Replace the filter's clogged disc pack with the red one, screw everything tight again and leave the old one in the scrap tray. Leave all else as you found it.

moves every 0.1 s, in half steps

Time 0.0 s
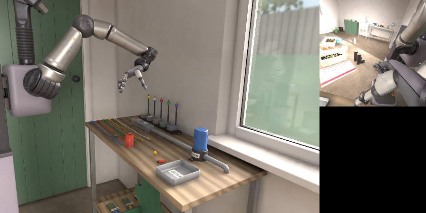C512 R477530484521582447406502467081t513490603i518589604m503590605r489590602e425470494

R498498501
R498492501
R498478501e500482500
R498460501e500464500
R498442501e499448498
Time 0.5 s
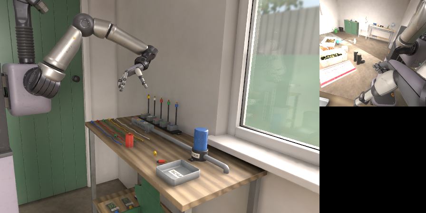C512 R477528484521582447406502467081t513490603i518589604m503590605r489590602e425468494

R496436500e499442498
R496436500e499442498
R498448501e501444502
R498466501e504458503
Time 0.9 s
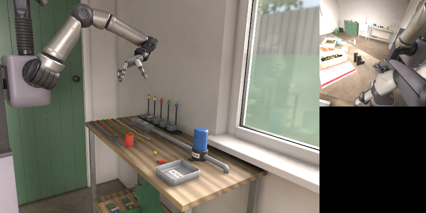C512 R477518484521582447406502467081t513490603i518589604m503590605r489590602e424459493

hold
hold
hold
hold
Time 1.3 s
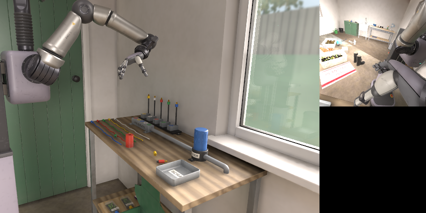C512 R477516484521582447406502467081t513490603i518589604m503590605r489590602e425456494

hold
B501495499
B503486498
B505475497
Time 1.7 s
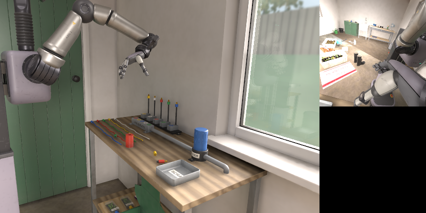C512 R479516482521582446406502467081t513490603i518589604m503590605r489590602e427456492

B507465496
B509456495
B511449493
B512442492
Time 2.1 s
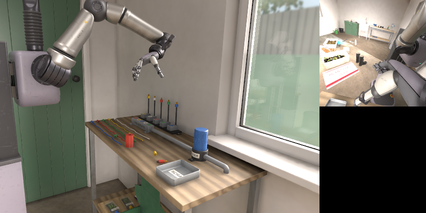C512 R495516467520582446405502469081t513490603i518589604m503590605r489590602e441456480

B513437492
B514434492
B514433492
B514434492
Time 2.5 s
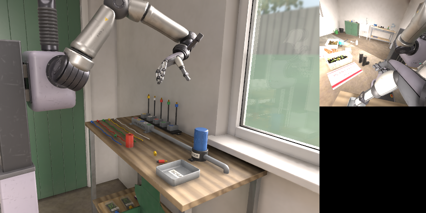C512 R519516446518582446404502471081t513490603i518589604m503590605r489590602e464456461

B513436492
B512440492
B511446493
B510453494
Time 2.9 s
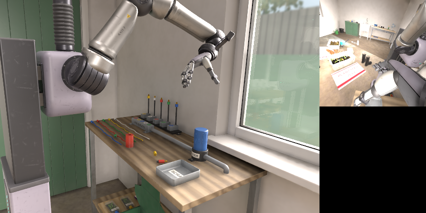C512 R538516427517582446404502473081t513490603i518589604m503590605r489590602e484456443

B508462495
B506471496
B504481498
hold
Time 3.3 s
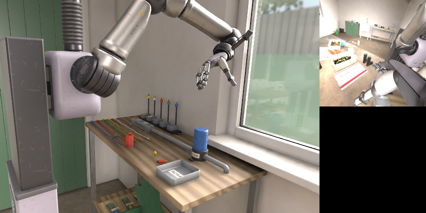C512 R547516419516582445403502474081t513490603i518589604m503590605r489590602e495456434

hold
hold
hold
hold
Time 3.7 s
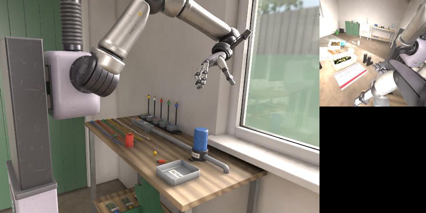C512 R546516420517582445404502474081t513490603i518589604m503590605r489590602e495456434

hold
hold
hold
R496498502
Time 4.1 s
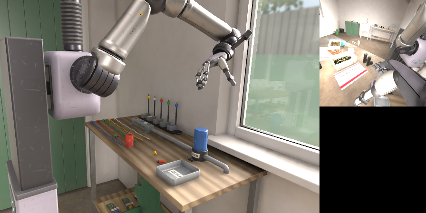C512 R546516420517582445403502474081t513490603i518589604m503590605r489590602e495456434

Rr500499500
Ri501500500m501500500r500485501
Ri502500500r501459492
Rm502500500r502447467
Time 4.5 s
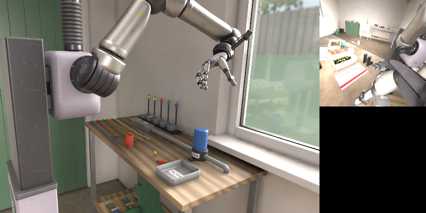C512 R546516419517582445403502474081t513490603i519589604m504590605r490560600e495456434

Rr502462457
Rr502484466
hold
Rr500499494
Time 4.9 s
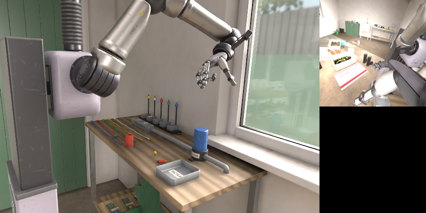C512 R546516420517582445403502474081t513489603i520589604m505590605r492533559e495456434

R497500504501498502500t500503501i500495501m500497500r500501496
R498508519503488510500t500505501m500495500
R498520537506476517500m500495500r500501498
R497532557508466525500t500504501i500497500
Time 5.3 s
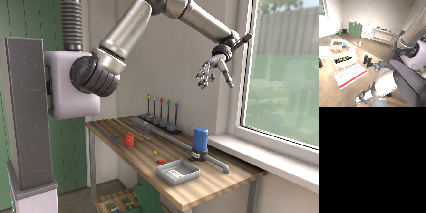C512 R546518423516584448406498467078t513494604i520584605m505585605r492534556e496456434

R496540569510460529500t500501500i500499500
R495544576512458530500m500499500
R496546578512456530500i500501500
R495546580513456527500
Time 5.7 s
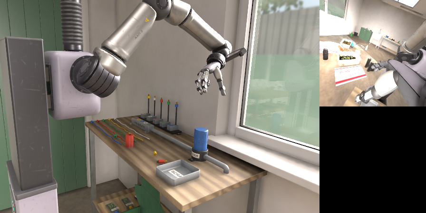C512 R546525434513589457417486446076t513495604i520583605m505584605r492534555e499459438

R495546580512454525500
R495546580514454524500
R495546580514454524500
R495548580513454522500
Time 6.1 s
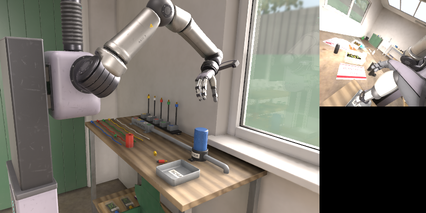C512 R546533447510594466435481426076t513495604i520583605m505584605r492534555e501463443

R497548580515454522500
R495546580516452519500
R495546580516452519500e503524534
R494546579515452517500
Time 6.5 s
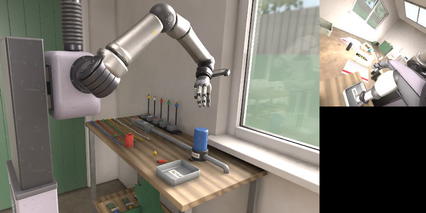C512 R546541460507597476459481411076t513495604i520583605m505584605r492534555e503467448

R497546580517452516500
R496548578516450514500
R498550577518450514500
R500554573517450512500
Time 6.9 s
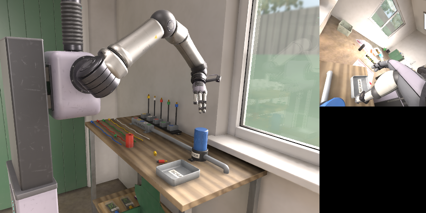C512 R546549472504599487485487402076t513495604i520583605m505584605r492534555e504471453

R504560567517450512500
R510562553518450509500
R514560538518452509500
R511548523514464506500
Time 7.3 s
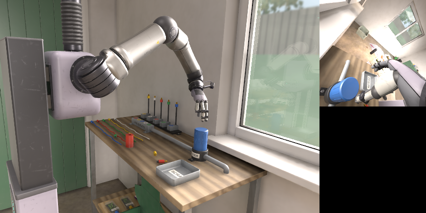C512 R548558481501600496512496401076t513495604i520583605m505584605r492534555e505476455

R508532512511476504500
hold
R501506502
hold
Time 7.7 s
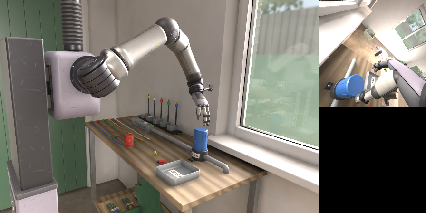C512 R548562482500600500519500402076t513495604i520583605m505584605r492534555e507477454

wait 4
R496496500
hold
hold
hold
R497512508
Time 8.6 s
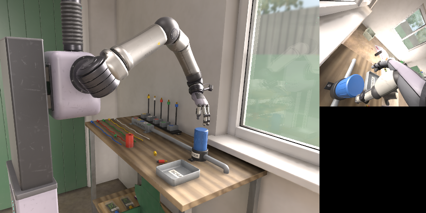C512 R548561482500600500519500402076t513495604i520583605m505584605r492534555e507476454

R499528516t500501500i500499500
R499546521t500510502i500495501m500495500r500500499e503534530
R500556518t500502500i500498500m500497500r500499500
R499558512t500513501i500494501m500494500r500500499
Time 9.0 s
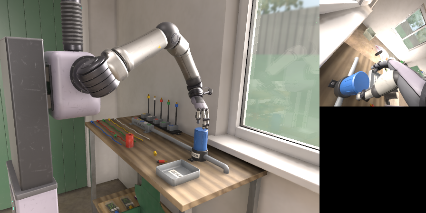C512 R549567485500600500519500402068t513500605i520580606m505581605r492534555e507481458

R498558505t500497499i500502499m500500501r500500501
R498546501i500502499m500501500
R498534501t500499499i500499499m500496500
R498518501500496500500t500509499i500489500m500489499
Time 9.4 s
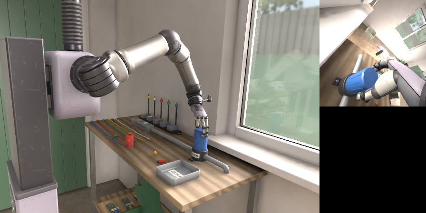C512 R549575485500600500519500402068t513499605i520580605m505579606r492534556e509486460

R498508501500494500500t500511501i500493501m500495500r500500499
Rt500501500i500497500m500498500
Rt500507500i500496500m500496500
R497500499t501527496i499486499m500486498r500500498
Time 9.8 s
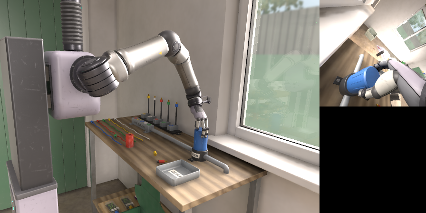C512 R549576485500600500522500402054t513506605i520573605m505572605r492534555e509486460

Rt503544487i499477497m499478494r500500497
Rt504548483i498475496m499476493
R497498499500492500500t505548482i498474495m500475492r500500498
R499498498500454500500t505544485i498476496m500477494r500500498
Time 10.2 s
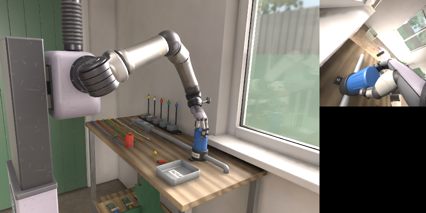C512 R549576485500600500524500403050t513509605i520572605m505571605r492534552e509486460

R499498498499410498500t504537489i499480497m500481495r500500498
R500498500499374498500t500529494i499484499m500485497r500500498e470432479
R503498501499354498500t495520496i500489499m502490498r500500498
R504496503500346500500t493514498i501492500m502494499r500500498
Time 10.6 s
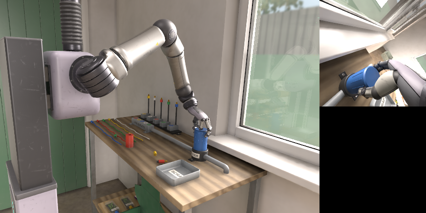C512 R549576485501600500577499436052t513507604i519571605m504570605r492534549e505478458

R500496504498344501500t495511499i501494500m502496499r500501498
R496496502498348501500t500509500i501497500m501497500
R494498501498352501500t503510500i500499500e518466424
R491498500499354503500t504518499i500496500m500495499r500501500e551488386
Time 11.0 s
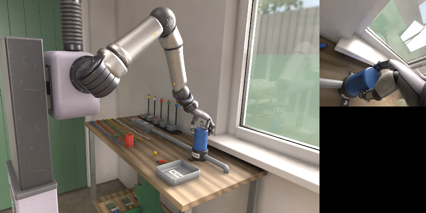C512 R549576485501600500599499511053t511505604i520571605m505570605r492535548e503470450

R491498500499350503500t504529496i499490499m500490498r500501501e572510356
R493498499499348503500t505539491i498483498m500483496e574530346
R494498501500346500500m500482495r500501500
R494498501499346498500t504536491r500500499
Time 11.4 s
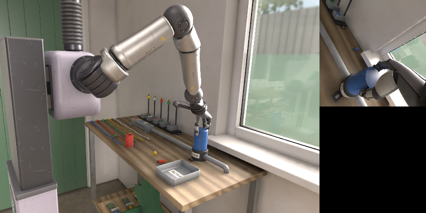C512 R549576485499600500560500580051t511507605i519571605m505570605r492536548e514472428

R494498501499346498500t504533492i499484498m500484496
R496498500499346498500t505529495i500487499m500487498
R495498498499346498500t505522497i500491499m500490498r499500499
R496498497500348500500t505517499i500494500m501494499e536580518
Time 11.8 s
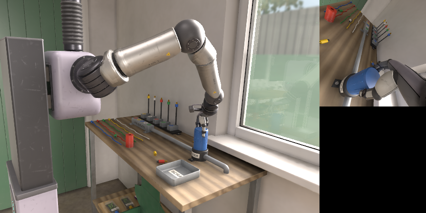C512 R549576486500600500481500598052t512506604i520570605m504570605r491536547e521484417

R496498497500348500500t504513500i499496500m501496500
R495498498498346501500t502510500i500497500m501497500
R495498498498350501500t501509500
R493498499499380503500t500504500i500498500m500498500
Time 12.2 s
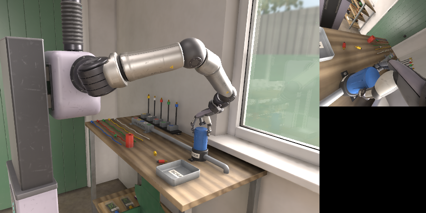C512 R549576486501600500415501553053t514506605i520572605m505571605r491536547e525495427

R493498499499422503500t499499500i500499500m500500499
Rt500498500i500501500m500501500
R495498498500484500500t500497500i500503500m500503500
Rt500497500i500504500m500504500
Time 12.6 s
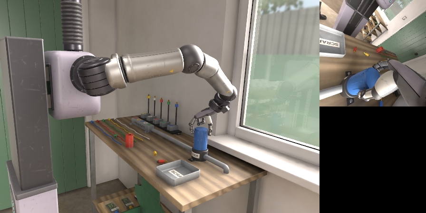C512 R549576485500600500405500531058t513503605i520574605m505573605r491536547e525499434

Rt500493500i500507500m500508500r500499503
Rt500495500m500506500r501498505
Rt500498500r501498507
hold
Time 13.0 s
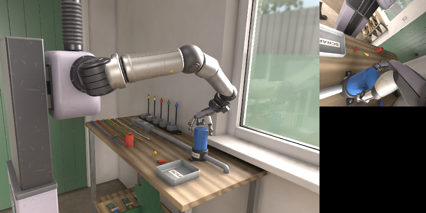C512 R549576485500600500405500531070t513498605i520580606m505580605r492534553e525499435

Rr500500504e495490512
Re490482529
Re484474539
R498498501500500500500e480476545
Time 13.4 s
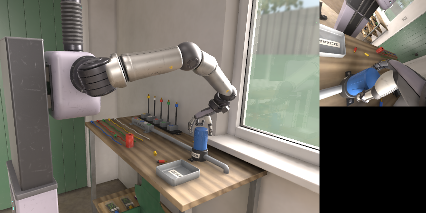C512 R548576485500600500405500531069t513498605i520580606m505580605r492534555e524497438

Re478478551
Re475480553
Re475484553
Re476488547
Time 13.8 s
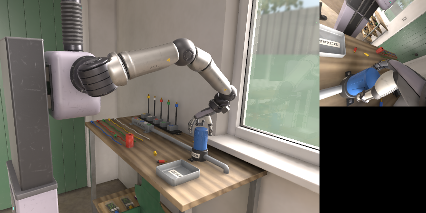C512 R549576485500600500405500531069t513498605i520580606m505580605r492534555e520494446

hold
hold
hold
hold
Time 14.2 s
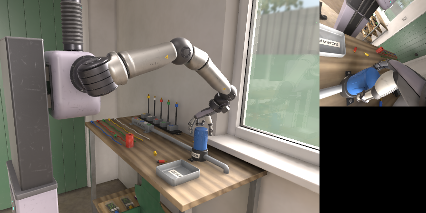C512 R549576485500600500405500531069t513498605i520580606m505580605r492534555e518493449

hold
R497498499500546500500
R497498499500592500500
R497498499500632500500e492424442
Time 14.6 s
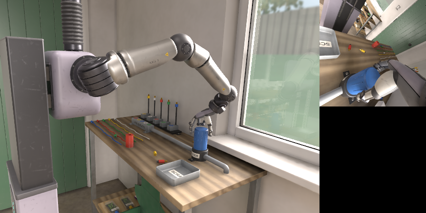C512 R549576485500600500416500555069t513498605i520580606m505580605r492534555e518490447

R497496499500648500500
R497496499500652500500
R497498499500652500500e476428438
R499498498500638500500
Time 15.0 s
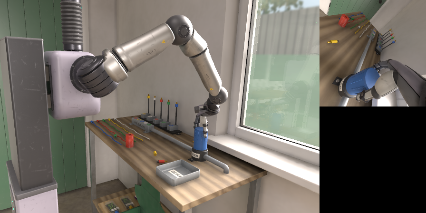C512 R549576486500600501483499599069t513498605i520580605m505580605r492534555e516478437

R498500496500624500500
R496502495500610500500
R493502495496598502500
R495500494496588502500e542574363
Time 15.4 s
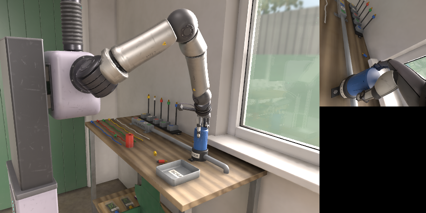C512 R548576486500600501542499591069t513498605i520580606m505580605r492534555e517476422

R497496495496582502500
R503492496499586498500
R504492500499606498500
R503496501501626497500
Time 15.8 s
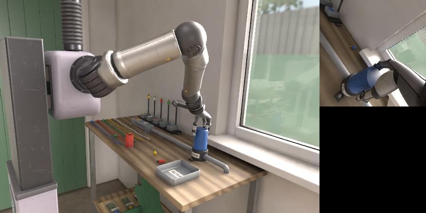C512 R548576485499600499580502560069t513498605i520580606m505580605r492534555e521486411

R503498501501642497500
R500498500500650496500e505510605
R500498500498654496500
R497498499499654498500
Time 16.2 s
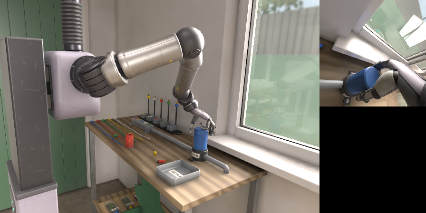C512 R549576485499600500599501484069t513498605i520580605m505580605r492534555e523488425

R496498500499654498500
R494498501499654498500t499504500i500496500m501495500
R494498501499654498500t499511500i500489500m501489500
R494498501498644501500t500504500i500498500m500498500
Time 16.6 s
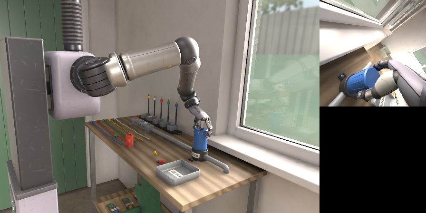C512 R549576485500600501554500416057t512504605i520573606m506573605r492534555e522493440

R494498501498602501500t501521499i500491500m500491499r500500498
R494498501498558501500t503537492i499483498m499484496
Rt505547485i498476497m499477494r500500497
hold
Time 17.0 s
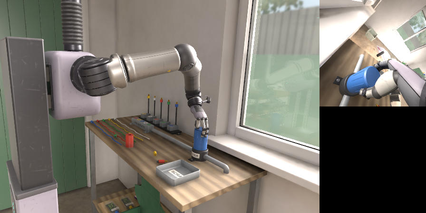C512 R549576486500600500522500402051t512509605i520572606m505572605r492534553e521498446

Rt505547482i498473495m500475493r500500498
R498496496502490499500t504543485i498476495m500477494r500500498
R498496496502448499500t503535490i499480497m500482496r500500498
R499496498500404500500t502527494i499485498m500486497r500500498
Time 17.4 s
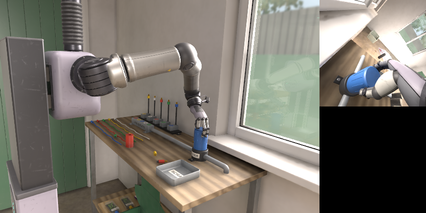C512 R549576485500600500534500406051t512508605i520571605m505571605r492534550e521497445

R499496498499370498500t501519497i499490499m500491498r500500498
R498496501499354498500t501514499i499494500m501494500r500501498
R498496501500350500500t501510500i500496500m501496500r500501498e509462409
R496496502500348500500t500508500i500497500m501498500
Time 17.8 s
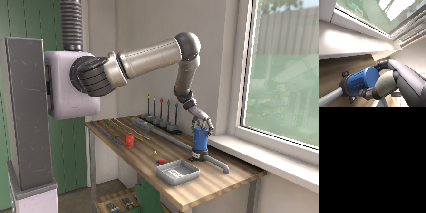C512 R549576485500600500590500455053t512505605i520571605m505571605r492535548e522490435

R496496502500346500500t500510500m500497500r500501499
R494496501500346500500t501521498i499492500m500492499r500501500
R494496501500346500500t502535493i499485499m500485497r500500501
R494496501500352500500t504546485i498477496m500479494
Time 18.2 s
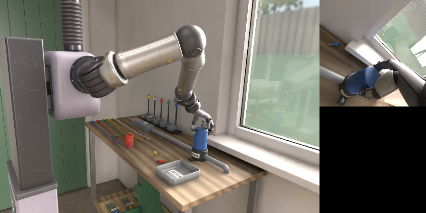C512 R549576485499600500593501536051t512508605i520572606m505571605r492535548e523487417

R494498501499370498500m500478494r500501500e491494431
R494498501500390500500t503542487r500501499
R492500502500406500500t502535490i499481497m500482495
R490502503501418502500t502526495i499485499m500485497r500500499
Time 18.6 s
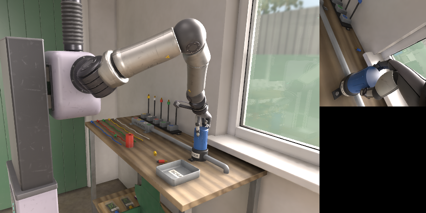C512 R549576485499600499556501583051t510509604i520572605m505572605r492536547e521484410

R495498503502430499500t502517498i499489499m500489498r500500499e445406647
R499496503503442496500t505510499i499492500m500491499
R501494502501448497500t507507500i500494500m501493499
R498496501500450500500t506507500i500495500m501494500
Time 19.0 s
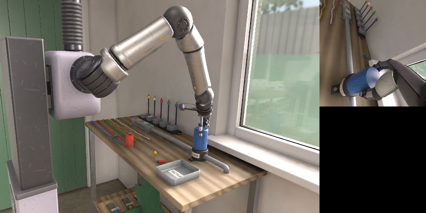C512 R549576485501600501526499597053t512506604i520572605m505572605r492536547e514473429

R496496500498448501500t504512500i500494500m501493500r500500501e484500563
R494496501498438501500t502522497i499489499m500489498
R494496501498410501500t502534493i499482498m500483496
R494496501498380501500t503540489i499478497m500479494e516550555
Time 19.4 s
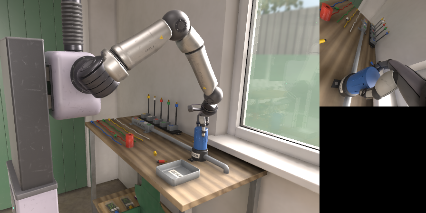C512 R549575485501600501488499599051t512507605i520571605m505571605r492536548e513474438

R494496501498360501500t504538490i499480497m500481495
R493496499497352499500t504535491i498482497m500482495
R493496499498348501500t503530493i498484498m500485496r500500499e518586560
R494496496498364501500t501518498i499491499m500491498
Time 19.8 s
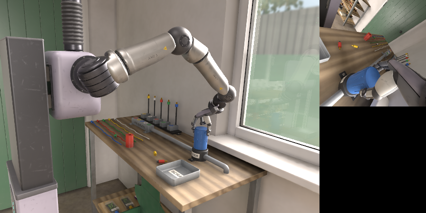C512 R549575486501600501421500561051t512507604i519571605m505570605r492536547e516485446

R494496496498402501500t500503500i501498500m500499500r500500501
R494496496498444501500t500499500i501501500m500501500r500500501
Rt500498500i501503500m500503500
Rt500498500i500504500m500504500
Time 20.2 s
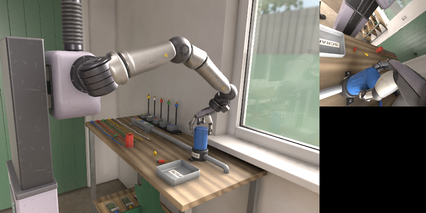C512 R549575485500600500405500532057t511504604i520573605m505573605r492536548e517492451

Rt501494500i500506500m501506500r500499501
Rt501492500i500506500m501507500r500499504
Rt501495500r500498505
Rt501499500r500499505
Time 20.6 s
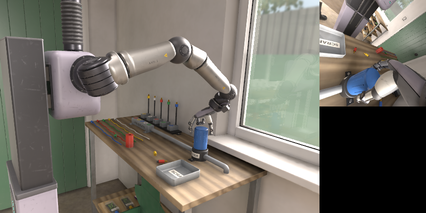C512 R549575485500600500405500531070t512497604i520580605m505580605r492534552e517492451

R498498501500516500500r500499504
R498498501500560500500t500501500
R498498501500604500500e493440459
R498498501500634500500
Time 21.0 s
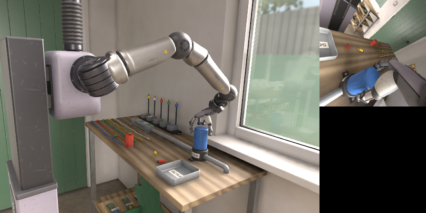C512 R549575485500600500420500560069t513498604i520580605m505580605r492534555e517488448

R497496499500648500500
R497496499500652500500e474418446
R497496499500648500500
R496498497500634500500
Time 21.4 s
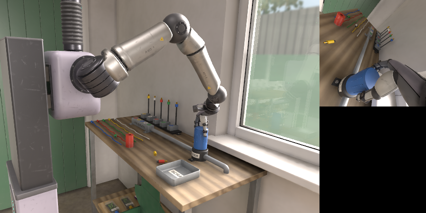C512 R549575486500600501488499599069t513498604i520580605m505580605r492534555e514476440

R498500496500620500500e498468423
R493506495496602502500
R490504494497580504500e550558339
R492500493497564504500
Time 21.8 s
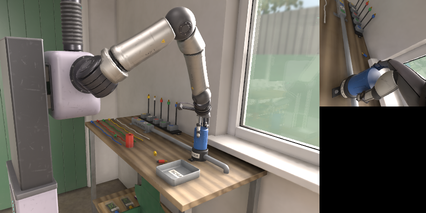C512 R548576486499600500541500591069t513498604i520580605m505580605r492534555e516475424

R502494495498554501500
R507492496498550496500
R504494500498548496500
R501496502501546497500
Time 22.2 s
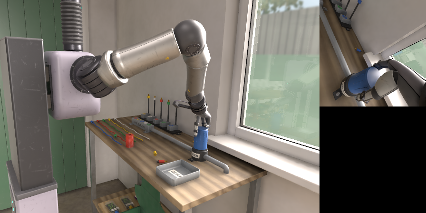C512 R548575485499600499564501577069t513498604i520580605m505580605r492534555e521485409

R500496500501562497500
R500498500502594499500
R500498500500624500500
R499498503499642498500e509506596
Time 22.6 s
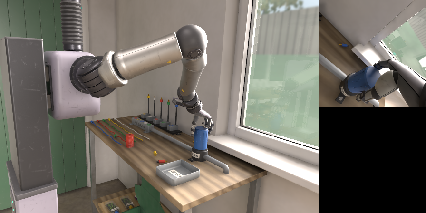C512 R549575485499600500593501536069t513498604i520580605m505580605r492534555e522488412

R499498503499650498500
R498498501499654498500
R497498499499654498500
R496498500499654498500
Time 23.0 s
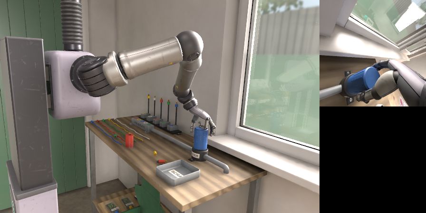C512 R549575485499600500590501456069t513498604i520580605m505580605r492534555e523490430

R492498502499630498500
R492498502499584498500e483506566
Re475478550
Re468460544
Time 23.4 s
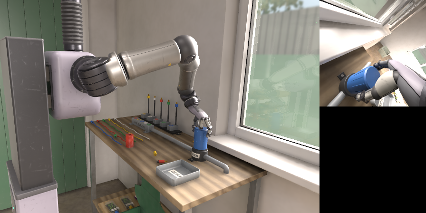C512 R549576485500600500561500420069t513498604i520580605m506580605r492534555e521492441

R497496499500530500500t500509500i500491500m500492500e467468550
R500496500500572500500t500505501i499497500m500498500
R498496501500588500500t501521499i499490500m500490499r500500499
R498498501500568500500t500503500i500495500m500495500r500500501
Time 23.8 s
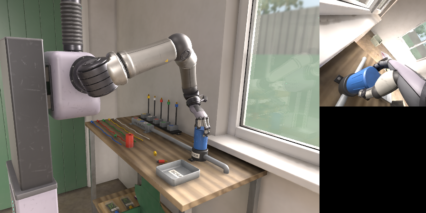C512 R549575485500600500532500405054t512507605i520573605m505573605r492534555e517490449

R498498501t500496499m500495500
Rt502509500i500494500m500495500r499500500
Rt503531495i499486499m499487498r500500498
Rt505548485i498479496m499480494
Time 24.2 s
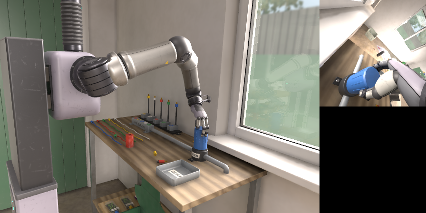C512 R549575485500600500522500402052t511507605i520571605m505571605r491534554e517492450

R498498501500476500500t506549483i498476496m499478494r500500497
R499498498500432500500t506548482i497474495m500476493
R499498498499390498500t505542487i498477496m500479494r500500498
R499498498499364498500t504534491i498481497m500483496r500500498
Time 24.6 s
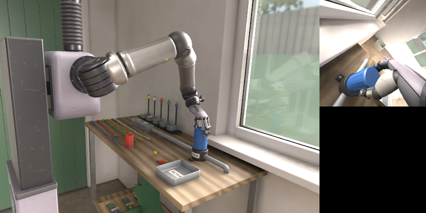C512 R549575485500600500555500416051t511508605i520571605m505571605r491534552e517488448

R499498498500352500500t503526495i499486498m500487497r500500498
R498498501498346501500t503517498i499491500m501492499r500500498
R496496502498344501500t502513499i499494500m501495499r500501498
R496496502500344500500t502511500i499496500m501497500r500501498
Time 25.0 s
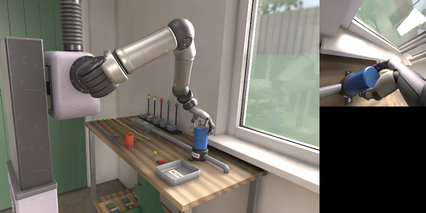C512 R549575485500600500598500483053t512505604i520571605m505570605r491534549e517480436

R495498503500346500500t501509500i500496500m501498500r500501498
R494498501500346500500t501514500i500495500m501496500r500501499
R492498502500346500500t501525497i500489499m500491498
R492498502500346500500t502538491i499482498m500484496
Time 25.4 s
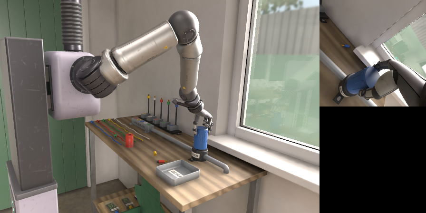C512 R549575485500600500579501561052t512507605i520571605m505571605r491536548e518477421

R494498501502346499500t504546485i498476496m500478494
R494496501502346499500t504544486m500479494
R494496501500346500500t504540488i498479496m500481495r500501499
R494496501498346501500t504533492i498482497m500484496
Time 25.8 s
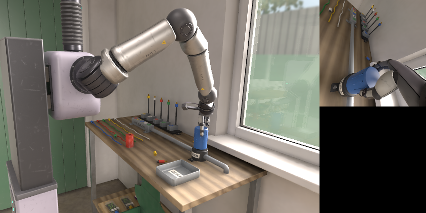C512 R549575485501600500508500600051t511507605i520571605m505571605r491536547e516476424

R493498499498346501500t503525496i499487499m500488498
R493498499498346501500t503518498i499491499m500492498
R492498497498346501500t502514499i499493500m500494499e522574572
R494498496498348501500t501511500i499495500m500496500
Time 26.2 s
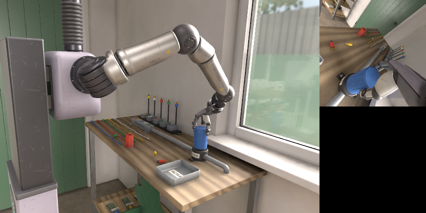C512 R549575486501600500432501573052t512506604i520571605m505571605r491537547e520484433

R494496496499370503500t500506500i500497500m500498500
R494496496499412503500t500501500i500499500m500499500
R496498495499452503500t500499500i500501500m500501500
Rt500498500i500502500m500502500
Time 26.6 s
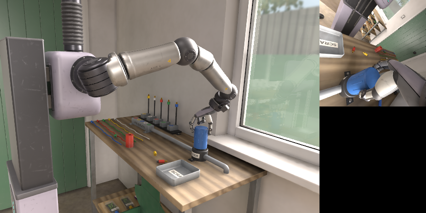C512 R549575485500600500406500533056t511504604i520572605m505572605r491537547e521493442

R497498499t500497500i500504500m500504500
Rt501492499i500508500m501508500r500499502
Rt501493500m501509500r500499504
Rt501496500i500504500m500504500r500499504
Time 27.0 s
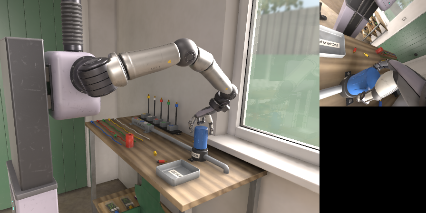C512 R549575485500600500405500531071t512497604i520580605m506581605r491535550e521494443

Rr500499505
Rt500501500r500499504
R496498500499506498500t500502500r500499504
R496498502499544498500
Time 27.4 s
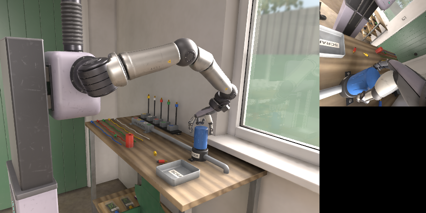C512 R549575485500600500406500533070t512498604i520580605m505580605r491534555e521494443

R498498501499588498500
R497496499500624500500e492430430
R497496499502642499500
R497496499503650501500
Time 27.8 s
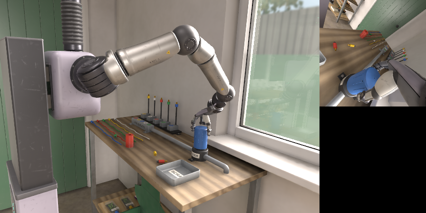C512 R549575485500600500443500582069t513499604i520580605m505580605r491534555e520485434

R497498499500652500500
R499498498500652500500
R498498496500652500500
R498498496500650500500
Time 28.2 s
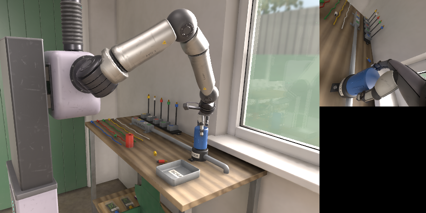C512 R549574486500600500522500598069t513499604i520580605m505580605r491534555e517476424

R497500495500650500500e505506455
R497498495497650499500
R497498495497652499500e510518520
R498498496497652499500
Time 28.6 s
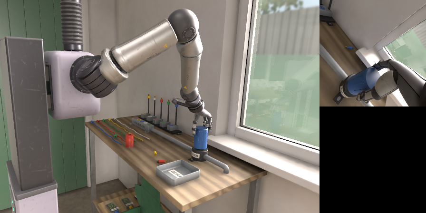C512 R549574486499600500586501551069t513499604i520580605m505580605r491534555e517477421

R498498496499650498500
R499498498499650498500
R497498499499650498500
R496498500499650498500
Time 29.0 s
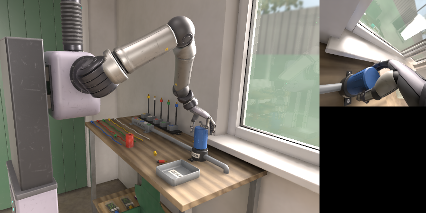C512 R549574485500600501596500472069t513499604i520580605m505580605r491534555e517479434

R493498499497650499500
R493500499498650501500
R492500502498652501500t500505500i500496500m500496500
R494500501500650500500t500511500i500489500m500489500
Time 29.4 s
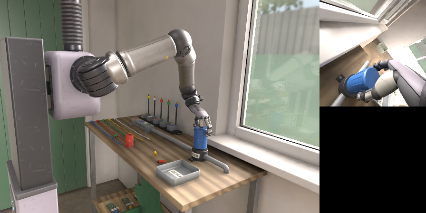C512 R549574485500600500544500410064t513501604i520578606m505578605r491534555e517487447

R494498501500644500500t500513501i500495501m500494500r500500499
R494498501500604500500t500501500i500499500m500498500r500499500
R496498500500560500500t501505500i500498500m500497500
Rt503524497i499488499m500487498r500500499
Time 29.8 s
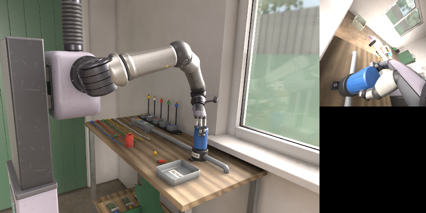C512 R549575485500600500492500400054t511506605i520573606m505572606r491533555e518495452

R499498498500508500500t504542489i499479497m500479495r500500497
Rt506548483i498476496m500476493
R499496498500494500500m500478493r500500498
R499496498500456500500t506544485r500500498
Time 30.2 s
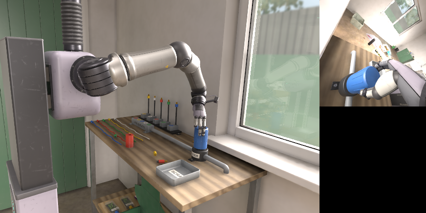C512 R549575485500600500491500400050t511508605i520571606m505571605r491534552e518496452

R499496498500410500500t505537489i498481497m499481495r500500498
R499496498500374500500t504529494i499485499m499485497r500500498
R499496498500356500500t503521497i499490499m500490498r500500498
R500496500500350500500t502514499i500493500m501493499r500501498
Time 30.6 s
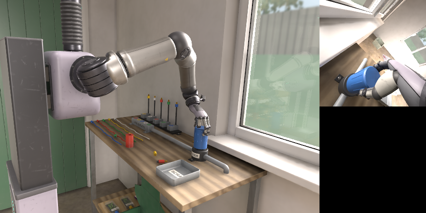C512 R549575485500600500552500415051t512507605i519571606m504570605r491534550e517488448

R500496500500348500500t501511499i500495499m501495499r500501498
R498496501500348500500t501509500i500497500m501496500
R496496502500348500500t501510500r500501499
R496496502500346500500t502519498i500493500m500493499
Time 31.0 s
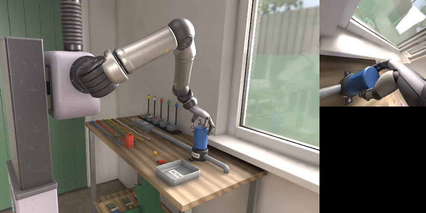C512 R549574485500600500598500479053t512506605i520571605m505570606r491535548e517480436

R495496503500346500500t503531495i499487499m500488497r500501500
R495496503500348500500t504543487i499480497m500481494
R495496503500348500500t504542488r500501500
R493496504499348498500t503538490i499481497m500482495r500501499
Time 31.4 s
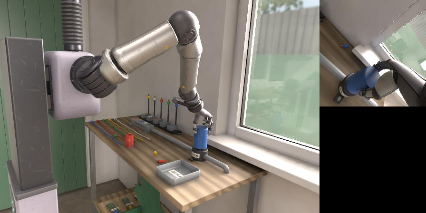C512 R549574485499600500582501558050t512508605i520571605m505570605r491536548e518477421

R493496504501348497500t503532493i498484498m500484496
R493496504502348499500t502525496i499488499m500488498
R494496501500348500500t503518498i499492500m500491499
R493496499498348501500t502514499i500494500m501494499
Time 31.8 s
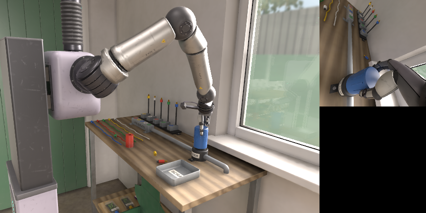C512 R549574485501600500514499599052t511507605i520571606m505570606r491537547e516474424

R493494499498348501500t502511499i500496500m501495499
R492494497498348501500t501510500i500496500m501496499
R492492497498348501500t502518498i499493499m500493498r500499501e525570568
R494492496498348501500t503529495i499487499m500487497e516574579
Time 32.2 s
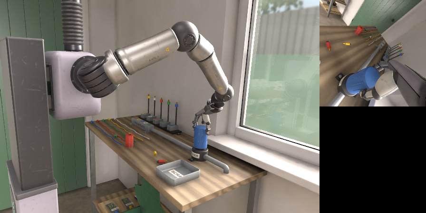C512 R549574486501600500436500577052t512507604i520572605m505571605r491536548e519482433

R494490496496356502500t504540489i498481497m500481495
R494492496497396504500t503538490
R495496498499440503500t503534492i498482498m500483496r500501499
Rt502528495i499486499m500486497
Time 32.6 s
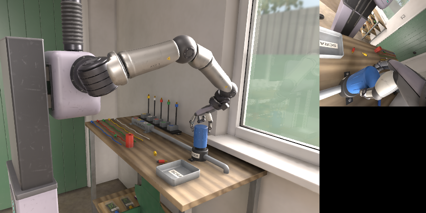C512 R549573485500600500406500533051t512508605i520572605m505570605r491536547e520492443

Rt501521497i499489499m500489498
Rt501516499i499492500m500492499
Rt501512499i499494500m500494499
R496494502t500508500i499496500m500496500
R498474501500506500500t500511499i499495500m500495499
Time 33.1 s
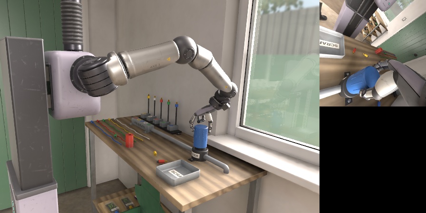C512 R549573485500600500405500531052t512506605i520572605m505571605r491537547e521492443

R498450501500514500500t501519498i499491500m500491499r500499501
R497422499500526500500t502532493i499484498m500485496
R497406499500538500500t504542488i498479497m500480494
R496406491500546500500t503540489
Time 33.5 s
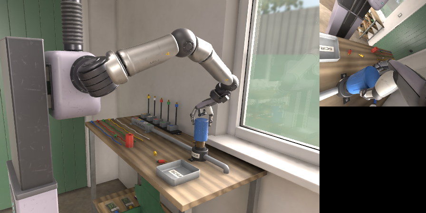C512 R549564485500600500409500541050t512508604i520571605m505570605r491536548e519485440

R494420478500550500500t503536491i498481498m500482496r500501499
R493448454500552500500t502530494i499485498m500486497
R491474431500552500500t502522497i499489499m500489498
R489500410498552501500t501516498i499492499m501492498e476450414
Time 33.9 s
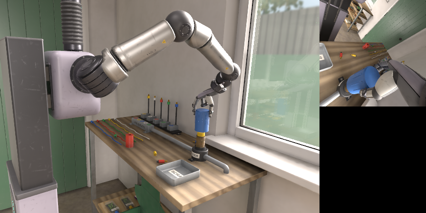C512 R548554479500600500424500564051t512508605i520572605m505570605r491537547e515474430

R486518400498552501500t501512499i499494500m501494499e477462413
R487546406500552500500t500510499i499495500m501495499e486480422
R489572423500552500500t500510500
R491594446500552500500t501515499i499492500m500492499r500499501
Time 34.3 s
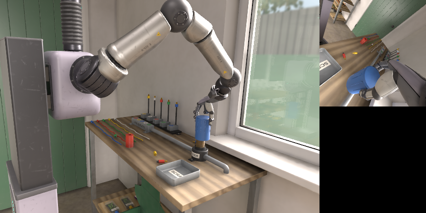C512 R547560465500600500445500583052t512507604i520572605m506571605r491537547e513470417

R494606465500550500500t502525496i499487499m500488498
R496608478498552501500t503537491i498481498m499482496
R497602484500548500500t503540489i498480497m499481495
R497588490500536500500t503536491i498481498m500482496r500501499
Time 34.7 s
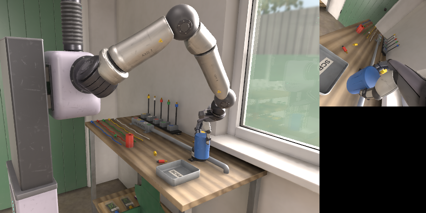C512 R546576460500600500470500595050t511508604i520571605m505570605r491536548e517477411

R496572493499522498500t503531493i499484498m500485497
R496554497t502525496i499488499m500488498
R498538501t501516499i499492500m500492499
R498522501500498500500t500505500i499497500m500497500
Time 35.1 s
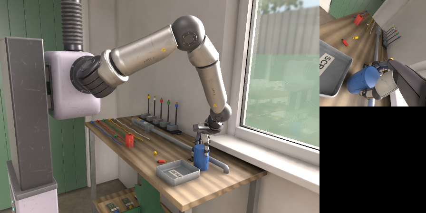C512 R546586459500600500479500598051t511508605i520572605m505571605r491537547e520483409

R498510501500496500500t500499500i500501500m500501500
Rt500499500i500502500m500502500
Rt500498500i500503500m500503500
R498498501500498500500t500497500i500504500m500504500
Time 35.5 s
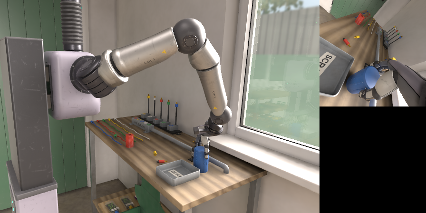C512 R546588459500600500478500597056t511505605i520574606m505573605r491537547e520485409

Rt501490499i500509500m500509500r500499504
Rt501492500i500506500m500507500
Rt501496500i500503500r500499504
R498496501500502500500t501500500r500499504
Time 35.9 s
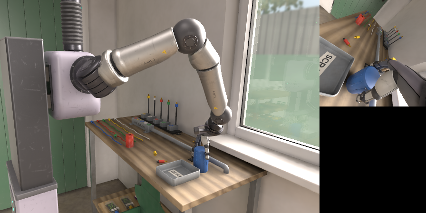C512 R546588459500600500477500597072t512496604i520581606m505581606r491535551e521485409

R498482501500516500500r500499504
R498464501500530500500r500499503
R498450501500542500500r500499502e471454481
R496442502500546500500e465448479
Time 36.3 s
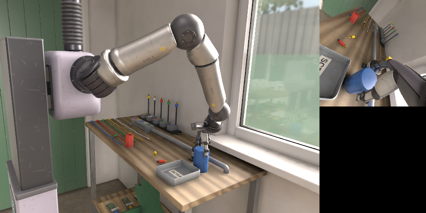C512 R546584459500600500489500599071t512498604i520581606m505581606r492534555e518481407

R497440504500548500500e463446483
R498440510500550500500t500505500i500497500m500496500
R501446520499550498500t500513500i500489500m500488500
R501454533499550498500
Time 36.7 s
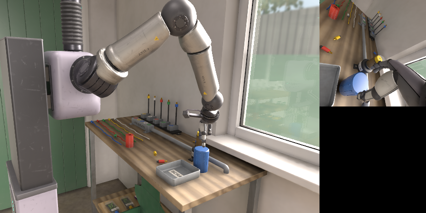C512 R546575460500600500516500599062t512503604i520577606m505576606r492534555e513473405

R501468544500550500500t500505500i500491500m500495500
R502478555500550500500t500504500i500497500m500496500
R504488558500550500500t500505500m500497499
R503492561500548500500t501519498i499493499m500490498r500500498
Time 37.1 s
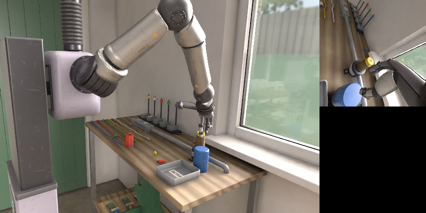C512 R547571468500600500542500591046t512511604i520569606m505568605r492534555e511470407

R503496561500548500500t500506499i499496499m500497499r500501500
R503496561500550500500t500496501i500500499m500502501r500500501e520520522
R503496561502550499500t500490501i500503500e521522525
R502500559502550499500e521524534
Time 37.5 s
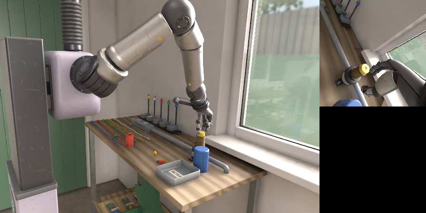C512 R548570477500600500564500577041t513514605i520567605m505567605r492534556e514472412

R501512553502550499500m500501500e524528540
R501524542500550500500t500499500e526536543
R501530529500550500500
R501528515500554500500t500501500m500499500
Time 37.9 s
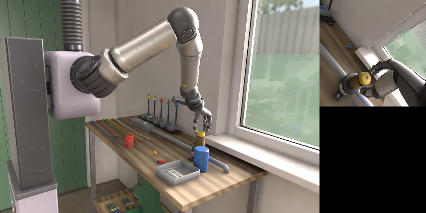C512 R549573484500600500583500556044t513511605i520568605m505568605r492534556e517477418

R499520507500580500500t500508499i500496500m500496499r500500499
R497510504499610498500t500502500i500498500m500498500r500500499
R496504502499634498500t500510499i500495500m500495499
R496500502499646498500t500502500m500497500r500500501
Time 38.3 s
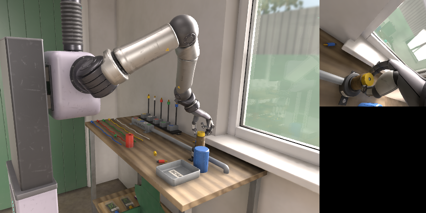C512 R549576485499600500600501508036t513516604i520565605m505565605r492534555e518479429

R496498500499652498500t500504500i500493500m500495500r500500501
R495498498499646498500t500498500i500496500m500496500
R493498499500608500500i500496500m500496500
R494500501500562500500i500496500m500496500
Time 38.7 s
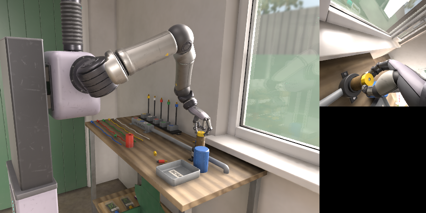C512 R549576485500600500577500436030t512516604i520559605m505559605r492534556e517484443

R494498501t501508499r500500499
R496498500500502500500t502527493i499488497m500489496r500500498
R496498500500458500500t505540482i498480493m499482492r500500497
R497498499499412498500t505541478i497477491m499480490
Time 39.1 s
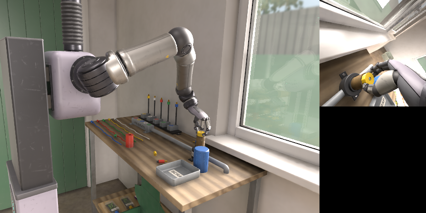C512 R549576485500600500573500432023t513521604i521558605m505557605r492534554e517485444

R499498498500378500500t505542477i496475490m499478489r500500498
R497498499500360500500t504536482i496478492m500481491r500500498e509470409
R498498501500354500500t505535483i495480493m499482492r500500498
R496498502500352500500t506530488i494485495m497485494r500500498
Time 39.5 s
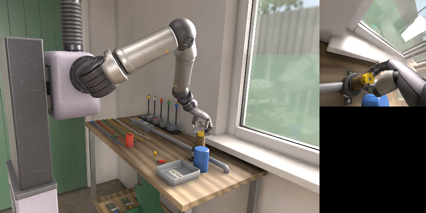C512 R549576485500600500600500493022t511521604i522556605m504556605r492534551e518480432

R496498500499352498500t505523492i496489496m500489496r500500498
R496498500499350498500t504515496i497492498m500493498r500500498
R496498500499350498500t502511497i498493498m501495498r500501498
R496498500499352498500t500508498i499494499m501496499r500501498
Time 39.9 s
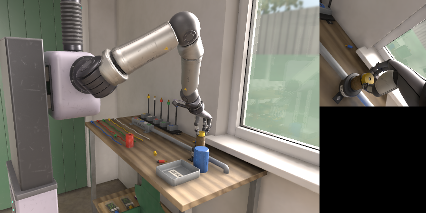C512 R549576485500600500574500567024t514520604i520558605m505557605r492534549e518478419

R494498501500352500500t499510498i499493498
R494498501500352500500t500516496i499490497m500493497r500501499e498500555
R495498498498352501500t502525492i498486496m500489496
R495498498498352501500t503534486i498483494m500485493
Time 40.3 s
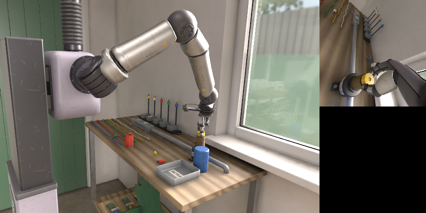C512 R549576486501600500504500600024t513519604i520557605m505556605r492535547e517477426

R494498496498352501500t503535485i497482494r500501500
R494498496499352503500e520568568
R494498496499352503500t503532487i497484494m499486494
R494498496498360501500t502523492i498488496m499490496
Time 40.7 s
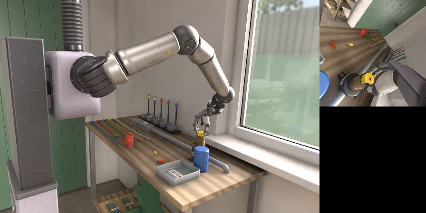C512 R549576486501600501430500572024t513521604i520557605m505556605r492536547e521486436

R495498498498394501500t501508498i499496499m500496499
R495498498498434501500t500499500i500501500m501501500
Rt500498500i500502500m501502500
Rt500497500i500503500m501503500
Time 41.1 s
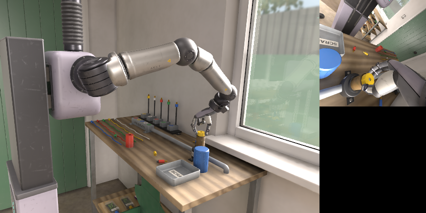C512 R549576485500600500405500533028t513518604i520558605m505558605r492536547e521494443

R497498499500496500500t500496500i500504500m500504500
Rt500494500i500506500m500508500r500498503
Rt500496500i500505500m500506500r500499504
Rr500499504
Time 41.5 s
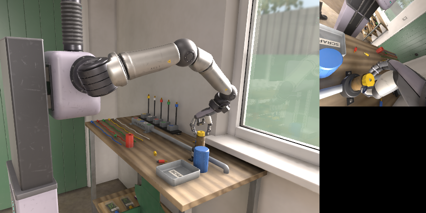C512 R549576485500600500405500531039t513513604i520564605m506565605r492535550e521494443

Rr500499505
hold
R497498499500526500500r500499503
R498498501500570500500
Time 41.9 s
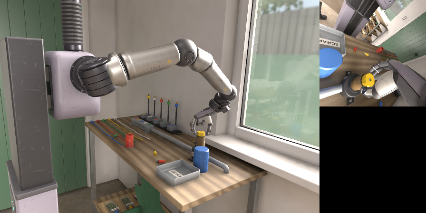C512 R549576485500600500406500533041t513512604i520565605m506566605r492534555e521494443

R497498499500612500500
R496498500500638500500e489424427
R496496500500648500500
R496496500500652500500
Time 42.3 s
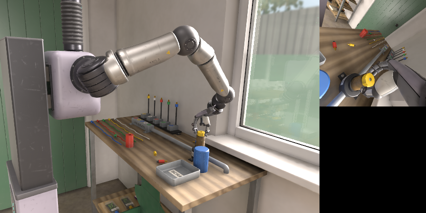C512 R549576485500600500445500583041t513512604i520565605m506566605r492533555e520484433

R497498499500654500500t499501500
R498498496500654500500
R498500496500654500500
R497500495500654500500e508512434
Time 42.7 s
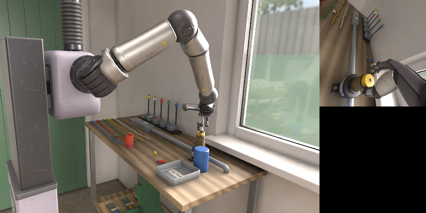C512 R549576486500600500525500597040t512513604i520565605m506566605r492533555e517476423

R497500495498654501500
R499498494497654499500
R499496494497654499500e509520547
R499496498498654496500
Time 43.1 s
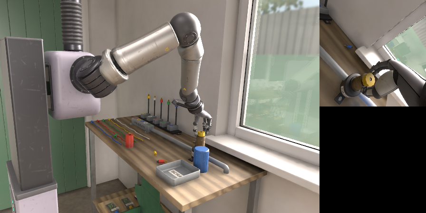C512 R549576485499600500588501547040t512513604i520565605m506566605r492533555e519479421

R499498498498654496500
R497498499498654496500
R496498497499654498500
R495498498499654498500
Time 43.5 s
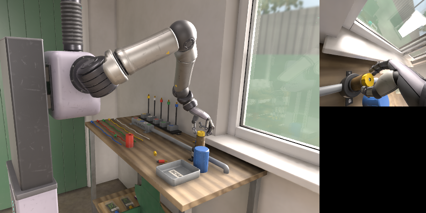C512 R549576485500600500594500466040t512513604i520565605m506566605r492533555e519482436

R493498499500654500500t500508500i500495500m500492500
R492500502498654501500t500510500m500490500
R492498502498628501500t500504500i500495500m500495500
R494498501498584501500t501498500i500495500m500496500
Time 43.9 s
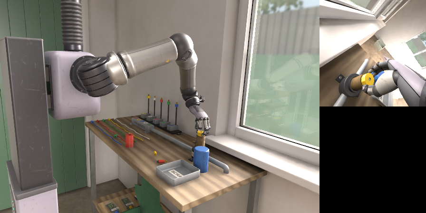C512 R549576485500600500539500408029t511518605i520561605m506559605r492533555e518491448

Ri500495500m500499500
Rt503518496i499493498m499491497r500500499
R496498502502480499500t504533489i498487496m499485494r500500497
R498498501502432499500t502525493i498491497m499489496
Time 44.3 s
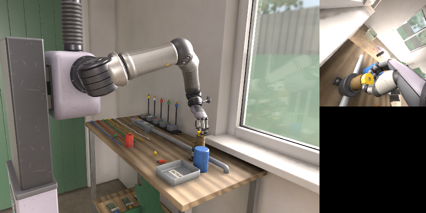C512 R549576485500600500524500403024t513520604i520557605m505557605r492534554e518493449

R497498499500390500500t502525491i498489496m500488495
R497498499500362500500t502528489i498487496m500486494r500500498
R497498499498352501500t502530488i498486495r500500498
R498498501500348500500t503532487i498485495m500485493r500500498
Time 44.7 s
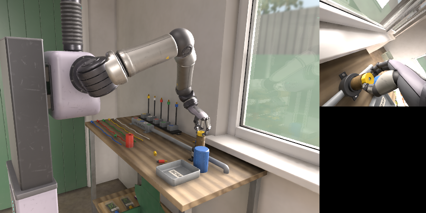C512 R549576485500600500577500437024t513521604i520557605m505557605r492534551e518485442

R498498501500346500500t503533486i498484495m499484493r500500498
R496498500500346500500t503531487i498486495m499485493r500500498
R496498500500346500500t502528489i498488496m500487494r500501498
R496498500497346499500t502525491i499489497m501488495
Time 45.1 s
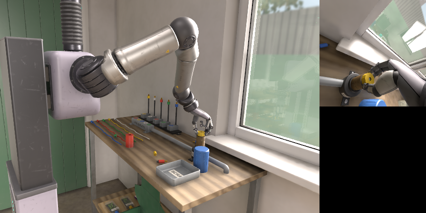C512 R549576485500600500599500514024t513521604i519557605m504556605r492534549e519480427

R496498500499346498500t501524492m501489496r500501499
R494498501499346498500t501523492i499489497r500501499
R496498500500346500500t501522492i498490497
R496498500500346500500t501521493m499489496r500501499
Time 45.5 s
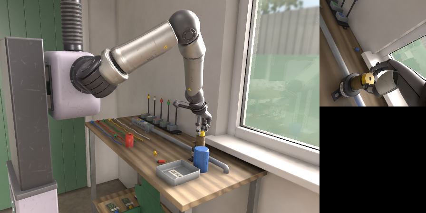C512 R549576485500600500556500583024t512521604i520557605m505557605r492535547e517477419

R496496500500346500500t502520494r500501499e495498572
R496496500500348500500t502523493
R496496500498346501500t503525491i499489497m500488495
R495498498498346501500e521564570
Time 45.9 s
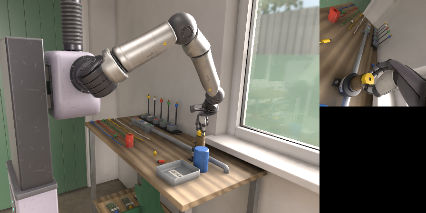C512 R549575485501600501477500597024t512520604i520557605m504556605r492536547e518478430

R495498498498346501500
R495498498498348501500t502526491i498488497
R495498498497370504500t501514497i499494499m500494498
R495498498497412504500t500499500i499500500m500499500
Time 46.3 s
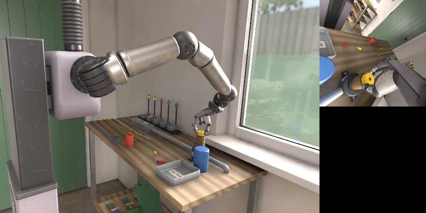C512 R549575485501600501414501550024t512520604i520557605m504557605r492536547e521490441

R495498498498452501500t500498500i500501500m500501500
Rt500498500i500503500m500503500
R496498497500492500500t500497500i501504500m500504500
Rt500494500i500507500m500507500r500499502
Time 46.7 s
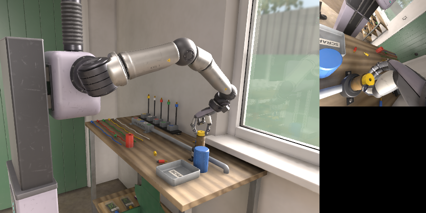C512 R549575485500600500405500531030t512517604i520560605m504560605r492536547e521494444

Ri500504500m501506500r500498505
Rt500497500i500503500r500498506
Ri500501500r500499505
Rr500500504
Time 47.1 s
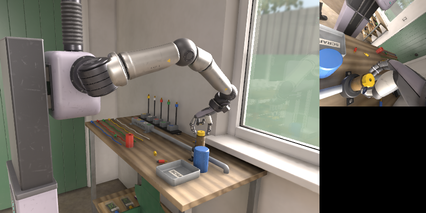C512 R549575485500600500405500531040t512512604i520565605m505566605r492534552e521494444

R496498502500508500500
R496498502500546500500r500500502
R498498501500592500500e497448453
R497498499500628500500t501501500
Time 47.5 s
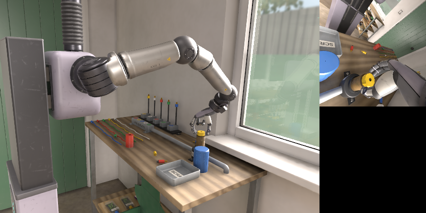C512 R549576485500600500412500548041t512512604i520565605m505566605r492534555e521491441

R497496499500646500500
R497496499500652500500
R497496499500654500500
R497498499500654500500
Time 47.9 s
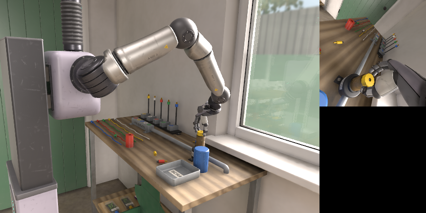C512 R549575486500600500473500596040t513513604i520565605m505566605r492534555e518479430

R498500496500654500500
R498500496500654500500e506506417
R497500495498654501500
R496498493496654502500
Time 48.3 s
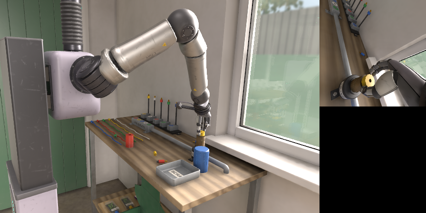C512 R549575486499600501554499584040t513513604i520565605m505566605r492534555e518477419

R498498492497654499500
R500496496496654497500
R499496498498654496500e503516592
R499496498498654496500
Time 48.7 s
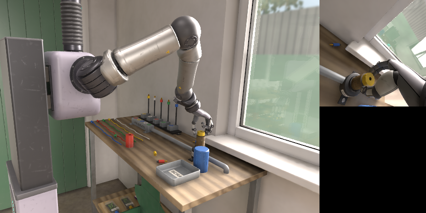C512 R549575485499600500599501517040t513513604i520565605m505566605r492534555e520481425

R497498499499654498500
R495498498499654498500
R494498501499654498500t500504500i500496500m500496500
R492500502498654501500t500505500i500495500m500495500
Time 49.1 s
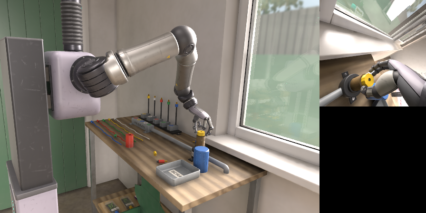C512 R549575485500600501578500438039t513514604i520564605m505565605r492534555e519486440

R492500502498646501500t501513498i499494499m500494498r500500499
R494500501498606501500t500502500i500498500m500497500r500499500
R494498501500562500500t500498500i500496500m500496500r500500501
R497498499500526500500i500502501r500500501
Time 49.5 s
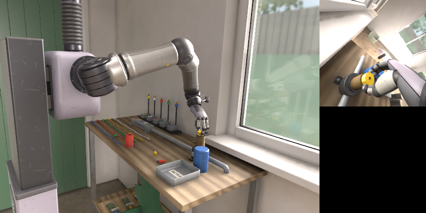C512 R549575485500600500526500403029t512518604i520560605m505560605r492533555e519494448

R497498499500502500500t501501500i500501500
R497498499500456500500t502521495i499492498m500492497r500500498
R498498501500410500500t504536486i498482495m500485494
R499496498500374500500t503529489i498486496m500487494r500500497
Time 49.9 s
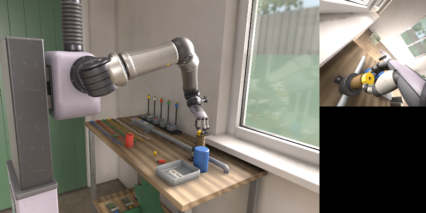C512 R549575485500600500539500408025t513521604i520558605m505557605r492534554e519492447

R499496498500356500500t502528489
R500496500500348500500t503532486i498484495m499485493r500500498
R498496501500346500500t504536483i498482494m499483493r500500498
R498496501500344500500t504537481m499483492r500500498
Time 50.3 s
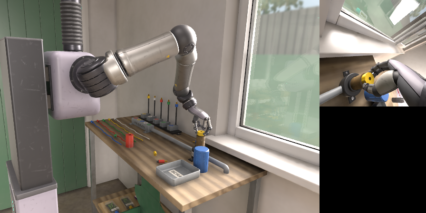C512 R549575485500600500593500462024t513521604i519558605m505557604r492534552e519484435

R496496502500344500500t504536483m500484493r500500498
R496496502499344498500t503533486i499484495m500486494r500500498
R496496502499344498500t503530488i499486496m500487495r500500498
R495498503500346500500t502527489i499487496m499488495r500501498
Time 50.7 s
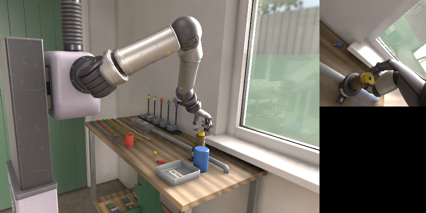C512 R549575485499600499590501543024t513521604i520558605m505557604r492534549e520481419

R495498503502346499500t502524491i498489497m500490496
R495496503502346499500t501522492i498490497m500491496r500501499
R495496503502346499500t502521493r500501499
R494496501500346500500t502523492i499489497m500490496
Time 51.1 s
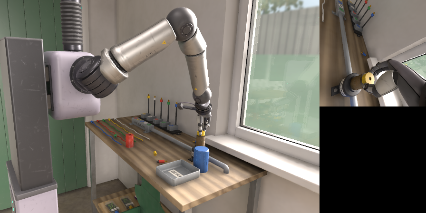C512 R549575485501600500529500596024t512520604i519558605m505557604r492535548e516475424

R494496501498346501500t503526491i499489497m500489496r500501499
R493496499498346501500e519556571
R493496499496346502500t503528489i499488496
R493496499498346501500i499487496m500488495
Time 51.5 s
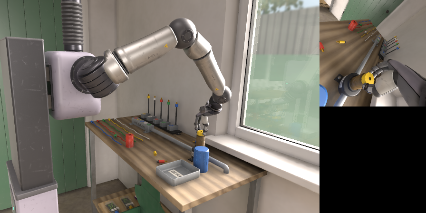C512 R549575485501600501449500586024t513521604i519558605m504557604r492536547e518482436

R493496499498354501500t502521493i499490497m500491496
R494496496498390501500t500507498i499497499m500497499
R495496498498430501500t500499500i500501500m500501500
Rt500498500i500502500m500502500
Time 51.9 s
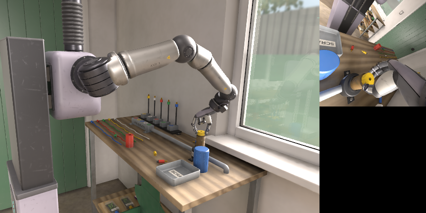C512 R549575485501600500407500536027t512519604i519559605m504558605r492536547e520492445

R495498498t500497500i500503500m500503500
Rt500497500i500505500m500504500
Rt501494500i500505500m500507500r500499504
Rt500496500m501505500r500498505
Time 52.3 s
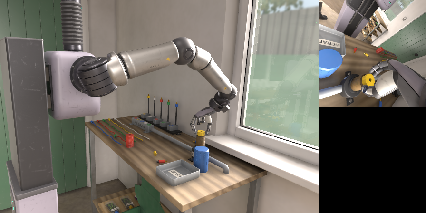C512 R549575485500600500405500531036t512515604i519563605m504562605r492536548e520493445

Rr500498506
R498498501500508500500r500499504
R498498501500546500500m500500501r500500503
R498498501500592500500r500500502e496448455
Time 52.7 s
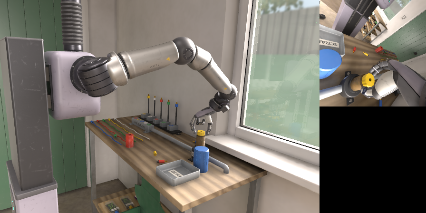C512 R549575485500600500407500536040t512512604i519565605m505565605r492534554e520492445

R497498499500628500500
R496496500500646500500r500500501
R497496499500652500500e478422433
R497496499500654500500
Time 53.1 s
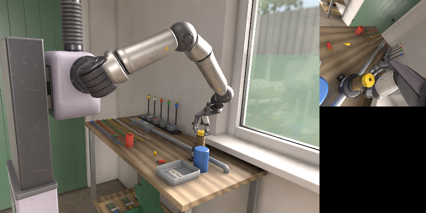C512 R549575486500600500454500589040t512512604i519565605m505565606r492534555e518481435

R499498498500654500500
R498500496500654500500
R496502495498652501500
R495500494498648501500e525540410
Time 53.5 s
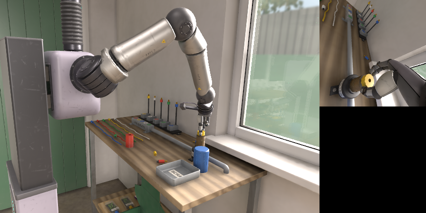C512 R549575486500600501535499594040t512512604i519565605m505565606r492534555e517475423

R496498493498650501500
R499494494499650498500
R501494497498654496500
R502496499498654496500
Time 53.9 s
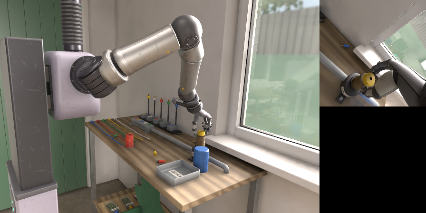C512 R549575485499600500592501539040t512512604i519565605m505565606r492534555e520481420

R500498500498654496500
R497498499499654498500
R495498498499654498500
R495498498499654498500t500504501i500497501m500496500
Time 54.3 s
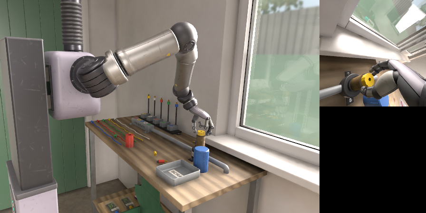C512 R549575485500600501591501458040t512512604i519565605m505565606r492534555e519484436

R494498501497654499500t500511501i500491501m500494500
R494498501498648501500t500510500i501493500
R492498502498612501500t500502500i500494500m500494500
R496498500500566500500t502508498i500496499m500497499
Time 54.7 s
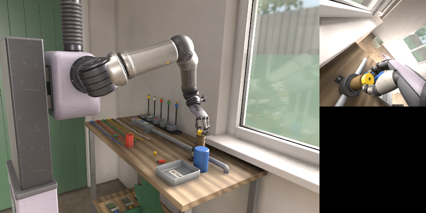C512 R549575485500600500534500406028t511519605i520558606m505559606r492534555e519492447

Rt503524492i498488496m500489495r500500498
R496498500500504500500t504532487i498484494m500486493
R496498500500462500500t504530488m500488495r500500497
R497498499500414500500t504533485i497483494m499486494
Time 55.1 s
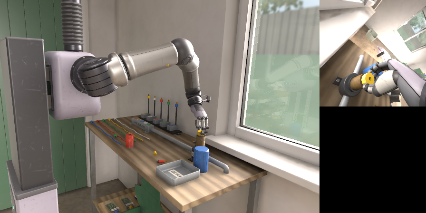C512 R549575485500600500526500404024t512521604i521557605m505557604r492534553e519493448

R499496498500376500500t504534485i497482494m499485494r500500498
R497496499500356500500t504533486m500486494r500500498
R497496499500350500500t503532486i498483494r500500498
R497496499500346500500t503528488i498485495m500488495r500500498
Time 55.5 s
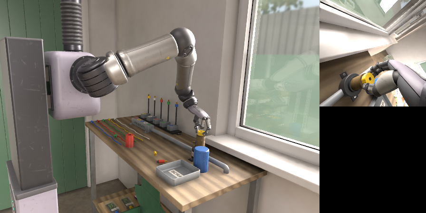C512 R549575485500600500582500443023t512521604i521557605m505557604r492534551e519485440

R497498499500346500500t503525491i498488496m500490496r500500498
R496498500500344500500t503522492i498489497m500492497r500501498
R496498500500344500500t502521493i498490497m500493497r500501498e505492384
R496498500499344498500m500493498
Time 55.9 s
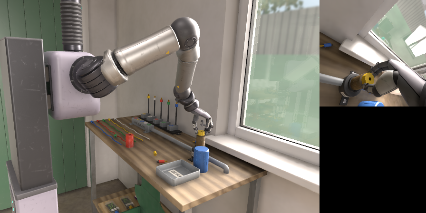C512 R549575485499600500598501521024t512521604i521557605m505557604r492535548e520481423

R494498501499346498500t501520494r500501499
R494498501499348498500t502521493i498488497m500492497
R496498502501350497500t502522492i497487496m500490496
R498496501502350499500t503524492i497486496m500489496
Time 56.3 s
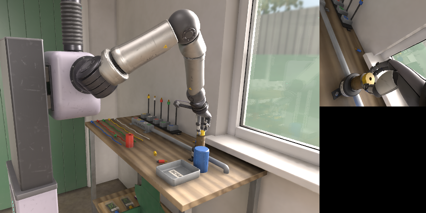C512 R549575485500600499551501586024t511521604i521557605m505558604r492536547e517476420

R498494501502348499500t504528489i497484495m500487495
R497496499498346501500t504532487i498484495m500487495
R496496497498344501500t504531488i498485495m500489496e518552573
R496496497496346502500t503530489i498486496
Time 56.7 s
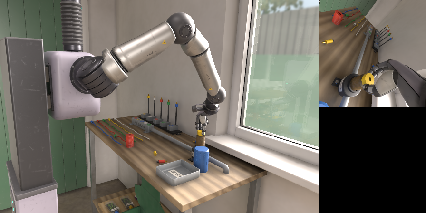C512 R549575485501600501472499596024t512521604i520557605m505557604r492536547e517478433

R495498498497346499500t503527490i498487496m500490496
R495498498497350499500t502522493i499489497m500492497
R495498498498380501500t501510498i499495499m500497499
R496498500498422501500t500499500i500501500m500501500
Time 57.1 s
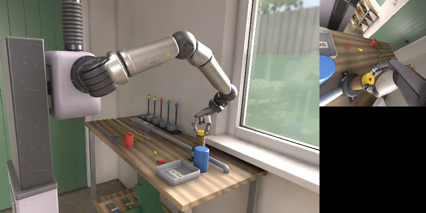C512 R549575485501600501412500547024t511520604i520557605m505557605r492536547e520490443

R496498500498460501500t500498500i500502500m500502500
Rt500498500i500503500m500503500
Rt500497500i500504500m500504500
R498498501t501493500i500506500m500507500r500499503
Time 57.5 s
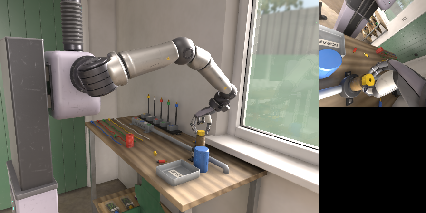C512 R549575485500600500405500531031t511517604i520560605m505561605r492536547e520493446

Rt501495500i500505500m500505500r500498505
Rt501497500r500498505
R498498501500504500500t501500500r500499505
R498498501500538500500i500501500
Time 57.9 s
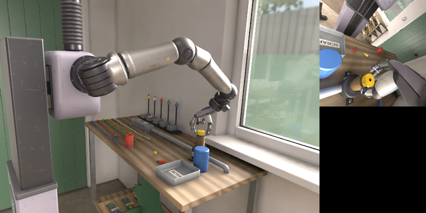C512 R549575485500600500405500531041t512512604i520565605m505565605r492533553e520493446

R498498501500584500500t500501500e496452460
R497498499500622500500r500500501
R496496497500642500500
R497496499500650500500e478420433
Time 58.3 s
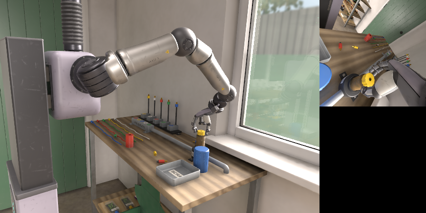C512 R549575485500600500433500575040t513513604i520566605m505565605r492533555e519484439

R497496499500654500500
R497498499500656500500
R499500498500654500500
R496502495498650501500
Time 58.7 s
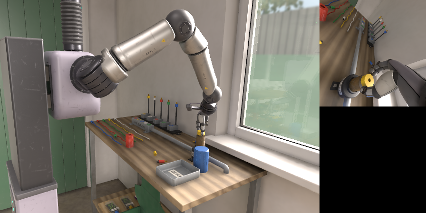C512 R549575486500600501511499599040t512513604i520566605m505565605r492533555e516475428

R495500494498646501500e526538398
R496498491496646502500
R499494494497648499500
R501494497498652496500
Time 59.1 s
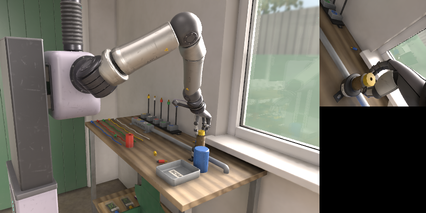C512 R549575485498600500579501562040t512513604i520566605m505565605r492533555e519480417

R500496500498652496500
R500496500498654496500e499516603
R499498498498654496500
R496498497499654498500
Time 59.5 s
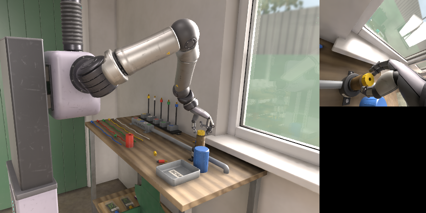C512 R549575485499600500599501484040t512513604i520566605m505565605r492533555e520482431

R495500498499654498500t500501500i500499500
R494498501499654498500t500505500i500491500m500491500
R492498502500654500500i500490500m500490500
R492498502498624501500t500505500i500495500m500496500
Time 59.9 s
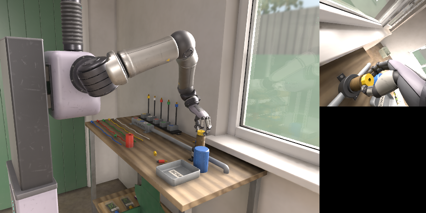C512 R549575485500600501554500416030t513516605i520559605m505559605r492533555e519489444

R492498502498578501500t500504500i500497500m500497500
Rt501509499i499495499m500496499
R496498500t503526492i498486496m500486495r500501498
R497498499500476500500t505539481i497478491m499479490r500500497
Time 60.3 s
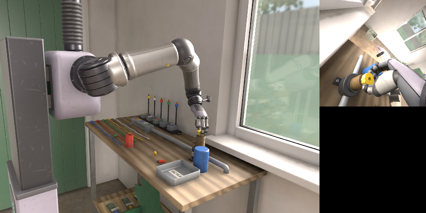C512 R549575485500600500523500403025t513520604i520557605m505557605r492534555e519494448

R497498499500428500500t505541478i497476490m499479489
R497498499500386500500t505539480m500478490r500500498
R497496499500360500500t504536483i494479492m503482492r500500498
R502496499500348500500t507528489i489484495m504488495r500500498
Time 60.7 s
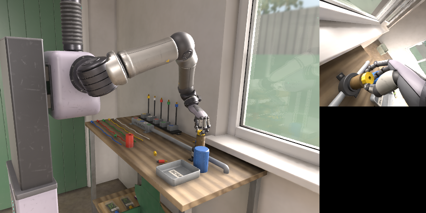C512 R548575485500600500564500423018t509523603i529553604m502553604r492534552e519488443

R501496502500344500500t508520493i489487496m503490496r500500498
R502498504500344500500t508514496i491488496m502493497r500500498
R500498504500344500500t506510498i493490497m503495498r500501498
R496498506500342500500t504508499i496492498m503498499r500501498
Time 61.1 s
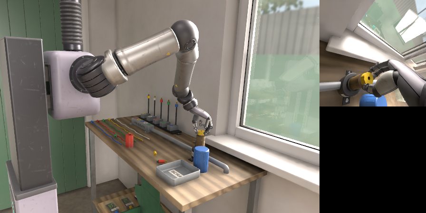C512 R549575484500600500600500495023t512519604i521557606m504553604r492534549e520482428

R494498505500342500500t503507499i498494499m502500500
R490498507500344500500t503506499i499495499m501501501r500501499
R489500505500348500500r500501501
R491498504502352499500t503510498i499490498m500496499
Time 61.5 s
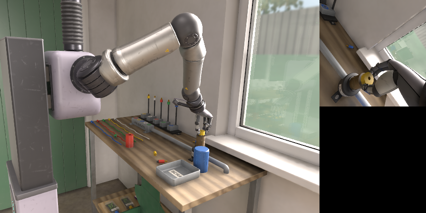C512 R550575485500600499571501570025t513519604i520558606m506556606r492535548e519479416

R493496504502352499500t503515497i499487497m500492497
R492494502502352499500t504520494i498485495m499489495r500500499
R490494498500348500500i498487496m499491496e499518589
R491494495499346503500t504520495i499489497m500494498e513544576
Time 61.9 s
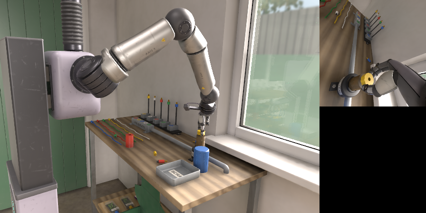C512 R550575486501600501500499600024t513518605i519556606m505554605r492536548e516475430

R491492495496344502500m500494498e519562571
R493492495496344502500r500501499e518574569
R493494495496344500500t503518496i499490497m500495498e515582571
R495494494498362501500t503515496i499491497m500496498e510576566
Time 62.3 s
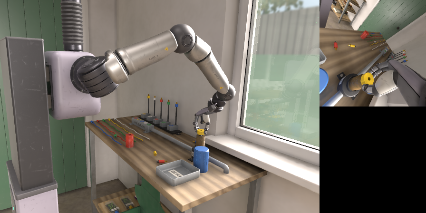C512 R549574486501600500425500566024t513519605i520556606m505554605r492536547e518485441

R495494494498406501500t502512498i499493498m500497499
Rt502510498m500497499
Rt503513497i498491497m500495498
Rt504515496i498490497m500494498
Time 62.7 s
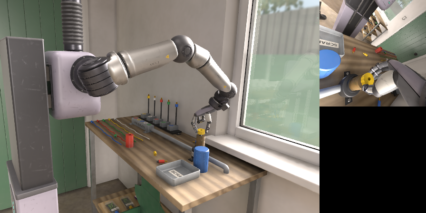C512 R549573486501600500405500531025t512518605i520557606m505555605r492537547e519491447

Rt504517496
Rt504520495i499488497m500493498
R498492496t504523493i499487496m500491497
R496478497
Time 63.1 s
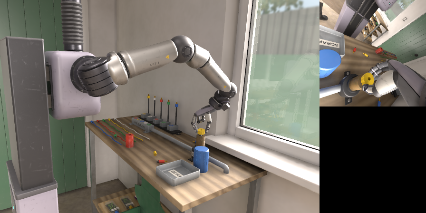C512 R549573486500600500405500530024t512519604i520556606m506555605r492537547e519492447

R496468497500520500500t504520494
R496470497500562500500t504517495i498488496m499493497
R498482501500604500500t502512498i499492498m499496499
R498492501500634500500t502512498e483424437
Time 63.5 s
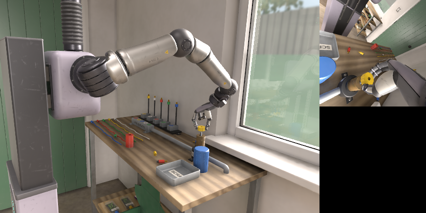C512 R549570485501600500415501552024t514518604i520556606m505554605r492537547e518485442

R498494501501648502500t502515497i499491498e474420437
R497496499501654502500t502516496i498490497m500495498
R497496499501654502500t501514497i498491498
R497498499500654500500t501512497i499492498m500496498
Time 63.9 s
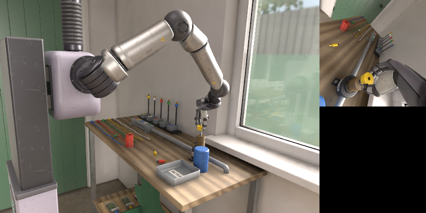C512 R549569486500600500479500598024t514519605i520557606m505555605r492537547e514473433

R498500496500652500500t501513497i499491497
R497500495497648499500
R491500491496638502500t501516496i499490497m500495498e525528414
R472500489496612502500t502520494i498488496m500493497e526534436
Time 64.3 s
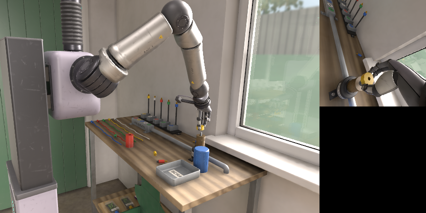C512 R549570486499600501556500583024t513518605i520556605m505555605r492537547e514471421

R454500487497586499500t502523493i498486496m500491497e519526462
R436500487498566496500t502523493e510516484
R423502484500556496500t502523493e504506503
R416506483501552497500e501502520
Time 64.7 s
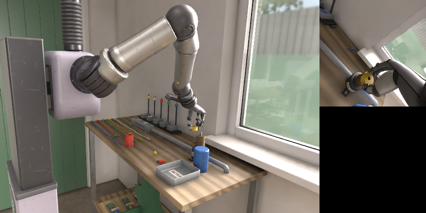C512 R540570484499600500585501552024t513519604i520556606m506554605r492537547e516475416

R416512483501552497500t502520495i498488497m499493497e502502537
R420526486500552500500t501514497i499491498m499495498
R429542488500550500500t501513497i499492498m499496498
R446560491500550500500t501511498i499493498m500497499
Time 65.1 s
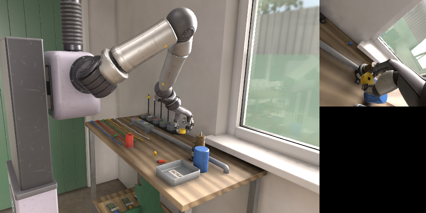C512 R528573482500600500596500526024t513519605i520557606m505555605r492537547e517476423

R463572493500550500500t501507498i499494498m500499499
R479580497500550500500t500506499m500499500r500499501
R488586499500550500500t501509498i499493498m500497499
R494586501500550500500t501515497i499491498m500495499
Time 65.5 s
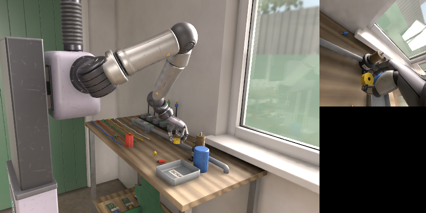C512 R523585481500600500600500500025t512518605i520556605m505555605r492536547e520485436

R496582502500548500500t502522494i498488497m500492497
R498572501500536500500t503523494m500492497
R497562499500522500500t503521494
R497546499t502518495m499493497r500501499
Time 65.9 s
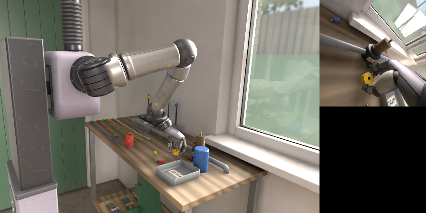C512 R523598481500600500598500478024t513519605i520557606m506555605r492536548e521495444

R497534499t501512497i499492498m500495498
R498520501499498498500t500504500i500498500m500499500r500499500
R498508501499496498500t500499500i500501500m500501500r500499501
R498502501t500498500i500502500m500502500
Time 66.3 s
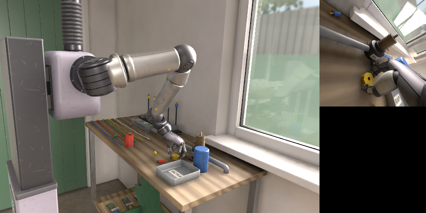C512 R523602481500600500597500477026t512518605i520558606m505555605r492535547e521499447

Rt500497500i500503500m500503500
Rt500496500i500505500m500505500
Rt500493500i500509500m500510500r500499503
Rt500496500r500499505
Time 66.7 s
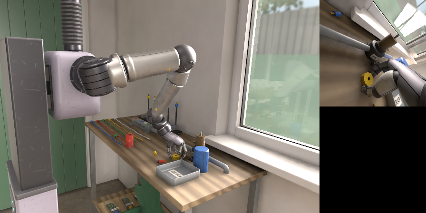C512 R523602481500600500598500478037t512513605i520563606m505561605r492535548e521499447

Ri500504499
Rr500499504
R498496501t500499500i500502500m500503500r500499503
R498480501t500496500i500505500m500505500
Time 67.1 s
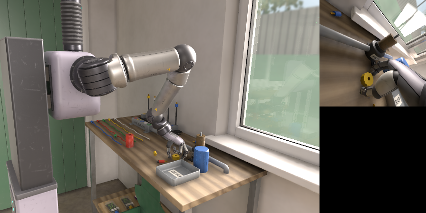C512 R523602481500600500598500478044t512511605i520568605m505567605r492534554e521499447

R497462499502500499500i500504500
R497446499510508493500
R496440497519516484500e500470478
R496438497527522478500e499476480
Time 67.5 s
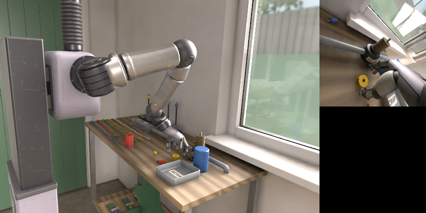C512 R523595481503600504597498475051t512507605i520571605m505571605r492533555e521494444

R494438496532526473500e500480482
R496438495534526474500
R496440495536528473500
R503442496537526475500
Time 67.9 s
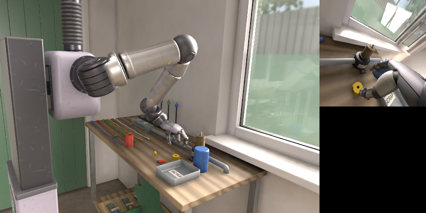C512 R523586480519596519591490461052t512507605i520571605m505572605r492533555e521491441

R512446497538526477500
R526454494539526479500
R539466492539526479500
R547480491541524480500
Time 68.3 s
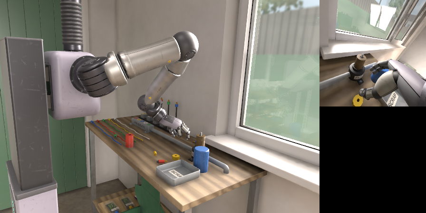C512 R527578480534587535583489446052t512507605i520571605m505572605r492533555e521489437

R551492491541524480500
R554502491542522482500
R555508493543520483500
R555514500538516486500
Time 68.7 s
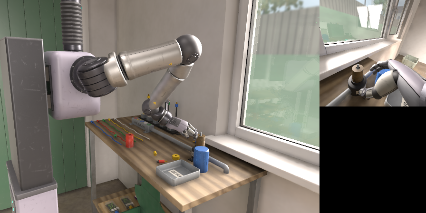C512 R536577479548574548575494434052t512507605i520571605m505572605r492533555e523493433

R555522508529512490500
R550530520519508493500
R545538529
R535536530
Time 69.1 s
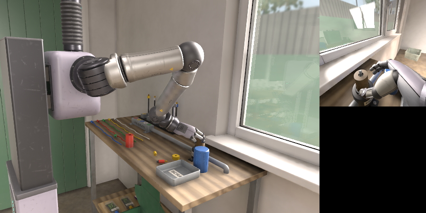C512 R545581481554565554571500430052t512507605i520571605m505572605r492533555e525498433

R524528526t500503500i500497500m500497500
R512516516499498498500t500511500i500488500m500488500
R504508509496498497500t500511500
Rt501511499i499495500m500495499
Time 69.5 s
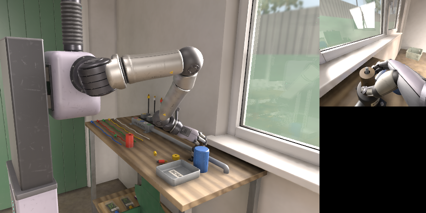C512 R548585484554564554571499430035t512515605i520563606m505562606r492533555e525501436

Rt503526492i498488497m499488496r500501498
Rt505541482i498480494m499481492r500500497
R498498501500498500500t505542479i498476492m499478491
Rt504539481i498475492r500500498
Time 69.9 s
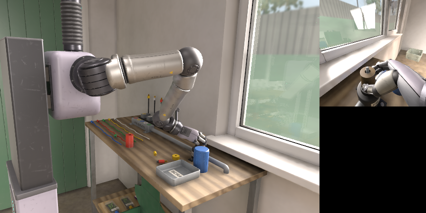C512 R548585484554564554572498430029t513520604i520562605m505561605r492534552e525501437

Rt503535485i498479494m500482493r500500498
R498496501t503528490i498483496m500485495r500500498
R498478501t502520494i498488497m500489497r500500498
R498454501t501512497i498492498m500493498r500500498
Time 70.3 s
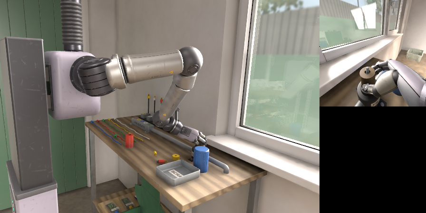C512 R548585484554565554572498431030t512519604i521562605m505561605r492534550e525500436

R498422501t501508498i499494499m500495499r500501498
R497400499t501506499i499495499m500497499r500501498
R497392499t501508499m500496499
R494398496500502500500t502512498i499493499m500494499r500501499
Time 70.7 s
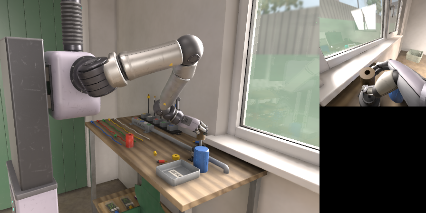C512 R548571484554565554572498431032t512517604i520562605m505561605r492535548e523491430

R482422482497512504500t502521495i499489498m500491498r500501500
R469450464495524507500t503526492i499486497m500488496
R454478442495536512500t503524493i499487497m500489497r500501500e498492483
R443498425495544512500t502522494i499488497m500490497
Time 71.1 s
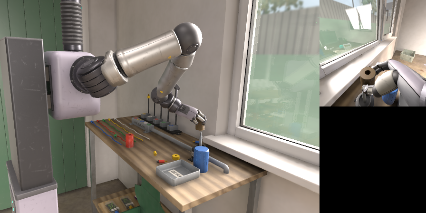C512 R544562480557567548565500424030t512518604i520561605m505560605r492536548e521484426

R436512415495548512500t502519496i498490498m500491498
R432518411494550510500t502516496i498491498m500493498r500500499e504510507
R429520410495550507500t502513497i499493498m500494498e494492525
R429520410496552506500t502510498i499494499m500496499e487482537
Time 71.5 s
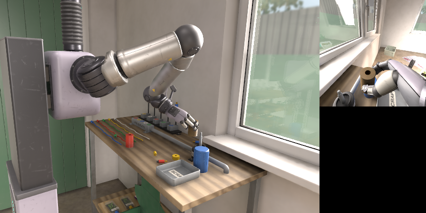C512 R535564465562572531543501410031t512517604i520561605m505560605r492536547e522486426

R431526409496552502500t502509499i499495499e484482550
R434536412497554499500t502513498i499493499m500495499e492500551
R442556424498554496500t502517496i499491498m500493497
R452572439499554494500
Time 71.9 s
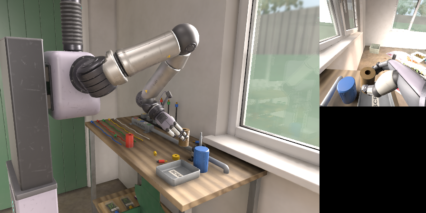C512 R524570451568572511516500401031t512517605i520561605m506560605r492536547e521485433

R467578460498552492500t501516496m500493498
R479574479499548489500t501516496
R489556492500538491500t501518496i499490498m499492498
R493536499
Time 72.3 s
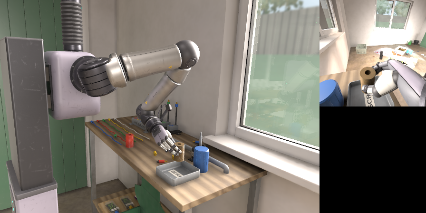C512 R521581446572569492490499401031t512517604i520561605m505560605r492536547e523497441

R496518500501512497500
Rt502517496
R498502501
Rt502516496i499491498m500493498
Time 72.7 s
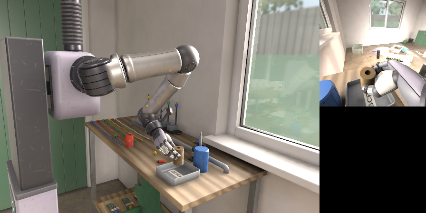C512 R520584446572568489485500401031t512517604i520561605m505560605r492536547e523499442

hold
Rt502515497
R498500501t502516496
R498516501
R498534501
R498550501
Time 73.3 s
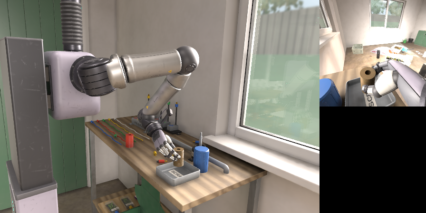C512 R520586446572568489485500401031t512517604i520561605m505560605r492536547e523501443

R498558501t502518496i499490498m500492498
R498550501t502519496
R497538499t502515497i499492499m500493498
R497522499498498501500t501506499i500497499m500497499
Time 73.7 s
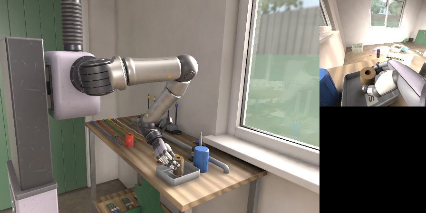C512 R520594446572568489485500401031t512517605i520561605m505560605r492536547e523507446

Rt500499500i500501500m500501500
R498502501497496499500t500498500i500502500m500502500
Rt500497500i500503500m500503500
Rt500496500i500504500m500504500
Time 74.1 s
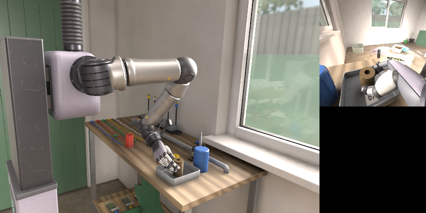C512 R520595446572568489486499401036t512515605i520564605m505562605r492536547e523509447

Rt500492500i500508500m500509500r500499504
Rr500498505
Rr500498507
Rt501499500i500501500m500501500
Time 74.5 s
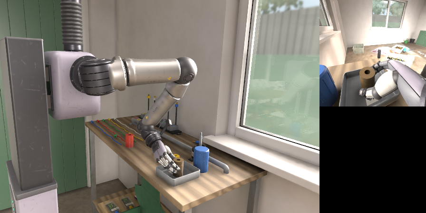C512 R520595446573568489487499401051t512508605i520571605m505571605r492534552e523509447

R490484503t501497500i500503500m500503500r500500503
R479464503r500500502
R471440505499500503500t500498500
R465426506497498504500
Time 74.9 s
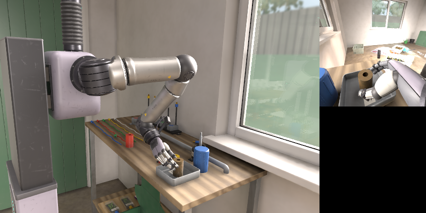C512 R518591446572568489487498401056t513505605i520574605m505573605r492534555e522506447

R471424510493490508500
R482432513486480518500e485434501
R494448528483470524500e478438511
R499468543480464528500
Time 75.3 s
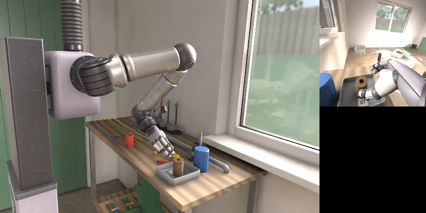C512 R515581448568573491495493400056t513505605i520574605m505574605r492534555e521496446

R502482555480462528500
R503490561480460528500
R505494564483458528500
R505496564483456528500
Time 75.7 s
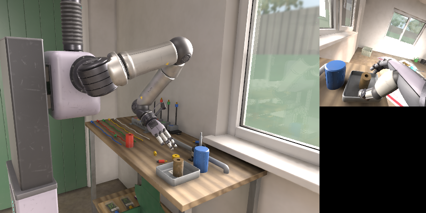C512 R515579457557582497518483403056t513505605i520574605m505574605r492534555e518492449

R505496564485456528500
R505496564486454527500
R505496564490454525500
R505496564492454524500
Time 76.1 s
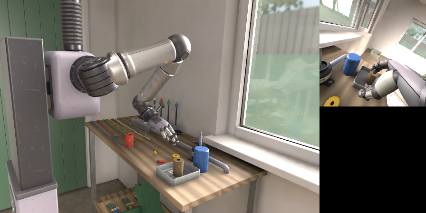C512 R516579467544590502544481412056t513505605i520574605m505574605r492534555e517490451

R505496564492454524500
R505496564494452523500
R505496564495452522500
R505496564497450521500
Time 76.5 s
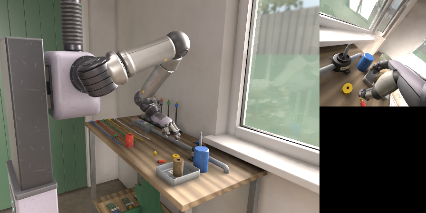C512 R517579477530595508566485427056t513505605i520574605m505574605r492534555e516487450

R505496564499450521500
R505496564502450521500
R505496564503450521500
R503496565505450520500
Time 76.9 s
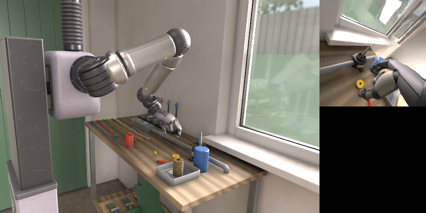C512 R517578488516598515585494447056t513505605i520574605m505574605r492534555e516486448

R500496563506450517500
R495498563508450516500
R488498562511450517500
R480498559512450516500
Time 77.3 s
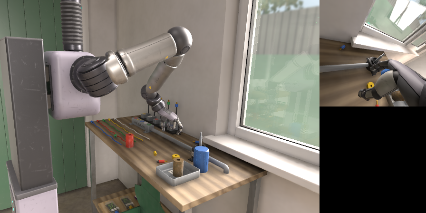C512 R517578498501598521596505472056t513505605i520574605m505574605r492534555e517485445

R468500553514450515500
R460500546516452514500e513510480
R451502537516452514500e515514477
R444502527518452514500
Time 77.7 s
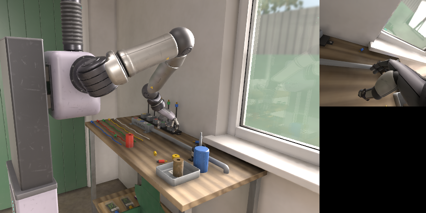C512 R511578506487595527599514499056t513505605i520574605m505574605r492534555e519486442

R440504518520452513500
R438504510522452514500
R437504504524454513500
R437504498526454512500
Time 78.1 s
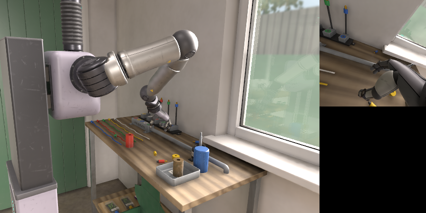C512 R502579509473591532595519526056t513505605i520574605m505574605r492534555e521489437

R436506496528454511500
R436506496529456510500
R435506494531456509500
R435504494531458509500
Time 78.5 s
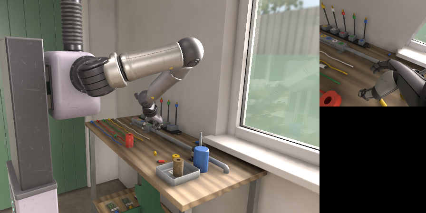C512 R492580508460584537584518551056t513505605i520574605m505574605r492534555e525495431

R437506493533460508500
R437508495535460507500
R445520496538462508500
R456532497538462508500
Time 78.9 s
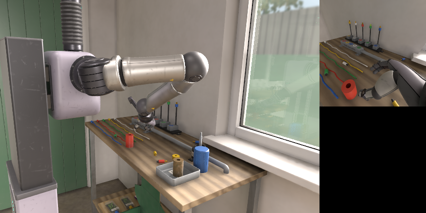C512 R482581508448574542570510570056t513505605i520574605m505574605r492534555e528507424

R471536496531470505500
R487530495521480503500
R495520498
hold
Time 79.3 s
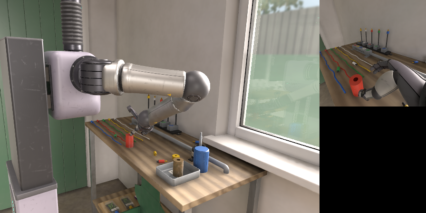C512 R478586507440567544560501580056t513505605i520574605m505574605r492534555e528519417

R498504501502498499500
hold
hold
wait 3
R497500504
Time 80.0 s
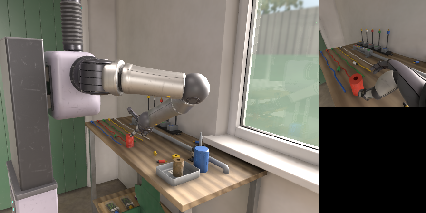C512 R478586507440567544559500580056t513505605i520574605m505574605r492534555e528520417

hold
hold
hold
R486514512t500501500i500499500m500498500
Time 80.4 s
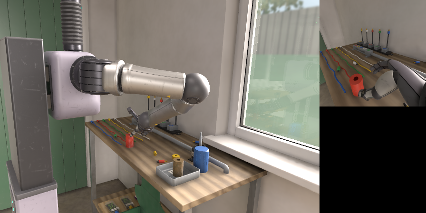C512 R478586507440567544559500580056t513505605i520574605m505574605r492534555e528520417

R470530521t500504500i499498500
R457544530t501516499i499492500m500492499r500500498
R451548533t500506500i500497500m500497500r499500500
R456542528t500497500i500501500m500501500r500500501
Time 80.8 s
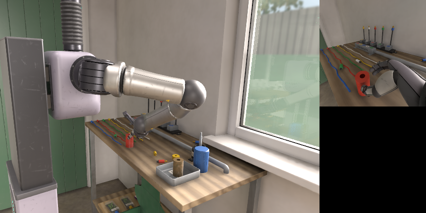C512 R472593512440567544559500580042t513515604i520569606m505568605r491534555e527526424

R464534522t499501500i500496500m500497500r500500501e488542535
R478520513502498499500i500492500m500495500
R488510508504498498500t500504500i500490500
Rt500504500i500494500m500495500
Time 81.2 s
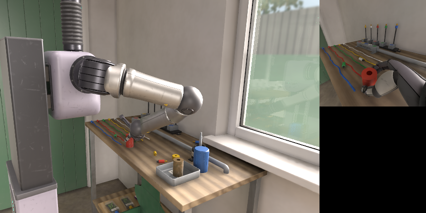C512 R469596514440566544559499581036t513515605i520562606m505565605r492534555e525531428

Rt500504500m500495500
Rt500508499i500495499m500497499
Rt502523494i499487497m500490497r500500498
Rt504536486i498481494m500484494
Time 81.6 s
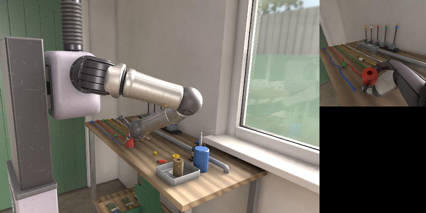C512 R469596514440566545559498581030t513518604i520560605m505562605r492534554e525532428

Rr500500497
R498496501t503531488m499484494
R497476499t503527491i498484496m499486496r500500498
R498452501497502499500t502522494i498487497m499488497r500500498
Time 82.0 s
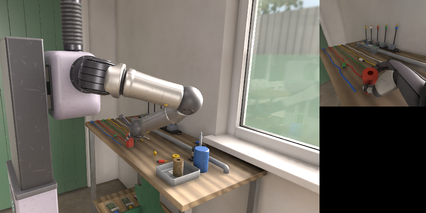C512 R469595514440566545559498581030t513519604i520560605m505562605r492534552e525531428

R496424502491512495500t502516496i499489498m500491498r500500498
R497404504483526493500t501512497i499492498m500493498r500500498
R505396502478536491500t501509498i499493498m500495498r500500498
R518398500475542490500t501507499i499495499m500496499r500501498
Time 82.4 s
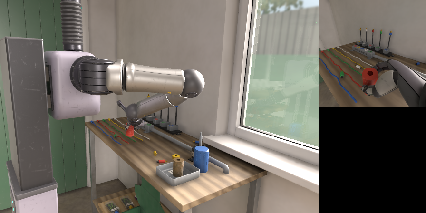C512 R470580515448572547569503572031t512517604i520559605m505562605r492534549e527518433

R543416497474544488500m500497499e495404518
R566434499477544489500t501513498i499494499m500495499r500501499e491420504
R585452501480546490500t502519496i499490498m500492498r500501499e494436492
R596464504482546491500t502519495r500501499e493448490
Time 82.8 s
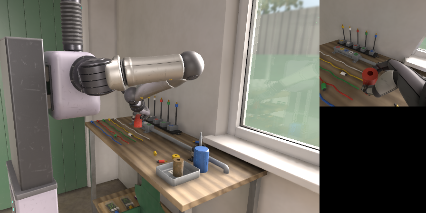C512 R480571515464580548585506553031t513517605i520559606m505562605r492535548e526504435

R600472504484548490500t502518496e494458492
R601474506487550491500t501516496i499491498e495466494
R600474504488550490500t501513497i499492498m500493498e496472493
R601476502491550491500t501512498m500494499
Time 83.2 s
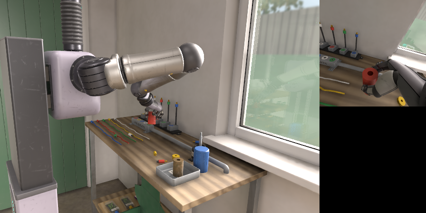C512 R497567515481585549596505528031t512517604i520559606m505562605r492536547e525498433

R603478496493550490500t501511498i499493499m500495499
R602480490496552491500
R599482480498552492500
R596484469500552491500t501510498i499494498
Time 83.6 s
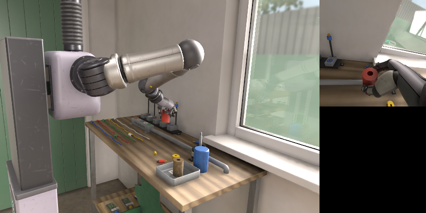C512 R514564513498586550600502501031t512517605i520559606m505562605r492536547e525496432

R593486459503550492500t501509499i499495499m500496499
R591488449505550491500t501508499m500497499
R585490441507550492500t502510498m500496499r500500501
R580494432509550491500t502511498i499494499e507512456
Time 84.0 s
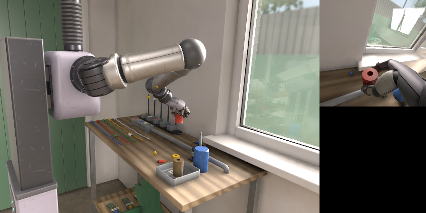C512 R529562505516585551597498474031t513516605i520559606m505562605r492536548e525496427

R575496425511550490500r500501500e508516452
R571498423513550491500t501510498
R569498422516548492500r500500499
R566500425516548492500
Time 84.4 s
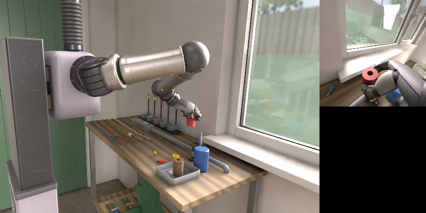C512 R541562493533580550586497449031t513517604i520559606m505562605r492536547e526498419

R553504436519546493500
R541510451521544492500t501512498i499493498m500495498
R523514471516534492500m500494498
R511514486t501513497
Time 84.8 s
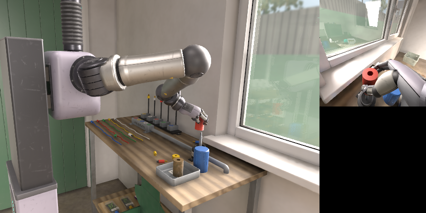C512 R548563485547574549573499431031t513516605i520559605m505561605r492536547e526501415

Rt501516496i499492498m500494498
R499504498502504499500t501518496i499491498m500493498
Rt501519496i499490498m500492498
Rt502520495i499489497m500491497
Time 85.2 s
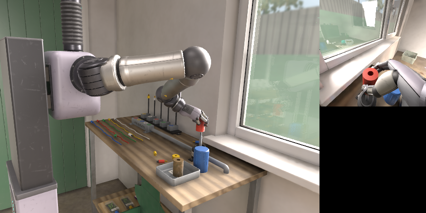C512 R548564484549573549571500429030t513517604i520559606m505561605r492536547e527502416

Rt502519495
Rt502517496i499491498m500492498
R498500501t501515497i499492498m500493498
R502504504t501514497
R504510505m499494498
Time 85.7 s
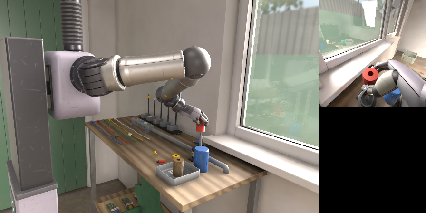C512 R548565484549573549571500429031t513517604i520559605m506561605r492536547e527502416

R504520505t502513498i499493499
R504526503m500494499
R501534502
R499538503t501512498m500495499
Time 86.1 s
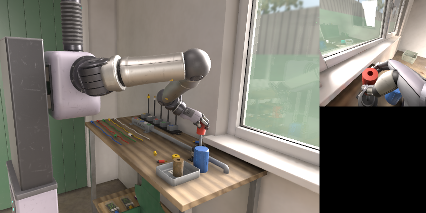C512 R549568485549573549571500429031t513517605i520559606m505561605r492536547e527503417

R498550501t501510498i499494498m500496498
R498560501t501508499i499495499m500497499e504532518
R497568499t501506499i499496499m500498499r500500501e503540521
R498568501t501509498i499495499m500497499r500499502e503540516
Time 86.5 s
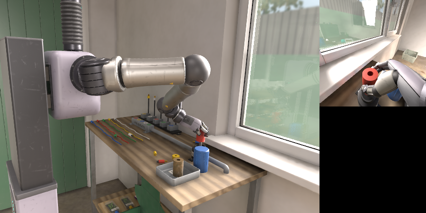C512 R549577485549573549571500429032t513516605i520559606m505562605r492536547e528508420

R498556501t501512498i499494499m500495499r500500501
R498540501t501514497i499492498m500494498
Rt501518496i499490498m500492498r500501499
Rt501517496
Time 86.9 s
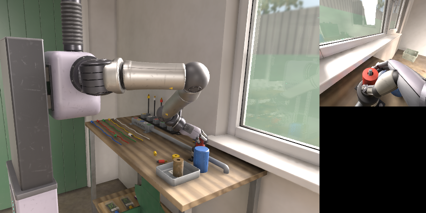C512 R549585485549573549571500429031t513517604i520559606m505561605r492536548e528512423

R497502499i499491498r500500499
Rt502516497i499492498m499493499
Rt502514497i499493498m499494498
Rt501513497
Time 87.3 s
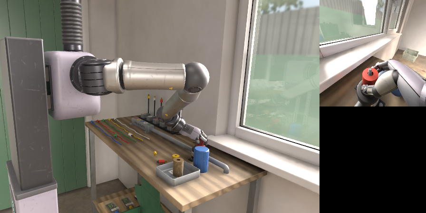C512 R549585485549572549571500429031t513517605i520559605m505561605r492536547e528513423

Rt501509498i499495499m500496499
Rt500503500i500498500m500499500
Rt500499500i500501500m500501500
Rt500498500i500502500m500502500
Rt500498500i500504500m500504500
Rt500497500i500504500m500505500
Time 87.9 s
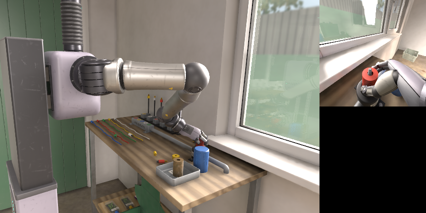C512 R549585485549573549571500429037t513514605i520562606m505564605r492536547e528513423

Rt500491500i500512500m500510500r500499504
Rt500493500m500508500r500498505
Rm500505500r500498506
Rr500499504
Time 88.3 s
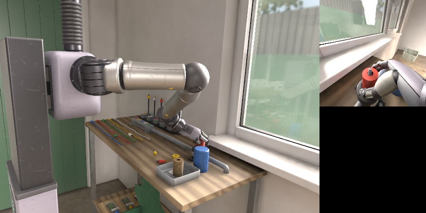C512 R549585485549573549571500429053t513507605i520572606m505572605r492534553e528513423

R496494500r500500503
R488478493r500500502
R478460482t500504500i500497500m500496500
R464448476495498503500t500505500i500496500m500495500
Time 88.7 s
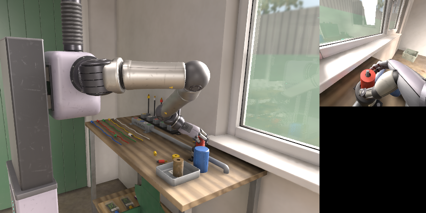C512 R548582483548573549571500429051t513508605i520571606m505571605r492534555e528511421

R450450475489496505500
R439466485478492513500t500505500i499498500
R431488496467488519500t501518497i499491499m500492498r500500498
R428504504460486524500t500506499i499496499m500497499r500500499
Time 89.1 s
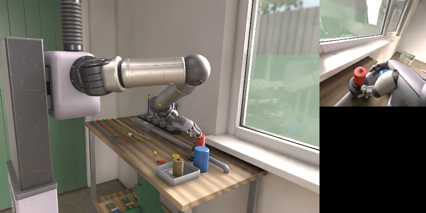C512 R538578481541581541574497433032t514519604i520565605m505564604r492534554e528507420

R427514507457484526500t499496500i500501500m500502501r500500501
R433522508456482528500t499490501
R437530508457482530500m500503501
R448542508460482531500
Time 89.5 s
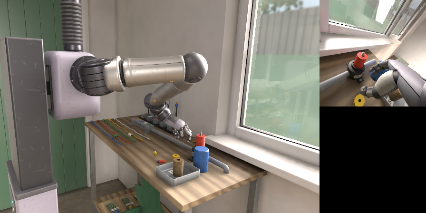C512 R527582481524594524581494441043t513512604i520568605m505568606r492534556e527506427

R457552508460480533500
R472560507460480533500e498524532
R486560507462480532500
R494548505472486525500
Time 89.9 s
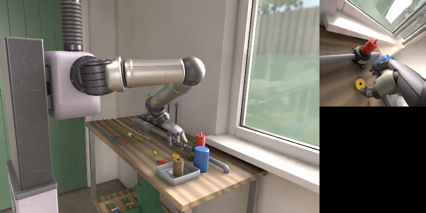C512 R523591482505600505587498451044t513511604i520568605m505568605r492534556e527509433

R497534504483490515500
hold
R497508499497498504500
hold
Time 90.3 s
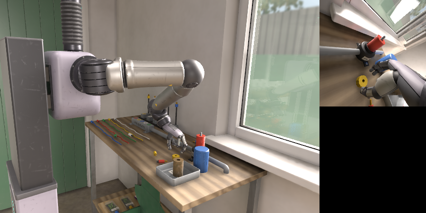C512 R522594482500600500589500454044t513511604i520568605m505568605r492534556e526511435

hold
hold
R500512500500490500500
R500524500500482500500
R499536498500474500500
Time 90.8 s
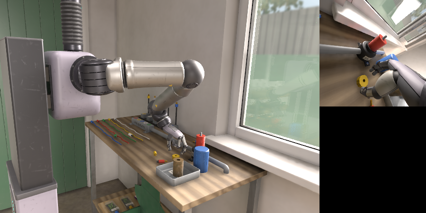C512 R523596482500600500590500457044t513511604i520568605m505568605r492534556e526511435

R499536498500472500500
R497532499500470500500
R498524501500472500500t500505500i500496500m500495500
R498514501499476498500t500512500i500488500m500488500
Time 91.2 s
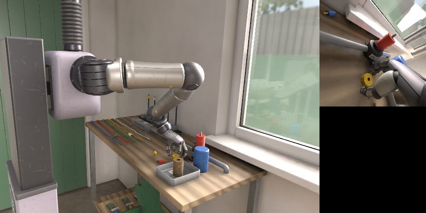C512 R523601482500600500596500471042t513512604i520567605m505567605r492534556e527513434

R498506501500484500500t500503500i500496500m500496500
R500502500500490500500t501513498i500494499m500494498r500500499
R498500501500496500500t503529490i499487496m500487495r500500497
Rt505542478i498478492m499479490
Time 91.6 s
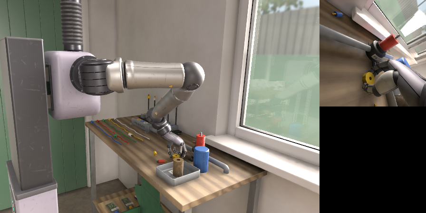C512 R523602482500600500598500478025t513522604i520560605m505559605r492534555e527512434

R498498501t505541477i497476491m499479490
Rt506541477i497475491m499478490r500500498
Rr500500498
Rt506537480i497477492m500480491r500500498
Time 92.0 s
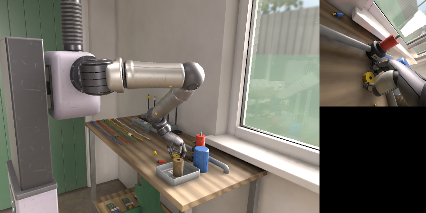C512 R523602482500600500598500479022t512524604i523558605m504559605r492534552e527512434

Rt505534483i495482494m500483493r500500498e496478515
Rt504528488i494486496m500486495r500500498e489454537
Rt503522492i495489497m499489496r500500498e479436557
Rt503517495i496491498m500491498r500501498e468430571
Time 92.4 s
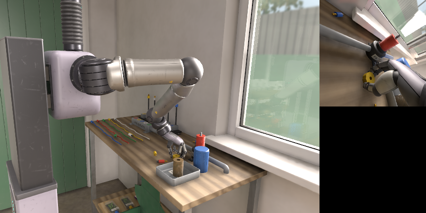C512 R523602482500600500598500479023t513523604i521559605m504559605r492534549e525507438

Rt502510497i498494498m501494498r500501498e461428575
Rt501511497i499493498e453430577
R500482500500490500500t500513497i499492498m501493498r500501499e453426559
R500460500500474500500t501520494i498489498m500491497e460420528
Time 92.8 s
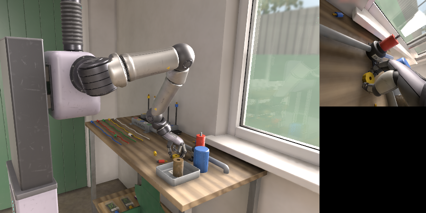C512 R523602482500600500598500480025t514522604i520559605m505558605r492535547e519496450

R500426500500462500500t502527489i498485496m500487495e470408488
R499398498500454500500r500501500e473394453
R497378499500452500500t502527489e471386427
R497368499499450498500t502529488i497483495m500485494e463386411
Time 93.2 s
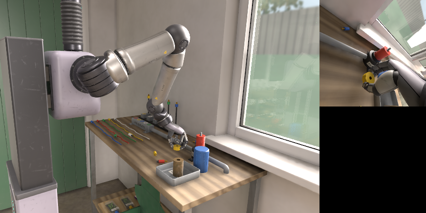C512 R523589482500600500600500502023t514523604i521559605m504558605r492536547e514481446

R507376501499450498500t502530487
R522390505499448498500i497483494
R549420509498450501500t501525490i497486495m501487495
R578452513498450501500t501520493i497488496m501490496r500500499
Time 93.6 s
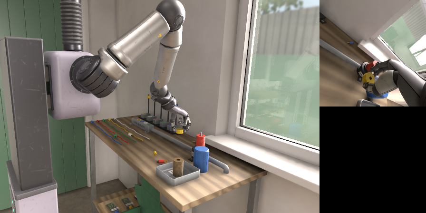C512 R526571482500600500596500529023t513523604i521559605m504558605r492536547e509467431

R599478516500450500500t501518494i497490497m501491497
R612492519500450500500t501521493i498489497m500490496
R602498517500450500500t502525491i498486497m500488496
R582500513499448498500t502529488i498484495m500486494
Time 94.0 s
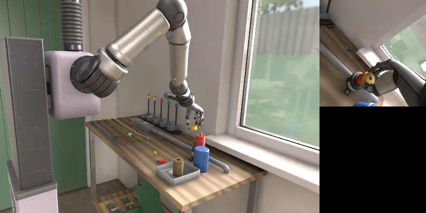C512 R542569484499600500585501553024t513522604i520559605m504558605r492536546e510467426

R554500509501426497500
R529500506502396499500t502528489m501486495
R512500501500370500500t502527489i497485496m501487495
R501498497500356500500e524532495
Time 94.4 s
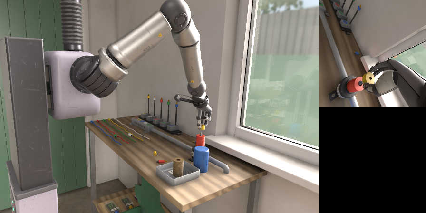C512 R549569486500600500550500587023t513522604i521558605m505558605r492536546e512470424

R496498497500350500500
R495498498500346500500t502525490i497486496m500488495
R496500495498346501500t502525491
R496500495498346501500t502524491i498487496m500488496e534574561
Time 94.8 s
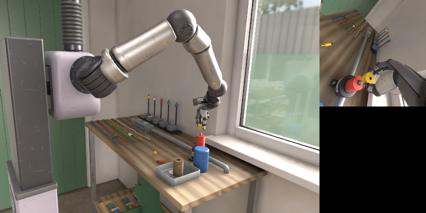C512 R549569486501600500470500595024t513522604i520559605m505559605r492536546e517477426

R496500495498346501500
R496498497498348501500
R495502498499380503500
R496508497499426503500
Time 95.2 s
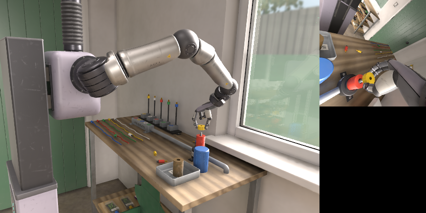C512 R549569486501600500411501545024t513522604i521559605m505559605r492536546e521489438

R497510499
R497508499t502519494i497489497m500490497
R496506500t501516495i498491497m500492497
hold
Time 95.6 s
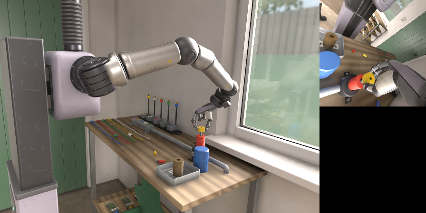C512 R549571485500600500405500531024t513522604i520559605m505559605r492536546e522493441

Rt502517495
Rt502519494i498489498m500491497
Rt502524492i497487497m500488496
Rt502526490i497486496m500487495
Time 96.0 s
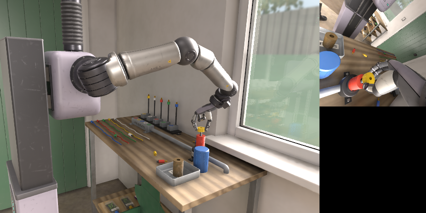C512 R549571485500600500405500531024t513522604i520559605m505558605r492536546e522493441

hold
Rt502525491m501488496
Rt502524491
R497496499
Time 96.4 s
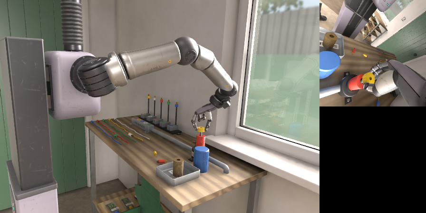C512 R549571485500600500405500531024t513522604i520559605m505558605r492536546e522493441

Rt502523492i498488497m500489496
Rt502522493m500490496
Rt501521493i498489497
Rt501520493
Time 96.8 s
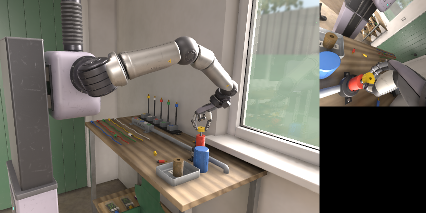C512 R549571485500600500405500531024t513522604i520559605m505558605r492536546e522493441

Rt501520494m500491497
hold
hold
R499502503
R499504503
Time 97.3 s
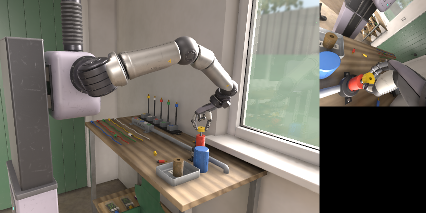C512 R549571485500600500405500531024t513522604i520559605m505558605r492536546e522493441

R497508504
R496508502
R496510502
R497510499t501521493m501490497
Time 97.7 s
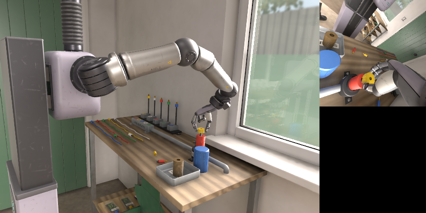C512 R549573486500600500405500531024t513522604i520559605m505558605r492536546e522494441

R498510501
R498512501
hold
hold
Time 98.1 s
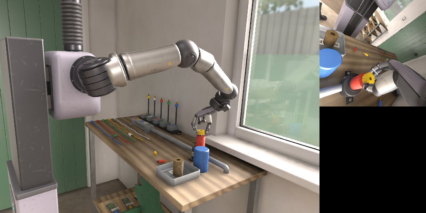C512 R549575485500600500405500531024t513522604i520559605m506559605r492536546e522495442

hold
R496498502500544500500t502525490i498487496m500488495
R496498502500590500500t502528489i498485496m499487495e498448445
R498498501500628500500t502529488m499486494
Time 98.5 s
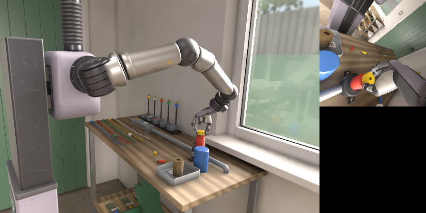C512 R549575485500600500412500547024t513522604i520559605m506558605r492536546e522493438

R498498501500644500500t502530487i498484495
R497498504500650500500t502529488
R497498504500650500500t502528489i498486496m500487495
R499498503500652500500
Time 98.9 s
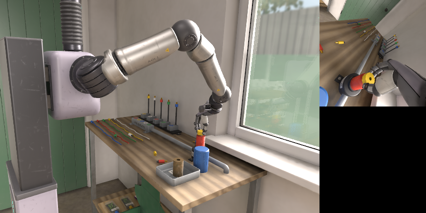C512 R549575485500600500470500595024t513521604i520558605m505557605r492536546e520481427

R499498503500652500500t502527490i498488497m500490496
R499498503500652500500t502526491i498489497
R501498502500652500500t501524491i498490497m500492497e492486484
R501498502500652500500t502523492i498491497
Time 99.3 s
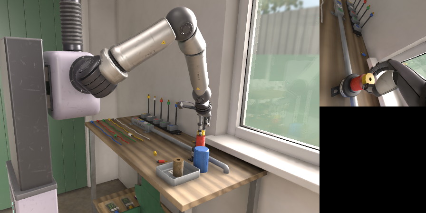C512 R549575486500600500549500587024t512520605i520557605m505557605r492536546e516475422

R501498502500650500500t502523493i499492498m500493498
R500498500499650498500i499493498
R500498500499650498500t503524492
R501498502499652498500
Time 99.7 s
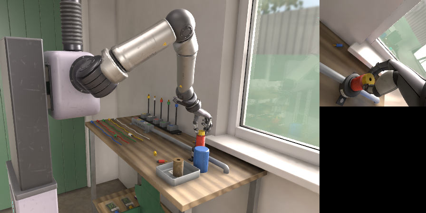C512 R549575486499600500597501525024t511520604i520557605m505557605r492536546e516475430

R501500502499652498500t503523493
R501500502499652498500t504524492i498492498m500492497
R500500500499652498500
R500500500500652500500
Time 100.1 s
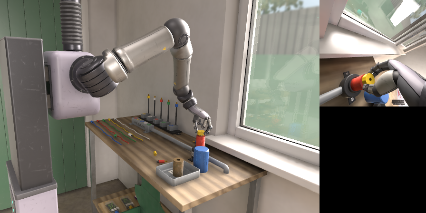C512 R549575485500600500584500446024t511520604i519557605m505557605r492536546e515480444

R498498501500644500500t503519495i499493499m500494498
R498498501500610500500t501506499i500498500m500498500
R498498501500568500500t500499500i500501500m500501500
Rt500498500i500502500m500502500
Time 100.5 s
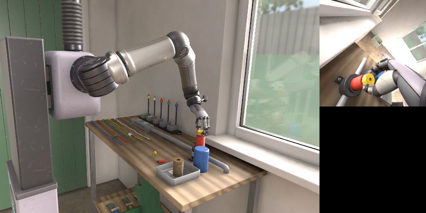C512 R549575485500600500535500406027t511519605i520558605m505558605r492536546e516488451

R498500501500514500500t501497500i500503500m500503500
Rt501496500i500504500m500504500
Rt501493500i500506500m500506500r500499504
Rt501496500r500498506
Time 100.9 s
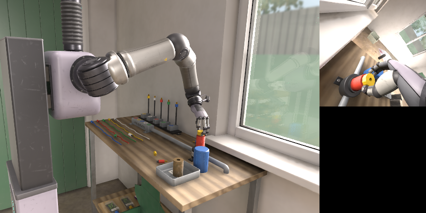C512 R549575485500600500529500404036t511514605i520562605m505563605r492536547e516489452

Rr500498506
R496498502500492500500r500499505
R496498500500454500500
R496496500500410500500r500500502
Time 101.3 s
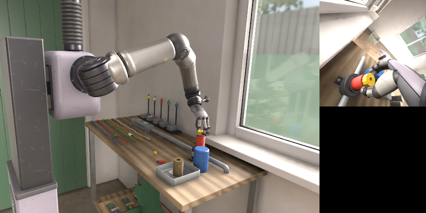C512 R549575486500600500535500406041t512512605i520565605m505566605r492534554e516489452

R496496497500376500500t500501500
R495496498500358500500r500500501
R494496501500350500500
R494498501500348500500
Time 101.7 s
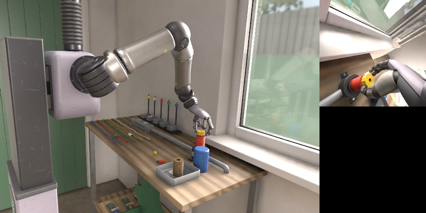C512 R550575485500600500587500451040t512513605i520565605m505566605r492534555e515480443

R492498502500348500500
R492498502500348500500
R492498502500348500500
R494498501500348500500
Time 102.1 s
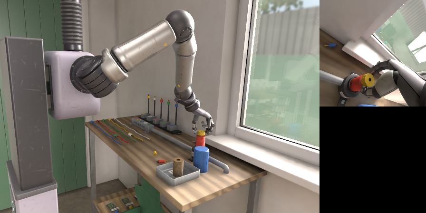C512 R549575485500600500595500530040t512513605i520565605m505566605r492534555e516475428

R494500501500348500500
R496498500500348500500
R496498500500348500500
R496498497500348500500e511520519
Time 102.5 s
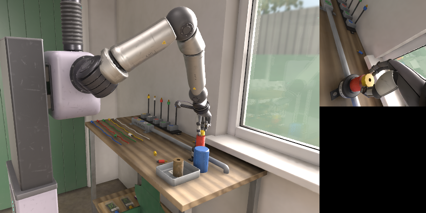C512 R549575486500600500543500590040t512513605i520565605m505566605r492534555e516475422

R496500495500348500500
R496500495498350501500
R494498496498350501500
R496498495498350501500t500504500i500496500m500496500
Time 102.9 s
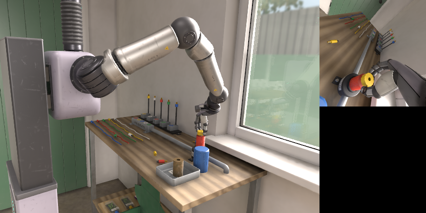C512 R549575486501600500463500593040t512513605i520565605m505566605r492534555e520482428

R496498495498348501500t500505500i500495500m500495500e515576582
R496498497498356501500t500505500i500495500m500495500
R496498500499394503500t500505500i500495500m500495500
Rt500504500i500495500m500495500
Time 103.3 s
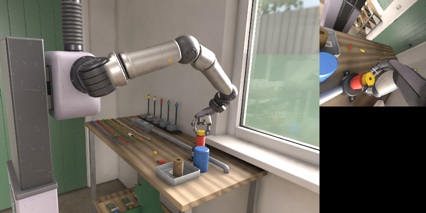C512 R549575486501600500409501541029t512518605i520560605m505560605r492534555e522493440

Rt500501500m500496500
R497496499500500500500t501517495i499492498m500493497r500500499
R497498499500542500500t503534486i498484494m500485493r500500497
R497498499500588500500t505543478i497479492m499480490
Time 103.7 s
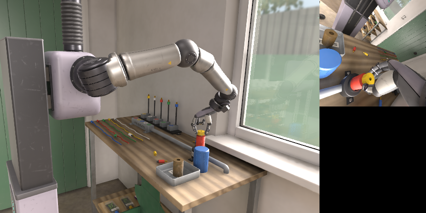C512 R549575485500600500407500536025t513521604i520558605m505558605r492534554e522494441

R496496500500624500500t505540479
R496496502500642500500t505540479i498478492m500479490r500500498e486424422
R496496502500648500500t505537482i499479493m502482492r500500498
R496496502500650500500t504533485i498482494m500484493r500500498
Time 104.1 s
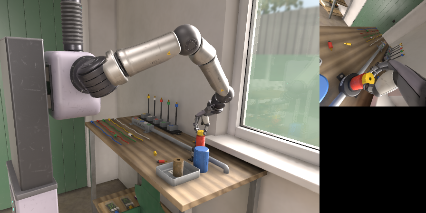C512 R549575486500600500452500587023t511521604i522556605m508557605r492534551e521484429

R496496500500652500500t505528489i496488496m497487495r500500498
R498496501500652500500t506520494i497492498m498491497r500500498
R498498501500650500500t506515496i498495499m500493498r500501498
R498498501500650500500t505512498i498497499m500495499r500501498e491488482
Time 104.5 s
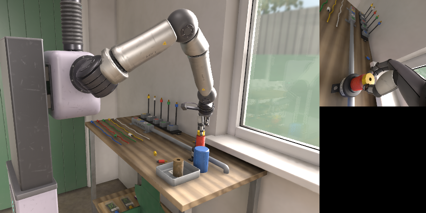C512 R549575486500600500531500595025t511519604i521556605m505557605r492534549e517476422

R497498499500650500500t504509498i498497499m500497499
R497498499500650500500t503510498i499497499r500501499
R497498499499650498500t504515497i499496499m500495498
R497498499499650498500t504522494i499491498m500491497
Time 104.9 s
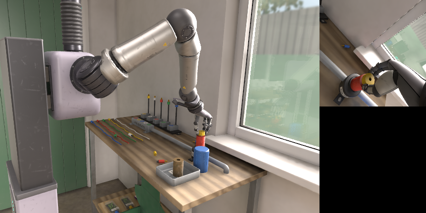C512 R549575485499600501590501543026t512519604i520557605m505558605r492536547e516476425

R496498502499650498500t505532488i498485495m500486494
R496498502499650498500t504534485i498483494m500485493
R496498502499650498500t504533487m500485494
R497498504500650500500t503531488i498485495m500486495
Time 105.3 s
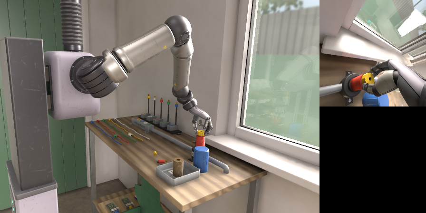C512 R549575485500600500593500464024t513520605i520556605m505556605r492536547e515478440

R497498504500650500500t503528489i498487496m499488495
R497498504500644500500t502521494i498491498m499492497
R497498504500610500500t502507499i499497500m500497499
R496498502500568500500t501499500i500501500m501501500
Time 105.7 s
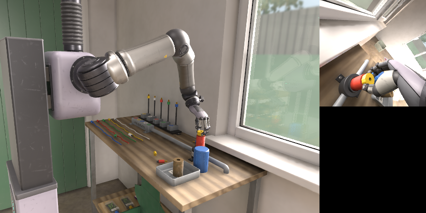C512 R549575485500600500543500410025t512519605i520557606m505557605r492536547e516487450

R496498502500534500500t501498500i500502500m501502500
Rt501497500i500503500m500503500
Rt501497500i500504500m500504500
Rt501494500i500508500m500506500r500499504
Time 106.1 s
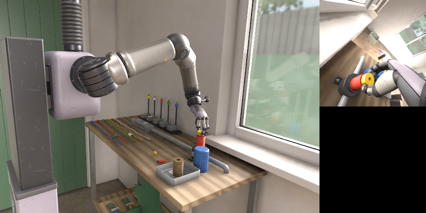C512 R549575485500600500529500404032t513516605i521560606m505560605r492536547e516489452

Rt500496500i499506500
Rr500499505
R498498501500492500500r500499504
R498498501500454500500t500501500m500501500r500499504
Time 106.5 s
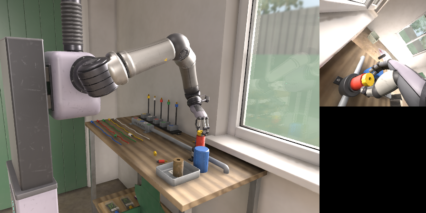C512 R549575485500600500530500404041t513512605i520566606m506565605r492534553e516489452

R497498499500410500500
R497498499500374500500
R495498498500358500500
R494498501500350500500
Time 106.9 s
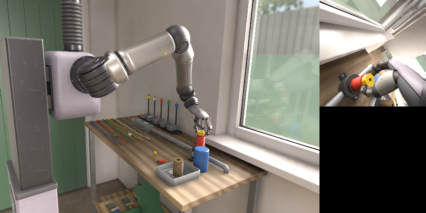C512 R549575485501600500575500434040t513513605i520566606m506566605r492534555e515482446

R494498501498350501500
R492498502498348501500
R492498502498348501500
R494498501500348500500
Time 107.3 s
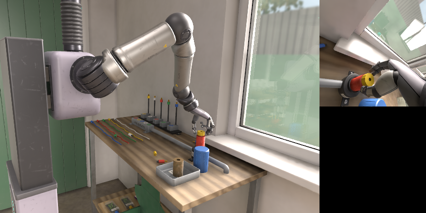C512 R549575485500600500599500510040t513513605i520566606m506566605r492534555e516476432

R494498501500348500500
R494498501500348500500
R496498500500348500500
R496498500500348500500
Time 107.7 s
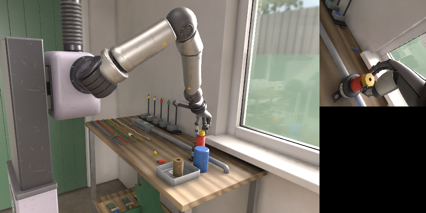C512 R549575486500600500560500580040t513513605i520566606m506566605r492534555e516475422

R496498497500348500500
R496498495500348500500e520536532
R496500495498348501500
R494498496498348501500
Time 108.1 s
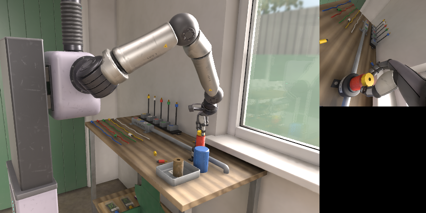C512 R549575486501600500482500598040t513513605i520566606m506566605r492534555e519480425

R495498498498350501500t500505500i500495500m500495500
R496498497498350501500t500506500
R496498497499358503500i500494500m500495500
R496498497499396503500t500505500i500494500m500495500
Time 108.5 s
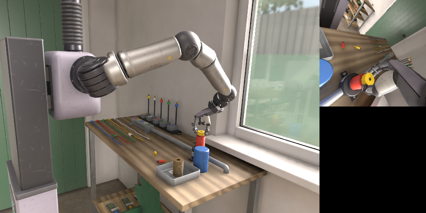C512 R549575485501600500416501555031t513518605i520561606m506561605r492534555e522491436

R495498498499440503500t500503500i500497500m500497500
Rt501514496i499494498m499494498r500500499
R495498498498498501500t502531488i498485495m499487494r500500498
R496498500500542500500t505541479i498479492m499481491e499476480
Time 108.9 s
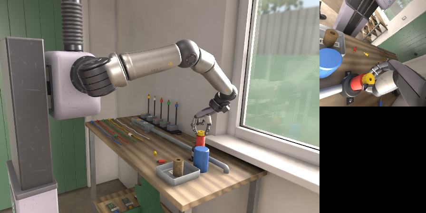C512 R549575485500600500405500532025t513520604i519558605m505558605r492534554e522495441

R496496502500588500500r500500498
R496496502500626500500t506540479i497478492m500480491r500500498
R494496501500644500500t505537481i497480493m500482492r500500498
R496496500500650500500t504533486i497483495m499484494r500500498
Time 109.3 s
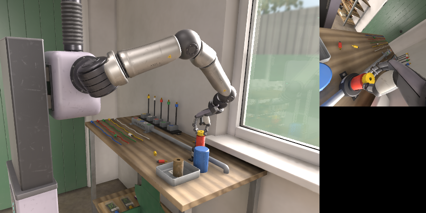C512 R549575485501600500435500576024t512521604i521557605m507558605r492534552e521487432

R496496500501652502500t503527490i498486496m498487496r500500498
R496496502501652502500t503520493i497491497m499491497r500500498
R496496502501652502500t503515496i498493498m500494498r500500498
R498496501500652500500t503512497i498495499m500496498r500501498
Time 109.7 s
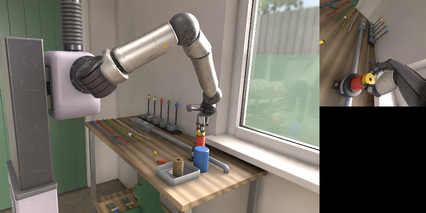C512 R549575486500600500510500600025t512519604i520556605m505557605r492534549e518478423

R497496499500652500500e492486484
R496498497500652500500t503516496m500495498r500501499
R496496497500652500500t503523494i499492498m500493498r500501499
R496498497498652501500t504531489i499487496m499488496
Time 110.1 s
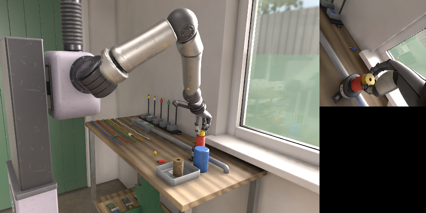C512 R549576486499600501579500561025t513519604i520557605m505557605r492535548e517476423

R496496497497652499500t505533487i498485495m499486495r500501499e490506589
R497498499499652498500t504531488m500487495
R497498499499652498500t504528489i498487495m500488495
R496498500499652498500t503525491i498488496m500490496
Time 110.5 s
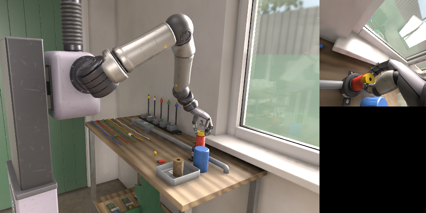C512 R549576485500600500599500485024t513520605i520556605m505557605r492536547e516478437

R496498500500652500500t502522493i498491497m500492497
R496496500500652500500t502520494i498492498m500493498
R494496501500646500500t501515496i499494498m500495498
R494498501498610501500t501505499i500498499m500498499
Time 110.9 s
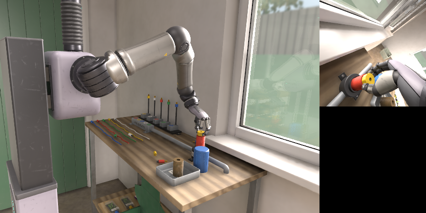C512 R549576485500600501557500418025t513520605i520557605m505557605r492536547e516486448

R494498501498570501500t500499500i501500500m500501500
Rt500498500i500501500m500501500
R496496500500514500500t500497500i500503500m500503500
Rt500496500i499504500m500504500
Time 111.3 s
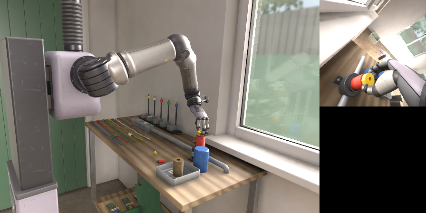C512 R549576485500600500530500405029t513517605i520560605m505559605r492536547e516490451

Rt500494500i500507500m500506500r500499504
Rt500496500i500505500r500498505
Rr500498506
R497498499500492500500m501501500r500499504
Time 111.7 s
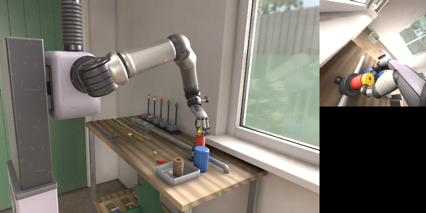C512 R549575485500600500529500404040t513513605i520566605m505565605r492534552e516490451

R497498499500454500500r500500503
R497498499500410500500r500500502
R498498501500376500500m500501500
R496498500500358500500r500500501
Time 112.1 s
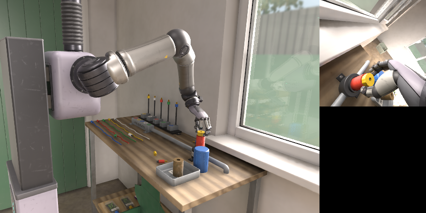C512 R549576485500600500561500421041t513512605i520566605m506565605r492534555e516485448

R496498500500352500500t500501500
R494498501500348500500
R494498501500348500500
R492498502500348500500
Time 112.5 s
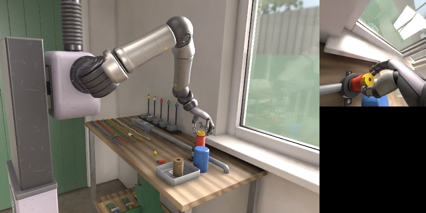C512 R549575485500600500599500490040t513513605i520566605m505566605r492534555e516478435

R492498502500348500500
R494498501500348500500
R494498501500348500500
R496498500500348500500
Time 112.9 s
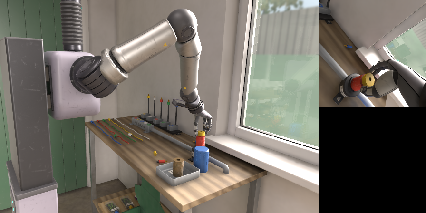C512 R549575486500600500575500566040t513513605i520566605m505566605r492534555e517476422

R496498500500348500500
R495498498500348500500
R496498495500348500500
R495500494498348501500e524550544
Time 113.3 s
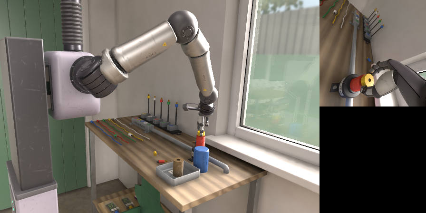C512 R549575486501600500503500600040t513513605i520566605m505566605r492534555e518478423

R496500495498350501500e525560559
R496500495498350501500t500504500i500496500m500496500
R495498498498350501500t500505500i500490500m500490500
R495498498499356503500t500505500i500493500m500495500
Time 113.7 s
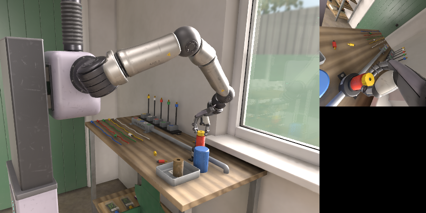C512 R549576485501600500429501570034t513516605i520562605m505562605r492534555e522488433

R496496500499394503500t500505500i500495500m500495500
Rt500504500i499500500m500499500
R497496499t500508498i499496499m500495498
R497498499500500500500t501526491i498487496m499488495r500500498
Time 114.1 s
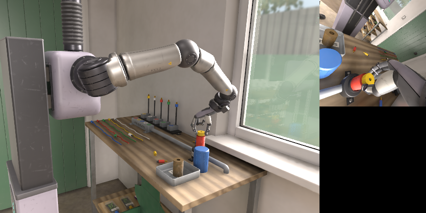C512 R549576485500600500405500532027t514519605i520558605m505558605r492534555e522495441

R496498500500542500500t503540480i498478492m499480491
R496498500500588500500t504542477i498477491m499478490r500500497e498450445
R496496502500624500500t504542476i497476490m499477489
R496496502500642500500t504540479i496479492m500479490r500500498
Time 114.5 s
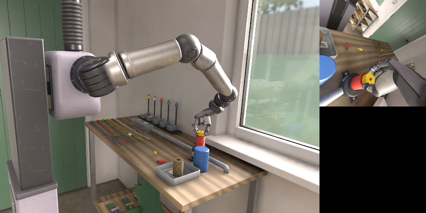C512 R549576485500600500422500562022t512521604i524555605m504557605r492534552e522490435

R496496500500648500500t505534484i493483494m501482492r500500498
R496496500500652500500t507528489i493489496m499486494r500500498
R496496502500652500500t507520494i495491498m503490497r500500498
R498498501501652502500t507514497i497494499m501493498r500500498
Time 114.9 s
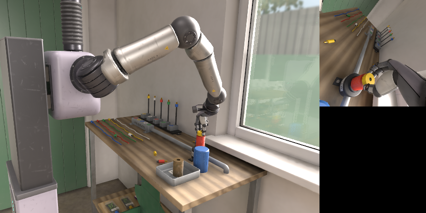C512 R549576485500600500490500600023t510520604i522555605m504556605r492534550e519479424

R497498499500650500500t506511498i497495499m501495499r500500498
R497498499500650500500t505508498i497496499m501497499r500501498e494490483
R495498498500650500500t504507499i498497499m500499499
R495498498500650500500t503507499i499498499r500501500
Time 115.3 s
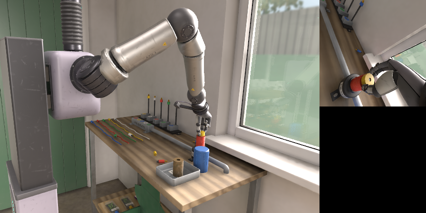C512 R549576486500600501566499575026t513518605i520556606m505556605r492535548e517476421

R495498498498650501500t503512498i499496499m500497499
R495498498498650501500t503519495i499491497m500492497
R496498500499650498500t504528490i498485495m500487495
R496498500499650498500t504530489i498484495m500486495
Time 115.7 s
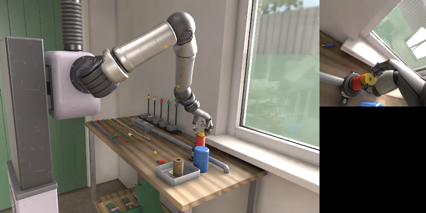C512 R549576485499600500600501504024t513520605i520556605m505556605r492535548e516477433

R496498500499650498500t504529489m500487495r500501499
R495498503500650500500t503527490i497486495m500488495
R495498503500650500500t503524492i497488496m500490496
R495498503500644500500t502516496i498492498m500494498
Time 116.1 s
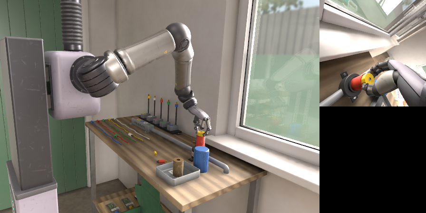C512 R549576485500600500572500430024t513520605i520556605m505556605r492536547e516483446

R495498503500610500500t501506499i500497499m500498499
R495498503500568500500t500499500i501500500m500501500
R496498502500532500500t500498500i501502500m500502500
Rt500497500i500503500m500502500
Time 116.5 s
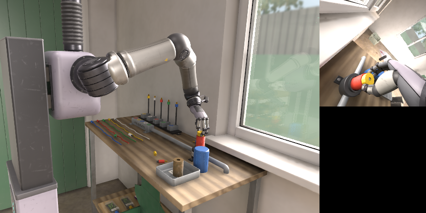C512 R549576485500600500531500405028t513518605i521558606m505558605r492536547e516490451

Rt501496500i500504500m500503500
Rt500494500i499508500m500507500r500499504
Rt500496500i499506500
Rr500499504
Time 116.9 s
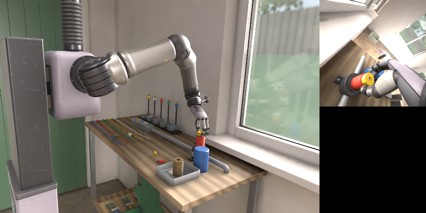C512 R549576485500600500529500404039t513513605i520565606m505564606r492535550e516490451

R497498499500492500500r500499504
R497498499500454500500r500499504
R498498501500410500500t499501500
R497498499500376500500
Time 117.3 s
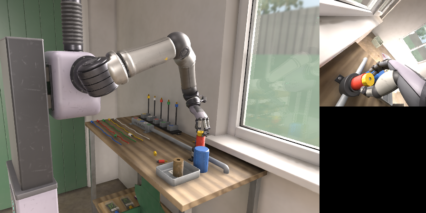C512 R549576485500600500547500412041t513512605i520566606m505566606r492534555e516487449

R496498500500358500500
R496498500500352500500
R494498501498348501500
R494498501498348501500
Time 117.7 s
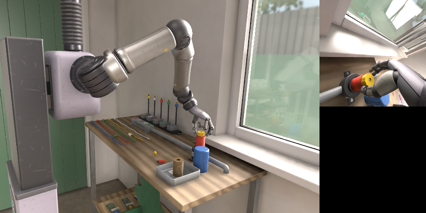C512 R549576485500600500595500470040t512513605i520566606m505566606r492534555e516479439

R492498502500348500500
R492498502500348500500
R494498501500348500500
R494498501500348500500
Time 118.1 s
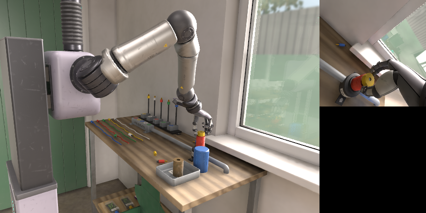C512 R549576485500600500587500549040t512513605i520566606m505566606r492534555e517476424

R496498500500348500500
R496498500502348499500
R495498498500348500500
R496500495500350500500e519534533
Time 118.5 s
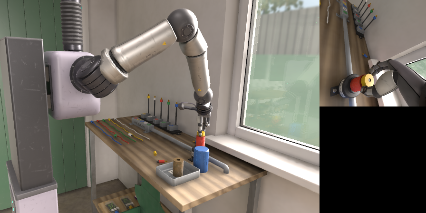C512 R549576486501600500523499597040t512513605i520566606m505566606r492534555e517477422

R496500495498350501500
R496500495498348501500
R495498498498348501500t500505500i500496500m500495500
R494498496498348501500i500490500
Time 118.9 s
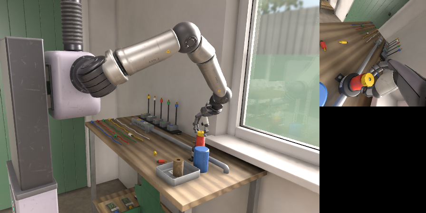C512 R549576486501600500445500583039t512514605i520565606m505565606r492534555e521485430

R496498497499358503500t500505500i500494500m500495500
R496498497499396503500t500505500i500494500m500494500
R497496499499440503500t500505500i500497500m500495500
R496496500t501517495i499490497m500493497r500500499
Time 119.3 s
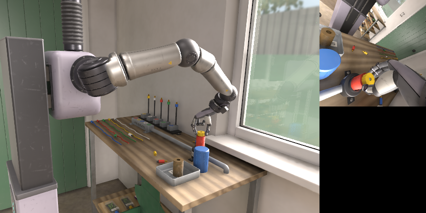C512 R549576485500600500406500534027t513518605i520559606m505558606r492534555e522495440

R496496500500498500500t503533486i498482493m500486493r500500497
R496498500500542500500t505539481i497479492m500483491e497474477
R496496500500590500500t504536483i497481493m500484493
R496496500500626500500t505536483i496480493m499483493r500500498
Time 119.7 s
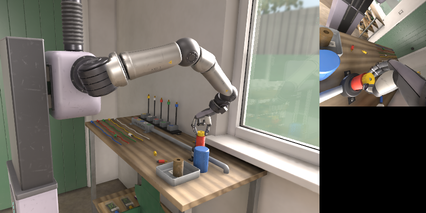C512 R549576485500600500412500547023t512521604i521556605m506557605r492534552e522493438

R496496500500644500500t505533486i497482494m499485494r500500498
R496496500500650500500t505528489i497484495m499487495r500500498e478426428
R496496502500652500500t504523492i498487496m500490496r500500498
R496496502500652500500t504517495i497490498m500493498r500500498
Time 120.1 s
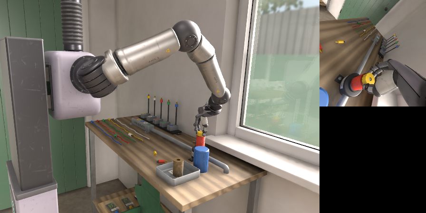C512 R549576485500600500471500596024t512520604i521556605m505557605r492534550e520481427

R497496499500652500500t503514497i498493499m500495499r500500498
R497496499500652500500t503512497i498494499m500497499r500501498
R497498499500652500500t503511498i498495499e497494477
R496498497500652500500t503510498m500498499
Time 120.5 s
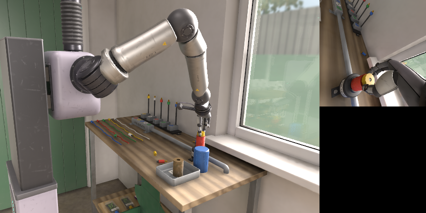C512 R549576486500600500551500586026t512519605i520556606m505557605r492535548e517476421

R496498497500652500500t504513497i499494498m500497499r499501499
R496498497500652500500t504519495i499491497m499494498r499501500
R496498500499650498500t504526491i498486495m499489496
R496498500499650498500t505530489i498483495m499487495
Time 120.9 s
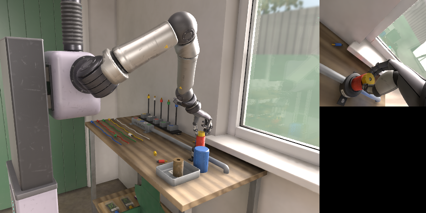C512 R549576485499600501598501522025t513520604i520557605m505557605r491536547e517477429

R496496500499650498500t504531488i497483495m500487495
R496496500499652498500i497483494
R496498500498652501500t503528490i497485495m500490496
R496498500498652501500t503523493i498488496m500492497r500500499
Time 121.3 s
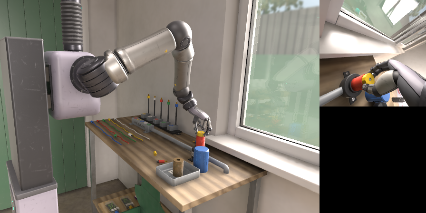C512 R549576485501600500583500444024t510520604i520556605m505556605r491536547e516482443

R494498501500644500500t506518495i499491497m500494498
R493498499500606500500t509514497i499494498m500495498
R491496500500562500500t510511498i499495499m500496499
Rt509510498m500496499
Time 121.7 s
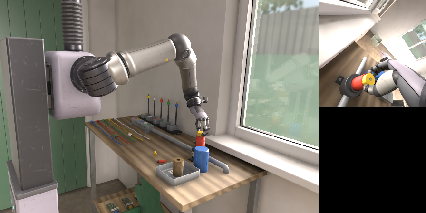C512 R549576485501600500533500406025t511520604i521556605m505559605r491536546e517490451

R493498499t507512497i498494498m500494498
Rt505517495i498490497m499491497r500500501
Rt505522493i497486496m499489496
R497498499500506500500t506530488i497483494m499485494
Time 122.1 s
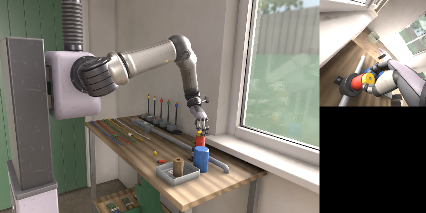C512 R549576485500600500529500404024t513521604i521557605m505558605r491536547e517491451

R497498499500542500500t506530488i497482494
R496498500500576500500i497483494m500487494
R496498500500574500500t507527490i496485495m500488495r500500499
R496498500501550502500t508523492i496487496m500490496
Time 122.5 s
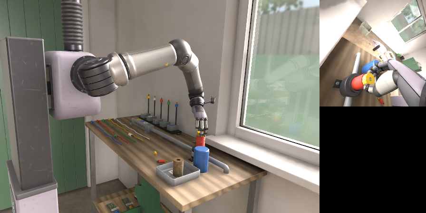C512 R549576485501600500501500400023t509521604i522555605m505558605r491536547e517495453

Rt510518495i496490497m500492497
Rt512515497i497491498m500493498
Rt512513497i497493498m500494498
Rt511512497
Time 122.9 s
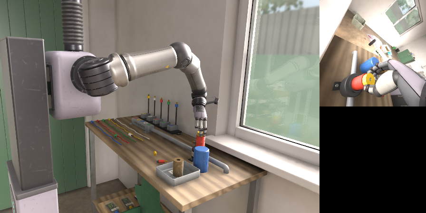C512 R549576485500600500492500400024t509520604i521556606m506558605r491536546e518496453

Rt507508499i498494499m499496499
Rt500503500i500497500m500499500
R500498500t497500500i501499500m500501500
Rt498498499i501501499m500503500
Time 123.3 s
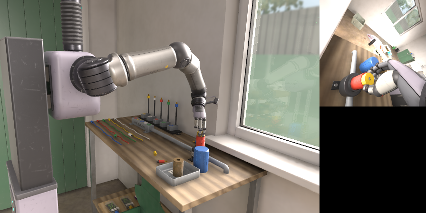C512 R549576485500600500491500400026t509519605i521558606m505558605r491536546e518496453

Rt499497499i500502499m500504500
Rt500496500i500503500m500505500
Rt502492500i499510500m500509500r500499504
Rt503493501i499508500m500506500
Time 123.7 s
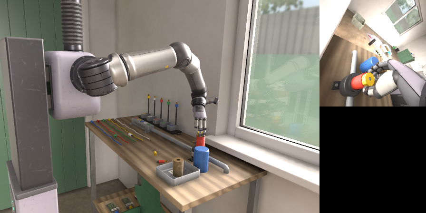C512 R549576485500600500491500400036t509515604i522562606m505564605r491536547e518496453

Rt503496501r501499504
Rt502499500r501499505
R497498499499492498500t502498500i499503500m500503500
R497496499499454498500t501489500i499511500m500511500r500499504
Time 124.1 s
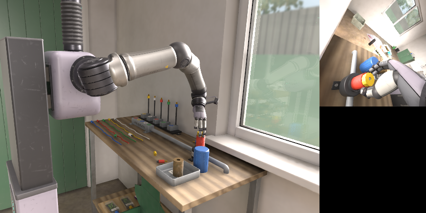C512 R549576485500600500492500400045t512510605i520568605m505568605r492534553e518496453

R497494499500408500500t501486500i500513500m500513500
R496494500500372500500
R496492500500356500500
R496492502500348500500
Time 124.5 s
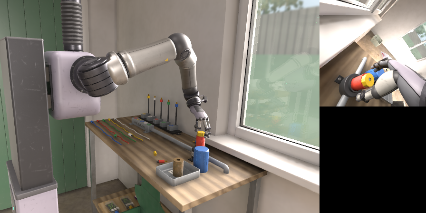C512 R549576485500600500546500411071t513497605i520581606m505581605r492533555e517488449

R496492502498346501500
R495494503498346501500
R494494501499346498500
R492494502500346500500
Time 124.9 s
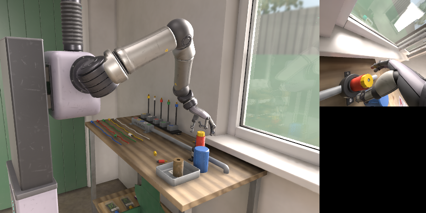C512 R550575485500600500597500475072t513496605i520581606m505581605r492533555e517479437

R492494502500346500500
R494494501500346500500
R493492499500350500500
R493480495499376498500
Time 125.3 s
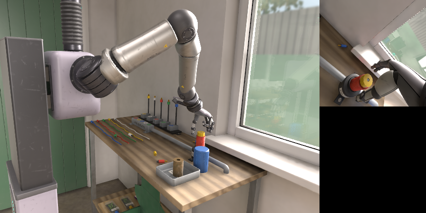C512 R549574485499600500584501554072t513496605i520581606m505581605r492533555e517476422

R493468486501406497500
R491470473502428499500
R491482460500440500500
R491496449500446500500
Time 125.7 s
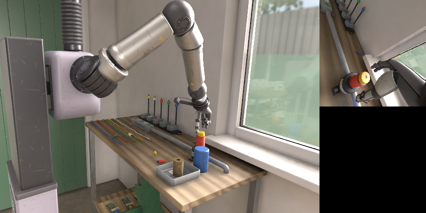C512 R548570482501600500550500586072t513496605i520581606m505581605r492533555e513471418

R491502444500448500500
R491506444500448500500
R490506443498448501500
R492508442498446501500
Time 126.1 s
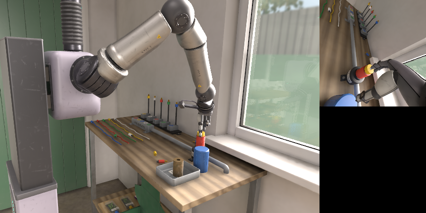C512 R547571473501600500524500597072t513496605i520581606m505581605r492533555e513471413

R492508442498448501500e501506484
R492508442498448501500e504508485
R491508444500448500500e505510488
R491516451500448500500e513518491
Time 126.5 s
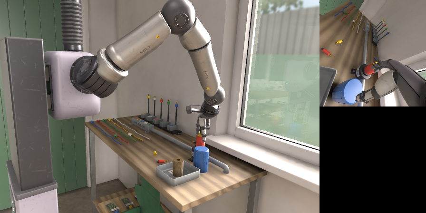C512 R546572464500600500495500600072t513496605i520581606m505581605r492533555e513472410

R492524461500450500500e518526496
R495526476498462501500
R497522488498476501500
hold
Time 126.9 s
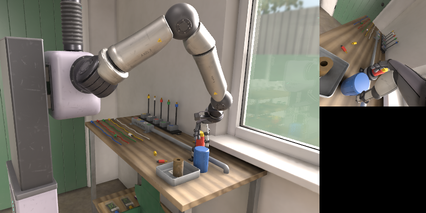C512 R545576459500600500473500596072t513496605i520581606m505581605r492533555e516476410

R497506499
hold
hold
hold
R498516501500488500500
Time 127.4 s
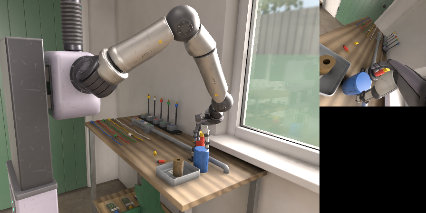C512 R545577459500600500471500596072t513496605i520581606m505581605r492533555e516477410

R498534501500476500500
R499550498500466500500
R499556498500464500500
R500548500500462500500
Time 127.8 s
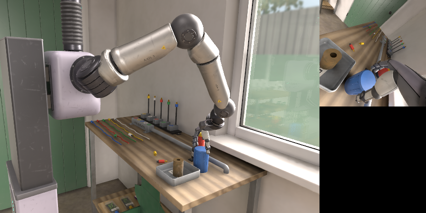C512 R545584459500600500457500590072t513496605i520581606m505581605r492533555e520482412

R498534501500464500500t500504500i500497500m500496500
R498520501500470500500t500512500i500489500m500488500
R498508501500480500500i500489500
Rt500504500i499499500m500498500
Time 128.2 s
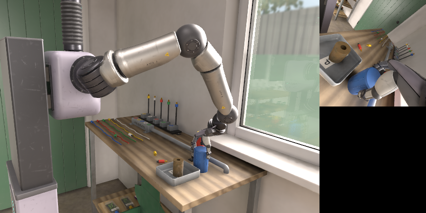C512 R545588459500600500442500582055t513505605i520572606m505573606r492533555e522487415

Rt501519499i499493500m500492499r500501498
Rt502538492i498483498m499483496r500500497
Rt504547484i498476496m499476493
Rt504545485i498476496m499475493r500500498
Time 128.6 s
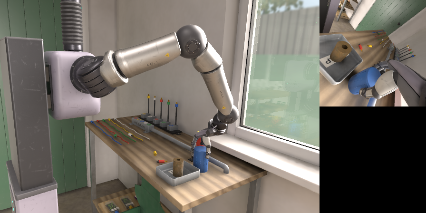C512 R545588459500600500441500581050t513509605i520572606m504573605r492534553e523487416

Rt504546483i498474495m500473492r500500498
R497496499500498500500t503539487i499478496m501477494r500500498
R497478499500490500500t502531492i499482498m501481496r500500498
R497452499500480500500t501523496i499487499m500486498r500500498
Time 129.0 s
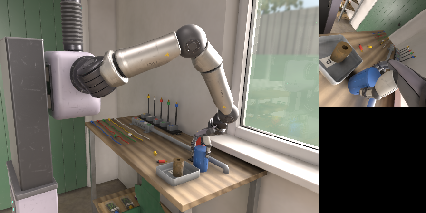C512 R545587459499600500439500579051t513508605i520571605m506572605r492534550e522487416

R498418501499472498500t500515498i499492499m500490498r500500498
R498390501500470500500t500510499i499494500m500493499r500501498e470438506
R498372501500468500500t500508500i499496500m500494500r500501498e462432505
R497368504500468500500t500507500i499497500m500495500e461436506
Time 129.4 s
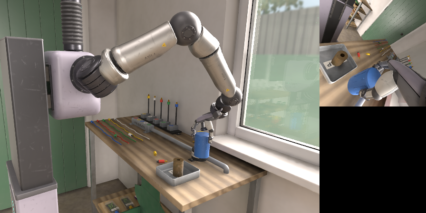C512 R545571459500600500427500568053t512506604i520571605m505572606r492535548e519479416

R500378518500468500500t501513499i499495500m500492499r500501500e467448514
R503394538500468500500t502525496i499489499m500487497
R507426568500468500500t503539490i499482497m500480494
R511458595500466500500t504542488i499479497m499478494
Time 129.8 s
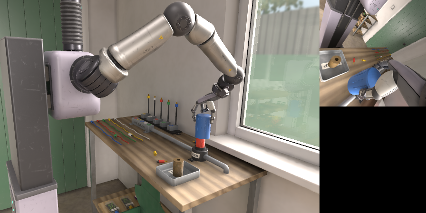C512 R546555465500600500416500554051t513507604i520570605m506571605r492535548e514472420

R512484610498466501500t503538490i498482497m499480495r500501499
R513498614500468500500t502532493i498485498m500483496
R510504598500468500500t502524496i499489499m500487498
R506508575500472500500t501518498i499492499m500491498
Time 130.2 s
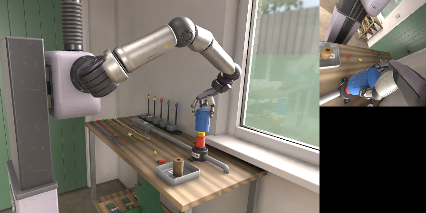C512 R549555481500600500408500538051t513507605i520570605m505571605r492536547e517479435

R501510547502478499500t501513499i499495500m500493499
R499512525502486499500t500510499i499496500m500494499
Rt500508500i500497500m501495499
Rt500512499i500495500m500493499
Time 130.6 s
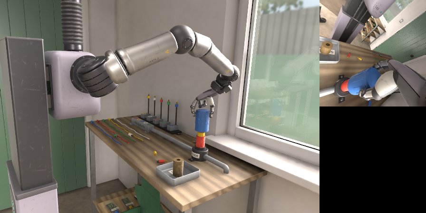C512 R549556486500600500405500531053t513506604i520571605m505572605r492536547e518484441

Rt501522497i499490499m500488498r500499501
Rt502534493i498484498m500483496
Rt503538491i498482498m500480495
Rt503536492r500500499
R497500499t502530494i499485498m500483496r500501499
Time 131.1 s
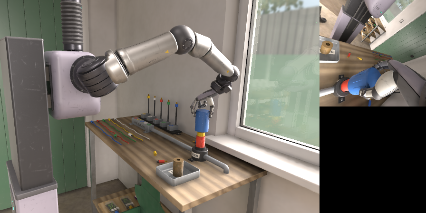C512 R549557486500600500405500531051t513507605i520570605m505571605r492535548e518484441

R496512497t502525496i499488499m500487498
R493526495t501520497i499492499m500490498
R493546495t501515499i499494500m500492499
R494560496t501512499i499495500m500493499
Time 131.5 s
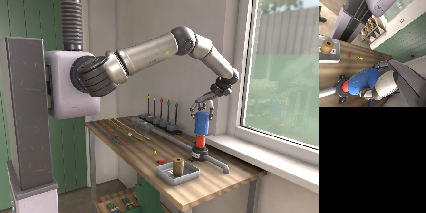C512 R549560485500600500405500531052t513507604i520570605m505572605r492536547e519486441

R496566500t501511499i499495500
R497562499t501516499i499493500m500491499
R498552501t501525497i499489499m500487498
R497540499t502533493i499484498m500483496
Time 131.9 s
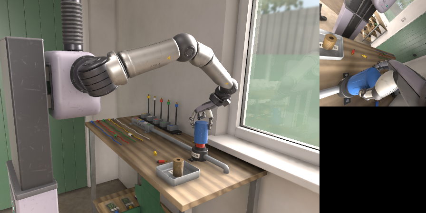C512 R549570485500600500405500531052t513507604i520570606m505571605r492536547e521491442

R498528501t502534493m500482496
R496522500t502533493
Rt502531494i498486498m499483496
Rt501527495i498488498m499486497
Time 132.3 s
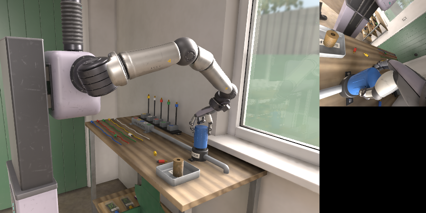C512 R549574485500600500405500531051t513507605i520570605m506571605r492536547e521493442

Rt501522497i499491499m500489498
Rt501517498i499493499m500491498
Rt500514499i499495500m500493499
R498500501t500512499i499496500
Rt500514499i499495500
R498500501500508500500t501522497i499491499m500489498
R498500501500544500500t502531494i499486499m500484497e499478480
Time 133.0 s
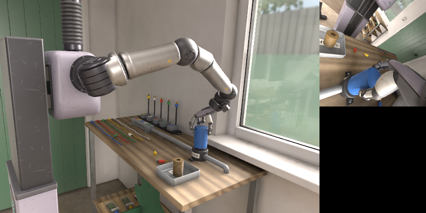C512 R549575485500600500405500531052t513506604i520570605m505571605r492536547e521494442

R498500501500588500500t502532494
R498500501500622500500t501530495
R498500501500640500500t501527495i498488499m500486497
R498500501500646500500t501524497i498490499m500488498
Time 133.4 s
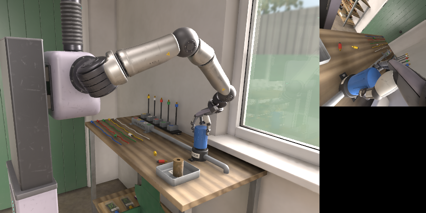C512 R548575485500600500434500575051t513507604i520570605m506571605r492536547e520485434

R500500500500646500500t501520497i499492499m500490498e476436438
R500500500500646500500t501517499i499493500m500491499
R502502499500648500500t501515499i499494500m500492499
R501502497500648500500t500514499
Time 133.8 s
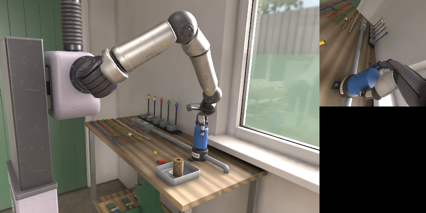C512 R548575486500600501508499600052t513506604i520570606m506571605r492536547e517476424

R500502496498648501500t501521498i499492499m499489498
R500502496498646501500t502530495i499487499m499485497
R500500496497646499500t502532493i498485498m499483496e516524505
R499500494497646499500m500483496
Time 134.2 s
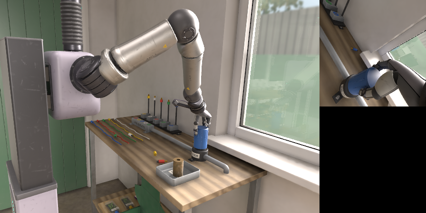C512 R549575486499600501577500564051t513507604i520570605m505571605r492536547e518478419

R499500494499648498500t502530494
R499502494499648498500t501526495i499486498m500485497
R497502495499648498500t499521497i499489499m500488498
R497502495497646499500t498516498i499492499m500490498
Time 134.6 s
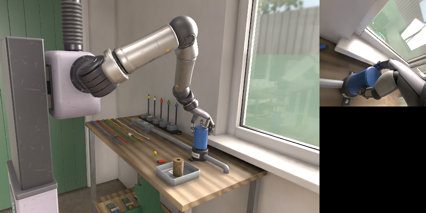C512 R549575486500600501599500490051t515507605i521571605m506571605r492536547e518480432

R496502495497646499500t497512499i498494500m500492499
R496502495498646501500t496510499i498495500m499494499
R494500496500648500500i498496500
R495500498500648500500t497517499i499493500m499492499r500499501
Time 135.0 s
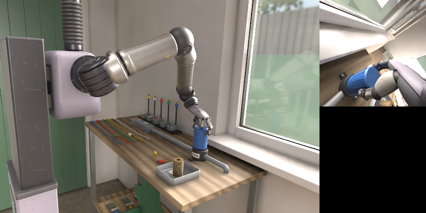C512 R549575485500600500562500422053t514505604i520570605m506571605r492536547e518486445

R495500498500642500500t499527496i499489499m499488498
R494500501498612501500t500536492i499485498m499484496
R494500501498578501500t500527496i499489499m500488498
R496500500500546500500t500509500i499497500m500496500
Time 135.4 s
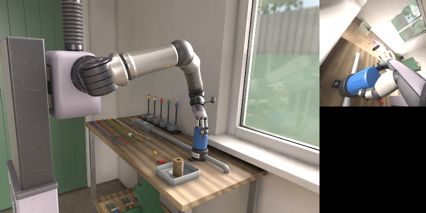C512 R549575485500600500502500400051t514506604i521569605m506570605r492535548e518495451

R496500500500528500500t500499500i499501500m500501500
Rt500497500i499503500m500502500
Rt499497500i500504500m500504500
Rt499497500i500505500m500505500
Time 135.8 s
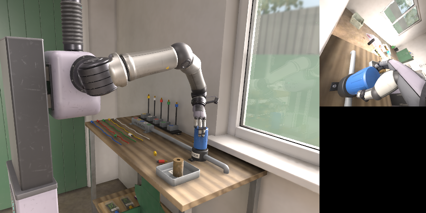C512 R548575485500600500490499401058t515502604i520572605m506572605r492535548e519497451

Rt498495500i500508500m500508500r500499503
Rt499497500r500499505
Rt499499500m499504500
Rr500499504
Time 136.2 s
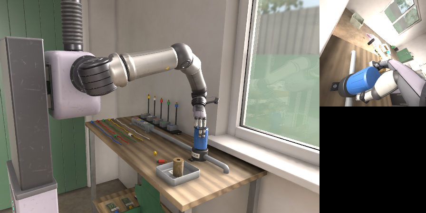C512 R549576485500600500489500401069t513498604i520580606m506579605r492534552e519497451

Rr500499503
R498498501500474500500
R498498501500430500500
R498496501500388500500
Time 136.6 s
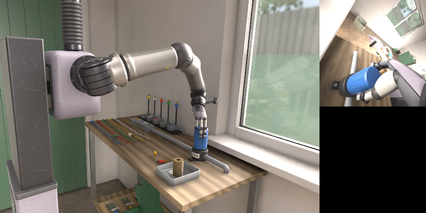C512 R549576485500600500501500400069t513498604i520580606m505580605r492533555e519496451

R498496501500362500500
R497496499500352500500
R496498500500348500500
R496498500500346500500
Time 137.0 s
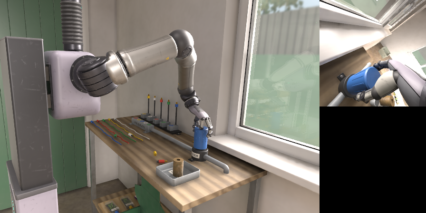C512 R549575485500600500570500429069t513498604i520580605m505580605r492533555e518486444

R494498501500346500500
R494498501500346500500
R492498502500346500500
R492498502500346500500
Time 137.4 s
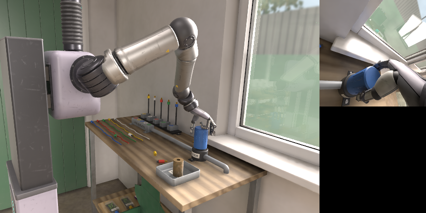C512 R549575485500600500600500504069t513498604i520580605m505580605r492533555e519480429

R494498501500346500500
R494498501500344500500
R496498500499344498500
R496498502501344497500
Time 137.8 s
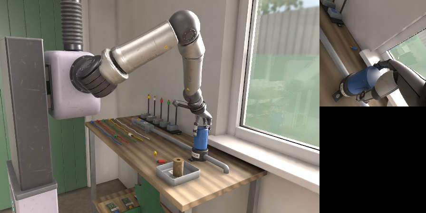C512 R549576485500600499564501577069t513498604i520580605m505580605r492533555e518477419

R496496502502346499500
R495496498501346502500
R494498496499346503500e514540565
R495498494496346502500t500509500i500492500m500492500
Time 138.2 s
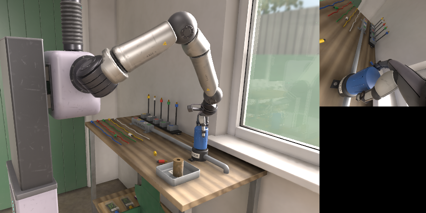C512 R549575486501600501486500599069t513498604i520580605m505580605r492533555e518478428

R494498496498346501500t500506501i500498500m500498500
R494498496498370501500t500521499i499491500m500490499r500501499
R494498496499416503500t500504500i500496500m500495500r500500501
R495498498499458503500t499497500m500495500r500500501
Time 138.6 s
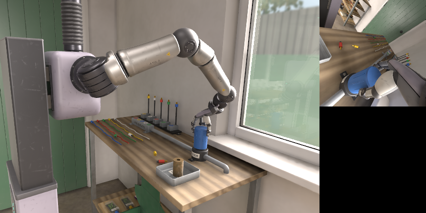C512 R549576485501600500424500565054t514507605i520574606m505573605r492534555e521488437

Rt499511499i500495500m500493499r499500500
R497498499500520500500t501533494i499487499m500486497r500500498
R497498499500566500500t504549483i498479497m500478494e492462470
R498498501500608500500t505549482i498478496m500477493r500500497
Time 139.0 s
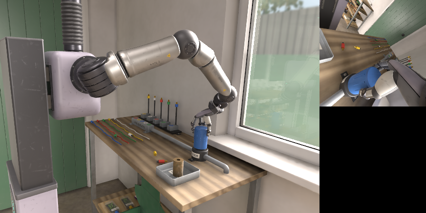C512 R549576485500600500427500568051t513508605i520571605m505572605r492534554e521487436

R496498502500634500500t505547482i498476496m500475493
R496498502500646500500t504542486i498479497m500478494r500500498
R498498501500650500500t502534491i498484498m500482496r500500498
R498498501500650500500t501526495i498488499m500486498r500500498
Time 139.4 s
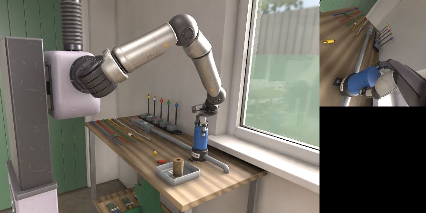C512 R549576485500600500492500600051t514508605i520571605m505572605r492534551e518478427

R498498501500650500500t501518498i499493500m500490499r500500498
R497498499500650500500t501513499i499496500m500493499r500501498e514524433
R499498498500650500500t501511499i499497500m500495499r500501498
R498498496500650500500t501509500i499499500m500496500
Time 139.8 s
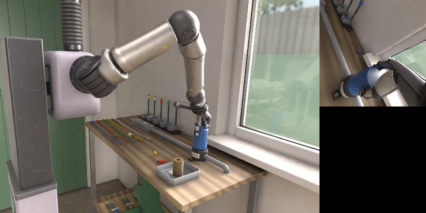C512 R549576486500600500567500574053t513507605i520571606m505572605r491534549e518478418

R498498496500650500500t501515499i499495500m500493499r500501499
R499498498499650498500t502526496i499489499m499487498r500501500
R499498498499650498500t503539489i498481497m499480495
R496498497499650498500t504545485i498478497m499477494
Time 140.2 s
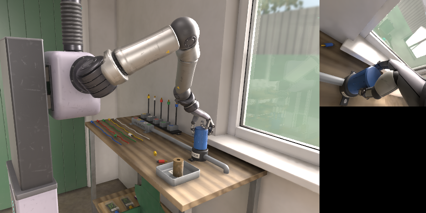C512 R549576485499600500600501503051t514507605i520571605m505571605r491535548e519481429

R496498497499650498500t503542486i498480497m500479494r500501499
R496498497499650498500t501537490i498483498m500482496
R496498497500650500500t500529494i499487499m501486497
R496498497500650500500t499521497i499492499m501490498
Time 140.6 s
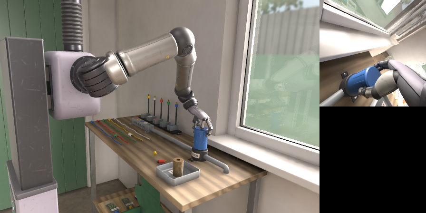C512 R549576485500600500571500429051t515508605i520571605m505571605r491536547e518487443

R496498497500650500500t498516498i499494500m501493499
R495498498498630501500t498512499i499496500m500494499
R495498498498596501500t498510499i499498500m500496499
R495498498500562500500t500505500i500499500m500498500
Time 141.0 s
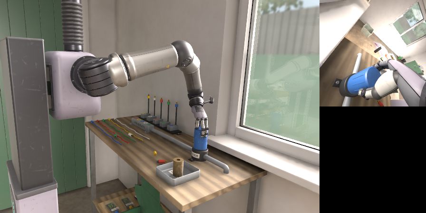C512 R549576485500600500506500400053t514506604i520571605m506572605r491536547e519496450

R495498498500536500500t501500500i500499500m500499500
R495496498500520500500t500499500i500501500m500501500
R497498499t500498500i500503500m500503500
Rt500498500i500504500m500504500
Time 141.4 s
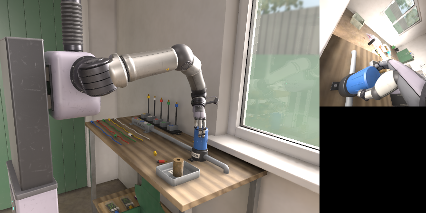C512 R548576485500600500490500401057t514504604i520573605m506573605r491536547e519498451

R500498500t500492500i500507500m500508500r500499502
Rt499493500r500498505
Rt499496500m500504500r500498506
Rt499500500r500499505
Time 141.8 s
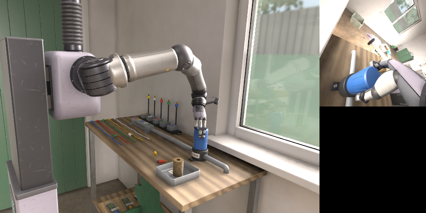C512 R549576485500600500489500401071t514496604i520579605m506580605r491534551e519498451

R498498501502474499500t499502500r500499503
R498498501502430499500r500500502
R497498499500388500500
R497496499500362500500r500500501
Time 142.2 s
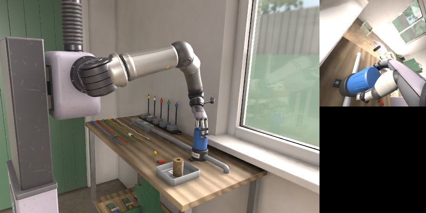C512 R549576485500600500517500401069t513498604i520580605m506580605r491534555e519495449

R496498500499352498500
R496498502500348500500
R496498500498346501500
R494498501498346501500
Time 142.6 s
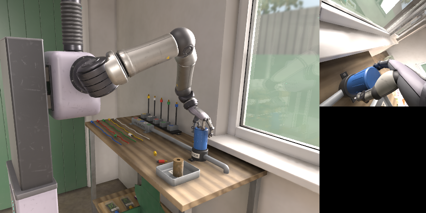C512 R549576485500600500583500444069t513498604i520580605m506580605r492534555e519485440

R494498501500346500500
R492498502500346500500
R492498502500346500500
R494498501500344500500
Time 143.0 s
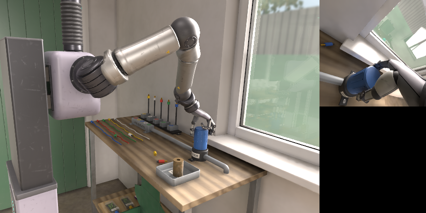C512 R549576485499600500597501524069t513498604i520580605m506580605r492534555e519481424

R494498501500344500500
R496498500502344499500
R496496502504346498500
R498494501502346499500
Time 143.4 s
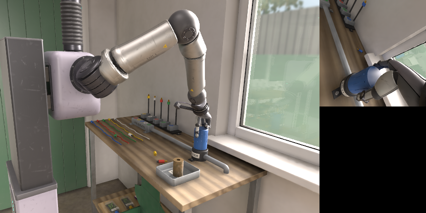C512 R549576485500600500547500588069t513498604i520580605m506580605r492534555e517477420

R496496500500346500500
R494498496498344501500e513536572
R494498496498344501500t500509500i499492500m499492500
R494498496498346501500t500505501i499498500m499498500
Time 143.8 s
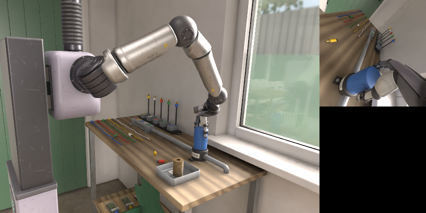C512 R549576486501600500465500594066t513500605i520578606m506579605r492534555e519480431

R494498496497372504500t501521499i499490500m500490499r500500499
R494498496497416504500t500503500i500496500m500495500r500500501
Rt499496499m500495500
Rt499511499i500495500m500494499r500500499
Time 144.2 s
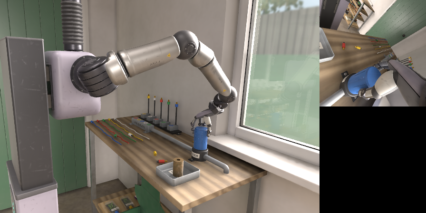C512 R549576485500600500421500561055t514505605i520573606m505573605r492534556e521489439

R497498499500520500500t501532494i499486499m500486497r500500497
R497498499502566499500t504549484i499478497m500478494e492462470
R496498502502608499500t505548483i498477496m500477494r500500498
R496498502500634500500t505546483i498476495m499476493r500500498
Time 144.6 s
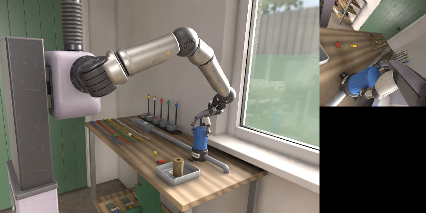C512 R549576485500600500438500578050t513508605i521571606m506572605r492534553e520485436

R496498502500646500500t504540488i498479497m499479495r500500498
R498498501500650500500t503532492i498484498m500483497r500500498
R498498501500650500500t502524496i498489499m500488498r500500498
R497500499501650502500t501517498i499493499m500492499r500500498
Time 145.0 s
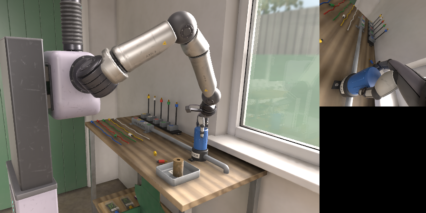C512 R549576485501600500512500599051t514507605i520571605m505571605r492534550e517476425

R497500499501650502500t500513499i499495500m500494499r500501498
R498498496499650503500t500510500i499497500m500496500r500501498
R498498496498650501500t501508500i499498500m500496500
R498498496499650498500t502514499i499495500m500493499r500501499e512526552
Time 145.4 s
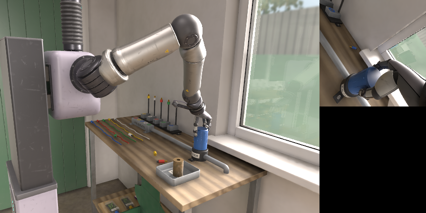C512 R549576486499600500580501560053t513506605i520572605m505572605r492535548e520481417

R498498496499650498500t502525496i499488499m500488498r500501500
R498498496499650498500t503539490i498481497m500480495
R496498497499650498500t503544486i498477496m500478494
R496498497499650498500t502541488i498480497m499480495
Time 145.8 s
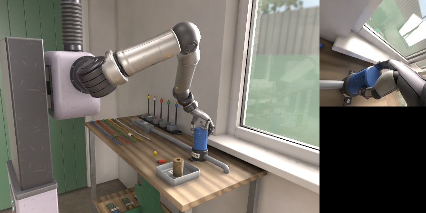C512 R549577485499600500599501483051t515507605i520571605m506571605r491536548e520484431

R496498497499650498500t501536491i498483498m499483496r500500499
R496498497499650498500t500529494i499487499m500486497r500501499
R496498497500650500500t500521497i499491499m500490498
R495498498500650500500t499516498i499494500m500493499
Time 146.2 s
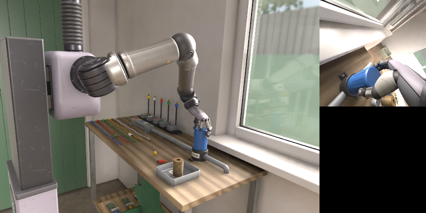C512 R549577485500600501555500417051t515507605i520571605m505571605r491536547e520491444

R495498498498630501500t499512499i499496500m500495499
R495498498498596501500t499510500i499497500m500496500
R495498498498562501500t500505500i500498500m500498500
R496498500500536500500t500501500i500499500m500499500
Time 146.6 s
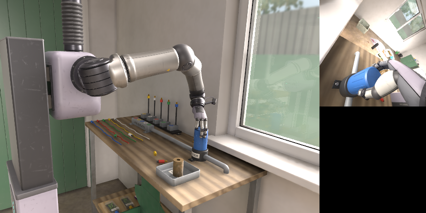C512 R549577485500600500498500400053t514505605i520571605m505571605r491537547e520499450

R496498500500520500500t500499500i500501500m500501500
Rt500498500i500503500m500503500
Rt500497500i500504500m500504500
Rt500493500i500508500m500508500r500499502
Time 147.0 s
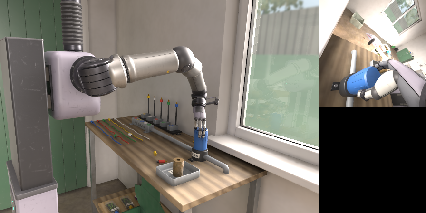C512 R549577485500600500489500401059t515503605i520574605m505574605r491537547e520500450

Rt499494500r500499504
Rt499497500m500504500r500499504
Rt499500500r500499505
R497498499500476500500t499501500r500499504
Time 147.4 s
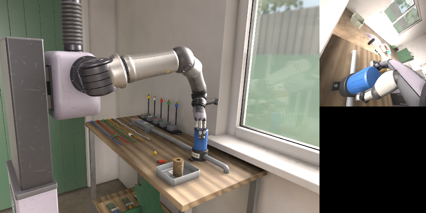C512 R549577485500600500489500401070t514497605i520580605m505580605r492535552e520500450

R497498499500434500500r500499504
R497496499502392499500r500499502
R498496501501368497500
R498496501500356500500
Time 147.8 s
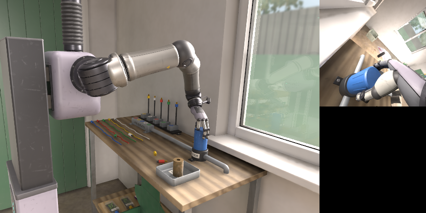C512 R549577485500600500534500406069t513498605i520580605m505580605r492534555e520494447

R496498502500354500500
R496498500498352501500
R494498501500352500500
R494498501500352500500
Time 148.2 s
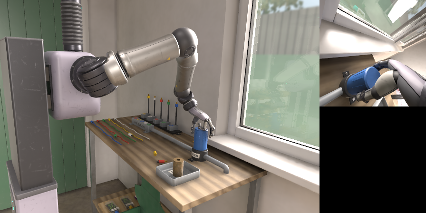C512 R549577485500600500591500458069t513498605i520580605m505580605r492534555e520486436

R494498501500352500500
R494498501500352500500
R494498501499352498500
R494498501499350498500
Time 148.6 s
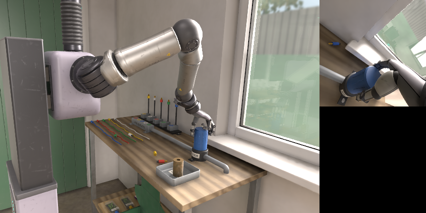C512 R549577485499600500593501536069t513498605i520580605m505580605r492534555e521483420

R494500501500350500500
R496498502502352499500
R497494504502352499500
R496494502502352499500
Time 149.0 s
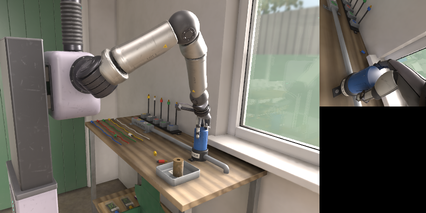C512 R549577485500600500539500592069t513498605i520580605m505580605r492534555e517477422

R496494500500350500500
R494496496499350503500t500508500i500492500m500492500e514542573
R495498494497352504500t500505501i500498501m500498500
R493498495497376504500t500521500i499490501m500490499r500500499
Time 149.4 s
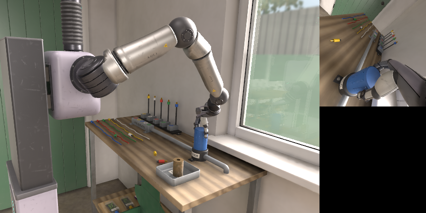C512 R549577485501600501460500592060t513503605i520576606m505575605r492534555e518481434

R494498496499420503500t499503500i500497500m500495500r500500501
R495498498499460503500t499495499i500494499m500495500
Rt500510499i500499500m500493499r500500499
R496498500500520500500t502531495i499489500m500484497r500500497
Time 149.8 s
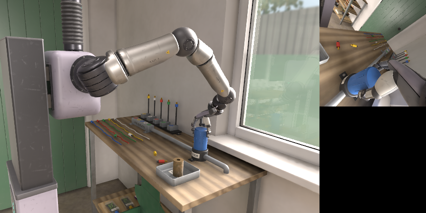C512 R549577485500600500431500572055t513505605i520572606m505572605r492534555e520486438

R497498499500566500500t504547485i498480498m500476493
R496498500500608500500i498479498r500500498e482446455
R496498502500634500500t504547482i498476495m499472491r500500498
R496498502500644500500t504545483r500500498
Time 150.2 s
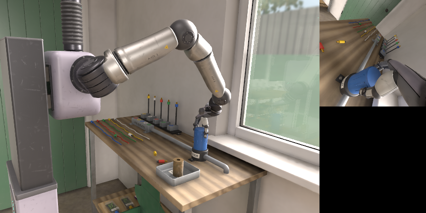C512 R549577485500600500469500595050t513509605i520571606m505572605r492534552e518480433

R498498501500648500500t503541487i498480497m499476494r500500498
R497500499500646500500t502535491i499486498m500481495r500500498
R496500497498644501500t501527495i499491499m500486497r500500498
R498498496498644501500t500518498i499496500m501490498r500501498
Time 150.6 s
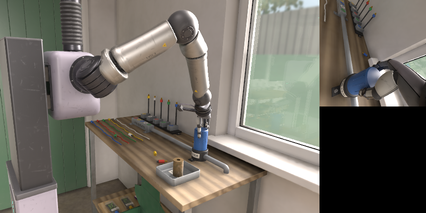C512 R549577486500600500545499589051t512507605i520570606m505571605r492534550e518478419

R498498496498646501500t501511499i499499500m501493499r500501498
R498498496500648500500t501507500i500499500m501493500r500501498
R499498498501648497500t501505500m500493500r500501499e511522573
R497498499501648497500t500511500i499495500m499490499r500501500
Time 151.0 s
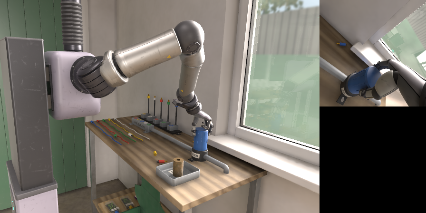C512 R549577485499600500595501530053t513507605i520573606m506572606r492535547e522485420

R497498499501648497500t501523497i499489499m499484497r500500501
R496498497499648498500t503539490i498482498m499478494
R495498498499648498500t504547484i498478497m499474492
R495498498497648499500t503545486i498481497m500477493r500501499
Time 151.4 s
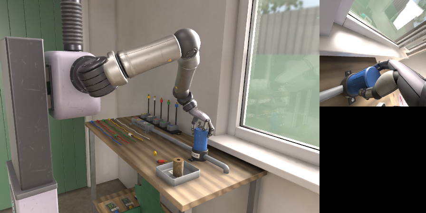C512 R549577485500600501588500453051t514507605i520570606m505570605r492535548e521488435

R495498498500648500500t502541488i498483498m500478494
R495498498500648500500t501536491i499486498m500480495
R495498498500648500500t501527495i499490499m499484497
R493498499498628501500t503519498i499495500m499488498r500500499
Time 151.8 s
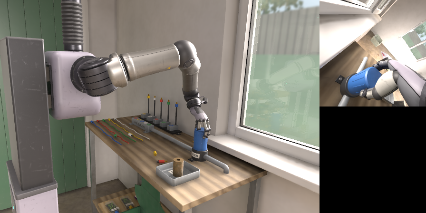C512 R550577485501600500527500404051t509507604i521569606m506571606r492536547e521496446

R493498499498586501500t506514499i498498500m499490498
R493498499500546500500t511511500i497498500m499492499
Rt511508501i498499500m499493499
Rt511509500i498497500r500500501
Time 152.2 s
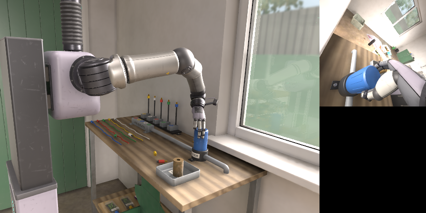C512 R548577485500600499491499400051t507507604i520572606m505569606r492536546e521501449

Rt512516499i499493499m500492498
R506498499t512526496i498488499m500487497r500500502
Rt512534492i498484498m500483495r500500501
R506498499502520499500t512530494i498486499m499485496
R506498499501560497500t512526496i499488499m499487497r500500499
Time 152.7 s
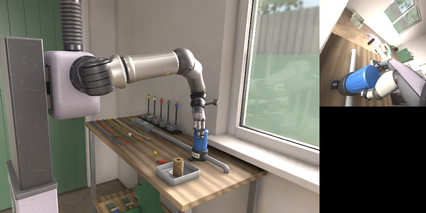C512 R548577485499600500488500401049t508508604i519571605m505569605r492536548e521502449

R507498496501580497500t513520498i499492500m499490498
R507498496499566498500t513514499i499495500m500492499
Rt513509500i498496500m500496499
R513498494501518497500t512506501i499498500m500498500
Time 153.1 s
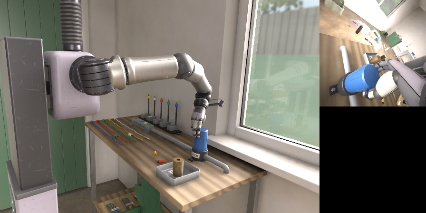C512 R547577486499600499456499410046t504511604i519571605m504566605r492536547e521506451

Rt512503501i499499500m500499500
Rt511503501m501499500r500499501
Rt509506500i500497500r500499503
Rt504504500i500498500m501498500r500500501
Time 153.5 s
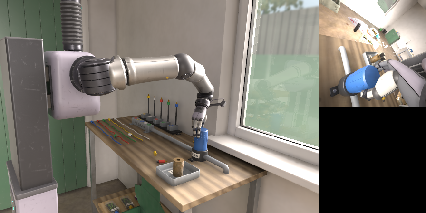C512 R548577486500600500453500412051t509507604i518572605m504568606r492535548e521506450

Rt499501500i500499500m500499500r500501499
R508500494500500500500t499499500i500501500m499501500
Rt500498500i500503500m499502500
Rt501497500i500505500m500503500
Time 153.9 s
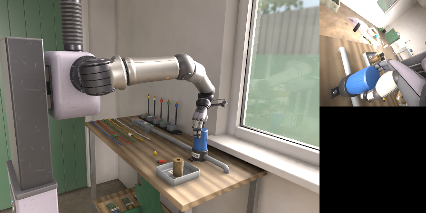C512 R548577485500600500453500412055t506504604i518573605m503570606r492536547e521506450

Rt502494500i500508500m500510500r500499501
Rt505490500i501508500m501515499r500499504
Rt505493500i501505500m501510499r500498505
Rr500498505
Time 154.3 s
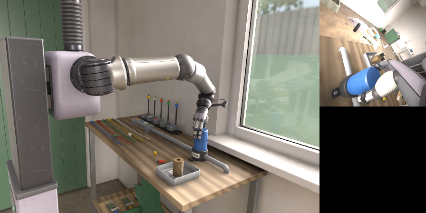C512 R549577485500600500453500412075t511496604i519582605m504583605r492535551e521506450

Rt502500500m501500500r500499504
R498488501t501496499i500505499m501504500r500500503
R498466501
R496450500501498497500t500496500
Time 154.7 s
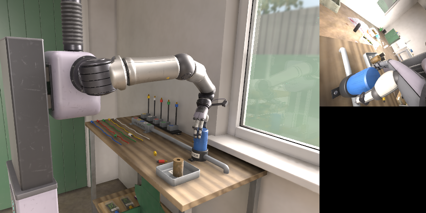C512 R549576485500600500453500412081t512493604i519586605m505586605r492534555e521505450

R496448500503494496500
R496454500507486492500
R495464498512474488500
R495470498515464481500
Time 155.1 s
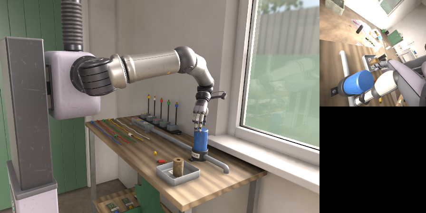C512 R549569485503600503459504409081t512491604i519587605m505587605r492534555e521499446

R494472496516458479500
R494474496516456474500
R494474496516456474500
R492476497515456472500
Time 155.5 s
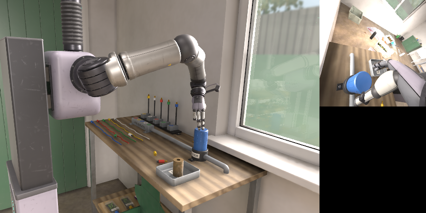C512 R549565485514598513482516403081t512491604i519587605m505587605r492534555e521490439

R492476497513456471500
R491476495512456470500
R489476496509458469500
R488476495509458469500
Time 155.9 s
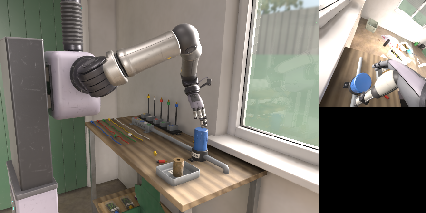C512 R548561484525594524508523403081t512491604i519587605m505587605r492534555e520484432

R488478493508458467500
R488478493507460465500
R486478494507460463500
R486480494504462462500
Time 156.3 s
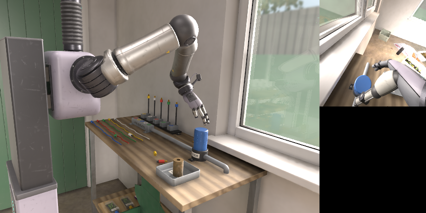C512 R547558484535587535534523409081t512491604i519587605m505587605r492534555e518479426

R486480494504462462500
R486480494503464461500
R488480493502464459500
R486480494501466457500
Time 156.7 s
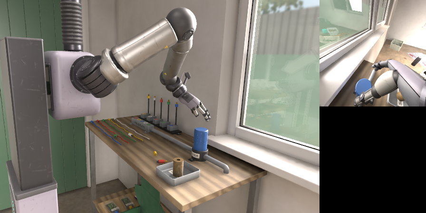C512 R546555483545578544555515418081t512491604i519587605m505587605r492534555e516475424

R488480493499466458500
R488484495499472462500
hold
hold
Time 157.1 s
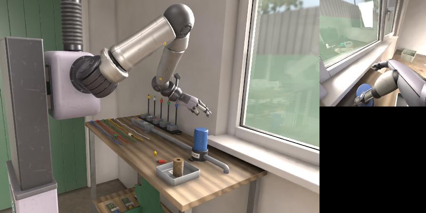C512 R544552482552568552569502428081t512491604i519587605m505587605r492534555e514473424

R496498500500496496500
hold
hold
R498498501
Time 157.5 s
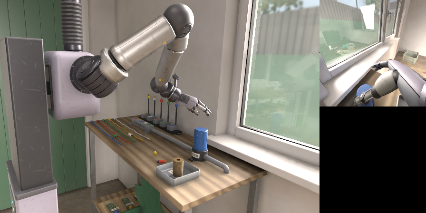C512 R544552482553567553571500429081t512491604i519587605m505587605r492534555e514473424

hold
hold
hold
hold
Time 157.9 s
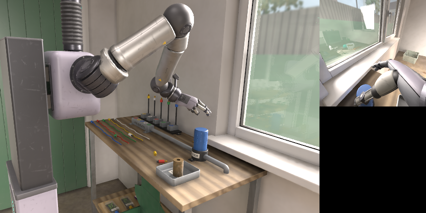C512 R544552482552567553571500429081t512491604i519587605m505587605r492534555e514472424

hold
hold
hold
hold
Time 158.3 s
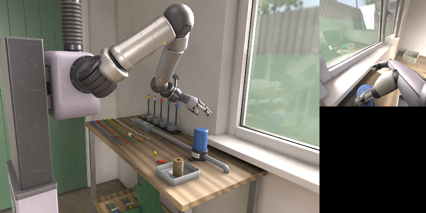C512 R544552482552567553571500429081t512491604i519587605m505587605r492534555e514472424

done
